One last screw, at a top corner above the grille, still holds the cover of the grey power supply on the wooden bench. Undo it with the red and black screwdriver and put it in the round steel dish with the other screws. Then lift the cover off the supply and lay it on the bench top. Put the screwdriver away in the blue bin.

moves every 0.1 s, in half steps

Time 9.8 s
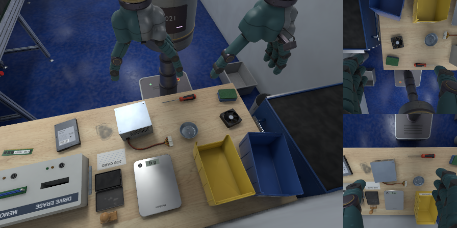C558 R483613371500600500597500524202t500381732i537616735m500616735r463616735e437438424 L574612372500600500403500477202t500620732i537383734m500383734r463383734e574441447

R500496502 L500496502
Li500497499r500497499
Li500483493r500483493
R500498504 L500498504i500472487r500472487
Li500462478r500462478
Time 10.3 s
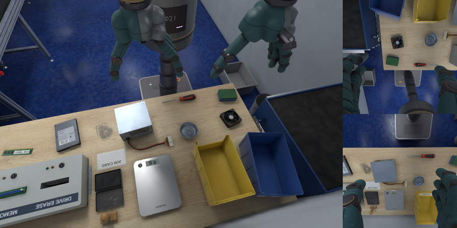C558 R483613371500600500597500524202t500381732i537616735m500616735r463616735e437438424 L574612373500600500403500477202t500620732i537362726m500383734r463362726e574441447

Li500473482r500473482
Li500481485r500481485
Li500490491r500490491
Li500494495r500494495
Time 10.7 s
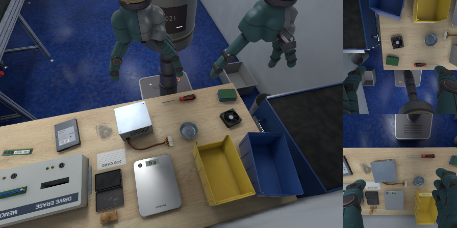C558 R483613371500600500597500524202t500381732i537616735m500616735r463616735e437438424 L574612373500600500403500477202t500620732i537338708m500383734r463338708e573441447

Lt500499500m500501500
R504500504t500506500i500494500m500494500r500494500 L500494506498500502500t500494500m500506500
R506504506t500511500i500489500m500489500r500489500 L497492510498498506500t500488500m500512500
R511514511500504500500t500511500i500489500m500489500r500489500 L495490518495498514500t500489500m500512500
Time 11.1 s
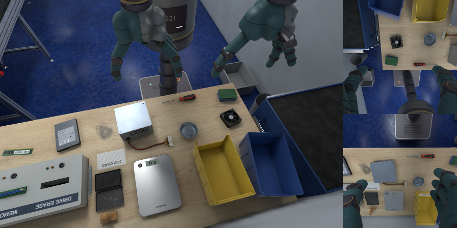C558 R484614371500600501597500524191t500389733i537608735m500608735r463608735e438439424 L574612373497600498403497476190t500611732i537336707m500392735r463336707e575440449

R517522513500512500500t500509499i500489499m500489499r500489499 L494486526493496520500t500490500m500511500
R525532518498524500500t500507499i500489499m500489499r500489499 L492482536492496528500t500493500m500511500
R531538522498532500500t500506500i500489500m500489500r500489500 L489478539490496533500t500494500m500511500
R532542524500536500500t500507500i500488500m500488500r500488500 L489476543490496537500t500494499m500511499e595504556
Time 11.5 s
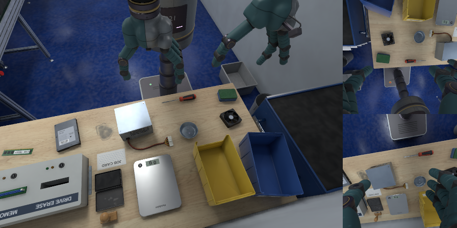C558 R489622374500600500600500505169t500397732i537594734m500594734r463594734e445441420 L571609380479597492406478474168t500602733i537336707m500406735r463336707e589438458

R533542522500538500500t500508500i500487500m500487500r500487500 L487476543490496537500t500493499m500511500e585508554
R531540520498538500500t500508500i500488500m500488500r500488500 L485476543489496539500t500492499m500512500e579512549
R529542522498538500500t500509500i500488500m500488500r500488500 L483478543489496539500t500492500m500513500e575518545
R529542524500538500500t500509499i500488500m500488500r500488500 L483478543491496540500t500491500m500512500e570522539
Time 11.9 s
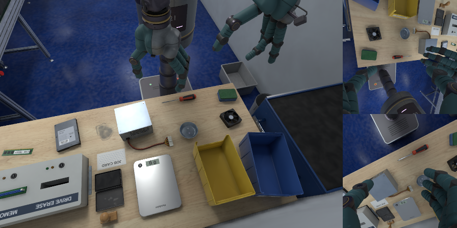C558 R496631378500600500597500476144t500407732i537579734m500579734r463579734e458444416 L567604388456588484415453475144t500594732i537336707m500421734r463336707e604438470

R529542524500536500500t500510499i500488500m500488500r500488500 L485478543491498540500t500491500m500512500e566526534
R531542520498536498500t500510500i500488500m500488500r500488500 L486478537492498536500t500491500m500512500e564530528
R531542522498536498500t500511500i500488500m500488500r500488500 L486482533492496532500t500490500m500512500e559530524
R529542522500538500500t500511500i500488500m500488500r500488500 L488486525494496526500t500490500m500512500
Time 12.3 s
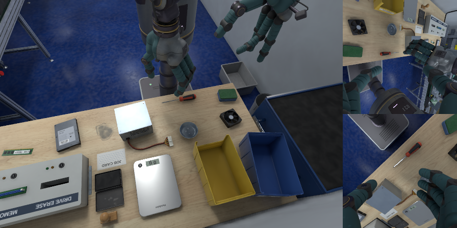C558 R502641383500600500587500450118t500418732i537565734m500565734r463565734e473449414 L564600395438576478428434476120t500584732i537336707m500435734r463336707e615442478

R527542522500538500500t500512500i500488500m500488500r500488500 L489488519497498520500t500489500m500512500
R527542522498536498500t500512500i500488500m500488500r500488500 L491490511499500512500t500489500m500512500
R527542522498536498500t500511500i500488500m500488500r500488500 Lt500490500m500512500
R529542522500536498500t500512500i500488500m500488500r500488500 Lt500490500m500512500
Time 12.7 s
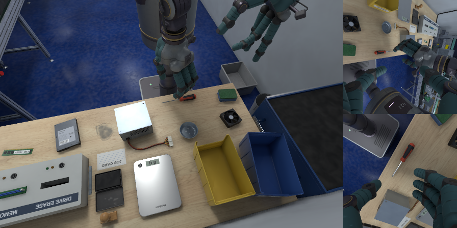C558 R509651387500600500569500428091t500431732i537551735m500551734r463551734e486456412 L564599397433571477433429477094t500572732i537336707m500449735r463336707e619444480

R529542522500538500500t500512500i500488500m500488500r500488500 Lt500489500m500512500
R529542522498538500500t500512500i500495500m500495500r500495500 L498498502t500488500m500505500
R529542522498538498500t500512500i500495500m500495500r500495500 Lt500488500m500505500
R527538522498536498500t500512500 Lt500488500
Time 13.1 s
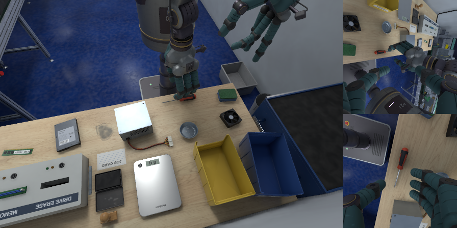C558 R515660391500600500546500411069t500445732i537542734m500542734r463542734e499463412 L564599397433571477433429477073t500559732i537336707m500458735r463336707e619445480

R521532519500536498500t500512500 Lt500488500
R515524515500532498500t500501500 Lt500488500
R511516509500526498500t500508498i500495499m500495499r500495499 Lt500499500m500501500
R506508506500514498500t500503500i500499500m500499500r500499500 Lt500492498i500504504m500515496r500504504
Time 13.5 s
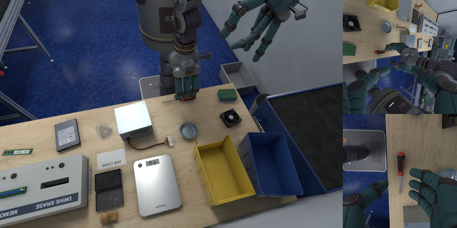C558 R519666393500600500525500403058t500453731i537539734m500539734r463539734e506469412 L564599397433571477433429477061t500549732i537336707m500460734r463336707e619445480

Rt500505500 Lt500497500i500499500m500501500r500499500
R498496502500500500500t500500501 Lt500495500m500498501
R498496502t500509498i500496499m500496499r500496499 Lt500496501
Rt500502500i500501500m500501500r500501500 Lt500497500
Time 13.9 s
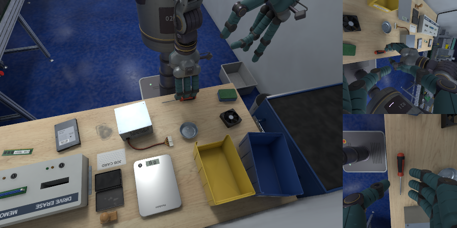C558 R519666393500600500524500403052t500458731i537538734m500538734r463538734e506469412 L564599397433571477433429477055t500544732i537338708m500461735r463338709e619445480

Lr500497497
hold
R496496502 L496496502
R494494504 L494494504
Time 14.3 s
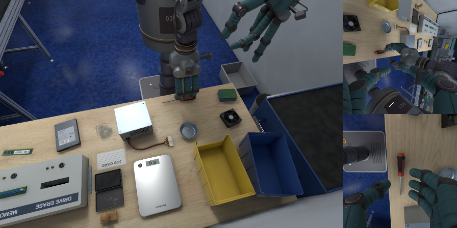C558 R519666393500600500525500403054t500458732i537539734m500539734r463539734e506469412 L564599397433571477433429477054t500543732i537338709m500461735r463339709e619445480

L494494506r500496496
hold
hold
hold
R498508500
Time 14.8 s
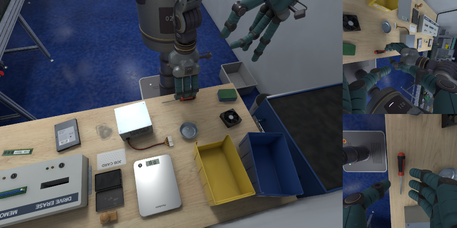C558 R519665394500600500525500403054t500458732i537539734m500539734r463539734e506469412 L563599397433571477433429477054t500543732i537338709m500461735r463339710e619444480

R498520500
R498538500
R498552500
R498556500498502498500
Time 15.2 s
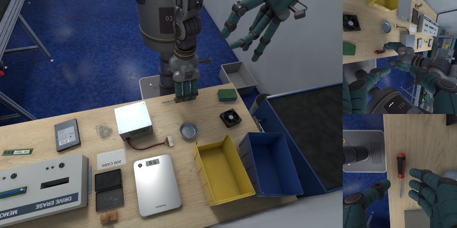C558 R519673393499600501525501403054t500458732i537539734m500539734r463539734e509476408 L563599397433571477433429477054t500543732i537338709m500461735r463339710e619444480

R498552500
R498542500 L496496502
R498534500
R496524502
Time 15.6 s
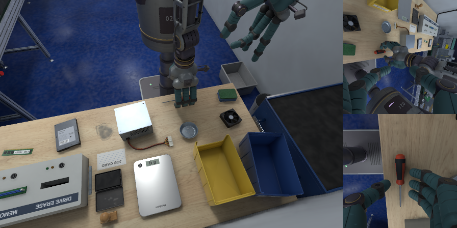C558 R519683393500600500524500403054t500458732i537540734m500540734r463539734e511485404 L563599397433571477433429477054t500543732i537338709m500461735r463339710e619444480

R498514502t500502500i500498500m500498500r500498500
R498504502t500508500i500492500m500492500r500492500
Rt500511500i500489500m500489500r500489500
Rt500511500i500489500m500489500r500489500
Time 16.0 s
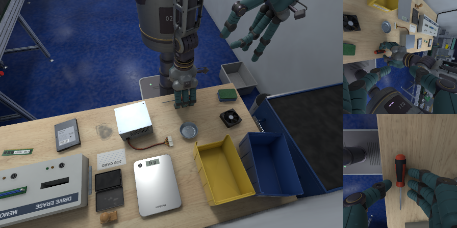C558 R519686393500600500524500403042t500463732i537533734m500533734r463533734e511488404 L563599397433571477433429477054t500543732i537338709m500461735r463339710e619444480

Rt500511500i500489500m500489500r500489500
Rt500503500i500500501m500500501r500500501
Rt500507498i500497499m500497499r500497499
Rt500519493i500490497m500490497r500490497
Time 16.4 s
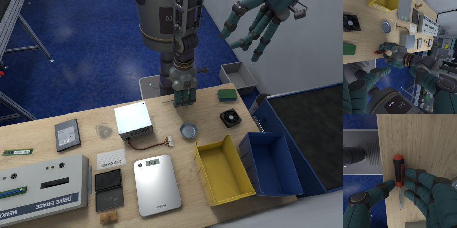C558 R519686393500600500524500403027t500472731i537527735m500527735r463527735e511488404 L563599397433571477433429477054t500543732i537338709m500461735r463339710e619444480

Rt500531487i500482494m500482494r500482494
Rt500530486i500483494m500481493r500483494
Rt500528487i500482494m500479493r500488496
hold
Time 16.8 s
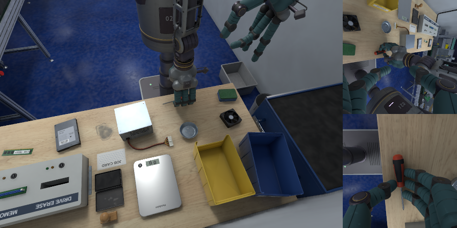C558 R519686393500600500524500403020t500478729i537524734m500526734r463519732e511488404 L563599397433571477433429477054t500543732i537338709m500461735r463339710e619444480

Rr500488496
Rm500479492
hold
Rt500526488i500483494r500489496
R498488502
R498478502
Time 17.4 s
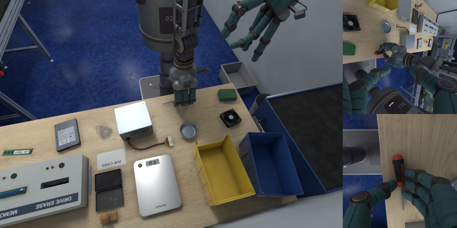C558 R519685393500600500524500403020t500478730i537523734m500525735r463519733e511487404 L563599397433571477433429477054t500543732i537338709m500461735r463339710e619444480

R498460500
R498448498502500496500
R496438496505498490500
R493436492507498484500t500525489i500484494
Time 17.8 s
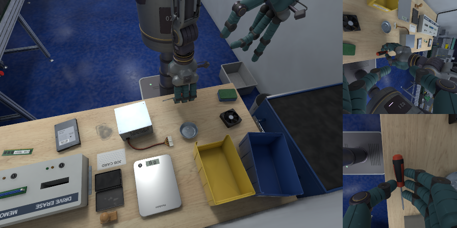C558 R519676393503600501524500403020t500478730i537523734m500525735r463519733e504478405 L563599397433571477433429477054t500543732i537338709m500461735r463339710e619444480

R493442490507498478500
R493450486510498475500
R493454486512496473500e323498450 L496498502
R495454486512496471500e322508460 L494500502
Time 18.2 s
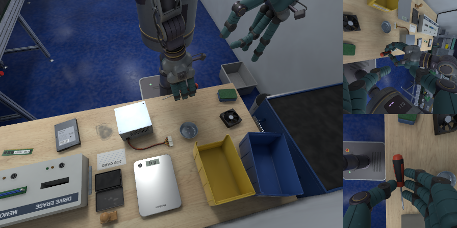C558 R519665390518598506527501404020t500477730i537523734m500525735r463519733e476472397 L563599397433571477433429477054t500543732i537338709m500461735r463339710e619444480

R495456486510498471500e326518469 L494502502
R495456488510498471500e329526477 L490504499
R495456486510498471500e335532485 L482510497
R495456486510498469500e342540492 L476518494
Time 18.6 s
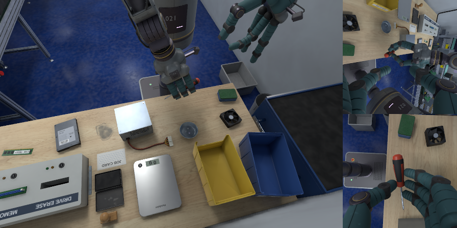C558 R519656388535593512529502404020t500477730i537523734m500525735r463519733e446473394 L561601396433571477433429477054t500543732i537338709m500460735r463339710e620446479

R493454484510498467500e348546498 L466530492
R493448482510498463500e353550505 L459540487
R495448482510498463500e365556509 L451546487
R497450482510498463500e375564512 L453544487
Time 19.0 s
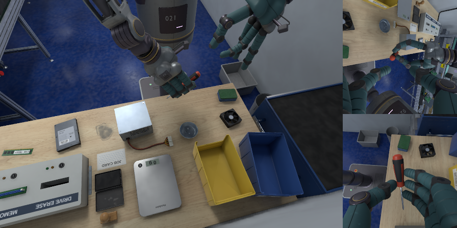C558 R519646384553582519532502405020t500477730i537523734m500525735r463519733e420480395 L553609394433571478433429477054t500543732i537338709m500460735r463339710e622452471

R497458486508498468500 L462534492
R499468492506500474500 L474522494
R500478498503500484500 L488510497
Rt500524490r500490496 L496504502
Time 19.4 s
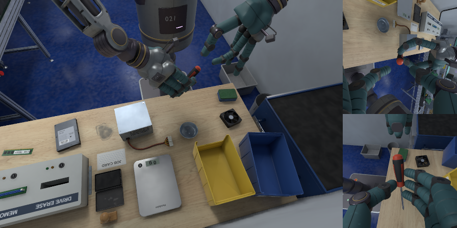C558 R519640382565572523533500406020t500478730i537523734m500525735r463519733e405487397 L547615392433571477433429477054t500543732i537338709m500460735r463339710e624457466

R502496500500500496500
R502498502
L500496502
hold
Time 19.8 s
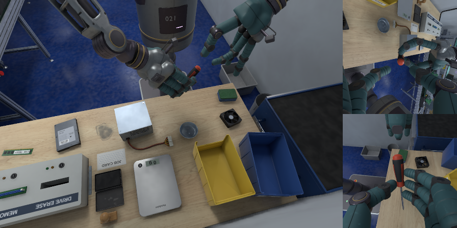C558 R519639382566571524533500406020t500477730i537523734m500525735r463519733e404488398 L547616392433571477433429477054t500543732i537338709m500460735r463339710e624457466

hold
R502496504 L502496502
hold
Rt500524490
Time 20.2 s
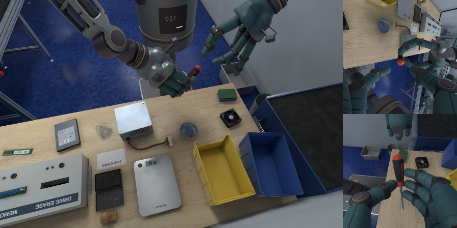C558 R520639382567571524533500406020t500477730i537523734m500525735r463519733e404488397 L548615392433571477433429477054t500543732i537338709m500460735r463339710e624457466

hold
hold
R500496502 L492504501498498500500t500495500i500498498m500505500r500497497
L482512501496496500500
L466524498494494498500
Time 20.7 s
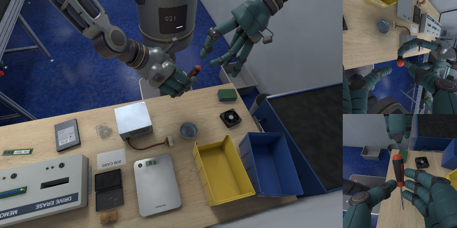C558 R520639382567571524533500406020t500477730i537523734m500525735r463519733e404488397 L545618391434571475433429477047t500539732i537339709m500464735r463340711e625459466

L458534495492490495500i500498498m500505499
L454538495492490497500t500493499i500502501m500511497r500501500
L460536493494492498500t500499500i500496496m500499500r500494494
L467532490i500494494m500497501r500494494
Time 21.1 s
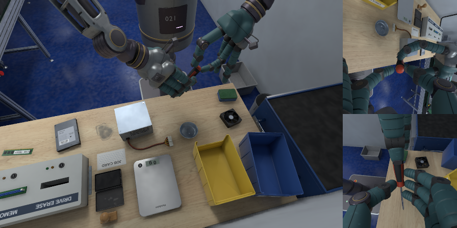C558 R520639382567571523533500406020t500477730i537523734m500525735r463519733e404488398 L537626389437571469432430476038t500536731i537343713m500470734r463344713e634471464

L471526490i500493494r500493494
L480518493i500494494r500494494
L486510497i500494494m500499500r500494494
L494504502r500494494
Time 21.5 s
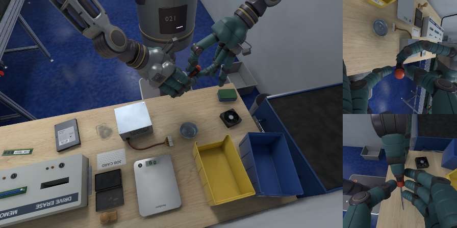C558 R520639382567571524533500406020t500477730i537523734m500525735r463519733e404488397 L533630387437571469433430476043t500537732i537341711m500466735r463342712e638479462

Li500494494r500496497
hold
L500496502498500500500r500494494
Lr500496496
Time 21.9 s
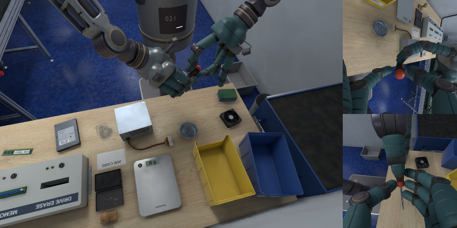C558 R520639382567571523533500406020t500477730i537523734m500525735r463519733e404488398 L533630387437571468433430476043t500537732i537341711m500465735r463338709e639481462

hold
L498498504t500498500i500495496m500503500
Lt500496500m500505500
Rt500523491 Lm500505500
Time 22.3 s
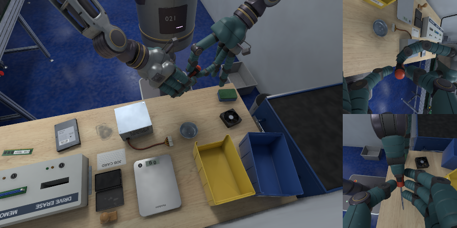C558 R520639382567571524533500406020t500477730i537523734m500525735r463519733e404488397 L533630387437571468433430477038t500535731i537337708m500469735r463336707e639481462

Lt500496500m500505500
Lt500496500m500505500
Lt500496500m500505500
Rt500522491r500491497 Lt500496501m500505500
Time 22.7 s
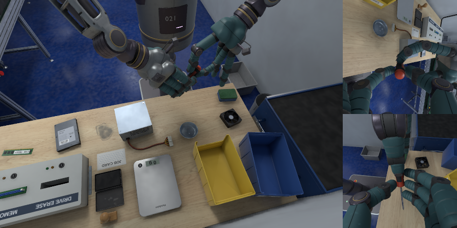C558 R520639382567571524533500406020t500477730i537523734m500525734r463519733e404488397 L533630387437571468433430476029t500530731i537336707m500474735r463336707e639481463

Lt500496501m500501500
Lt500496500
Lt500495498i500501501m500511496r500501501
Lt500483492i500505504m500531487r500508507
Rt500521491i500486494m500481492r500492497 Lt500471486i500510508m500547476r500510508
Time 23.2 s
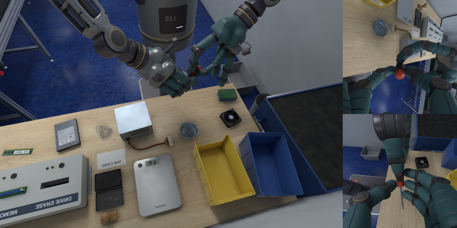C558 R520639382567571524533500406020t500477730i537523734m500525734r463519733e404488397 L533630387437571468433430476024t500528732i537337708m500476734r463338708e639481462

Lt500468485i500510508m500550473r500510508
Li500510508r500510508
L500496502i500510507r500510507
Rm500480492 Li500511507r500511507
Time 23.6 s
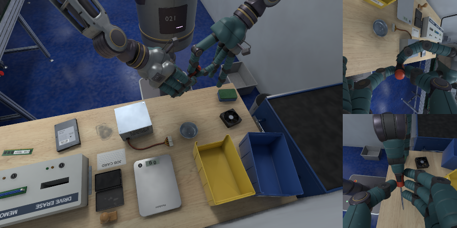C558 R520639382567571524533500406020t500477730i537523734m500525734r463519733e404488398 L533630387437571468433430476022t500527731i537350718m500476734r463351719e639481462

Li500511507r500511507
Rt500516494i500489496m500485495r500494498 Li500511507r500511507
Rt500506498i500496499m500495498r500498499 Li500511506r500511506
Rt500499500i500501500m500501500r500501500 Li500511506r500511506
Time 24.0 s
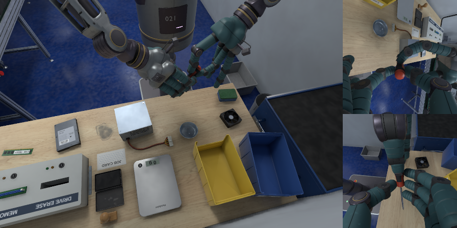C558 R520639382567571524533500406021t500476731i537523734m500525734r463519733e404488398 L533630387437571468433430476022t500527731i537364727m500476734r463364727e639481462

Rt500499500i500501500m500501500 Li500509505r500508504
Rt500498500i500502500m500502500r500502500 Li500509504r500508504
Rt500498500i500502500m500502500r500502500
Rt500494500i500506500m500505500r500508500
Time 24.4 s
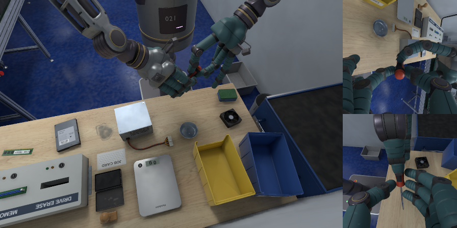C558 R520639382567571524533500406026t500474731i537526734m500528735r463521733e404488398 L533630387437571468433430476022t500526731i537375732m500476734r463374732e639481462

Rt500487501i500511500m500511500r500514501
Rt500482501i500516500m500515500r500519501
Rm500511500r500515501
hold
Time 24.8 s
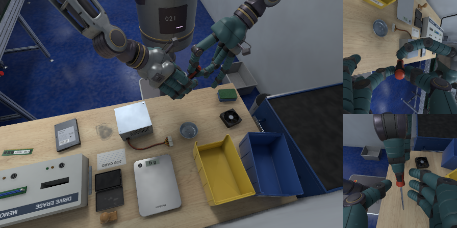C558 R520639382567571524533500406054t500459732i537540734m500541735r463539734e404488398 L533630387437571468433430476022t500526731i537376732m500476734r463375732e639481462

hold
Rr500502500
Rt500499500
hold
R496494502
R492490499
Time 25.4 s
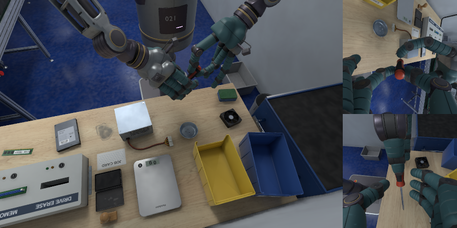C558 R520639382567571524533500406060t500455732i537543734m500543735r463543734e404488398 L533630387437571468433430476022t500526731i537376732m500476734r463375732e639481462

R480478497
R468466492
R453460487
R439462484 L498496504498502498500
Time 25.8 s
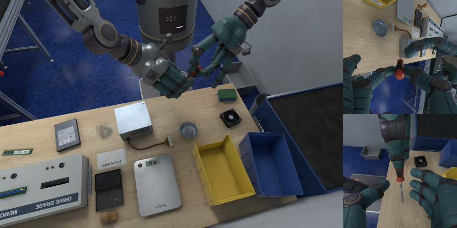C558 R514634380567571523533499406060t500455732i537543734m500543735r463543734e401483402 L533630387437571468433430477022t500526731i537376732m500476734r463375732e639481462

R421474481 L490494501489514491500
R409486480 L480490499477530482500
R399498477 L468486494464550470500
R397502477 L458482493457564459500
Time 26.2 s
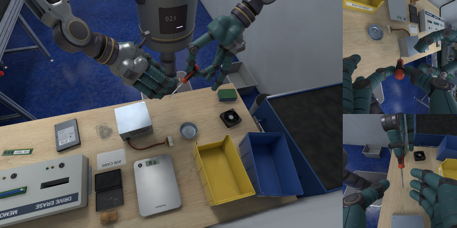C558 R496630375567571523533499406060t500455732i537543734m500543735r463543734e393479408 L530629386440573469422437502022t500526731i537376732m500476734r463375732e636479460

R401504480 L454482493459568457500
R409504482 L456480493463566459500
R417502483 L460482493468562464500
R425502485 L464482496472558466500e385432454
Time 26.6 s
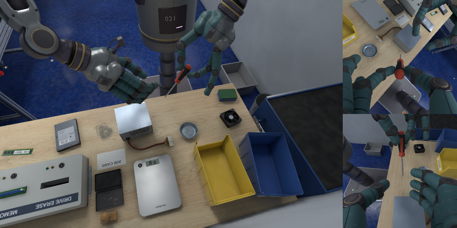C558 R476631370567570523533499406060t500455732i537543734m500543735r463543734e386481412 L521626384448581474423469555022t500526731i537376732m500476734r463375732e617465450

R431502485 L466484496474556468500
R431504485 L466484494472564466500
R429508485 L460482493474566466500e372442468
R423516485 L460482491476566466500e379450476
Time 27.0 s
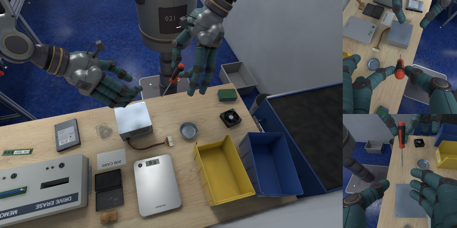C558 R461633367567570523533499406060t500455732i537543734m500543735r463543734e382483414 L513624382456587478451497587022t500526731i537376732m500476734r463375732e597454444

R419524483 L458480491476572464500e377456480
R415532482500502502500 L456480491474580462500e373460484
R411540482 L455480489474586464500e383470486
R411544482 L454484493478590465500e399484485
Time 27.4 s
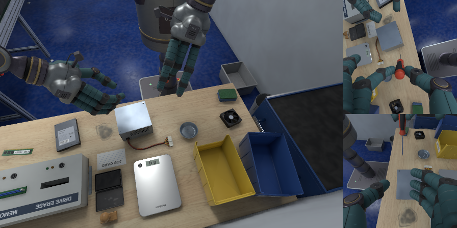C558 R443639362567570523533500406060t500455732i537543734m500543735r463543734e377491414 L504621380466593483508521597022t500526731i537376732m500476734r463375732e575447441

R413542482 L456488493480592469500e423498483
R421538481 L458490491480592471500e443508478
R439528486 L460496495482592475500e462518473
R460518493 L462498496481592479500e474524472
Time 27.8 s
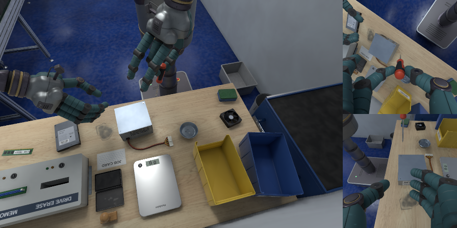C558 R426648358568570524533500406060t500455732i537543734m500543735r463543734e373503413 L495619378478597489572524565022t500526731i537376732m500476734r463375732e564447438

R482508499 L464500498485592481500e482530469
L464498496485592483500
L462498496487592483500
L462498496489594483500
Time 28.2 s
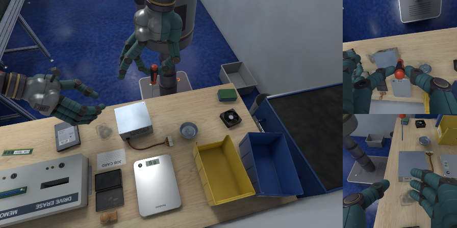C558 R424650358567571523533500406060t500455732i537543734m500543735r463543734e372504413 L487620377485599493599515501022t500526731i537376732m500476734r463375732e561453432

L460498495493594486500
R500496502 L460500493495594486500
L462500494495596488500
L460498495497596488500
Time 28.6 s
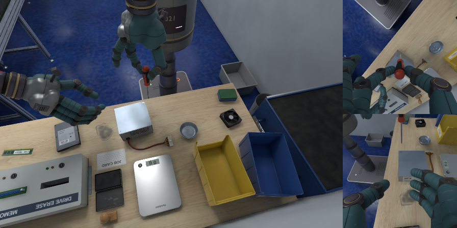C558 R423650357567571523533500405060t500455732i537543734m500543735r463543734e372504413 L479621376493600497576503435022t500526731i537376732m500476734r463375732e559463424

L464498496499596490500
L468500498501594492500
L478500499500578494500
L486498499500556498500
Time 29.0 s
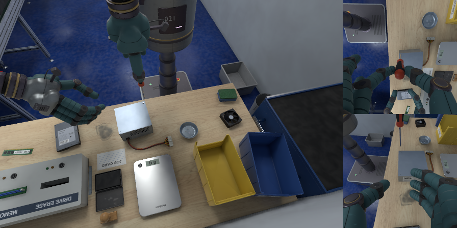C558 R423650357567571523533500406060t500455732i537543734m500543735r463543734e372504413 L472621375500600500519500402022t500526731i537376732m500476734r463375732e556472418

L492496501498530500500
L500496502498510502500
hold
hold
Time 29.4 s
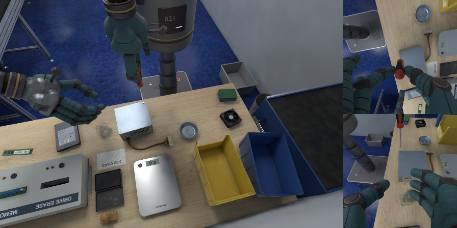C558 R423650357567571523533500406060t500455732i537543734m500543735r463543734e372504413 L471621374500600500505500400022t500526731i537376732m500476734r463375732e556473417

hold
L502496504500500500500
R504496502 L502496504
R504494502
R504494502
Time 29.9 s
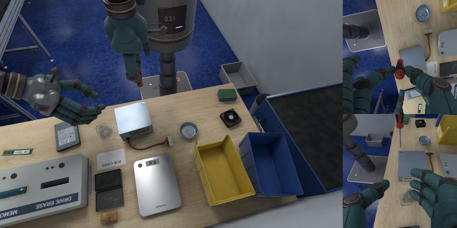C558 R424650357567571523533500406060t500455732i537543734m500543735r463543734e372504413 L471621375500600500505500400022t500526731i537376732m500476734r463375732e556473417

hold
hold
hold
L500502502
L498508502500502500500
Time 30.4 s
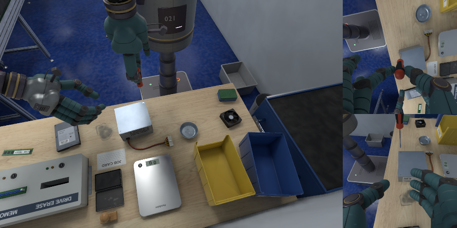C558 R424649357567571523533500406060t500455732i537543734m500543735r463543734e373504413 L471621374500600500505500400022t500526731i537376732m500476734r463375732e556474417

L496512500
L496514500
L498512502
L502508504
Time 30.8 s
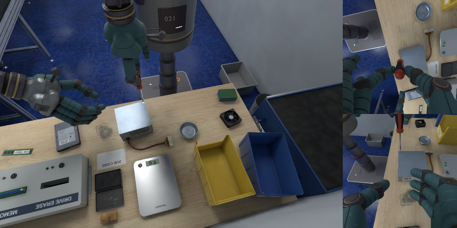C558 R424650357567571523533500406060t500455732i537543734m500543735r463543734e373504413 L470625374500600500504500400022t500526731i537376732m500476734r463375732e555476415

L504502504
L504500504
hold
hold
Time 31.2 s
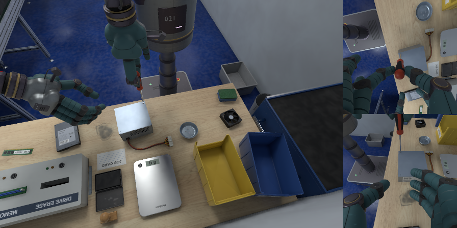C558 R424649357567571523533500406060t500455732i537543734m500543735r463543734e373504413 L470626374500600500504500400022t500526731i537376732m500476734r463375732e554477415

hold
hold
hold
L504496504
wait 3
L502496502
L500498502
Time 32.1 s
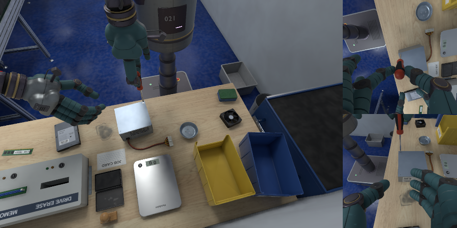C558 R424649357567571523533500406060t500455732i537543734m500543735r463543734e373504413 L470626374500600500504500400022t500526731i537376732m500476734r463375732e555476415

L500500502
L500502502
L502502502
L502502504
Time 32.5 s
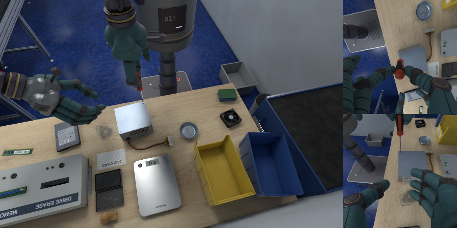C558 R424649357567571523533500406060t500455732i537543734m500543735r463543734e373504413 L470627374500600500504500400022t500526731i537376732m500476734r463375732e554477415

hold
hold
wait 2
L504504502
L504510504
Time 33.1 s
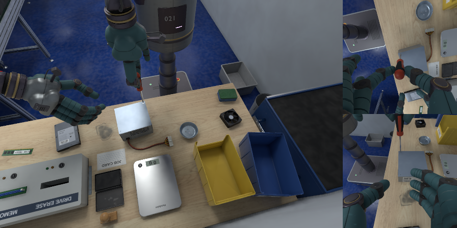C558 R424649357567571523533500406060t500455732i537543734m500543735r463543734e373504413 L470628374500600500504500400022t500526730i537376732m500476734r463375732e554477415

L504516504
L504520504500496500500
L504522502500474500500
L504522502500450500500e480510495
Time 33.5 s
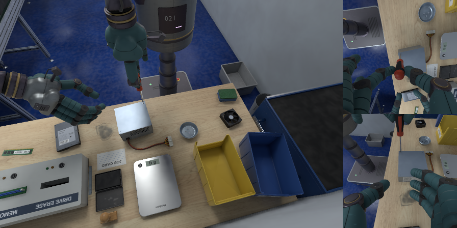C558 R424649358567571523533500406060t500455732i537543734m500543735r463543734e373504413 L469628374499600499516500401021t500526730i537376732m500476733r463375732e553477415

L504520502500422498500e472502498
L506520502500404498500e462494502
L506520502500394500500e456488505
L508520503500390500500
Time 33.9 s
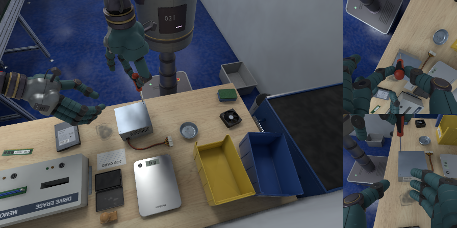C558 R424649357567571523533500406060t500455732i537543734m500543735r463543734e373504413 L469628373499600499575500434021t500526730i537376732m500476733r463375732e548473417

L508520503500386500500
L508520503500384498500
L508520503500384498500
L508520505500384498500
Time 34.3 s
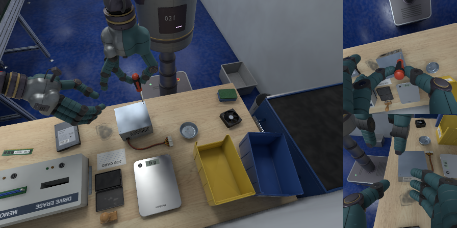C558 R424649357567571523533500406060t500455732i537543734m500543735r463543734e373504413 L469628372499600499599501512021t500525730i537376732m500476733r463375732e539466421

L510520505500384500500
L510520505502382500500
L512518507502380500500
L510512507502378498500
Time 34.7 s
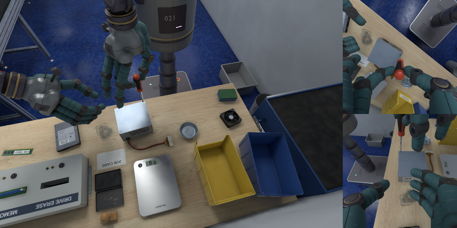C558 R424649357567571523533500406060t500455732i537543734m500543735r463543734e373504413 L470628372499600499555501584021t500525730i537376732m500476733r463375732e529460427

L507508509500388498500
L505504508500410498500
L505502508500440498500
L505504508502472500500
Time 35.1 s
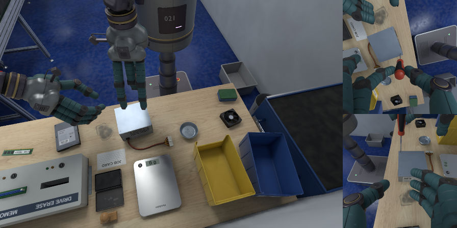C558 R424649357567571523533500406060t500455732i537543734m500543735r463543734e373504413 L471628372500600499500501600022t500526730i537376732m500476733r463375732e519457432

hold
hold
hold
L500504502502476498500
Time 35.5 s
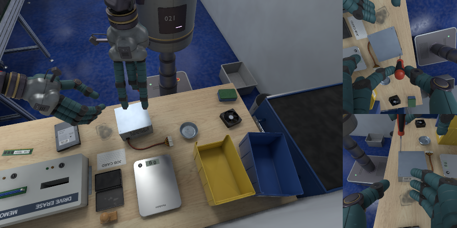C558 R424649357567571523533500406060t500455732i537543734m500543735r463543734e373504413 L471628372499600499498501600022t500526730i537376732m500476733r463375732e519457432

L498506500502448498500
L498506502502416500500
L502506506500394500500
L503506508500382500500
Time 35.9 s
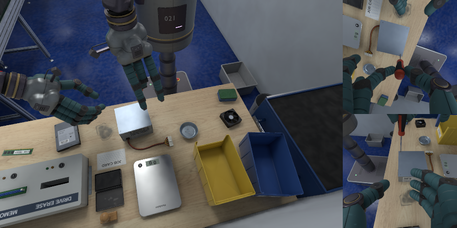C558 R424649357567571523533500406060t500455732i537543734m500543735r463543734e373504413 L471628372500600500438500579022t500526730i537376732m500476733r463375732e511456435

L501506510500382500500
L501506508498382500500
L499506508498382500500e436516524
L497506508500382500500e438520522
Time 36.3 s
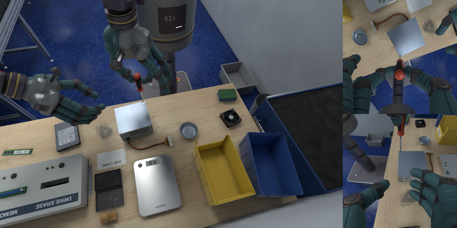C558 R424649357567571523533500406060t500455732i537543734m500543735r463543734e373504413 L471628373500600500400500504022t500526730i537376732m500476733r463375732e498456442

L497506508500386500500e436522522
L498506506498406500500e445522518
L500506504498432500500
L500506504498464500500
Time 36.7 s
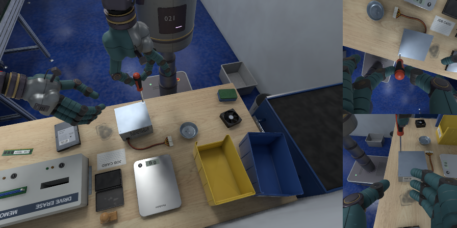C558 R424649357567571523533500406060t500455732i537543734m500543735r463543734e373504413 L470628373500600500417500445022t500526730i537376732m500476733r463375732e488458448

hold
hold
hold
L506502504500500502500
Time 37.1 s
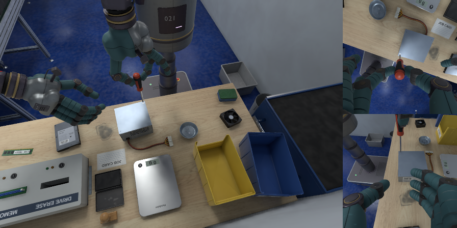C558 R424649357567571523533500406060t500455732i537543734m500543735r463543734e373504413 L470628373501600500417500444022t500526730i537376732m500476733r463375732e487458448

L510496503
L510490503
L506486502500508502500
L506488504500548500500
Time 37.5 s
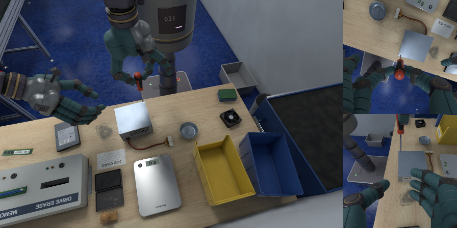C558 R424649357567571523533500406060t500455732i537543734m500543735r463543734e373504413 L471626373500600500415500448022t500526730i537376732m500476734r463375732e489457448

L508494505500592500500
L506496500500616500500
L504494496502620502500
L500494496502620502500
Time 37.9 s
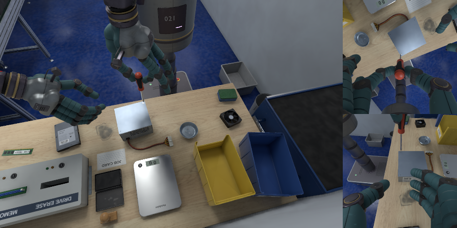C558 R424649357567571523533500406060t500455732i537543734m500543735r463543734e373504413 L472626372501600499404501529022t500526730i537376732m500476734r463375732e499455443

L498496496502618502500
L496498500502616502500
L496496500502616502500
L496494498502616500500
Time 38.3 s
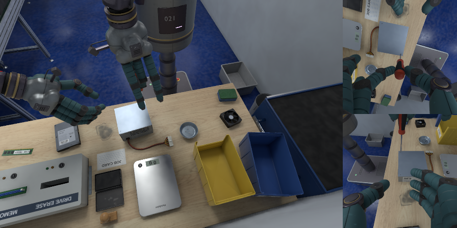C558 R424649357567571523533500406060t500455732i537543734m500543735r463543734e373504413 L471626371500600500462500592022t500526730i537376732m500476734r463375732e512456436

L498496500502616500500
L496496502502616502500
L498498504502616502500
L498496504502616502500e557530462
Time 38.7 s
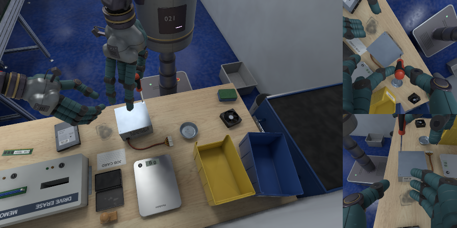C558 R424649357567571523533500406060t500455732i537543734m500543735r463543734e373504413 L470626371500600500546500589022t500526730i537376732m500476734r463375732e523458430

L498496506502616500500
L497496508500616500500
L497498510500616500500
L499498510500616502500
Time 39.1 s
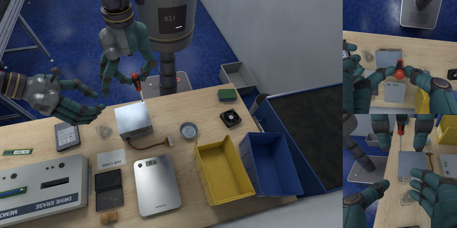C558 R424649357567571523533500406060t500455732i537543734m500543735r463543734e373504413 L469626372500600500598500522022t500526730i537376732m500476734r463375732e534463424

L501496508502614502500
L503496508500612502500
L503496508500610500500
L503498510500608500500e540538475
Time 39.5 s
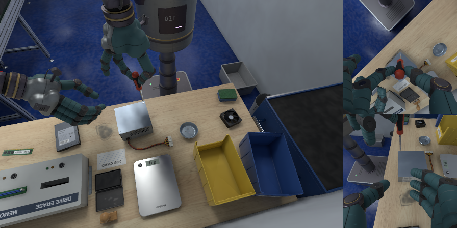C558 R424649357567571523533500406060t500455732i537543734m500543735r463543734e373504413 L469626373500600500582500442022t500526730i537376732m500476734r463375732e544468420

L503496510500608502500e542542475
L505496508500608502500
L507496509500606502500
L505498508500586502500
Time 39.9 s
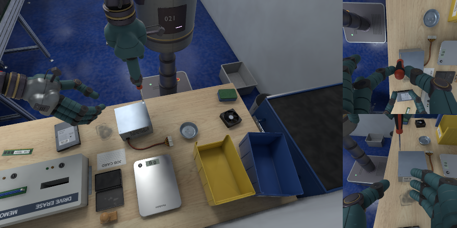C558 R424649357567571523533500406060t500455732i537543734m500543735r463543734e373504413 L470626375500600500516500401022t500526730i537376732m500476734r463375732e553475416

L504498506500544500500
L502496502500510500500
hold
L502496502
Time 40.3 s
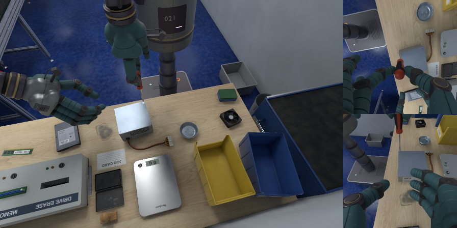C558 R424649357567571523533500406060t500455732i537543734m500543735r463543734e373504413 L470626375500600500505500400022t500526730i537376732m500476734r463375732e555476415

hold
L502496500500500500500
L500496498
L500498498500502500500
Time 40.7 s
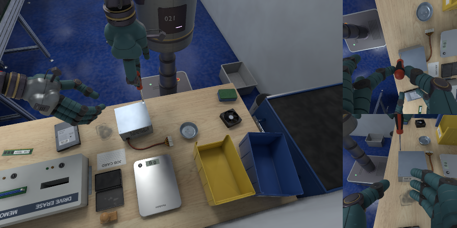C558 R424649357567571523533500406060t500455732i537543734m500543735r463543734e373504413 L470626374500600500505500400022t500526730i537376732m500476734r463375732e555477415

L502500500
L502502502
L502502504
L502504504
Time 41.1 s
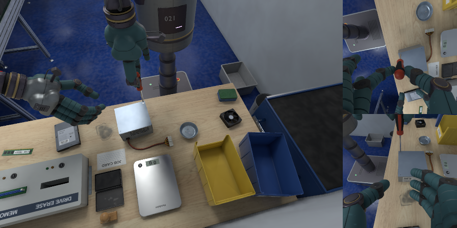C558 R424649357567571523533500406060t500455732i537543734m500543735r463543734e373504413 L470627374500600500504500400022t500526730i537376732m500476734r463375732e554478415

L502502504
hold
hold
L504496502
L504492504
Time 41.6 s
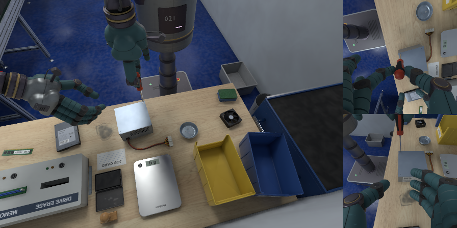C558 R424650357567571523533500406060t500455732i537543734m500543735r463543734e373504413 L470627374500600500504500400022t500526730i537376732m500476734r463375732e554477415

hold
L502494504
L502498502
L502500502
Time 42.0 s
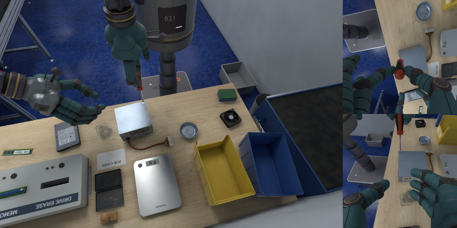C558 R424649357567571523533500406060t500455732i537543734m500543735r463543734e373504413 L470627374500600500504500400022t500526730i537376732m500476734r463375732e554477415

L502502502
L502502504
L502502504
hold
hold
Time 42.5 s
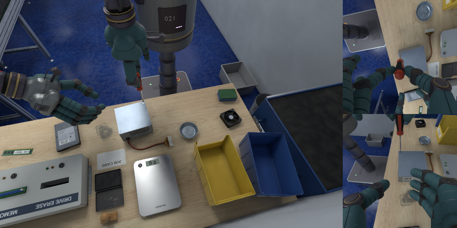C558 R424649357567571523533500406060t500455732i537543734m500543735r463543734e373504413 L470627374500600500504500400022t500526730i537376732m500476733r463375732e554477415

L502496504
L502492504
hold
L502494502
hold
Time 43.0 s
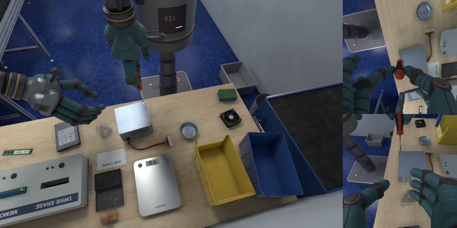C558 R424649357567571523533500406060t500455732i537543734m500543735r463543734e373504413 L470626374500600500504500400022t500526730i537376732m500476734r463375732e554477415

L502500502
L502502504
L502502504
hold
L502498502
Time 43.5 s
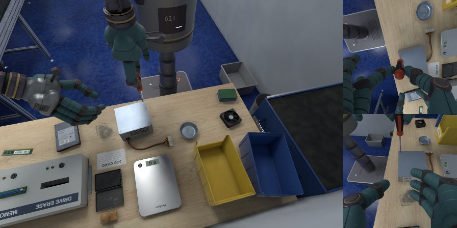C558 R424649357567571523533500406060t500455732i537543734m500543735r463543734e373504413 L470627374500600500504500400022t500526730i537376732m500476734r463375732e554478414

hold
hold
L502502502498476500500t500469486m500549475
L504504502498448500500
L502504502500420500500
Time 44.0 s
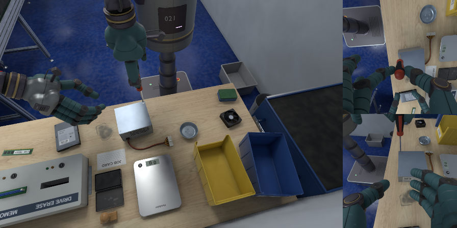C558 R424649357567571523533500406060t500455732i537543734m500543735r463543734e373504413 L470627374500600500522500402022t500526730i537376732m500476733r463375732e552476415

L502504500500402500500e468488506
L500504500498392500500
L502504500498390500500
L502504500500388500500
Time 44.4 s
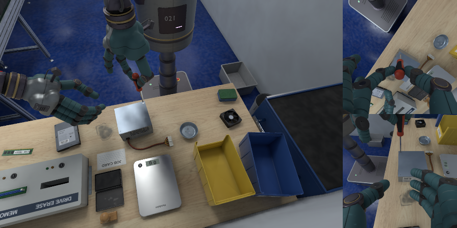C558 R424649357567571523533500406060t500455732i537543734m500543735r463543734e373504413 L469627373500600499582500443022t500526730i537376732m500476734r463375732e546470418

L504504500500388500500
L504504500500386498500
L504504500500386498500
L504504500500384500500
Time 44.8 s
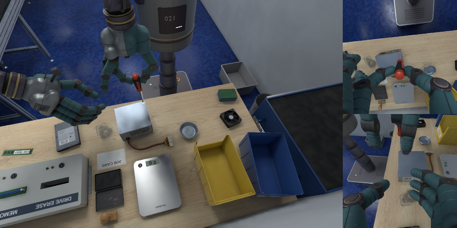C558 R424649357567571523533500406060t500455732i537543734m500543735r463543734e373504413 L469627372500600500597500523022t500526730i537376732m500476734r463375732e536464423

L506504502500382500500
L506504502500382500500
L504506504500382500500
L504506504500380498500
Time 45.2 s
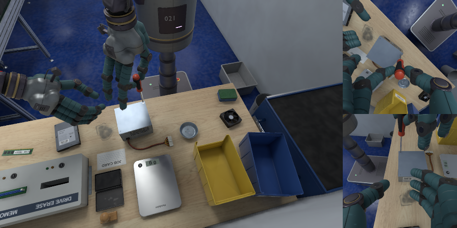C558 R424649357567571523533500406060t500455732i537543734m500543735r463543734e373504413 L470627372499600500546500589022t500526730i537376732m500476734r463375732e525460428

L504506504500380498500
L504506506498380500500
L506504506498380500500e445500520
L507504509498382500500
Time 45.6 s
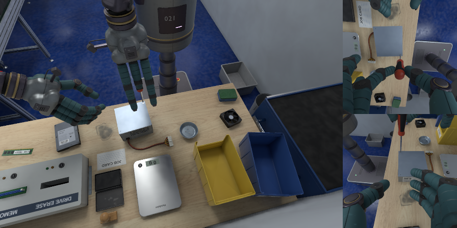C558 R424649357567571523533500406060t500455732i537543734m500543735r463543734e373504413 L470627372500600500460500592022t500526730i537376732m500476734r463375732e513457434

L506506506500382500500
L503506508500380500500
L504504506498380500500
L501504508498380500500
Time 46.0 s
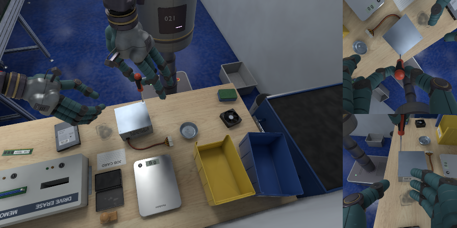C558 R424649357567571523533500406060t500455732i537543734m500543735r463543734e373504413 L471627372500600500404500528022t500526730i537376732m500476734r463375732e502456440

L502504506498380500500
L502504506498392498500
L502504504498416498500
L500504504498444500500
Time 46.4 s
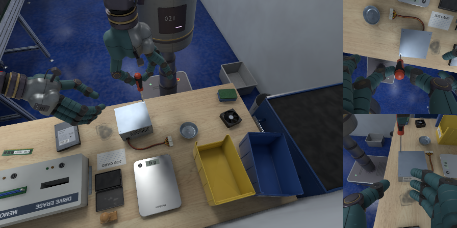C558 R424649357567571523533500406060t500455732i537543734m500543735r463543734e373504413 L471627373500600500412500453022t500526730i537376732m500476734r463375732e490458447

L502504504500474500500
hold
hold
hold
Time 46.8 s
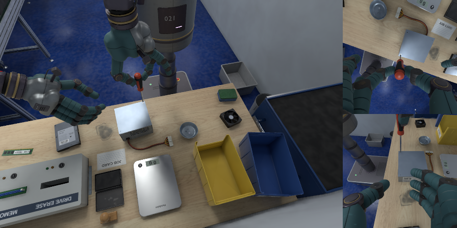C558 R424649357567571523533500406060t500455732i537543734m500543735r463543734e373504413 L471627373500600500418500443022t500526730i537376732m500476734r463375732e488458448

L502500504
L504496504498508500500
L504496502498548500500
L502496502500592500500
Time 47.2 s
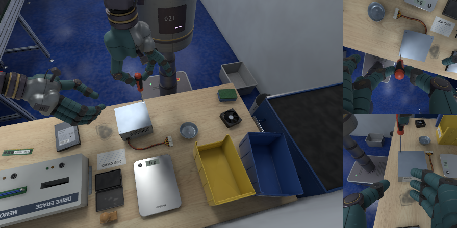C558 R424649357567571523533500406060t500455732i537543734m500543735r463543734e373504413 L471627373500600500411500455022t500526730i537376732m500476734r463375732e490457447

L502498500502616500500
L502498500502620502500
L500498500502620502500
L500498502502618502500e567508456
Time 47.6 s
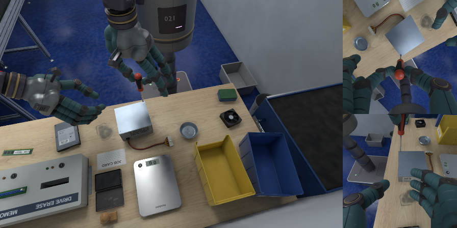C558 R424649357567571523533500406060t500455732i537543734m500543735r463543734e373504413 L471627372501600500408501540022t500526730i537376732m500476734r463375732e502456441

L498498502502618502500
L498498500502618502500
L498498500502618502500
L498498502502616500500
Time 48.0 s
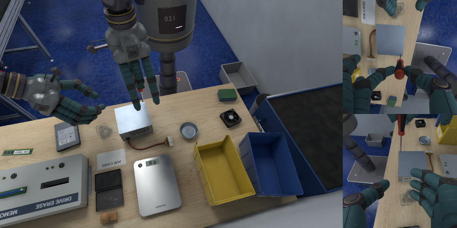C558 R424649357567571523533500406060t500455732i537543734m500543735r463543734e373504413 L470627372501600499472501596022t500526730i537376732m500476734r463375732e514457434

L500498502502616500500
L500498504502618500500
L502498504504618500500
L502498504504616500500
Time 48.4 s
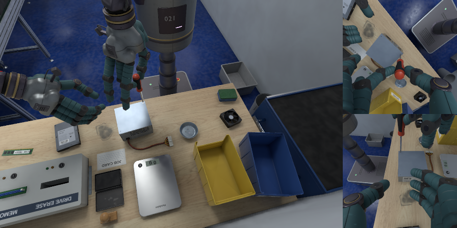C558 R424649357567571523533500406060t500455732i537543734m500543735r463543734e373504413 L470627372501600499556500583022t500526730i537376732m500476734r463375732e526460428

L502498504502616500500
L502496506502616500500
L501496508502616500500
L502498506502612500500
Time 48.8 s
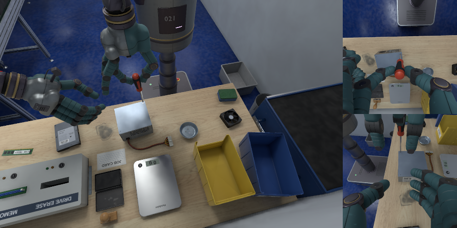C558 R424649357567571523533500406060t500455732i537543734m500543735r463543734e373504413 L469627373500600500599500510022t500526730i537376732m500476734r463375732e538465422

L502498504500610500500
L504498504500608500500
L504498506500606500500
L504498506500606500500e538542474
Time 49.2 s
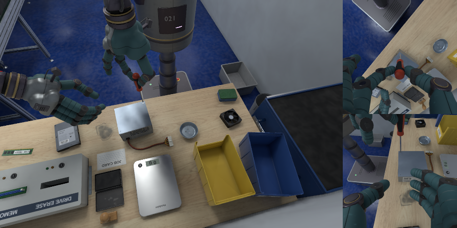C558 R424649357567571523533500406060t500455732i537543734m500543735r463543734e373504413 L470627373500600500576500435022t500526730i537376732m500476734r463375732e547471418

L504496506500606500500
L504496504500604500500
L504498504500590500500
L502498504498550500500
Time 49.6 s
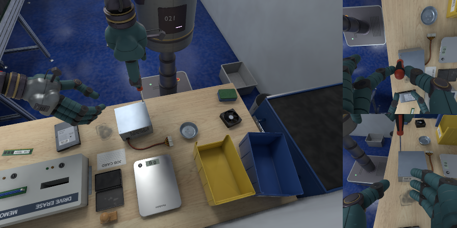C558 R424649357567571523533500406060t500455732i537543734m500543735r463543734e373504413 L470627374500600500511500401022t500526730i537376732m500476734r463375732e554478414

L502498504498514500500
L500496504
hold
hold
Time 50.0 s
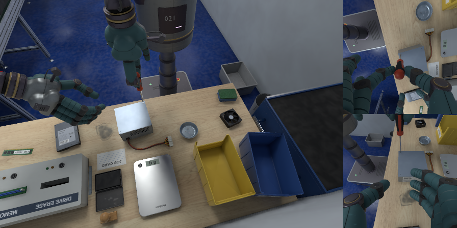C558 R424649357567571523533500406060t500455732i537543734m500543735r463543734e373504413 L470627374500600500504500400022t500526730i537376732m500476734r463375732e554478414

L504500502500474500500
L504504502500448500500
L502504502498420500500
L500504502498402500500
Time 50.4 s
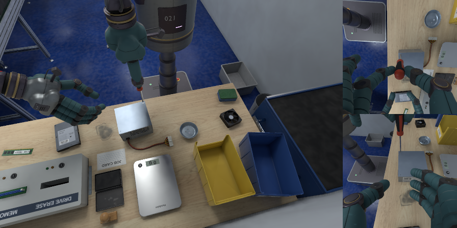C558 R424649357567571523533500406060t500455732i537543734m500543735r463543734e373504413 L470627374500600500537500407022t500526730i537376732m500476734r463375732e552475415

L500504500498392500500
L502504500500390500500
L504504500500388498500e455486509
L504504500500388498500
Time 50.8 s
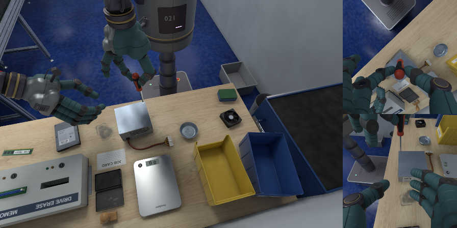C558 R424649357567571523533500406060t500455732i537543734m500543735r463543734e373504413 L469627373499600500592501462022t500526730i537376732m500476734r463375732e544469419

L504504500500386498500
L504504500498386500500
L504504502500386498500
L506504502500384498500
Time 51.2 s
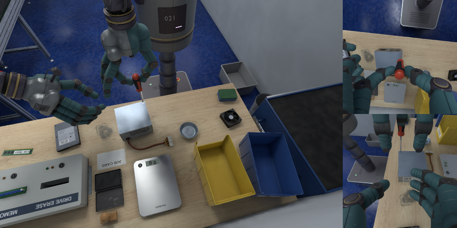C558 R424649357567571523533500406060t500455732i537543734m500543735r463543734e373504413 L470627372500600500590500543022t500526730i537376732m500476734r463375732e534463424

L504504502500380500500
L506504504500380500500
L506504504500380500500
L504504504500380498500
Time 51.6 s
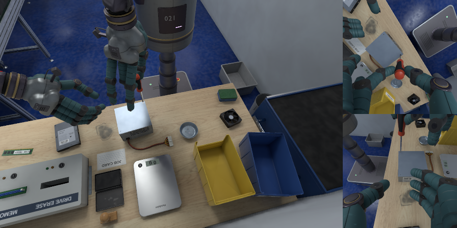C558 R424649357567571523533500406060t500455732i537543734m500543735r463543734e373504413 L470627372500600500525500597022t500526730i537376732m500476734r463375732e523459429

L504504506500380498500
L506504506500382500500
L505504508498382500500
L505504508498380500500
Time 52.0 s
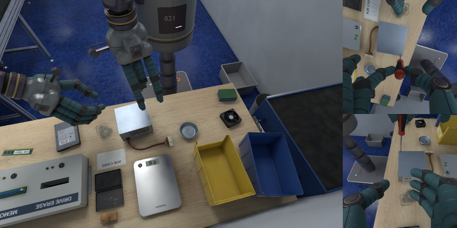C558 R424649357567571523533500406060t500455732i537543734m500543735r463543734e373504413 L471627372500600500442500581022t500526730i537376732m500476734r463375732e511456436

L503504508498380500500
L504504506500380500500
L504504506500380500500e440516522
L504504506498380500500
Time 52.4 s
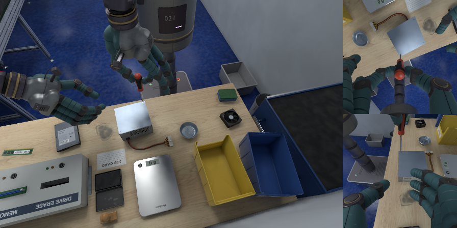C558 R424649357567571523533500406060t500455732i537543734m500543735r463543734e373504413 L471627372500600501400500506022t500526730i537376732m500476734r463375732e499456442

L502504506498392500500
L502504506498416498500
L502504504498444498500
L502504502498474500500
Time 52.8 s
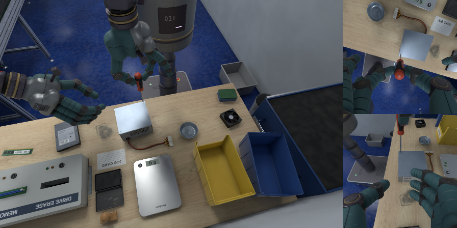C558 R424649357567571523533500406060t500455732i537543734m500543735r463543734e373504413 L471627373500600500416500446022t500526730i537376732m500476734r463375732e489458447

hold
hold
L502504504
L500502504500500500500
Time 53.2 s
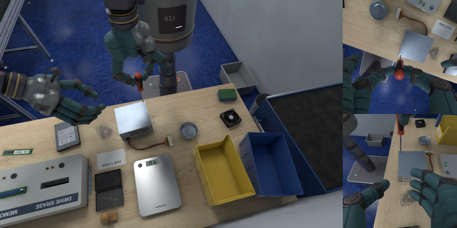C558 R424649357567571523533500406060t500455732i537543734m500543735r463543734e373504413 L472627373500600500418500443022t500526730i537376732m500476734r463375732e489458448

L500498504
L502498504500522500500
L502498502500568500500
L504498502500606502500
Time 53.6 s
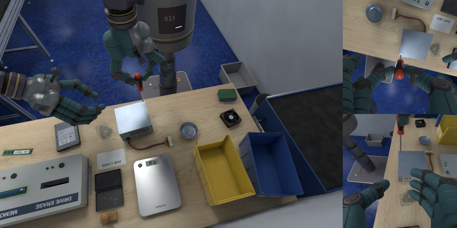C558 R424649357567571523533500406060t500455732i537543734m500543735r463543734e373504413 L471627373501600500408501462022t500526730i537376732m500476734r463375732e491457446

L502498500500620502500
L502498500500620502500e567500456
L500498502502618502500
L500498500502618502500
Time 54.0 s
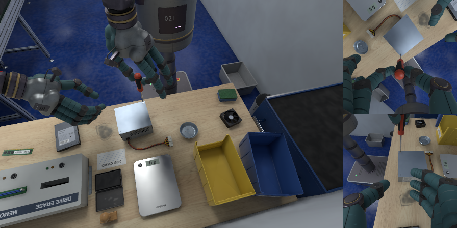C558 R424649357567571523533500406060t500455732i537543734m500543735r463543734e373504413 L471627372501600499412501547022t500526730i537376732m500476734r463375732e504455440

L498498500502618502500
L498498500502618502500
L498498502502618500500
L500498502502618500500
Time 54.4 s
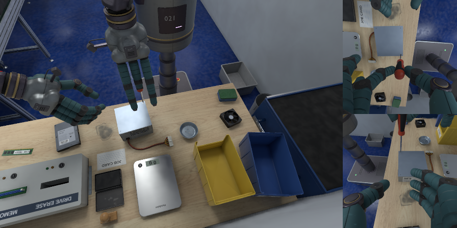C558 R424649357567571523533500406060t500455732i537543734m500543735r463543734e373504413 L470627372501600499481501598022t500526730i537376732m500476734r463375732e516457433

L500498502502616500500
L502498502504616500500
L502498504504618500500
L502498504502618500500
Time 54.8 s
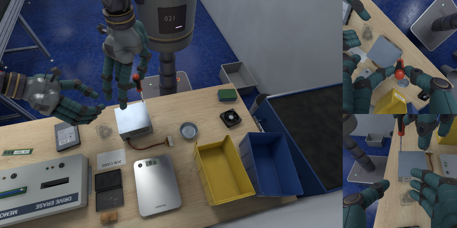C558 R424649357567571523533500406060t500455732i537543734m500543735r463543734e373504413 L470627372501600500563500577022t500526730i537376732m500476734r463375732e528460427

L502498506502616500500
L501496508502616500500
L502496506502614500500
L504498506500612500500
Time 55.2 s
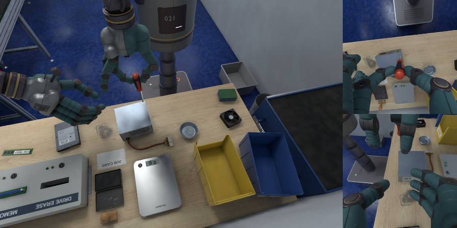C558 R424649357567571523533500406060t500455732i537543734m500543735r463543734e373504413 L469627373500600500600500502022t500526730i537376732m500476734r463375732e539466422

L504498506500608500500
L504498506500606500500e542542475
L504498506500606500500
L504498506500606500500
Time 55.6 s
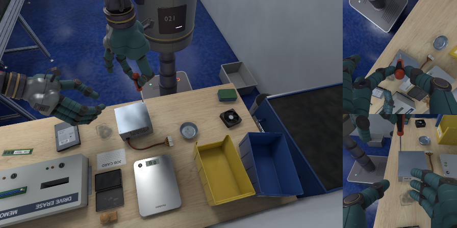C558 R424650357567571523533500406060t500455732i537543734m500543735r463543734e373504413 L470627373500600500570500429022t500526730i537376732m500476734r463375732e549472417

L504496506500606500500
L504498506500604500500
L504498504500576500500
L502496504498534500500
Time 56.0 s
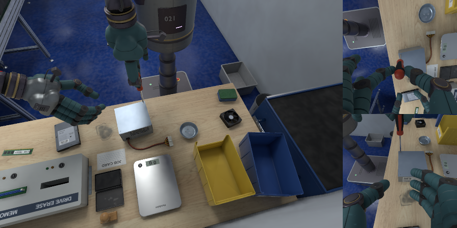C558 R424649357567571523533500406060t500455732i537543734m500543735r463543734e373504413 L470627374500600500506500400022t500526730i537376732m500476734r463375732e555478414

hold
hold
L502498502500492500500
L502500500500472500500
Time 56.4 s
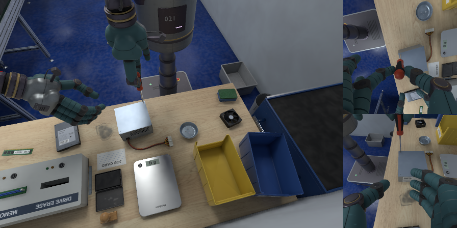C558 R424649357567571523533500406060t500455732i537543734m500543735r463543734e373504413 L470627374500600500505500400022t500526730i537376732m500476734r463375732e555478414

L502504500500448500500
L500504502498422500500
L500504502498402500500
L502504500498392500500e459484507
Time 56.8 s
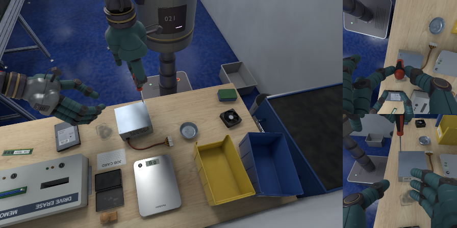C558 R424649357567571523533500406060t500455732i537543734m500543735r463543734e373504413 L469627374499600500554500416022t500526730i537376732m500476734r463375732e550473417

L504504500500390498500
L504504500500388498500
L504504500500386498500
L504504500498386500500
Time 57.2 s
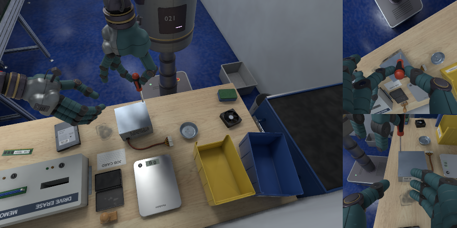C558 R424649357567571523533500406060t500455732i537543734m500543735r463543734e373504413 L469627373500600500598500482022t500526730i537376732m500476734r463375732e542468420

L504504500498386500500
L506504500500386498500
L506504500500384498500
L504504502500380500500
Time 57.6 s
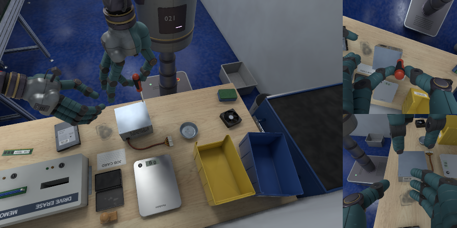C558 R424649357567571523533500406060t500455732i537543734m500543735r463543734e373504413 L470627372500600500579500561022t500526730i537376732m500476734r463375732e532462425

L504504504500380500500
L506504504500380500500
L506506504500380500500
L506504504500380500500
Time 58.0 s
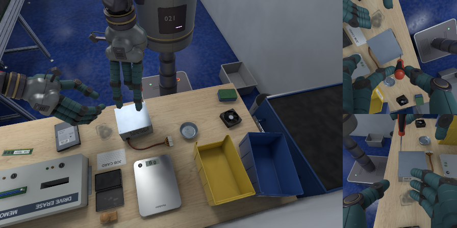C558 R424649357567571523533500406060t500455732i537543734m500543735r463543734e373504413 L470627372500600500503500600022t500526730i537376732m500476734r463375732e520458431

L506504506500380500500
L506504506498380500500
L505504508498380500500
L503504508500382500500
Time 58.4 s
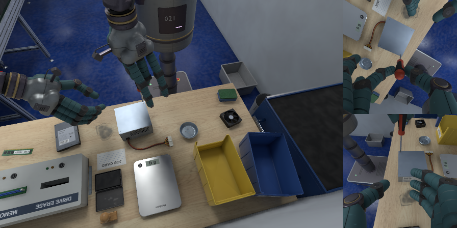C558 R424649357567571523533500406060t500455732i537543734m500543735r463543734e373504413 L471627372500600500425500566022t500526730i537376732m500476734r463375732e508456437

L504504506500382500500e441512520
L504504506498380500500
L502504506498380498500
L502504506498392500500
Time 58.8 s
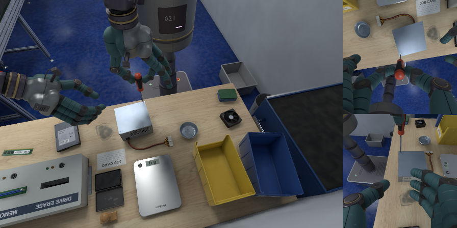C558 R424649357567571523533500406060t500455732i537543734m500543735r463543734e373504413 L472627373500600500401500484022t500526730i537376732m500476734r463375732e496456444

L502504504498414500500
L504504504498444500500
L502504502498474500500
hold
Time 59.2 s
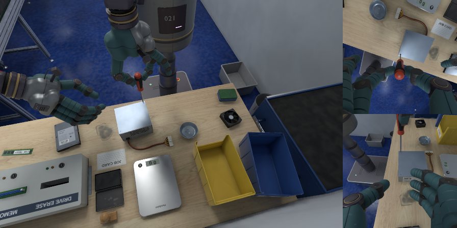C558 R424649357567571523533500406060t500455732i537543734m500543735r463543734e373504413 L471627373500600500418500443022t500526730i537376732m500476734r463375732e489458447

hold
L502504504
L502502504500500500500
L502500504
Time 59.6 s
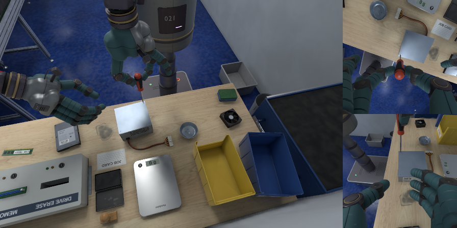C558 R424649357567571523533500406060t500455732i537543734m500543735r463543734e373504413 L471627373500600500418500443022t500526730i537376732m500476734r463375732e489458448

L502498502500522500500
L504498502500568500500
L504498502500606502500e559496462
L502498502500620502500
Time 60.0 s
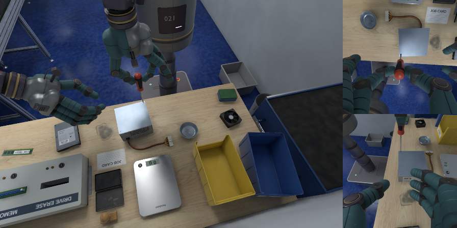C558 R424649357567571523533500406060t500455732i537543734m500543735r463543734e373504413 L471627373501600500402501482022t500526730i537376732m500476734r463375732e495456445

L502498500500620502500
L500498502502618502500
L498498500502618502500
L498498500502618500500
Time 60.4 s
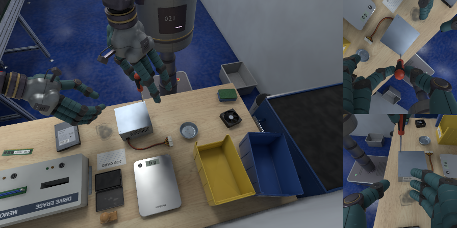C558 R424649357567571523533500406060t500455732i537543734m500543735r463543734e373504413 L471627372501600499424501565022t500526730i537376732m500476734r463375732e507455438

L498498500502618500500
L498498502502618502500
L500498502504618502500
L502498502502616500500e565528456
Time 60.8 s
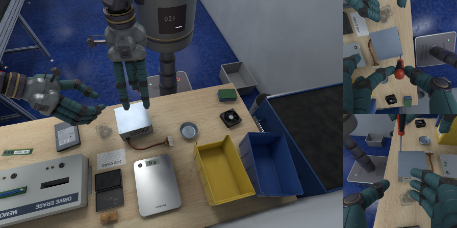C558 R424649357567571523533500406060t500455732i537543734m500543735r463543734e373504413 L470627372500600499502501600022t500526730i537376732m500476734r463375732e519457432

L502498502502616500500
L502498504502616500500
L500498506502618500500
L500498506502618500500
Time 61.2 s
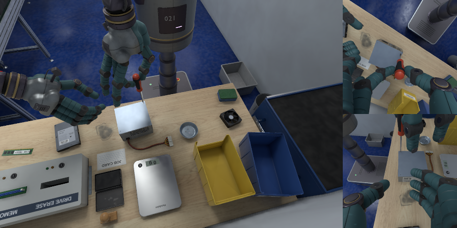C558 R424649357567571523533500406060t500455732i537543734m500543735r463543734e373504413 L470627372500600499578500562022t500526730i537376732m500476734r463375732e532462425

L502496506502616500500
L504496506502614500500
L504498506500612500500
L504498506500608500500
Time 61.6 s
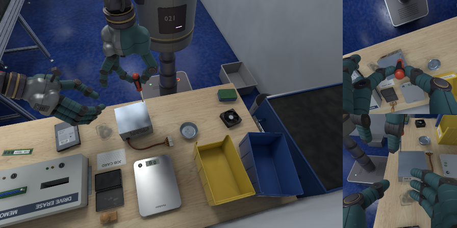C558 R424649357567571523533500406060t500455732i537543734m500543735r463543734e373504413 L470627373500600500598500481022t500526730i537376732m500476734r463375732e543467420

L502498506500606498500
L504498506500606498500
L504496506500606500500
L504496506500604500500
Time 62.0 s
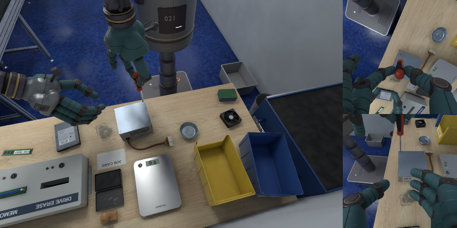C558 R424649357567571523533500406060t500455732i537543734m500543735r463543734e373504413 L470627374500600500555500417022t500526730i537376732m500476734r463375732e551474416

L506498506500602500500
L504498504500576500500
L502496502498534500500
L502496504498506500500
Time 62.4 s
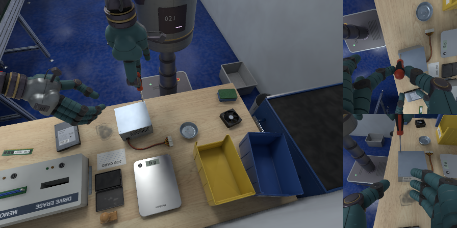C558 R424649357567571523533500406060t500455732i537543734m500543735r463543734e373504413 L470627374500600500504500400022t500526730i537376732m500476734r463375732e555478414

hold
hold
L502498502500482500500e494512494
L500502500500460500500
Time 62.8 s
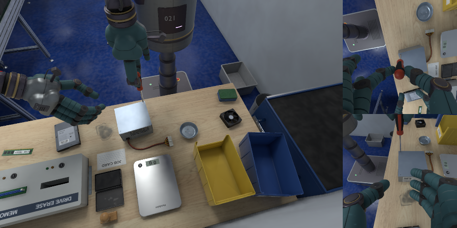C558 R424649357567571523533500406060t500455732i537543734m500543735r463543734e373504413 L470627374500600500509500400022t500526730i537376732m500476734r463375732e555478414

L500504500498432500500
L500504502498408500500
L500504502498394500500
L502504500498390500500
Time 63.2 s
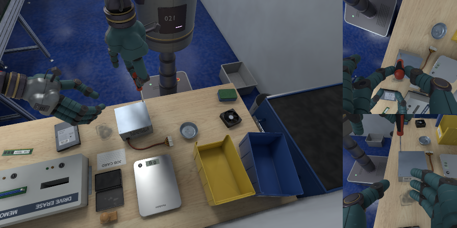C558 R424649357567571523533500406060t500455732i537543734m500543735r463543734e373504413 L469627373499600500564500423022t500526730i537376732m500476734r463375732e550473417

L504504498500390498500
L504504498500390498500
L504504500500388500500
L506504500498386500500
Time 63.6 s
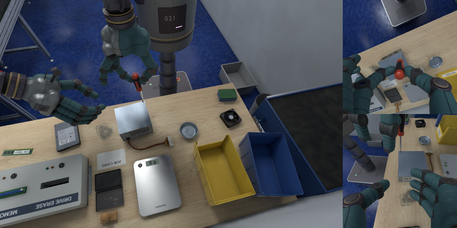C558 R424650357567571523533500406060t500455732i537543734m500543735r463543734e373504413 L469627372499600500600501494022t500526730i537376732m500476734r463375732e541467421

L506504502500386498500
L504504502500384498500
L504504502500382500500
L504504502500380500500
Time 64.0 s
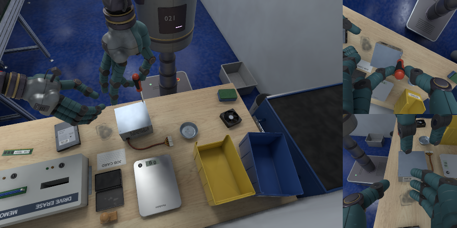C558 R424649357567571523533500406060t500455732i537543734m500543735r463543734e373504413 L470627372500600500570501571022t500526730i537376732m500476734r463375732e530461426

L506504502500380500500
L506504504500380498500
L506504504500380498500
L504504506498382500500
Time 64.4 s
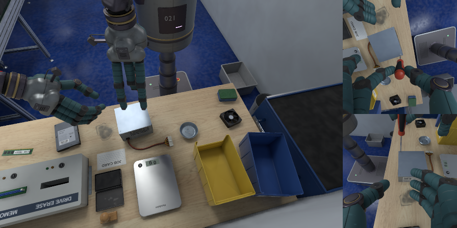C558 R424649357567571523533500406060t500455732i537543734m500543735r463543734e373504413 L470627372500600500489500599022t500526730i537376732m500476734r463375732e518458432

L506504506498382500500e447502521
L505504508498380500500
L506504506500380500500
L504504506498380500500
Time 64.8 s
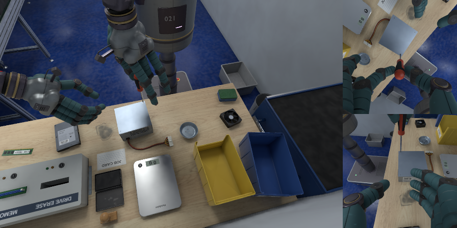C558 R424649357567571523533500406060t500455732i537543734m500543735r463543734e373504413 L471627372500600500417500555022t500526730i537376732m500476734r463375732e507456438

L504504506498382500500
L503504508498382500500
L504504506498384500500
L502504504498404500500
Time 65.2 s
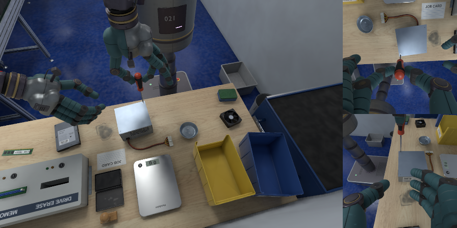C558 R424649357567571523533500406060t500455732i537543734m500543735r463543734e373504413 L472627373500600500404500472022t500526730i537376732m500476734r463375732e495456445

L502504504498432500500
L502504504498464500500
hold
L502504502
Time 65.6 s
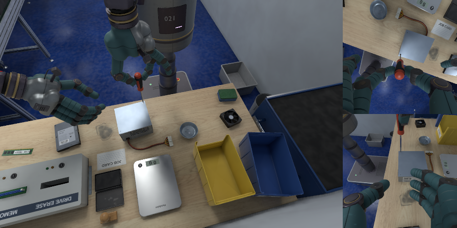C558 R424649357567571523533500406060t500455732i537543734m500543735r463543734e373504413 L471627373500600500418500442022t500526730i537376732m500476734r463375732e490457447

hold
hold
L502500502500500500500
L502498502500508500500
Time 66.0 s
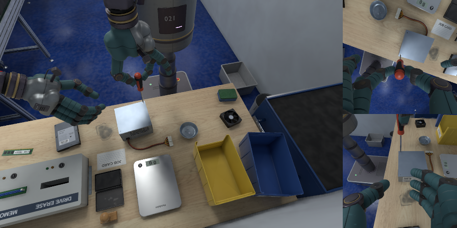C558 R424649357567571523533500406060t500455732i537543734m500543735r463543734e373504413 L471627373500600500418500443022t500526730i537376732m500476734r463375732e490458447

L502498502500548500500
L504498502500594500500
L502498500500618502500
L502498500500620502500
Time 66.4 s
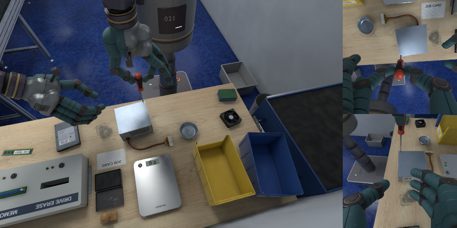C558 R424649357567571523533500406060t500455732i537543734m500543735r463543734e373504413 L471627372501600500400501496022t500526730i537376732m500476734r463375732e497456443

L502498500500618502500
L500498502502618502500e567508454
L498498502502618500500
L498498500502618500500
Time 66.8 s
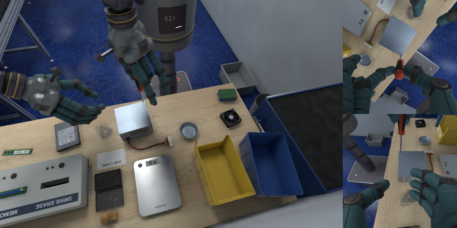C558 R424649357567571523533500406060t500455732i537543734m500543735r463543734e373504413 L471627372501600499433501574022t500526730i537376732m500476734r463375732e509455437

L498498502502618500500
L498498502504618502500
L500498502504618502500
L502498502502616500500
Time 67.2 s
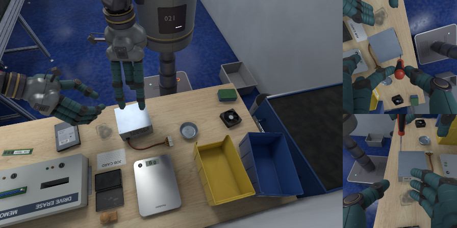C558 R424649357567571523533500406060t500455732i537543734m500543735r463543734e373504413 L470627372500600499515501599022t500526730i537376732m500476734r463375732e522458430

L502498504502616500500
L500498506502618500500
L502498506502618500500
L502498506502616500500
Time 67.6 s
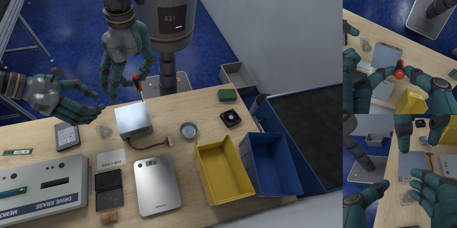C558 R424649357567571523533500406060t500455732i537543734m500543735r463543734e373504413 L470627372500600499586500551022t500526730i537376732m500476734r463375732e533462425

L504496506502614500500
L502496504500612498500e548542469
L502498504500610498500
L504498506500608498500
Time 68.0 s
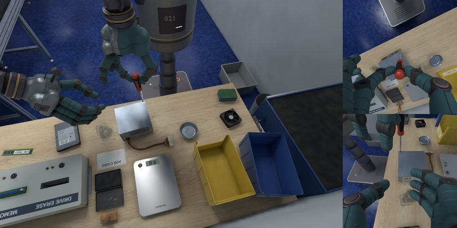C558 R424649357567571523533500406060t500455732i537543734m500543735r463543734e373504413 L469627373500600500595500470022t500526730i537376732m500476734r463375732e544469419

L504498506500606500500
L506496506500606500500
L504496506500606500500
L504498506500604500500
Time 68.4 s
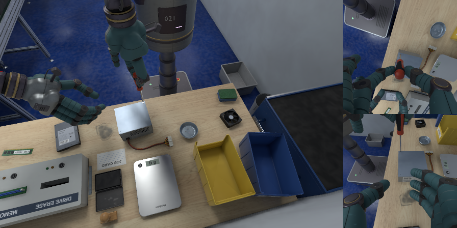C558 R424649357567571523533500406060t500455732i537543734m500543735r463543734e373504413 L470627374500600500545500411022t500526730i537376732m500476734r463375732e553475416

L504498506500590500500
L504498504498550500500
L502496504498514500500
hold
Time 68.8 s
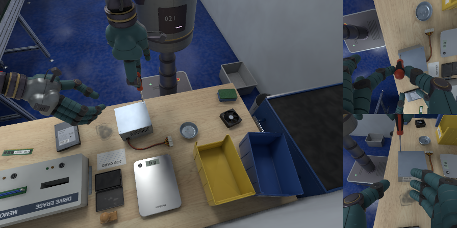C558 R424649357567571523533500406060t500455732i537543734m500543735r463543734e373504413 L470627374500600500504500400022t500526730i537376732m500476734r463375732e556478414

hold
L502502502500474500500
L500504500500448500500
L500504500498420500500
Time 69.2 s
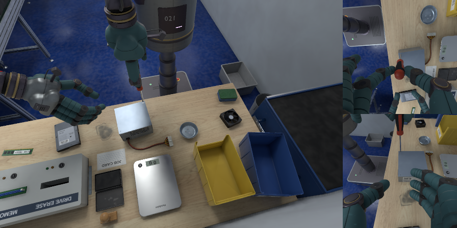C558 R424649357567571523533500406060t500455732i537543734m500543735r463543734e373504413 L470627374500600500522500402022t500526730i537376732m500476734r463375732e554477415

L500504500498402500500
L502504500498392498500
L502504500498390498500
L502504500498388500500e457486509
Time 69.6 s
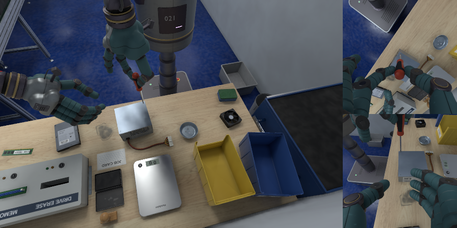C558 R424649357567571523533500406060t500455732i537543734m500543735r463543734e373504413 L469627373500600500583500444022t500526730i537376732m500476734r463375732e546471418

L504504500500388500500
L506504500500388500500
L506504500500386498500
L504504502500384498500
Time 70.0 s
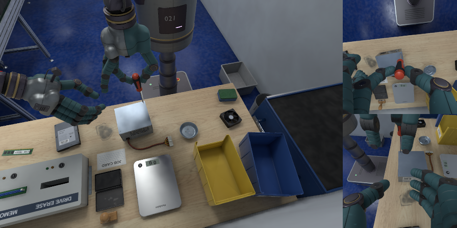C558 R424649357567571523533500406060t500455732i537543734m500543735r463543734e373504413 L470627372500600500597500523022t500526730i537376732m500476734r463375732e538465422

L504504502500382500500
L506504502498382500500
L506504502500382498500
L504506504500380500500
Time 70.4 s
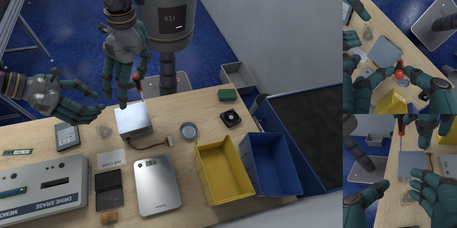C558 R424649357567571523533500406060t500455732i537543734m500543735r463543734e373504413 L470627372500600500545500589022t500526730i537376732m500476734r463375732e527460427

L504506504500380500500
L506504506500380500500
L506504506500380500500
L506506506498380500500
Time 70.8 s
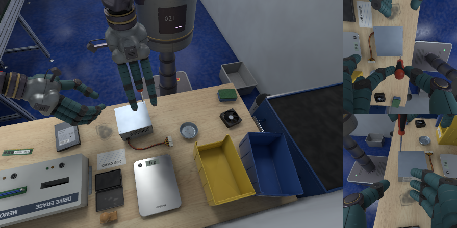C558 R424649357567571523533500406060t500455732i537543734m500543735r463543734e373504413 L471627372500600500460500592022t500526730i537376732m500476734r463375732e516457433

L506506506498382500500
L505504508500382500500
L506504506500380500500
L504504506498380500500
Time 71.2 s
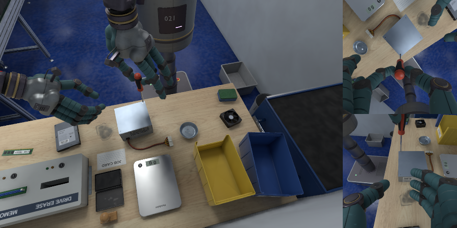C558 R424649357567571523533500406060t500455732i537543734m500543735r463543734e373504413 L471627372500600500404500528022t500526730i537376732m500476734r463375732e503456440

L502504506498380498500
L502504506498392498500e441520520
L502504504498416500500
L504504502498444500500
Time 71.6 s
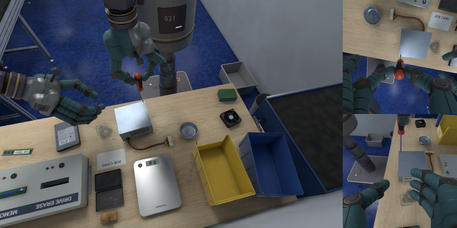C558 R424649357567571523533500406060t500455732i537543734m500543735r463543734e373504413 L471627373500600500412500453022t500526730i537376732m500476734r463375732e493457445

L502504502498474500500
hold
hold
hold
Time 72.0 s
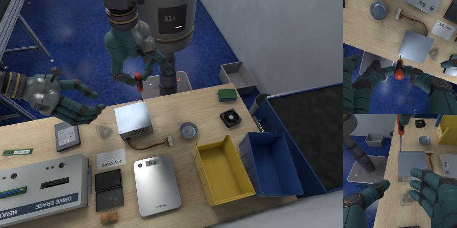C558 R424649357567571523533500406060t500455732i537543734m500543735r463543734e373504413 L472627372500600500418500443022t500526730i537376732m500476734r463375732e491457447

L502500506
L500498506500508500500
L500498506500548500500
L502498504500594500500
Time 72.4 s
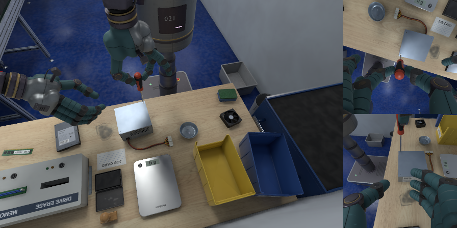C558 R424649357567571523533500406060t500455732i537543734m500543735r463543734e373504413 L471627373501600500411501454022t500526730i537376732m500476734r463375732e492457446

L504498500500618502500
L502498500500620502500
L500498500502618502500
L498498502502618502500
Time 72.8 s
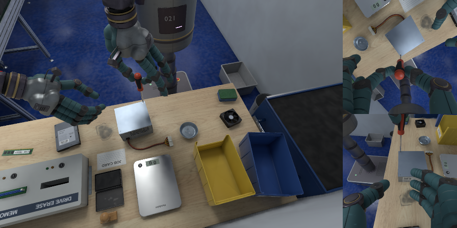C558 R424649357567571523533500406060t500455732i537543734m500543735r463543734e373504413 L471627372501600499408501539022t500526730i537376732m500476734r463375732e504455440

L500498500502618502500
L500498500502618500500
L498498500502618500500
L498498502502618500500
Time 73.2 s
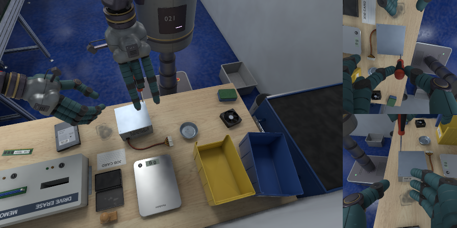C558 R424649357567571523533500406060t500455732i537543734m500543735r463543734e373504413 L470627372501600499472501596022t500526730i537376732m500476734r463375732e515456434

L500498502504616500500
L502498502504616500500
L502498504502618500500
L502498506502618500500e563534462
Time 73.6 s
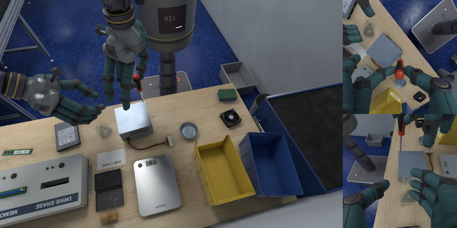C558 R424649357567571523533500406060t500455732i537543734m500543735r463543734e373504413 L470627372501600499556500583022t500526730i537376732m500476734r463375732e527460427

L502496506502616500500
L502496504502616500500
L502498506502614500500
L502498506502612500500
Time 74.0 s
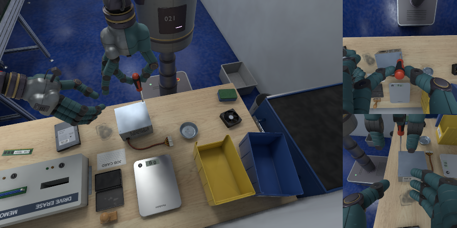C558 R424649357567571523533500406060t500455732i537543734m500543735r463543734e373504413 L470627372500600500599500511022t500526730i537376732m500476734r463375732e540466421

L502496506500610498500
L504496506500608498500
L504498506500606500500
L504498506500606500500
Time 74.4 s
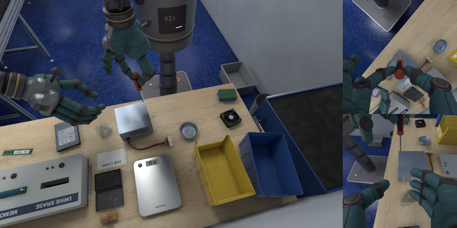C558 R424649357567571523533500406060t500455732i537543734m500543735r463543734e373504413 L470627373500600500576500435022t500526730i537376732m500476734r463375732e549472417

L504498506500606500500
L504496506500604500500t500468485m500548476
L504496504498590500500
L504496504498552500500
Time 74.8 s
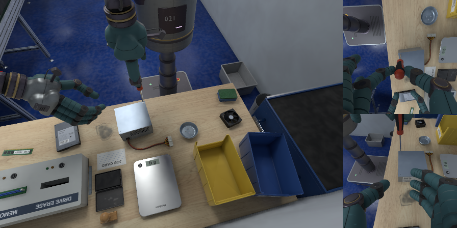C558 R424649357567571523533500406060t500455732i537543734m500543735r463543734e373504413 L470626374500600500512500401022t500526730i537376732m500476734r463375732e555478415

hold
hold
hold
L502502502500474500500
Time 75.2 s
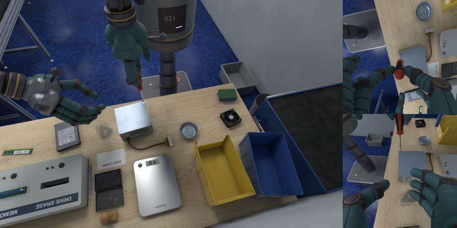C558 R424649357567571523533500406060t500455732i537543734m500543735r463543734e373504413 L470627374500600500504500400022t500526730i537376732m500476734r463375732e556478414

L500504500498446500500e482504497
L500504500498420500500
L500504500498402500500
L502504500498392500500
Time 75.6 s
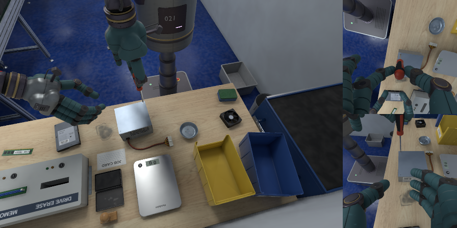C558 R424649357567571523533500406060t500455732i537543734m500543735r463543734e373504413 L470627374499600500554500416022t500526730i537376732m500476734r463375732e552475416

L502504498498390498500
L504504500500388498500
L504504500500388500500
L506504500498386500500
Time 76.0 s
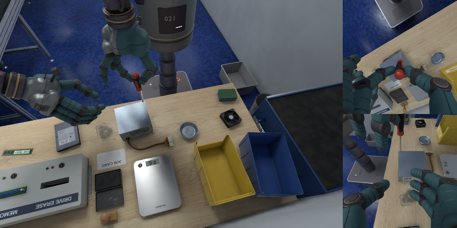C558 R424650357567571523533500406060t500455732i537543734m500543735r463543734e373504413 L469627373499600500598501482022t500526730i537376732m500476734r463375732e544469419

L506504500498386498500
L504504502500386498500
L504504500500384498500
L506504500500380500500
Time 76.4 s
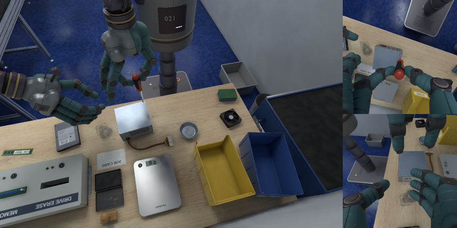C558 R424649357567571523533500406060t500455732i537543734m500543735r463543734e373504413 L470627372500600500579500561022t500526730i537376732m500476734r463375732e533463424

L506504502500380500500
L506504504500380500500
L504504506500380498500
L504504506500382500500
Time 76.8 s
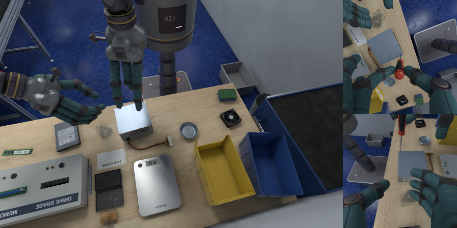C558 R424649357567571523533500406060t500455732i537543734m500543735r463543734e373504413 L470627371500600500502500600022t500526730i537376732m500476734r463375732e522458430

L505504508498382500500
L507504509498380500500
L505504508500380500500
L503504508500380500500
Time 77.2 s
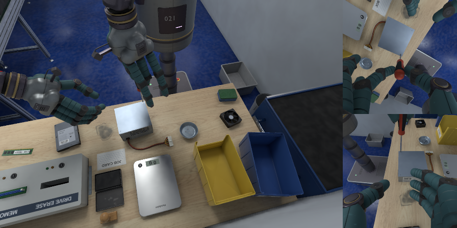C558 R424649357567571523533500406060t500455732i537543734m500543735r463543734e373504413 L471627372500600500425500566022t500526730i537376732m500476734r463375732e509456437

L504504506500382500500
L501504508498382500500e441512520
L501504508498380500500e440516522
L502504506498390500500e440518522
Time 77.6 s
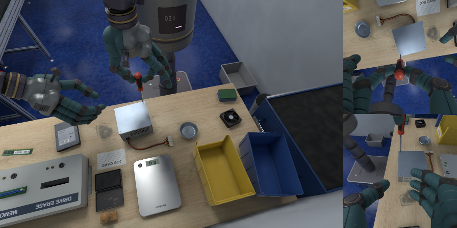C558 R424649357567571523533500406060t500455732i537543734m500543735r463543734e373504413 L471627373500600500401500484022t500526730i537376732m500476734r463375732e498456443

L502504504498414500500
L502504504498446500500
L502504504498476500500
hold
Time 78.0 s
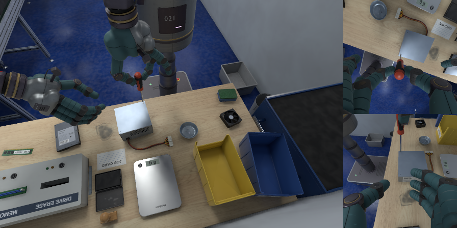C558 R424649357567571523533500406060t500455732i537543734m500543735r463543734e373504413 L471627373500600500418500443022t500526730i537376732m500476734r463375732e491457447

hold
L498504502
L494502500
L494500500
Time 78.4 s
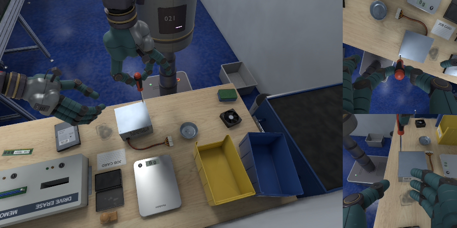C558 R424649357567571523533500406060t500455732i537543734m500543735r463543734e373504413 L471627372501600500418500443022t500526730i537376732m500476734r463375732e490457447

L494498500
L496498500
hold
hold
hold
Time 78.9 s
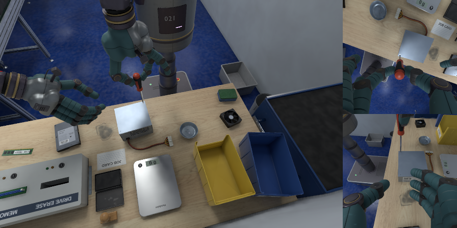C558 R424649357567571523533500406060t500455732i537543734m500543735r463543734e373504413 L470627372501600500418501443022t500526730i537376732m500476734r463375732e490458447

L506498504
L510498507498508502500
L508498507500548502500
L504498504500592502500
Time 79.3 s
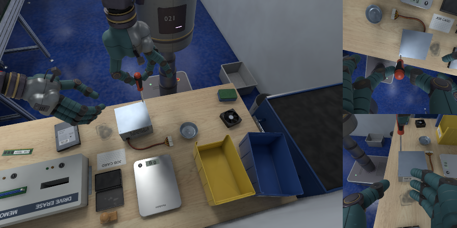C558 R424649357567571523533500406060t500455732i537543734m500543735r463543734e373504413 L471627373501600500407501463022t500526730i537376732m500476734r463375732e492457446

L504498500500616502500
L502498500500620502500
L502498502502620502500
L500498502502620502500
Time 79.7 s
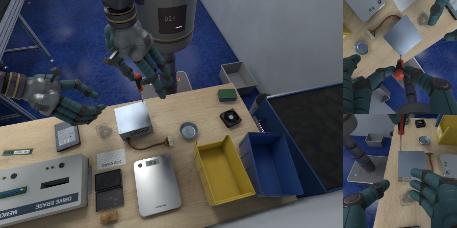C558 R424649357567571523533500406060t500455732i537543734m500543735r463543734e373504413 L471627372501600499413501549022t500526730i537376732m500476734r463375732e504455440

L500498500502618502500
L500498500502618500500
L498498500502618500500
L498498502504616500500
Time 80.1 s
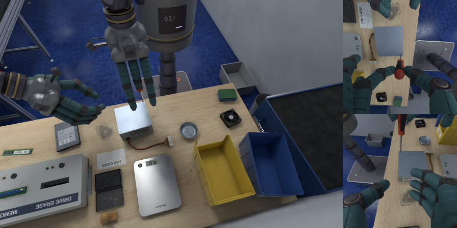C558 R424649357567571523533500406060t500455732i537543734m500543735r463543734e373504413 L470627372501600499483502598022t500526730i537376732m500476734r463375732e516456434

L500498502504616500500
L502498502502616500500e565532456
L502498504502618500500
L502498506502618500500
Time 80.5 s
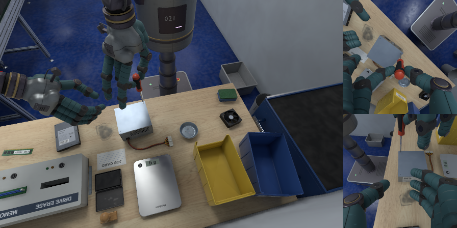C558 R424649357567571523533500406060t500455732i537543734m500543735r463543734e373504413 L470627372500600499565501576022t500526730i537376732m500476734r463375732e529460427

L502498506502614500500
L502498506502612500500
L502498506502612498500
L504498506502612498500
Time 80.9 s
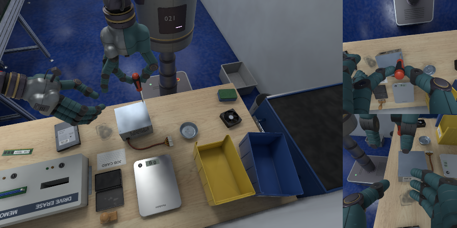C558 R424649357567571523533500406060t500455732i537543734m500543735r463543734e373504413 L469627373500600499600500502022t500526730i537376732m500476734r463375732e540466421

L504498506502610498500
L504498506500608500500
L504498506500606500500
L506496506500606498500
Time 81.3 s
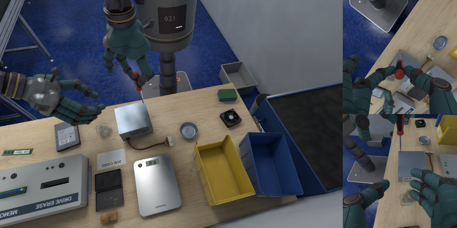C558 R424649357567571523533500406060t500455732i537543734m500543735r463543734e373504413 L470627373500600500571501429022t500526730i537376732m500476734r463375732e549472417

L504496506500606498500
L504498506500604500500
L504498504498592500500
L504496502498554500500
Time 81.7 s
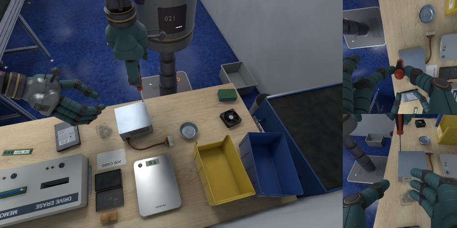C558 R424649357567571523533500406060t500455732i537543734m500543735r463543734e373504413 L470627374500600500507500400022t500526730i537376732m500476734r463375732e555478414

L502496504498518500500
hold
hold
L500502502498474500500e492510495
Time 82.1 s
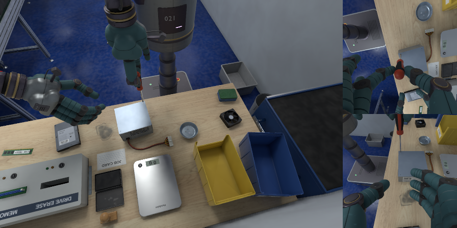C558 R424649357567571523533500406060t500455732i537543734m500543735r463543734e373504413 L470627374500600500506500400022t500526730i537376732m500476734r463375732e556478414

L500506500498446500500
L500506500498418500500
L502506500498402500500
L502506500498392500500
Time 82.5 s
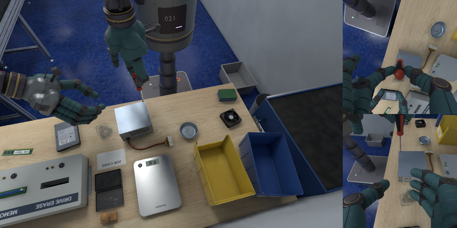C558 R424649357567571523533500406060t500455732i537543734m500543735r463543734e373504413 L470627373500600500562500422022t500526730i537376732m500476734r463375732e552475416

L504506500498390500500
L504506498500388498500
L504506500500388498500
L504506500500386498500
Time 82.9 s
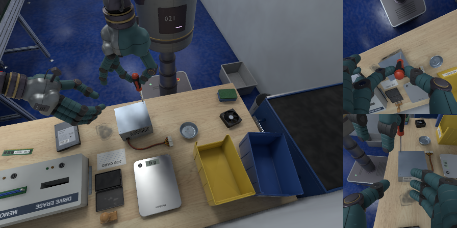C558 R424649357567571523533500406060t500455732i537543734m500543735r463543734e373504413 L469627372499600500600501492022t500526730i537376732m500476734r463375732e544469419

L506506500498386498500
L506506502498386500500
L506506502500384500500
L506506502500380498500
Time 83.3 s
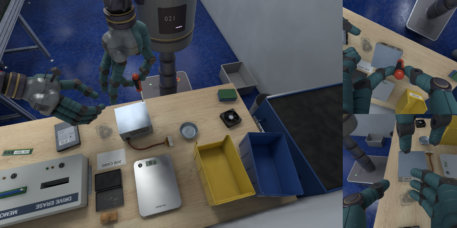C558 R424649357567571523533500406060t500455732i537543734m500543735r463543734e373504413 L470627372499600499572501570022t500525730i537376732m500476734r463375732e534463424

L506506502500380498500
L504506506500380500500
L506506506500382500500
L506506506500382500500
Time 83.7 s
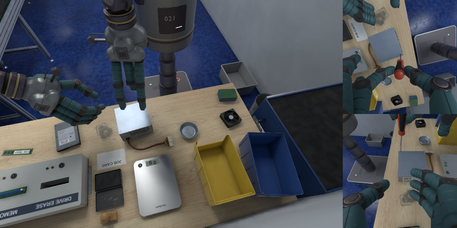C558 R424649357567571523533500406060t500455732i537543734m500543735r463543734e373504413 L470627371500600500492500600022t500525730i537376732m500476734r463375732e522458430

L506506506500380500500
L505506508500380500500
L505506508498382500500
L503506508498382500500e441508520
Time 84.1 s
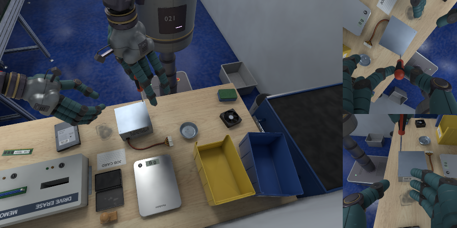C558 R424649357567571523533500406060t500455732i537543734m500543735r463543734e373504413 L471627372500600499418500557022t500525730i537376732m500476734r463375732e510456437

L503506508500380500500e441510518
L501506508500380500500e437514520
L502506506498380500500e432516524
L500506506498392500500
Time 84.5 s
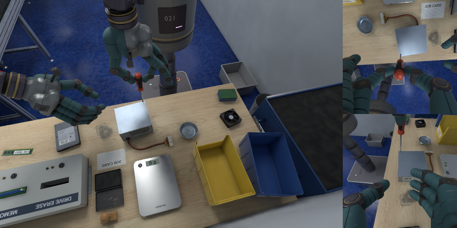C558 R424649357567571523533500406060t500455732i537543734m500543735r463543734e373504413 L471627372500600500404500474022t500525730i537376732m500476734r463375732e498456443

L500504506498416500500
L502504504498446500500
L502506502498474500500t500469486m500549475
hold
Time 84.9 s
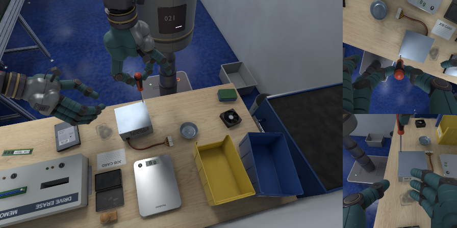C558 R424649357567571523533500406060t500455732i537543734m500543735r463543734e373504413 L471627373500600500418500442022t500526730i537376732m500476734r463375732e491457446

hold
L498504502
L494502500
L490502497
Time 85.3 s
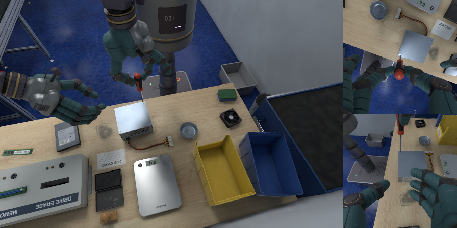C558 R424649357567571523533500406060t500455732i537543734m500543735r463543734e373504413 L471627372501600500418501443022t500526730i537376732m500476734r463375732e491457446

L490500497
L494498500
L498494502
L500490502
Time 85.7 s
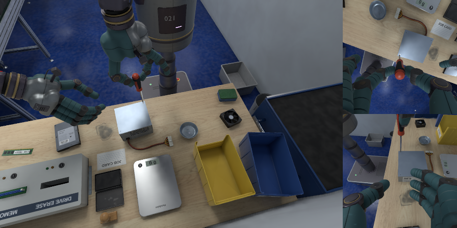C558 R424649357567571523533500406060t500455732i537543734m500543735r463543734e373504413 L470627372501600501418501443022t500526731i537376732m500476734r463375732e489458446

L500484502
L500478502
L502476504
L504476504
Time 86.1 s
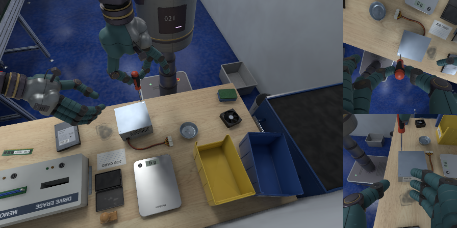C558 R424649357567571523533500406060t500455732i537543734m500543735r463543734e373504413 L469623372500600500418500443022t500526730i537376732m500476734r463375732e491456448

L502478502
L502484502
hold
hold
hold
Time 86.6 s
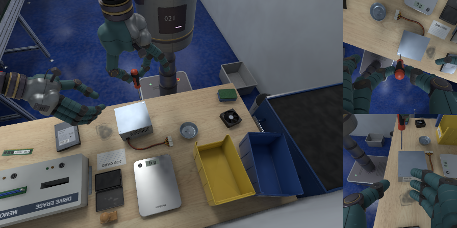C558 R424649357567571523533500406060t500455732i537543734m500543735r463543734e373504413 L469621371500600500418500443022t500526730i537376732m500476734r463375732e491454449

hold
Rt500499500i500501500r500501501 L502496502500502500500
Rt500489504i500516503m500511503r500518504
Rt500471506i500550505m500534505r500556504
Rt500442504i500598486m500552503r500586492
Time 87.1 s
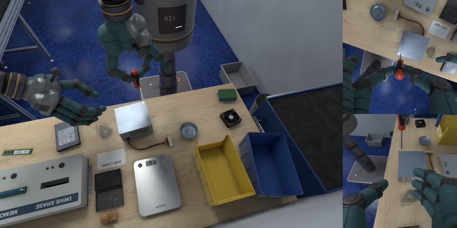C558 R424649357567571523533500406081t500445735i537560738m500555738r463563739e373504413 L469621371500600500417500444022t500526730i537376732m500476734r463375732e491455449

Rt500439498i500591478m500561497r500596472
Rt500453494i500561476m500544494r500569468 L504496504
Rt500474494i500525485m500524495r500531481
Ri500516488r500514489
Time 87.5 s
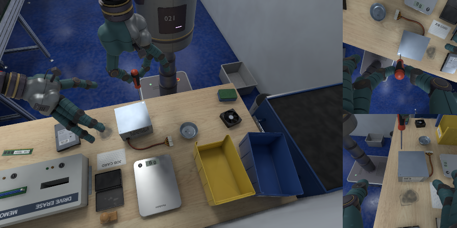C558 R424649357567571523533500405200t500386734i537651717m500615735r463658712e373504413 L469621371500600500417500444022t500526730i537376732m500476734r463375732e491454449

Rt500494498i500513490
hold
Rt500504499m500498500 L504496504500502500500t500470486m500546477r500501500
Rt500511500m500492500 L513498509500514500500t500475489i500502501m500539483r500503501
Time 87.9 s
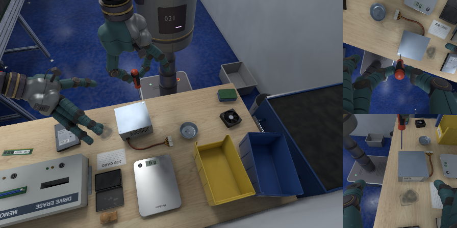C558 R424649357567571523533500406202t500382732i537665706m500616735r463664707e373504413 L470621371500600500417500444022t500526730i537376732m500476734r463376733e491454449

Rt500512500m500488500 L527498514500532500500t500480492i500504502m500532487r500504501
Rt500510500m500489500 L549500521500552502500t500485494m500524491
Rt500507499m500489499 L566502528500566502500t500488496i500502501m500519493r500501500
R506496504t500506500m500489500 L582504535502574502500t500490496i500499499m500517494r500498499
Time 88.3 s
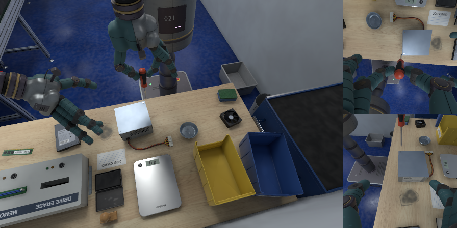C558 R424649357567571523533500406178t500395732i537664707m500602735r463664707e373504413 L478622375500600499403500476023t500526731i537379734m500475735r463380734e501450447

R508496505498498502500t500505500m500489500 L584506538502574502500t500491497i500498499m500515495
R516496507488490503500t500506500m500488500 L584514536500574506500t500492497i500497499m500514495r500497499
R523496510476478506500t500507500m500489500 L578524533497572512500m500513496
R531496512467468508500t500508500m500489500 L568530531495562516500t500493498m500512496
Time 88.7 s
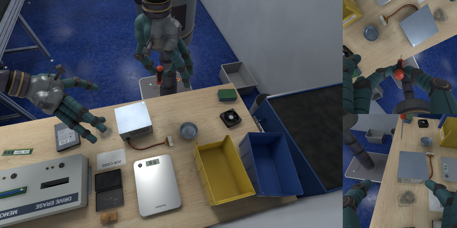C558 R426650358564574522540493409157t500402732i537664707m500587735r463664707e373500414 L495626382496600498405496531024t500527731i537376733m500475735r463377732e523445442

R535492512465462508500t500508500m500488500 L558532526493552520500
R535494514465462508500t500508500m500488500 L549532523491548519500e621524462
R533494514467464508500t500509500m500488500 L545530519491544519500t500493498m500511497e610528467
R533494514471464508500t500509500m500488500 L541528519489540517500e608534471
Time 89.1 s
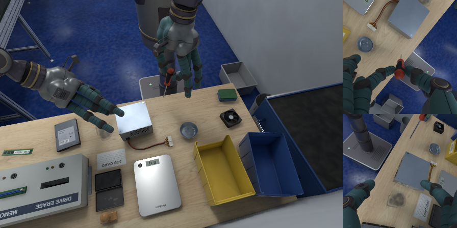C558 R433650360554582519564474427134t500411732i537664707m500573735r463664707e375492416 L505633386482598495424489564024t500527731i537376733m500475735r463376732e547448435

R531494512473464510500t500509500m500488500 L541528517489538517500e618540474
R531496512475466510500t500510500m500488500 L541530519487536517500m500511496e624546476
R533496512477466509500t500510500m500488500 L541528517487536515500
R531494512479466509500t500510500m500488500 L539526519485534515500
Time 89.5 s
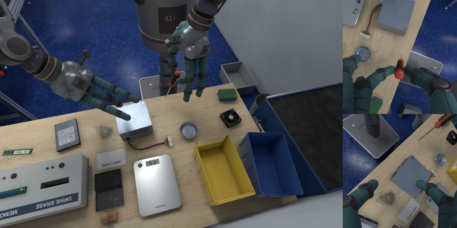C558 R439650362544588515582468452109t500421732i537664707m500559735r463664707e379484415 L512640389470595492447490584024t500527731i537376733m500475735r463376732e571456431

R529496512479466509500t500510499m500488496 L537528518485534515500
R533496514479464511500t500509499m500488489 L537530518485532517500e634572503
R537496516477458513500t500511499m500489484 L539534517485526517500
R539494515477452515500t500512500m500488480 L539538517485522517500
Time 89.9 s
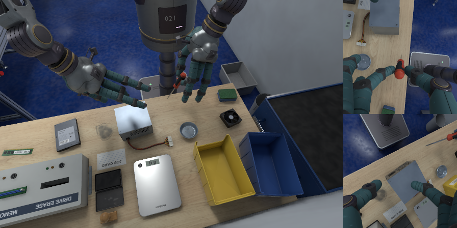C558 R445650364534593512593469482082t500432732i537664707m500543724r463664707e386478414 L519646392459591490469497595024t500527731i537376733m500475735r463376732e597468432

R545494517477448517500t500512500m500489486 L539542517489516515500
R549496517477442519500t500512500m500490492 L537544512493506514500
R549496517479438521500t500512495m500491498 L537548512497500512500
R549498517483438521500t500512489m500488500e600470466 L541550515499498510500
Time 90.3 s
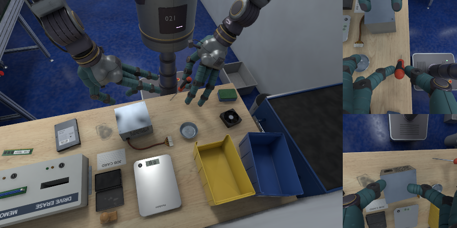C558 R454651367518598506594481526056t500446731i537664707m500530711r463664707e402469409 L527656394450586488477501597024t500527731i537376733m500475735r463376732e618485436

R547498517485440521500t500511484m500495500e604474469 L547550515
R545504519487436519500t500512480m500495500 L551558515500498500500
R545508517489430517500t500511486m500497500 L549566515500498494500
R539516515493426514500t500509492 L541568513503498488500
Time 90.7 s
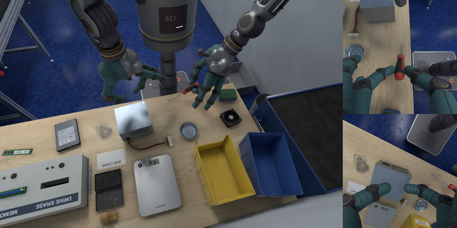C558 R463652370504600501573496569032t500463710i537664707m500523711r463664707e422465403 L537668397449585488477500597024t500527731i537376733m500475735r463376732e628498439

R533522512497426508500t500506498 L531566510503498484500
R525526512500426504500t500505501m500499500 L518556505503498482500
R523528512500426502500t500504501 L510546505503500484500
R523526512498426500500t500507501 L506532502503500486500
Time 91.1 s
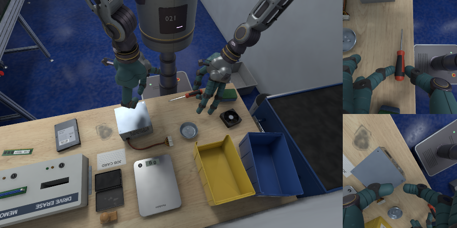C558 R469658372499600500525500597023t500469708i537664707m500521711r463664707e429470398 L542681398456589489476500597024t500527731i537376733m500475735r463376732e622503431

R521522509498428498500t500506500 L504520504
R515514509500440498500t500506500 L502508504500500494500
R510508507500456500500t500500499m500498499
R508502505500476498500t500501498i500497502m500496498r500496503
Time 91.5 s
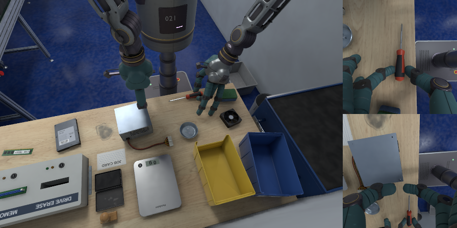C558 R473662374499600500479500598017t500475708i537664707m500520711r463664707e429474396 L542684398460591489477502597024t500527731i537376733m500475735r463375732e617503428

R504500502t500499500i500499500m500499500r500500499
Rt500502499i500499500m500498499r500499501
Rt500502501i500503498m500502501r500503498
hold
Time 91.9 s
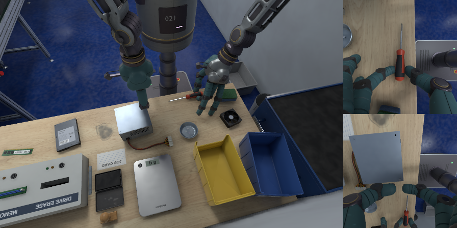C558 R473662374500600500476500597015t500476707i537663707m500518710r463664707e428475396 L543684398461591489477502597024t500527731i537376733m500475735r463375732e616502427

hold
R500498504
R498498504
hold
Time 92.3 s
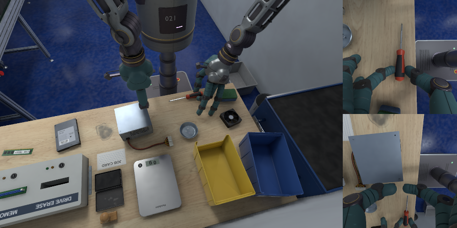C558 R473662374500600500476500597015t500477708i537665706m500520710r463664707e428475396 L543684398461591489477502597024t500527731i537376733m500475735r463375732e616502427

hold
hold
R500500502 Lt500496499m500507498r500501500
R500506502 Lt500499500m500501500r500501500
R498512502 Lt500501500m500499500r500500501
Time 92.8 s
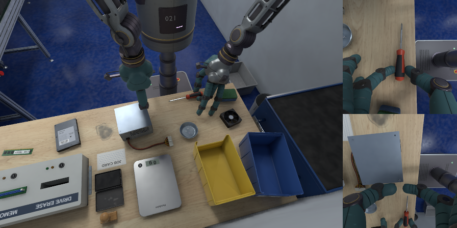C558 R473663374500600500476500597015t500477708i537664706m500520710r463664707e428475395 L543684398461591489477502597026t500528732i537376733m500474736r463374731e616502427

R498518502 Lt500501500m500498500r500500501
R496520502 Lt500502500
R498520502 Lt500503500m500498500r500501500
R498518502 L498488502t500508500i500487493m500492499r500488493
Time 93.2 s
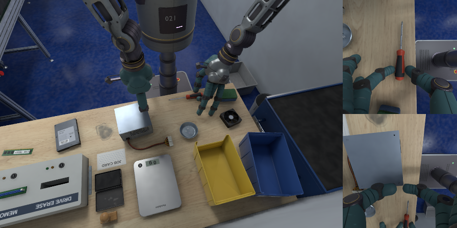C558 R472668374500600500476500597015t500477708i537664706m500520710r463664707e429479393 L543684398461591489477502597030t500530732i537376733m500472736r463374731e616502427

R500516502 L498476502t500513500i500475486m500487499r500482490
R500512502 L498456500i500473485r500470482
R500510504 L500444502i500475483r500474482
R500506504 L506450504500498504500i500483487r500482486
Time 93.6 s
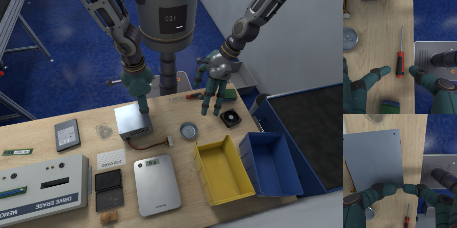C558 R472671374501600500476500597015t500477708i537664706m500520710r463664707e430481392 L543676398461591489476501597054t500542732i537345715m500460735r463343713e616495429

R500504504 L514464507499498508500i500493494r500491492
R500504504 L525464512497496516500i500494494
L533452514495496522500i500494494e610518595
L541444517492496524500i500494494r500498499
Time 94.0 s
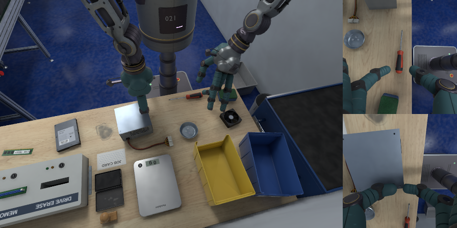C558 R472671373501600500476500597015t500477707i537664706m500520710r463664707e431481392 L548667400452587486474501596055t500543732i537344714m500460735r463337707e629493442

L539440513492494526500i500492493
L539440515492494528500e598528623
Rm500501501 L539440515492494530500e588530622
L537442514492494528500i500494494e577534617
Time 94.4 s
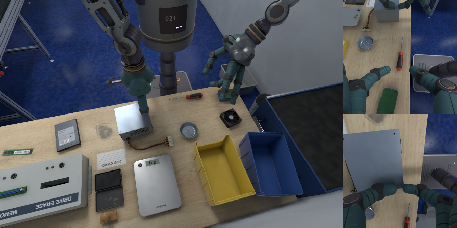C558 R472671373500600500476500597015t500477707i537664706m500520710r463664707e431481392 L556655402440577480470501595055t500543732i537340710m500460735r463336706e647495465

Rt500500502m500501502 L529454512495494522500i500495495
L519470509497496516500i500495495
R498504504 L506484504i500496496
hold
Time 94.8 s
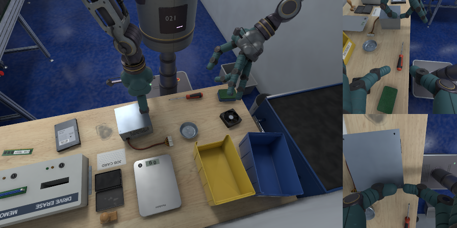C558 R472671373500600500476500597014t500477708i537664706m500520710r463664707e431481392 L559649404434571478468500595055t500543732i537341711m500460735r463336707e654497478

L496498500
L498498500500500502500i500496496
Rt500499501 Li500496496
R500504504 Li500496496
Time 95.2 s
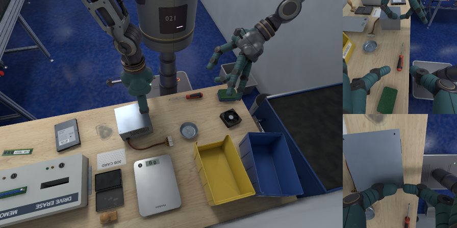C558 R472671373500600500476500597014t500477708i537664706m500520710r463664707e431481392 L559649403433571477468500595055t500543732i537343713m500460735r463336707e655498479

Li500496496
Li500496496
Li500492493
L494498502i500491492
hold
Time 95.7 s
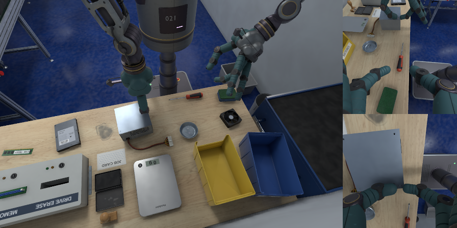C558 R472671373500600500476500597014t500477708i537664706m500520710r463664707e431481392 L558650403433571478468500595055t500543732i537341711m500460735r463336707e655498478

Li500494494
Li500494494
Li500494494
R498502504t500498502 Li500496496
R498496504m500502502
R498492504t500504501m500496501
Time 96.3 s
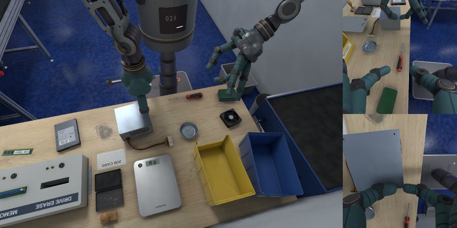C558 R472671374500600500476500597016t500477709i537664706m500521712r463664707e431481392 L559650403433571478468500595055t500543732i537342712m500460735r463336707e655499478

R500492504t500505500m500494500 Li500496496
Rt500506499m500493499 L498496502i500496496
Rt500505499m500494499 Li500496496
Rt500504499m500494499 Li500496496
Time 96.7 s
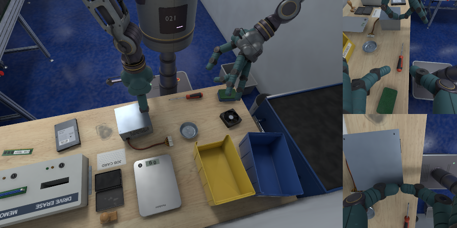C558 R472670374500600500476500597002t500483708i537664706m500513711r463664707e430481392 L558649403433571477468500595055t500543732i537345715m500460735r463336707e655498478

Rt500504500m500495500 Li500496497
Rt500504500
R498496502t500500499m500499499
Rt500500498i500498502m500497497r500498502 Li500494494
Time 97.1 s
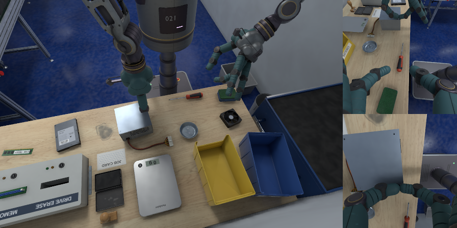C558 R472670374500600500476500597000t500485708i537664706m500511711r463664707e430481392 L558649403433571477468500595055t500543732i537342713m500460735r463336707e655498478

R498496502t500501498i500492507m500495497r500492507 Li500494494
R498494502i500490509r500488510 Li500494494
R498490502t500502499i500489509r500488510 Li500496496
R498488502i500490508r500490508 Li500496497
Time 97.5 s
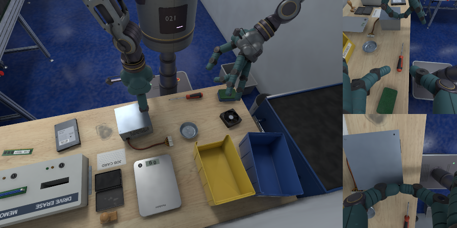C558 R472669374500600500476500597000t500484708i537652717m500510710r463653717e430480392 L558649403433571478468500595055t500543732i537344714m500460735r463336707e655498478

R498484502i500492506r500492506
R500478502r500495503
R500472502 Li500494494
R498474504i500498501r500498501 Li500494494
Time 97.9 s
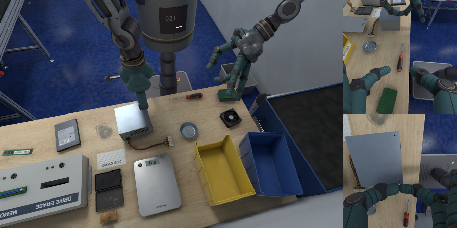C558 R472665374500600500476500597000t500484708i537647721m500510710r463646721e429477394 L558649403433571478468500595055t500543732i537342712m500460735r463336707e655498478

Ri500497502r500493504 Li500494494
R498494502 Li500496496
Ri500496503r500493504
Ri500497502r500494503 Li500496496
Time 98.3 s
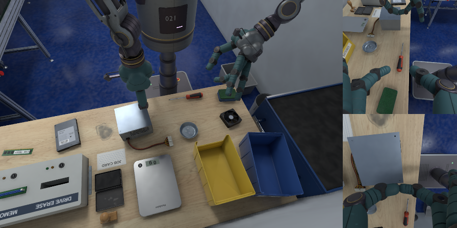C558 R472664374500600500476500597000t500484708i537643723m500510710r463638726e428476395 L558650403433571477468500595055t500543732i537344714m500460735r463336707e655498478

Rt500503499i500499500r500494503 Li500492493
Ri500502499r500495503
R496498502i500499500r500496502
Ri500497502 Li500494494
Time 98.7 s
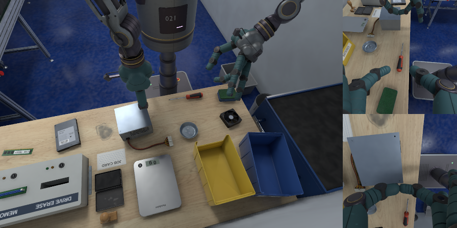C558 R472664374500600500476500597000t500485708i537642724m500510710r463632729e428476395 L558649403433571477468500595055t500543732i537339709m500460735r463336707e655498478

Ri500498501 Li500496496
Ri500497501 Li500496496
Li500494495
R500498502i500497502
R506498498i500495503 Li500496496
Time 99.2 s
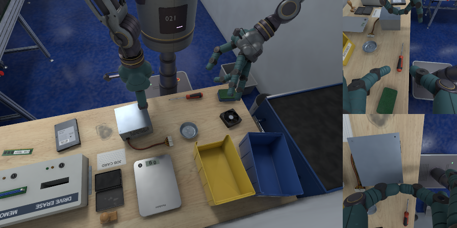C558 R472664374500600500476500597000t500485708i537638726m500510710r463631729e428476395 L558649403433571477468500595055t500543732i537336707m500460735r463336707e655498478

R516498495 Li500500499
R535496486i500498501 Li500501501
R552496477i500499500
R568494468
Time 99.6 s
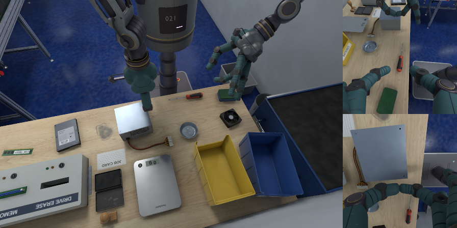C558 R479664371500600500476500597000t500485708i537634728m500510710r463631729e431478393 L558649403433571477468500595055t500543732i537335706m500460735r463336707e655498478

R578496465i500498500
R583496463
R583498463
R581504463
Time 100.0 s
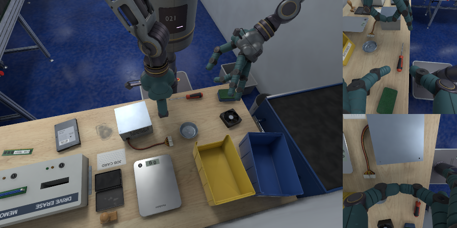C558 R496664363500600501476499597000t500485708i537632728m500510710r463631729e439483389 L558650403433571478468500595055t500543732i537336707m500460735r463336707e655498478

R574512467
R568520468
R562526470
R560530472
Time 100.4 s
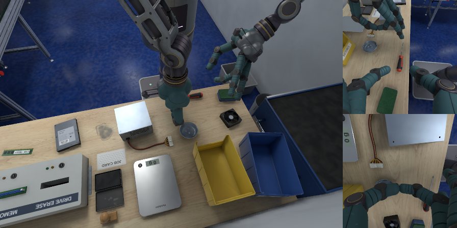C558 R511668356499600502476498597000t500485708i537632728m500510710r463631729e449492385 L559650403433571477468500595055t500543732i537336707m500460735r463336707e655498478

R560532472
R560532472
R560532472
R554528473
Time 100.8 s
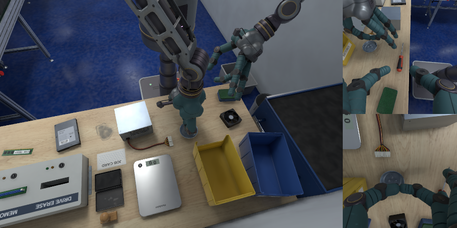C558 R524675350499600502476498597000t500485708i537632728m500510710r463631729e458503382 L559650403433571477468500595055t500543732i537336707m500460735r463336707e655498478

R546524477
R533516484
R521510491
R508502495
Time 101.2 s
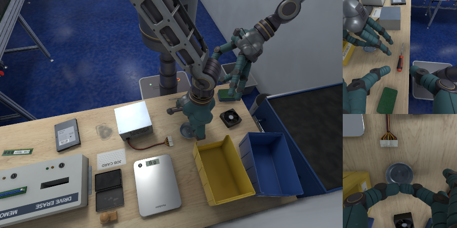C558 R532680346499600501476499597000t500485708i537632728m500510710r463631729e465510381 L559650403433571477468500595055t500543732i537336707m500460735r463336707e655498478

hold
hold
hold
R498502504
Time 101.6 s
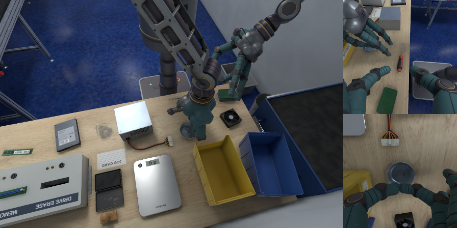C558 R533680346500600500476500597000t500485708i537632728m500510710r463631729e465510381 L559649403433571477468500595055t500543732i537336707m500460735r463336707e655498478

R500508504
R502518506
R502522506e508528497
R500522506e506528496
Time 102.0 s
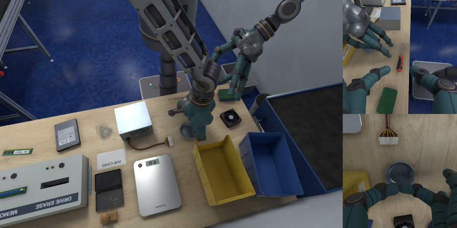C558 R533684346500600501476499597000t500485708i537632728m500510710r463631729e466513381 L559650403433571477468500595055t500543732i537336707m500460735r463336707e655498478

R500516504498500500500e506526496
R498512504
R498504502
hold
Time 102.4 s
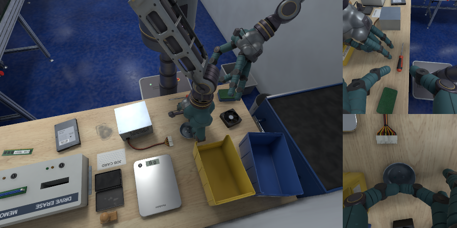C558 R533687347500600500476500597000t500485708i537632728m500510710r463631729e467516380 L559650403433571477468500595055t500543732i537336707m500460735r463336707e655498478

hold
R498498502
hold
Lt500501500
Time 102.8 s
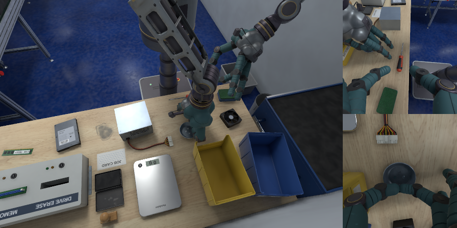C558 R533687347500600500476500597000t500485708i537632728m500510710r463631729e467516380 L559650403433571477468500595055t500543732i537336707m500460735r463336707e655498478

Lt500511504i500507505m500489503r500507505
Lt500534507i500519514m500465506r500520515
Lt500557505i500535522m500447504r500530521
Lt500565497i500536521m500437497r500536521
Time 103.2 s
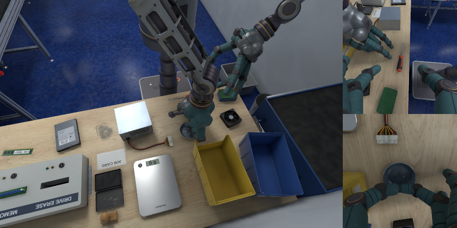C558 R533687347500600500476500597000t500485708i537632728m500510710r463631729e467516380 L559650403433571478468500595134t500581739i537361724m500419741r463358723e655498478

Lt500545495i500530515m500455494r500530515
Lt500526494i500516507
Lt500513496
Lt500509497
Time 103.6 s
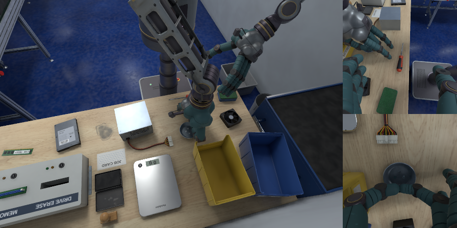C558 R533687347500600500476500597000t500485708i537632728m500510710r463631729e467516380 L559650403433571478468500595202t500617733i537382734m500384735r463382734e655498478

Lt500505498
Rt500502499i500499501m500497499 Lt500497499i500503500m500502499r500504500
Rt500501500i500499500m500499500 Lt500490500i500509500m500508499r500509500
Rt500499500i500500499m500501500 Lt500488500i500512500m500511500r500512500
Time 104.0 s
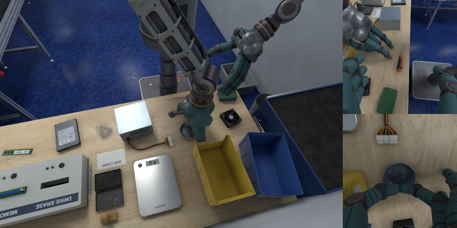C558 R533687347500600500476500597000t500485708i537631729m500510711r463631729e467516380 L559650403433571477468500595195t500613732i537389735m500390735r463389735e655498478

Rt500498500i500501500 Lt500490500i500512500m500512500r500511500
Rt500497500i500503499m500503500r500502499 Lt500492500i500511500m500510500r500511500
Rt500492500i500517491m500509500r500517490 Lt500493500i500505500m500504500r500504500
Rt500494500i500523485r500522487 Li500504500m500503500r500504500
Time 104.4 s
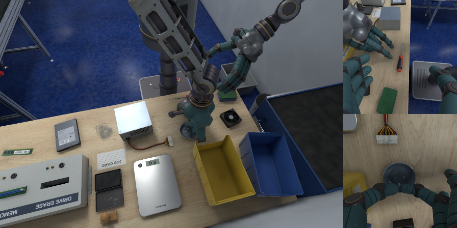C558 R533687347500600500476500597007t500480708i537641724m500515711r463640724e467516380 L559650403433571477468500595174t500603732i537401735m500401735r463401735e655498478

Rt500494500i500523484r500521486 Lt500497502i500504501m500504501r500503501
Ri500516488m500504500r500517487 Lt500503500i500501500m500502500r500501500
Rt500497500i500510492m500503500r500511490 Lt500499500r500501500
Ri500506495m500503500r500508493 Lt500489501i500505501m500505501r500505501
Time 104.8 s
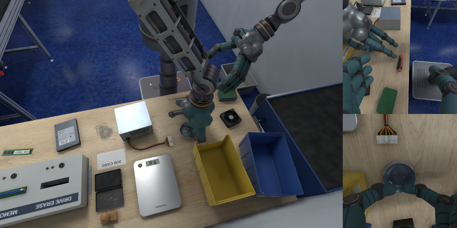C558 R533687347500600500476500597015t500477707i537662709m500520710r463661709e467516380 L559650403433571477468500595171t500602733i537403735m500403735r463402735e655498478

Rr500504496 Lt500499499i500499500m500499500r500500499
Rm500502501 Lt500495500i500503500m500503500r500502500
R498494502t500501500m500499500 Lt500503498i500497499m500497499r500497499
R498490502t500503499i500495504m500496498r500496504 Lt500502499
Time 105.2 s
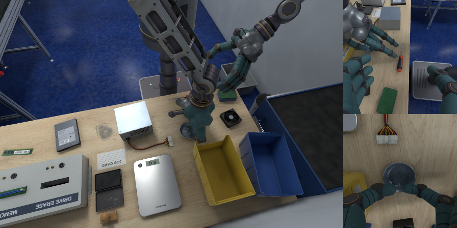C558 R533687347500600500476500597016t500476707i537663707m500520710r463663707e467515380 L559650403433571477468500595165t500598733i537404735m500404735r463404735e655498478

R498486502t500506498i500490508m500491496r500493506
R498484502t500506498i500490508m500491496r500490508
R498480502t500499501i500505496m500503502r500504497
R496474502500502500500t500497502
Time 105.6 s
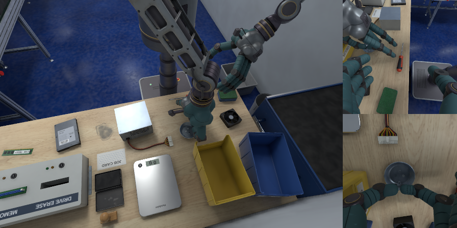C558 R533684347500600500476501597006t500480706i537659711m500515708r463660710e466513381 L559650403433571478468500595169t500600732i537403735m500403735r463402735e655498478

R492462501500520500500
R486452503500542500500t500496501m500505501
R476446504500566500500t500492501m500508501
R465448508502586500500t500487501m500513500
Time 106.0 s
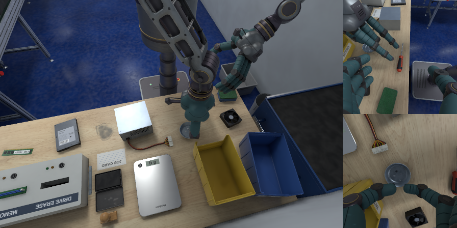C558 R530675347500600499512501599021t500474708i537664707m500524710r463664706e465504383 L559650403433571478468500595169t500600732i537402735m500403735r463402735e655498478

R457452507502594500500t500484502m500517503
R454454505502596500500t500484510m500518514
R451456507502596500500t500480523m500513521
R451456507504596500500t500480521m500512517
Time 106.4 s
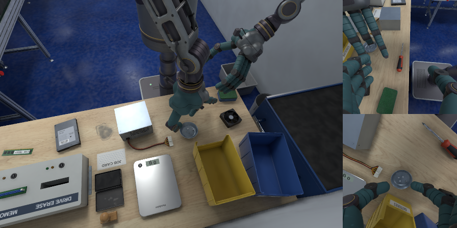C558 R521666348501600499575500566063t500453723i537664707m500545727r463664707e465489387 L559650403433571478468500595169t500600732i537402735m500403735r463402735e655498478

R451460509504594502500t500480514m500518511 L494498500
R447468507504594502500t500481505m500520505 L488498497
R443478508502594502500t500481501m500522502 L473502488498500502500
R439486508502594502500t500482499m500519500 L455508477
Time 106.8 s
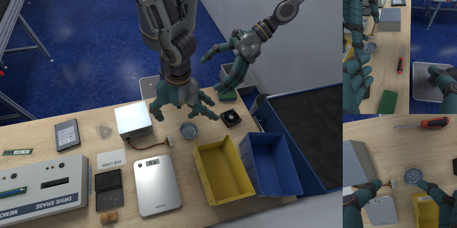C558 R510660349501600499600499501110t500429733i537664707m500567735r463664706e466479391 L555650401432570477468500595169t500600732i537402735m500403735r463402735e655500477

R439490508502594502500t500483499m500519500 L436514466498500504500
R437492510502594502500t500482499m500518500 L420516459498500504500
R435492510502592500500t500481500m500518500 L415518454498498504500
R437492512502592500500t500481500m500518500 L413516454498498506500
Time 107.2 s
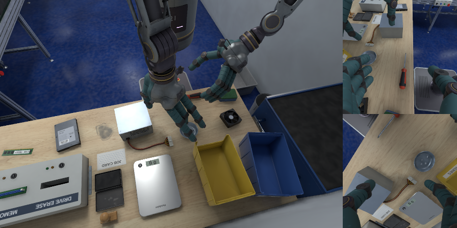C558 R498659351501600499576499436153t500408732i537664707m500590735r463664707e468473395 L539655392430567477468499595169t500600732i537402735m500403735r463402735e652510466

R437492510502594500500t500484500m500513500 L415516454496498506500
R437492510502594502500 L415516454496498504500
R437494510502592502500 L417518454496498504500
R437494510502592500500t500499500 L415518454496498506500
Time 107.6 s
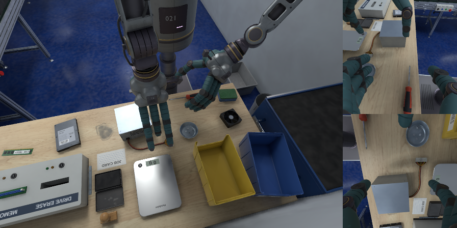C558 R485658352500600499516499401175t500396732i537664707m500600735r463664707e468469397 L522659382427564476468499595169t500600732i537402735m500402735r463402735e647522454

R437494508502594500500 L415518454496498506500
R437492510502594500500 L415518454496498506500
R439492510502592500500 L415518454496498504500
R439492508500592500500 L417518455496498504500
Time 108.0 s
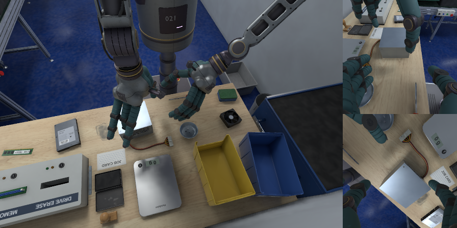C558 R472657354501600500447500415175t500396732i537664707m500600735r463664707e467467398 L504663373424560476469499595169t500600732i537402735m500402735r463402735e639535443

R443494508500592500500 L421514457496498504500
R449494509500590500500 L432514462496496504500
R463494508500574502500 L450508473496496504500
R478494505500552502500 L469504484
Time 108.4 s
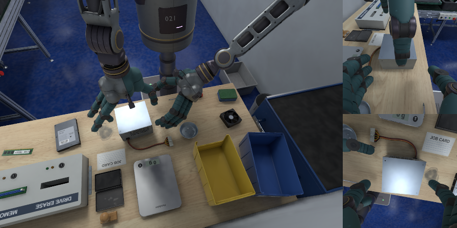C558 R462656355501600500408500461175t500397732i537664707m500600735r463664707e467466399 L490667365423558474468500595169t500600732i537402735m500402735r463402735e630544435

R492496505500526502500 L488500493
R498498504
L500496502
hold
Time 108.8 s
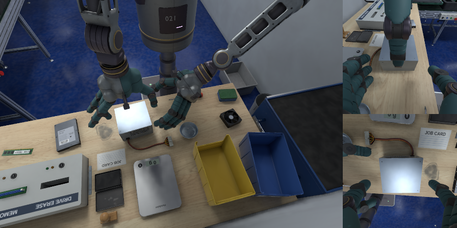C558 R462656355500600499405500468175t500397732i537664707m500600735r463664707e468466399 L490667364423558473468500595169t500600732i537402735m500402735r463402735e630546435

L500496502
R498496502
L502496502
L504496502
R502496504
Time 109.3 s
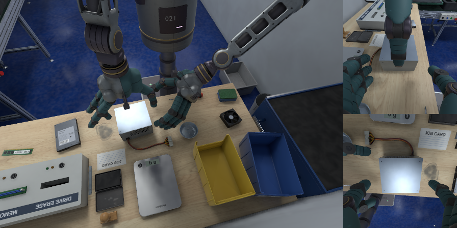C558 R462656355500600499405500467175t500397732i537664707m500600735r463664707e468466399 L490667364423558473467500595169t500600732i537402735m500402735r463402735e630546435

hold
R500496502
hold
Ri500499501m500501500r500499501
Rt500496500i500490508m500504500r500490508
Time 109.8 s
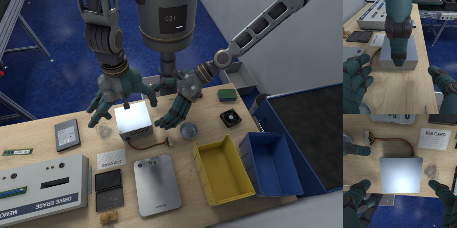C558 R462656355500600499405500467175t500397732i537664707m500600735r463664707e468466399 L490667364423558473467500595169t500600732i537402735m500402735r463402735e630546435

Rt500491500i500474518m500510500r500476517
Rt500489501i500467522m500514500r500463523
Rt500488499i500465519m500511500r500468518
Rt500493500i500475512m500507500r500474512
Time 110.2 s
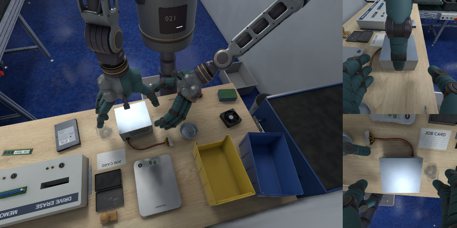C558 R462656355500600500405500467201t500385733i537632729m500614735r463630729e468466399 L490667364423558473467500595169t500600732i537402735m500402735r463402735e630546435

Rt500495499
hold
Rr500498501
R500498502t500505500i500494500m500495500r500495500 L498498502
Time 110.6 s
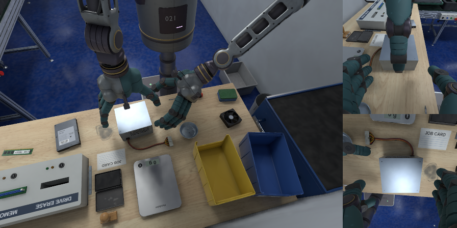C558 R462656355500600500405500467202t500380732i537618734m500617735r463617734e468466399 L490667364423558473467500595169t500600732i537402735m500402735r463402735e630546435

R500504502t500511500i500489500m500490500r500490500 L492502499
R498514502t500512500i500488500m500489500r500488500 L484506495
R496526502t500510500i500488500m500489500r500488500 L475512488
R496532500t500508500i500490500m500490500r500490500 L467518486500500500500
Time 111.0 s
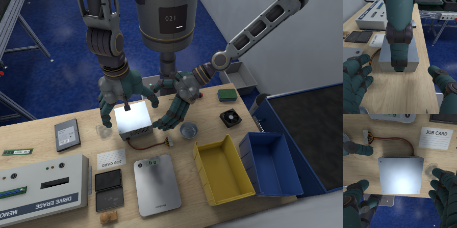C558 R461660355500600500405500467183t500393732i537604735m500604735r463604735e468469397 L487669363423557473468500595169t500600732i537402735m500402735r463402735e627548433

R498536500t500506500i500496500m500496500r500496500 L461520485
R500536500t500506500i500497500m500497500r500497500 L463522488
R498536502t500501501i500497500m500498500r500497500 L465520488
R500534502t500497500i500499500m500501500r500499500 L469522490
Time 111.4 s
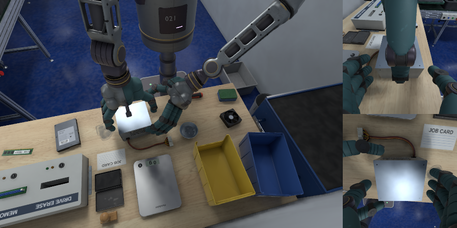C558 R461668354500600500405500467171t500399733i537597735m500598735r463597735e467476393 L479674360422557474468500595169t500600732i537402735m500402735r463402735e621554429

R500532502t500501500i500499500m500499500r500499500 L470520492
R502528504t500511502i500494501m500495501r500495501 L474518494
R500520504t500501499i500500499m500501499r500500499 L480512497
R500510502t500504499i500496500m500496499r500496500 L488506497t500495500i500504500m500504500r500504500
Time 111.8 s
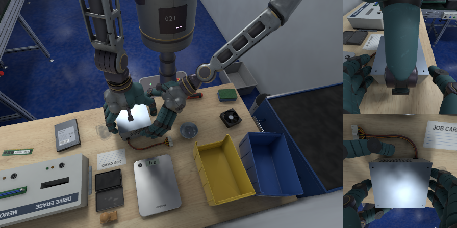C558 R461675354500600500405500467164t500403734i537594735m500596735r463594735e466481390 L474678358422557474468500595169t500600732i537402735m500402735r463402735e616558426

Rt500506498i500493499m500492499r500493499 Lt500489500i500510500m500510500r500510500
Rt500510499i500488500m500489500r500488500 Lt500488500i500512500m500512500r500512500
Rt500509500i500488500m500488500r500488500 Li500512500m500512500r500512500
Rt500507500i500499500m500488500r500494500 Lt500495500i500512500m500512500r500512500
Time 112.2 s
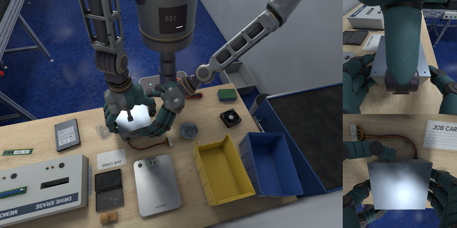C558 R461675354500600499405500467148t500410732i537586734m500587735r463586734e466482390 L473679357423557473468500595147t500589732i537414735m500414735r463414735e615559426

Rt500501500i500499500m500499500r500499500 Lt500496500i500512500m500512500r500512500
Rt500509502i500492501m500495501r500493501 Lt500495500i500505500m500505500r500505500
Rt500524502i500484501m500488501r500485501 L500496504t500492500i500499500m500499500r500499500
Rt500536500i500479501m500480501r500479501 Li500505500m500505500r500505500
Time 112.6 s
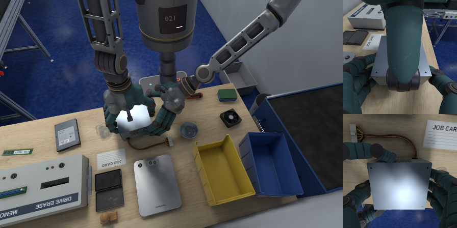C558 R461675354500600500405500467145t500411733i537585735m500585735r463584734e465482390 L473679357423558473467500595137t500586732i537421734m500421734r463421734e615559426

Rt500534500 Lt500479501i500514500m500514500r500514500
Rt500538498i500475500m500477500r500475500 Lt500466499i500523500m500523500r500522500
Lt500465499r500522500
Lt500461497i500525499m500525499r500525499
R504498502 Li500524499m500524499r500524499
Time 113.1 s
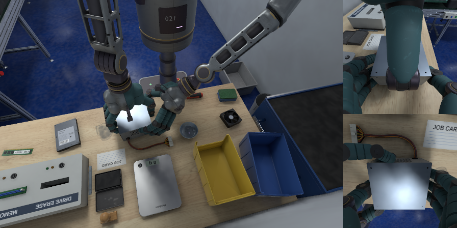C558 R461675354500600500405500467143t500412732i537584735m500584735r463584734e465482390 L473679357423558473467500595133t500584732i537423735m500423735r463423735e615559426

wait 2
R504496502
R504492502
R504486502
R504478502500500500500
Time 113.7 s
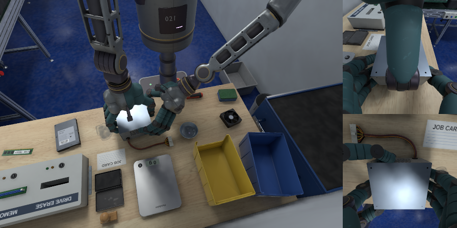C558 R461675354500600500405500468143t500412732i537584735m500584735r463584735e465481390 L473679357423557473467500595133t500584732i537423734m500423735r463423735e615559426

R504470502
R504464502
R502470502
R502476502
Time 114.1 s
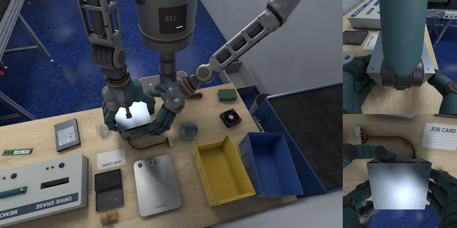C558 R461670354500600500405500468143t500412732i537584735m500584735r463583734e466477392 L473679358423558473467500595133t500584732i537423735m500423735r463423735e615559426

R502482502
R502486502
hold
hold
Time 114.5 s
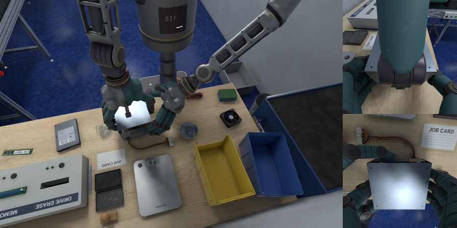C558 R461668354500600500405500468143t500412732i537584734m500584735r463583734e466476393 L473679357423558473467500595133t500584732i537423735m500423735r463423735e615559426

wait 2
Lt500471500i500518500m500518500r500518500
Lt500490500i500506500m500506500r500506500
Lt500501500i500499500m500499500r500499500
Lt500501500i500499500m500499500r500499500
Lt500501500i500498500m500498500r500498500
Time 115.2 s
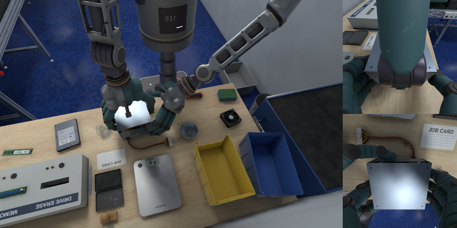C558 R461668354500600500405500468143t500412732i537584734m500584735r463583734e467476393 L473679357423557473467500595138t500587731i537421735m500421735r463421735e615559426

Lt500501500i500498500m500498500r500498500
Lt500504500i500494500m500494500r500494500
Lt500509500i500489500m500489500r500489500
Lt500513500i500485500m500485500r500485500
Lt500508500i500489500m500489500r500489500
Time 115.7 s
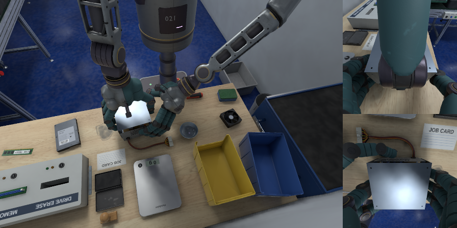C558 R461668354500600500405500468143t500412732i537584735m500584735r463583734e467476393 L473679357423557473467500595156t500595731i537411735m500411735r463411735e615559426

hold
hold
hold
hold
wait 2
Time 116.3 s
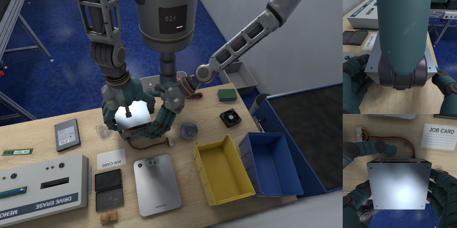C558 R461668354500600500405500468143t500412732i537583734m500583735r463583734e466476393 L473679357423557473467500595165t500598731i537405735m500405735r463405735e615559426

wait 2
R500492502
R500482504 L504494504
R502472504 L510488507
R502458502 L521476509
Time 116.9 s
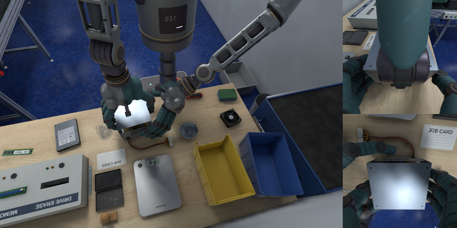C558 R461666354500600500405500468143t500412732i537583735m500583735r463583734e466474394 L474678358423557473467500595165t500598731i537405735m500405735r463405735e616558426

R502448504 L537462514
R500440502 L551450519
R500442504 L559444524
R502446502 L559442524
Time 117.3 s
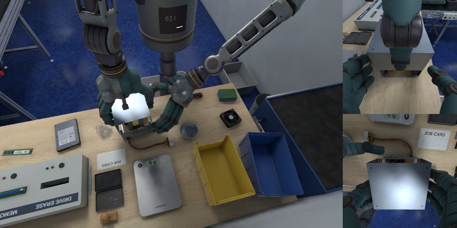C558 R461655354501600499405500467143t500412732i537583735m500583735r463583734e467465400 L483669361423558472467501594165t500598731i537405735m500405735r463405735e625549431

R500450504 L555446522
R502460502 L539456515
R498472502 L525470510
R500486500 L510484507
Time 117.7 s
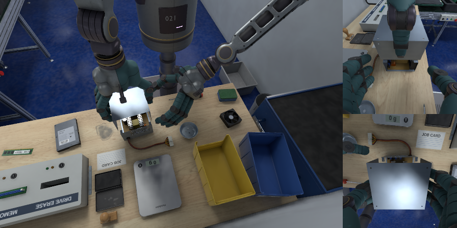C558 R461647355500600499405500468143t500412732i537583735m500583735r463583734e468459404 L492661364423558473467501594165t500598731i537405735m500405735r463405735e632540436

hold
L500498502
hold
Li500499500r500499500
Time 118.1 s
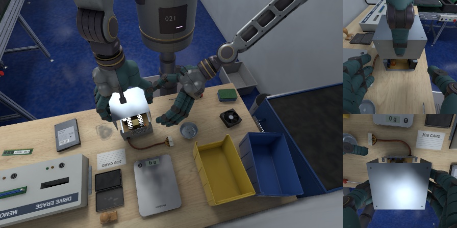C558 R461647354500600500405500467143t500412732i537583735m500583735r463583734e468459404 L493660364423557473467500595165t500598731i537405735m500405735r463405735e632540436

Lt500503501i500488499m500496500r500488499
L500496502t500510502i500473495m500489501r500473495
Lt500514502i500450484m500483500r500450484
Lt500514501i500452480m500483500r500449478
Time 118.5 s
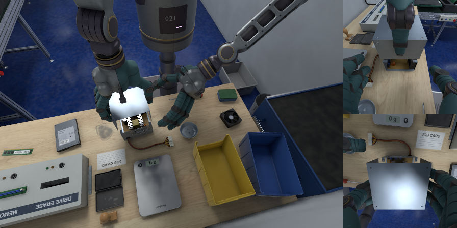C558 R461647354500600500405500467143t500412732i537583735m500583735r463583734e468459404 L493660364423557473467500595185t500607733i537378730m500394735r463378730e632540436

Lt500508500i500463481m500489499r500463481
Lt500508499r500483489
Li500489491r500490492
Li500494495r500494495
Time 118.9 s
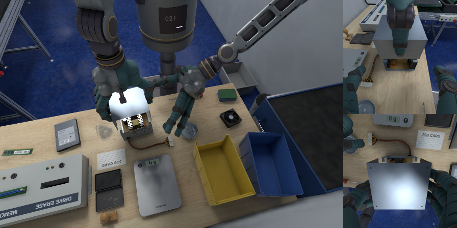C558 R461647354500600500405500468143t500412732i537583735m500583735r463583734e468459404 L493660364423557473467500595202t500618733i537341711m500384734r463341711e632540436

R498496502500498500500 Lt500498499m500503500
R490496501500486500500 L504496506500500498500t500491500m500509500
R480496501500472500500 L509496509502502494500t500489499m500512500
R462496498500454500500 L519494515503502488500t500490500m500512500
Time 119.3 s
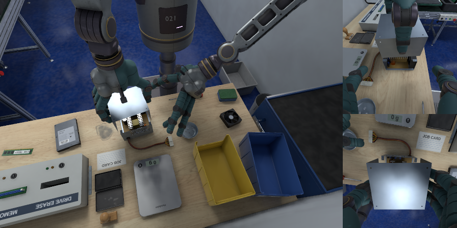C558 R459647354500600500409500458143t500412732i537583735m500583735r463583734e466459403 L494660365423559474468500595191t500611732i537336707m500392735r463336707e632537436

R446496497500440500500 L525494520505502484500t500492500m500511500
R434496496500434500500 L532496526505502480500t500493500m500511500
R430496495500434498500 L536494528508504476500t500494500m500511500
R432498494500436498500 L540494531508504474500t500493500m500511500
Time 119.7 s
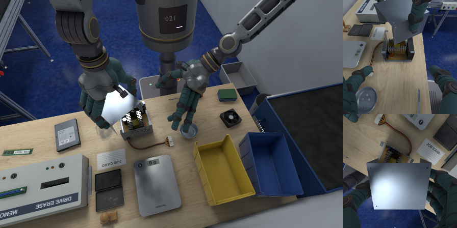C558 R447648353500600500438500421143t500411732i537583735m500583735r463583734e451460402 L500660370431569477469501595168t500602732i537336707m500406735r463336707e627521432

R430498493500436500500 L540494531510504475500t500493500m500511500
R432496494498436500500 L540494531510504475500t500492499m500511500
R434496496498436500500 L542494529510504475500t500492499m500512500
R434496496500438500500 L542494531510504473500t500492499m500512500
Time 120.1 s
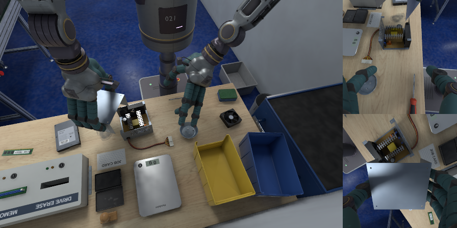C558 R433648351501600500483500401143t500412732i537583735m500583735r463583734e434461403 L509660376443580481470501595145t500593732i537336707m500420735r463336707e615500427

R434498496500440502500 L540494533510506473500t500491500m500512500
R436500494498450502500 L540494531510506473500t500491500m500512500
R444508496498466500500 L542496529510504473500t500490500m500512500
R460522497498484500500 L544498531510504477500t500490500m500512500
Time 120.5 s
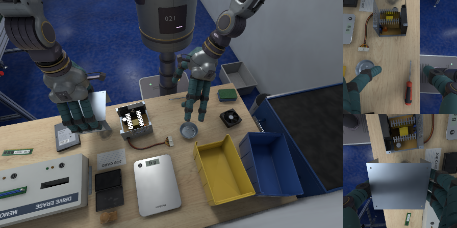C558 R420649349500600500521500402143t500411732i537583735m500583735r463583734e421464404 L518660382457589487472500596121t500584732i537336707m500434735r463336707e598483424

R478538501 L544500531507504480500t500490500m500512500
R494554504 L546504531505504484500t500490500m500512500
R502562502498502502500 L546508533t500490500m500512500
R504564502 L546510533502502494500t500490500m500512500
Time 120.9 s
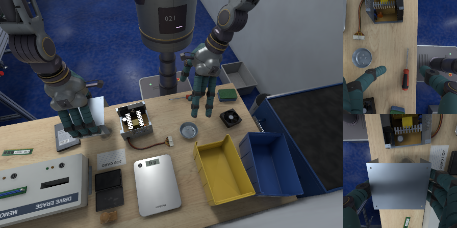C558 R416661349501600500523500403143t500412732i537583735m500583735r463583734e418473399 L527661388466593491474500597096t500573732i537336707m500448735r463336707e590476424

R504558502 L546510533t500488500m500512500
R502546502 L544510533502502498500t500488500m500512500
R500534504 L542510533t500488500m500505500
R500522504 L540510531500502500500t500488500m500505500
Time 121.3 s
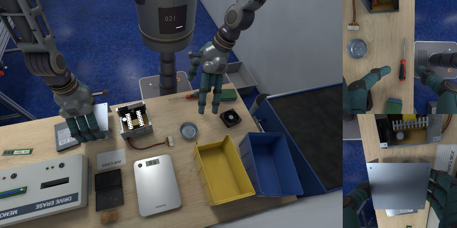C558 R416672349500600500523500403143t500411732i537583735m500583735r463583734e419482394 L536664394467594492475500597070t500560732i537336707m500462735r463336707e597477426

R502516504 L534508526t500488500
R504508502 L525506520t500488500
R502504502 L517502513t500488500
Lt500498500m500501500
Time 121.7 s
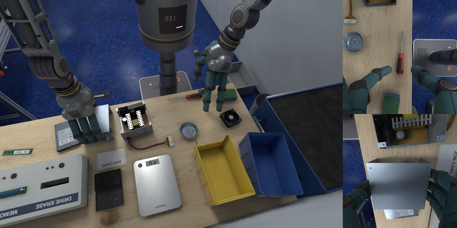C558 R416675349500600500523500403143t500411732i537583734m500583735r463583735e418485393 L542665398466594491476500597054t500546732i537336707m500464735r463336707e603479429

L504498504t500493498i500502502m500513496r500502502
Lt500497500i500500499m500501500r500501500
Lt500495500i500500499m500498500r500500499
R504500504500496500500t500529500i500483500m500484500r500483500 L502498502t500496501m500495502r500499498
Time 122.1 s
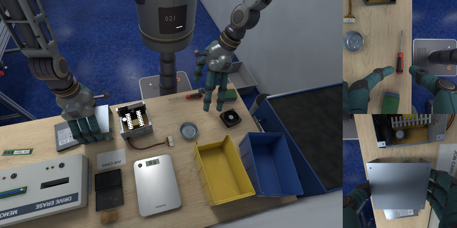C558 R416676348500600500523500403143t500411732i537583734m500583735r463583735e418485393 L542666398467594492476500597045t500541732i537337708m500468734r463338708e603479429

Rt500510501i500494501m500495501r500494501 L502504502500502500500t500496500
Rt500499500i500501500m500501500r500501500 L500514502t500497499i500501502m500506499r500501501
Rt500499500i500502500m500502500r500502500 L498530502500504500500t500498500i500499500m500500501r500499500
Rt500499500i500502500m500502500r500502500 L498542502500506500500m500499500
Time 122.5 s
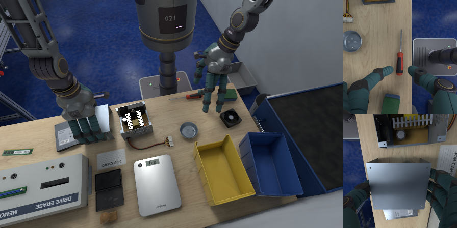C558 R416676349500600500524500403147t500409732i537585734m500585735r463584734e418485393 L541669398466594493477500597041t500538731i537335706m500469734r463336707e603483427

Rt500499500i500502500m500502500r500502500 L500546500
Rt500496500i500506500m500506500r500506500 L500546500498504500500
R502490504t500490500i500511500m500510500r500511500 L500540502
R502484504t500487500i500514500m500514500r500514500 L500534504
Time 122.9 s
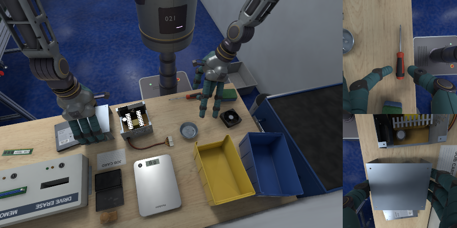C558 R417676349500600500524500403157t500405732i537591735m500590735r463590735e418485393 L541679398466594494481499598043t500537732i537336707m500466734r463335706e604493423

R500468502t500491500i500510500m500510500r500510500 L502528502
R500454502t500496500 L502526502
R502438502 L502518502
R502430504 L500510504
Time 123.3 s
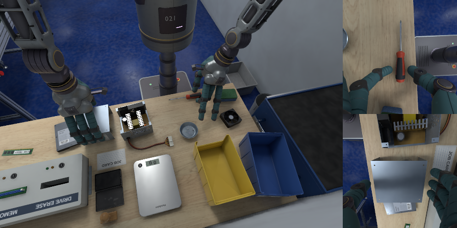C558 R416668349500600500524500403175t500397732i537600735m500600735r463600735e418478396 L541685397466594494481500598043t500537732i537336707m500466734r463335706e605499421

R502422502
R500418502 L502502502
R502432502
R500452502
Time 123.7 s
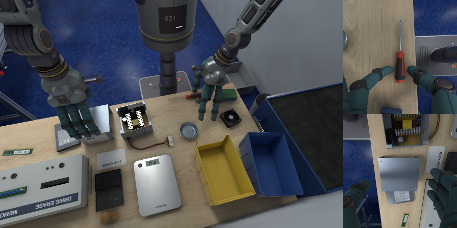C558 R417652349500600499524499403175t500397732i537600735m500600735r463600735e418467403 L541686398466594494481500598043t500537732i537336707m500466734r463336706e605499421

R500476502
hold
hold
hold
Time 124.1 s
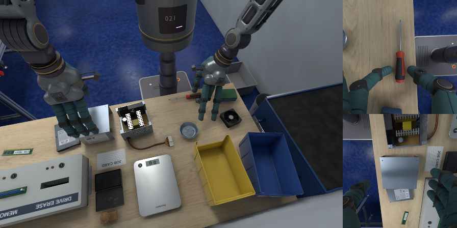C558 R416650349500600500524500403175t500397732i537600735m500600735r463600735e418465404 L541686398466594494481500598043t500537732i537336707m500466734r463336706e605499421

Lt500501501
R504494502
R506496502
Lm500500501
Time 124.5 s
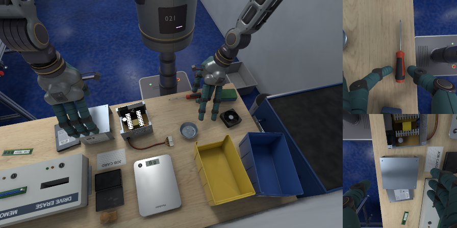C558 R417650349500600500524500403175t500397732i537600735m500600735r463600735e419465404 L541686398466594494481499598043t500537732i537336707m500466734r463336706e604499421

hold
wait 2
L502500502t500499500m500502500
L502498502t500497500i500502502m500504499r500504504
Lt500497499i500505504r500507506
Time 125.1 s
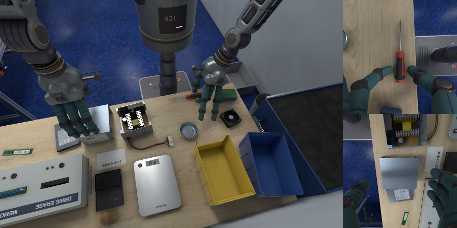C558 R417650349500600500524500403175t500397732i537600735m500600735r463600735e419465404 L541685398466594494480500598039t500536732i537337708m500468734r463337708e605499421

L500496502i500506505m500504499r500507506
L500492502498500502500t500497499i500505504r500506505
L500486502497500508500i500506505r500506505
L500474502497500514500i500506505r500506504
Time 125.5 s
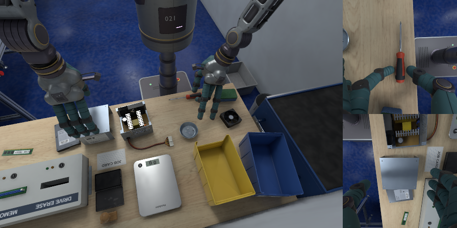C558 R417650349500600500524500403175t500397732i537600735m500600735r463600735e419465404 L541684397464593493480500598034t500534731i537345714m500471734r463345715e607499422

L498462504497500518500t500500501i500492493m500501501r500492493
L494452502497500520500t500497501m500503501
L492448499497500520500m500504501
L488450499497500520500t500495500m500505500
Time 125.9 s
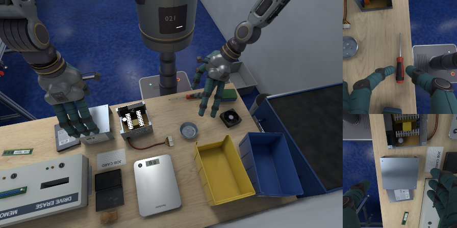C558 R417650349500600500524500403175t500397732i537600735m500600735r463600735e419465404 L539674397453588491481500598029t500531732i537336707m500474735r463337708e621499432

R500496502 L486454499495500518500t500495500i500499499m500506500
L490470499497500514500t500495500m500506500r500499499
L496486502t500495500m500505500
Lt500495500m500506500
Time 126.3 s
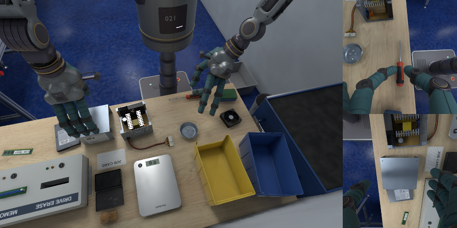C558 R417650349500600500524500403175t500397732i537600735m500600735r463600735e418465404 L537669397447584490481500598017t500526732i537336707m500480735r463336707e628499438

L500498502500500500500t500495500m500506500
Lt500495500m500506500
L500496502t500495500m500506500
Lt500495500m500506500
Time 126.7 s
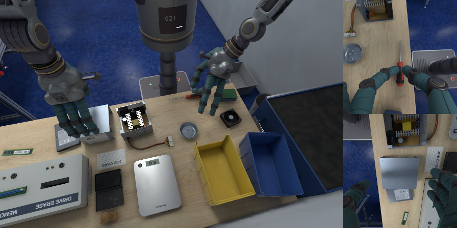C558 R417650349500600500524500403175t500397732i537600735m500600735r463600735e419465404 L537669397447584490481500598005t500520732i537336707m500487735r463336706e628499438

Lt500498500m500501500
L502500502500500498500t500505500m500490499
L504502502500500496500t500511500m500483500
L506508504501500492500t500516500m500480500
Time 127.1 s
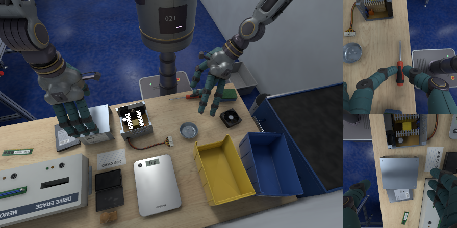C558 R417650349500600500524500403175t500397732i537600735m500600735r463600735e418465404 L537670397449585490481500598019t500525732i537336707m500478734r463336706e627499437

L508514505503500488500t500514500m500485500
L508518503503500484500
L510520503503500482500
L510522505503500482500
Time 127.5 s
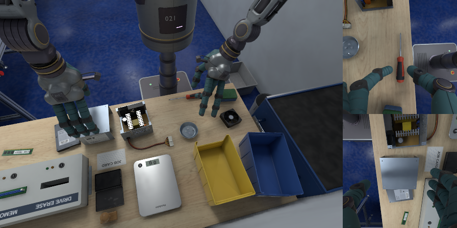C558 R417650349500600500524500403175t500397732i537600735m500600735r463600735e419465404 L539675397457590492481500598042t500536732i537336707m500466734r463336706e618495431

L510522505503500482500
L510524503503500484500
L506526502503500488500
L504528502501500492500
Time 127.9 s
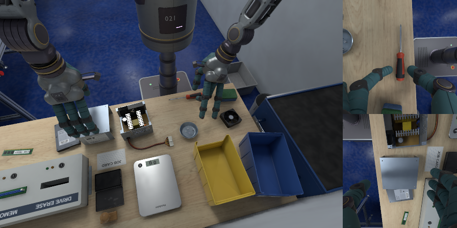C558 R417650349500600500524500403175t500397732i537600735m500600735r463600735e419465404 L541681397465594493480499598042t500537732i537336707m500466734r463336706e606495423

L504528502
L502524502
L502516504
L502508504
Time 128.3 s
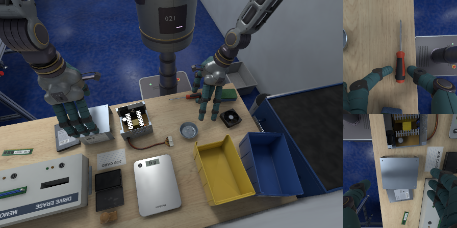C558 R417650349500600500524500403175t500397732i537600735m500600735r463600735e419465404 L541686397466594494480500598041t500536731i537336707m500466734r463336706e604499421

hold
hold
hold
hold
L502502502t500496500m500504500
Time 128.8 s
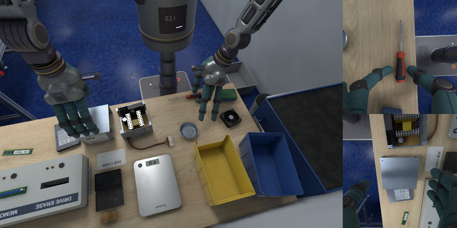C558 R417650349500600500524500403175t500397732i537600735m500600735r463600735e418465404 L541686397466594494480499598041t500536731i537336707m500466734r463336706e604499421

hold
hold
Lt500496500m500504500
Lt500496500m500504500
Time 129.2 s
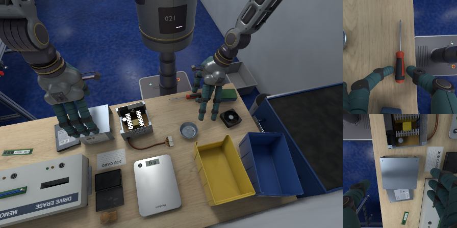C558 R417650349500600500524500403175t500397732i537600735m500600735r463600735e419465404 L541686398466594494480499598036t500534732i537336707m500470734r463336706e604499421

Lm500504500
Lt500496500m500504500
Lt500495500m500504500
Lm500504500
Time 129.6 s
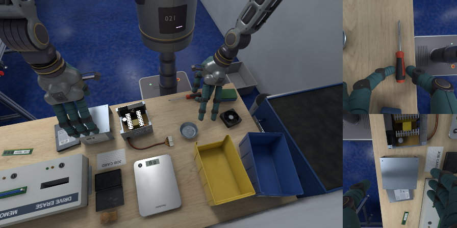C558 R417650349500600500524500403175t500397732i537600735m500600735r463600735e419465404 L541686398466594494480499598029t500532732i537336707m500475734r463336706e604499420

Lt500495500m500504500
Lt500499500m500499500
Lt500497499i500503503m500503499r500503503
Lt500496498i500510508m500504498r500510508
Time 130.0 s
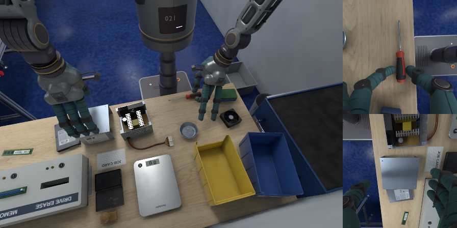C558 R417650349500600500524500403175t500397732i537600735m500600735r463600735e419465404 L541686398466594495480499598028t500532732i537336707m500476734r463336707e604499420

Li500510508r500510508
Lt500496499i500510508m500504499r500510508
Li500510507r500510507
Li500510507r500510507
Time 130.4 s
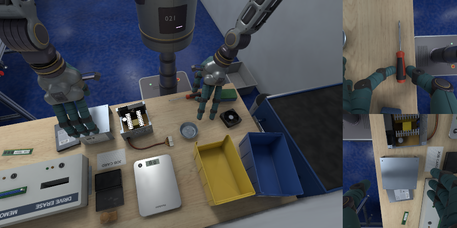C558 R417650349500600500524500403175t500397732i537600735m500600735r463600735e419465404 L541686398466594494480499598026t500531732i537348717m500477734r463348717e604499420

Li500509506r500509506
Li500507505r500507505
L504500498
L504496498496500504500
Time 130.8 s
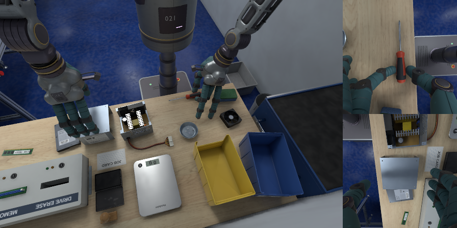C558 R417650349500600500524500403175t500397732i537600735m500600735r463600735e419465404 L541686398466594494480499598026t500532732i537358724m500477734r463358723e604499420

L502486498495500510500
L500470502495500516500
L496456502495500518500
L492446501495500520500
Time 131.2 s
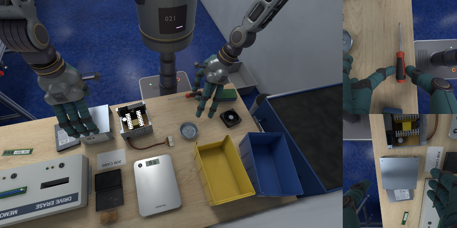C558 R417650349500600500524500403175t500397732i537600735m500600735r463600735e418465404 L540681397459591492481500598026t500531732i537359724m500477734r463359724e615500427

L486444501495500522500
L486448499497500520500
L488458499497500518500
L490470497497500514500
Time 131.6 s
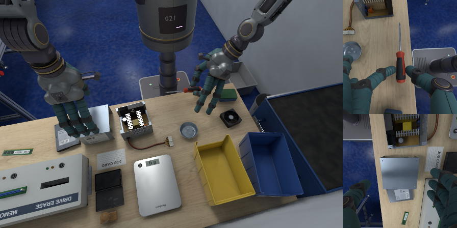C558 R417650349500600500524500403175t500397732i537600735m500600735r463600735e418465404 L537671396448585490481500598026t500531732i537359724m500477734r463359724e627499437

L494484502
hold
hold
L500496502500498502500
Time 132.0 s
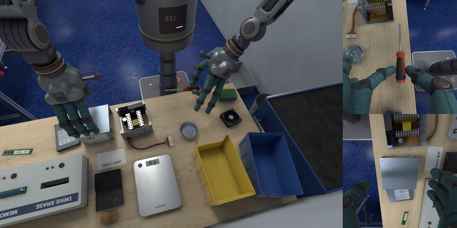C558 R417650349500600500524500403175t500397732i537600735m500600735r463600735e419465404 L536669396446583489481500598026t500531732i537359724m500477734r463359724e630500440

L500496502
L502494502t500496499m500506498
L504486502t500492498i500502500m500511496r500502501
L510474501t500490497i500504502m500515494r500505503
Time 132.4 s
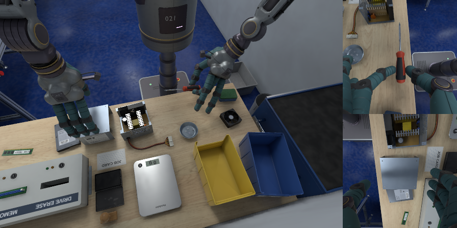C558 R417650349500600500524500403175t500397732i537600735m500600735r463600735e418465404 L536668396445583489480500598025t500530732i537360725m500477734r463359724e631500440

L522460493502494500500i500507504r500507504
L541448485504486498500t500490497i500511506m500516494r500508504
L562442472508474495500r500507503
L579442461511464491500r500506503
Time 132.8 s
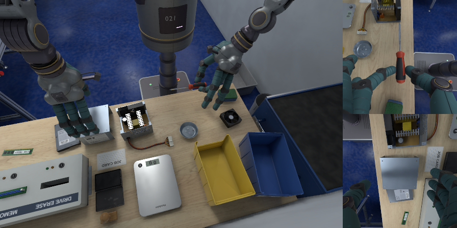C558 R417650349500600500524500403175t500397732i537600735m500600735r463600735e418465404 L544659393448584486470498595024t500529732i537370730m500477734r463368729e630489445

L591444452513456489500i500505502r500507503
L598448446515452489500
L600450440515450487500
L600452436515450487500
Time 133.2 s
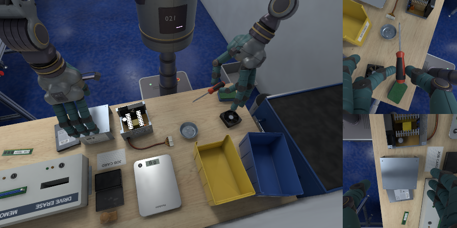C558 R417650349500600500524500403175t500397732i537600735m500600735r463600735e418465404 L564648381461590479439492579024t500529732i537375732m500477734r463375732e621472448

L591458432515450485500
L585466423513452485500
L576472413513454485500e388476439
L574478405513452483500e380494428
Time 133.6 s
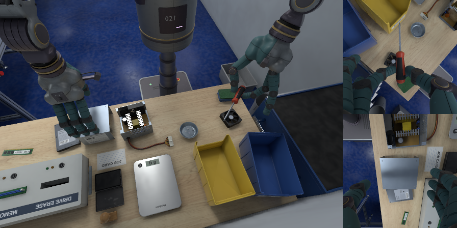C558 R417650349500600500524500403175t500397732i537600735m500600735r463600735e419465404 L583642366475594478415490552024t500529732i537375732m500477734r463375732e603462441

L571482398515452483500
L571484396513452483500
L567486394511454481500
L561492396509460483500
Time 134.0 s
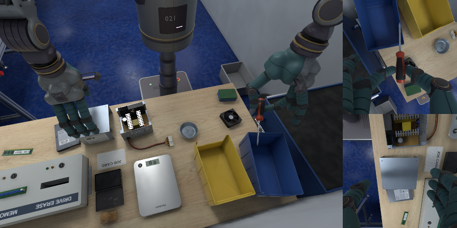C558 R417650349500600500524500403175t500397732i537600735m500600735r463600735e419465404 L598639345490598483402493519024t500529732i537375732m500477734r463375732e581467426

L543504399505470484500
L528520404503482488500
R504496502 L512532413499492492500
L505534424496498494500
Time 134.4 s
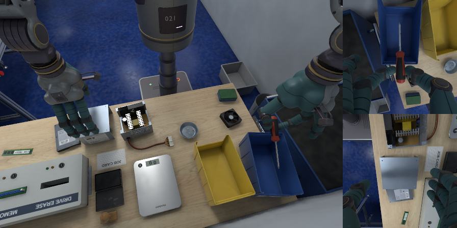C558 R417650349500600500524500403175t500397732i537600735m500600735r463600735e419465405 L604642325497599488400498503024t500529732i537375732m500477734r463375732e570484413

L500530444
L500520464
R500494506 L501508484
hold
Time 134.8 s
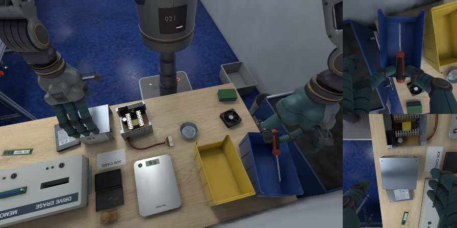C558 R417650349500600500524500403175t500397732i537600735m500600735r463600735e419465405 L604647316499599488400499503024t500529732i537375732m500477734r463375732e568494409

R502496504
hold
hold
hold
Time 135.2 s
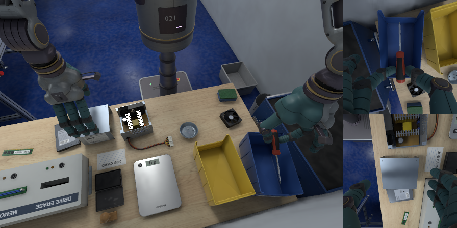C558 R417650349500600500524500403175t500397732i537600735m500600735r463600735e419465404 L604647316499599486400500503024t500529732i537375732m500477734r463375732e568493410

L502498502
hold
hold
hold
L502502502
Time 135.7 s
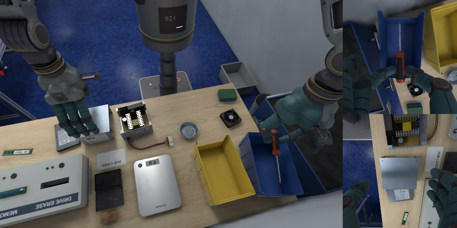C558 R417650349500600500524500403175t500397732i537600735m500600735r463600735e419465404 L604647316499599486400500503024t500529732i537375732m500477734r463375732e568493410

L502510500
L500522498
L500530496
L498536496
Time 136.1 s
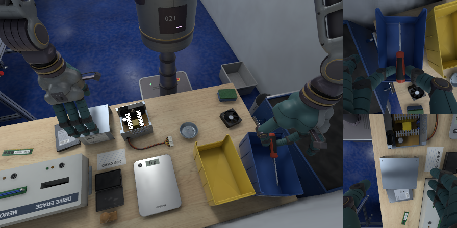C558 R417650349500600500524500403175t500397732i537600735m500600735r463600735e419465404 L604653314499599487400500503024t500529732i537375732m500477734r463375732e569497408

L500538496
L500536496
L502532496
L500524498
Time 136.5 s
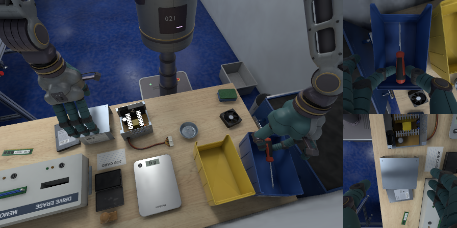C558 R417650349500600500524500403175t500397732i537600735m500600735r463600735e419465405 L604661313499599487400500503024t500529732i537375732m500477734r463375732e569505406

L500514500
L500504502
hold
L502496504498500500500
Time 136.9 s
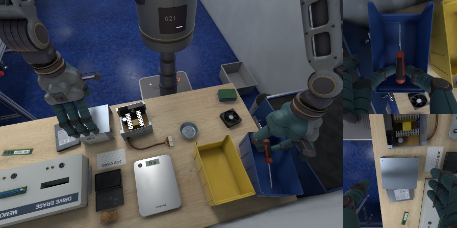C558 R417650349500600500524500403175t500397732i537600735m500600735r463600735e419465405 L604663313499599486400500503024t500529732i537375732m500477734r463375732e569507406

hold
hold
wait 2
L502494504
hold
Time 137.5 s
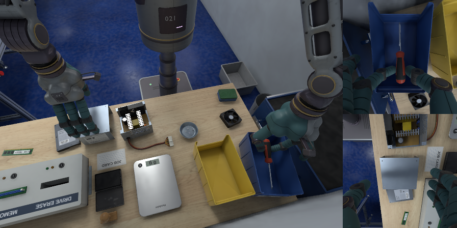C558 R417650349500600500524500403175t500397732i537600735m500600735r463600735e419465404 L604663313499599486400500503024t500529732i537375732m500477734r463375732e569506406

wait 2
Lt500492498i500501500m500514495r500501501
Lt500494498m500511496
Lt500496499m500508497
Lt500497499i500498499m500507498r500499499
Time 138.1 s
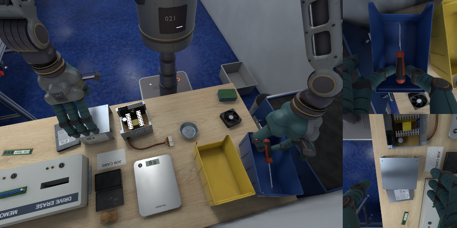C558 R417650349500600500524500403175t500397732i537600735m500600735r463600735e419465404 L604663313499599486400500503024t500530732i537376732m500477734r463376733e569506406

Li500494498m500505498r500495497
Lt500498499i500490496r500490495
Li500488494m500504499r500487494
Li500488493r500487493
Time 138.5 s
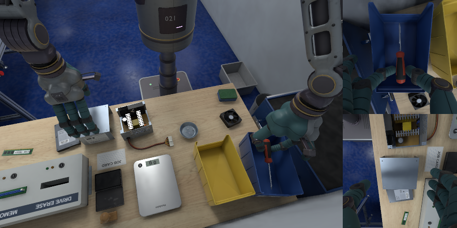C558 R417650349500600500524500403175t500397732i537600735m500600735r463600735e419465404 L604663313499599486400500503026t500531732i537367728m500477734r463367728e569506406

Li500488493m500503499r500489493
L502496502t500498500i500489493m500503499r500490493
L502498500i500490494r500490494
Lt500499500i500492494m500502499r500491494
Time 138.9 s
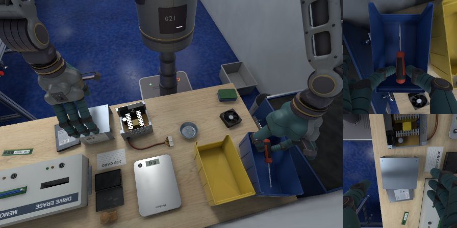C558 R417650349500600500524500403175t500397732i537600735m500600735r463600735e419465404 L604663312499599486400500503026t500531732i537353720m500476734r463353720e569507406

L502500500i500493495r500493495
Li500495496r500495496
Li500495497r500496497
Lr500497498
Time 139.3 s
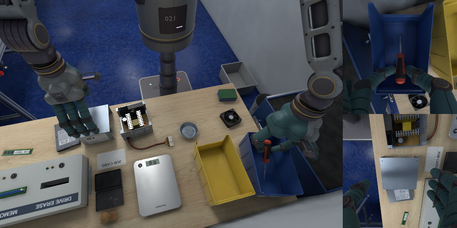C558 R417650349500600500524500403175t500397732i537600735m500600735r463600735e419465404 L604664312499599486400500503027t500531732i537346714m500476734r463346715e570507406

L500496502i500498498r500497498
Li500499499
hold
Lt500498499m500504499
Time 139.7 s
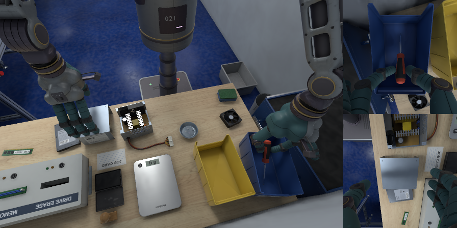C558 R417650349500600500524500403175t500397732i537600735m500600735r463600735e419465404 L603664312499599486400500503027t500531732i537343712m500476734r463343713e569508406

L502494498t500496499i500505504m500506499r500505504
L503492490i500509506m500506498r500509507
L501494484i500510507r500510507
L501496484t500496499i500510507r500509506
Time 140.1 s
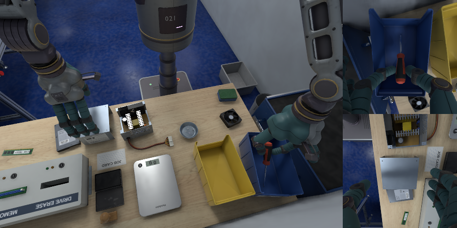C558 R417650349500600500524500403175t500397732i537600735m500600735r463600735e419465404 L603663309499599486400500503025t500530732i537352719m500477734r463352719e569510405

Li500509506r500507505
L502496500i500508505r500507505
Lr500506504
Lr500503502
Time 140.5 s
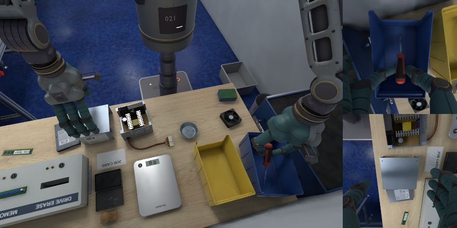C558 R417650349500600500524500403175t500397732i537600735m500600735r463600735e419465405 L604663308499599486400500503025t500530732i537360724m500477734r463360725e569511405

Lt500497499m500504499
Lt500499500i500499500m500501500r500499499
Lt500501500m500499500r500499499
Lt500502500m500499500
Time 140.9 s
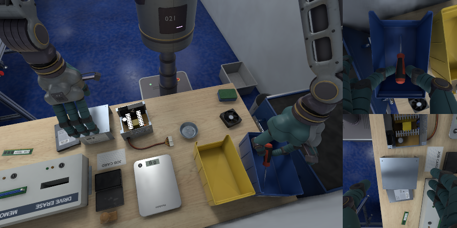C558 R417650349500600500524500403175t500397732i537600735m500600735r463600735e419465404 L603663308499599486400500503027t500531732i537359724m500475735r463359724e569511405

Lt500502500m500498500
Lt500503500i500499499m500497500r500498499
Lt500505500i500488492m500492500r500488492
Lt500503500i500483488r500483488
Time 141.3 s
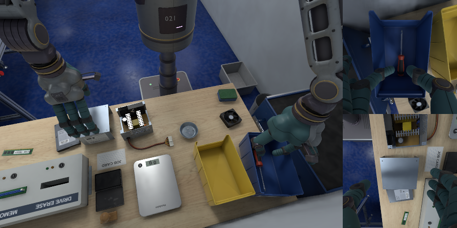C558 R417650349500600500524500403175t500397732i537600735m500600735r463600735e419465404 L603663308499599486400500503036t500535732i537353720m500471735r463352720e569511405

Li500482487r500483487
Li500488490r500489491
Li500493494r500493494
Li500497497
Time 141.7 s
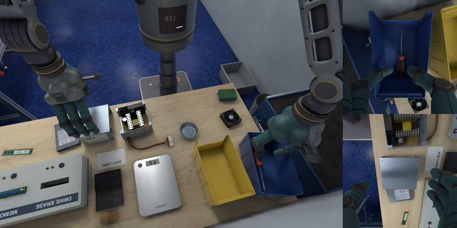C558 R417650349500600500524500403175t500397732i537600735m500600735r463600735e419465404 L603663308499599486400500503039t500535732i537340710m500468735r463337708e569511405

Li500495495
L502490502m500499500r500499499
L502480502i500495495m500498500r500499499
L502464504i500496496m500499500
L502450506t500502500m500498500
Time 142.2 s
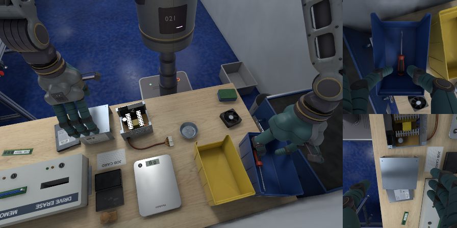C558 R417650349500600500524500403175t500397732i537600735m500600735r463600735e419465404 L604660308499599486400500503040t500535732i537340711m500467735r463336707e569508406

L501430508t500507500m500493500
L501416508t500513500i500496496m500488500
L501404510t500517500m500484500
L501400514t500515500i500496496m500486500
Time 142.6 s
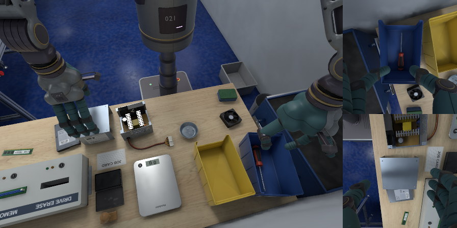C558 R417650349500600500524500403175t500397732i537600735m500600735r463600735e418465404 L604644309500599485400500503062t500546733i537342713m500456735r463336707e568495409

L501400514t500509499i500496496e485452515
L501408514i500496496e485462513
L501430508i500496496e491480507
L501452508t500501500i500496496e498494502
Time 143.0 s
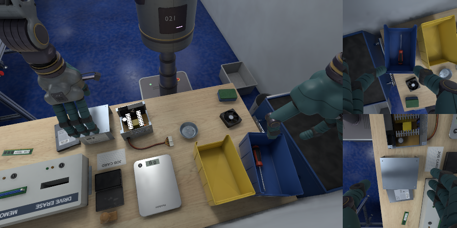C558 R417650349500600500524500403175t500397732i537600735m500600735r463600735e419465404 L603626312500599485400500503079t500555732i537345715m500447735r463336707e565482414

L502476504i500496496e500508496
Le502516494
Li500493494
hold
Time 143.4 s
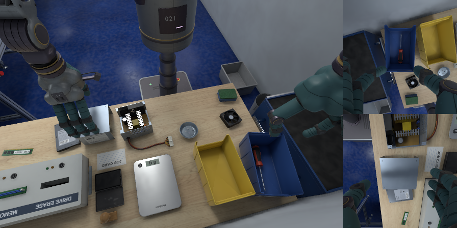C558 R417650349500600500524500403175t500397732i537600735m500600735r463600735e419465405 L603624312499599486400500503080t500555732i537348717m500447735r463336707e565481414

L502496504
Li500494495
Li500496496
Li500494494
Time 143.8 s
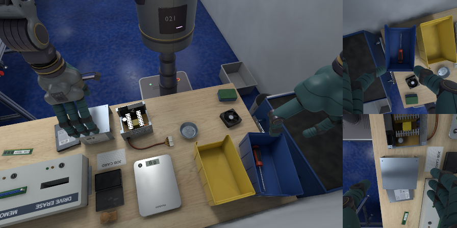C558 R417650349500600500524500403175t500397732i537600735m500600735r463600735e419465405 L604623312499599486400500503080t500555732i537346715m500447735r463336707e565481414

Li500494494
Li500494495
hold
hold
Li500494494
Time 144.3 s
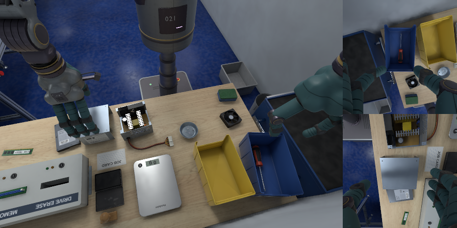C558 R417650349500600500524500403175t500397732i537600735m500600735r463600735e419465405 L603623312499599486400500503080t500555732i537344714m500447735r463336707e565481414

Li500494494
Li500490491
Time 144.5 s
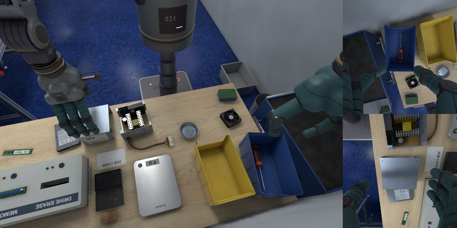C558 R417650349500600500524500403175t500397732i537600735m500600735r463600735e419465405 L603623312499599486400500503080t500555732i537345715m500447735r463336707e565481414

Li500491492
hold
Li500494494
Li500494494
done
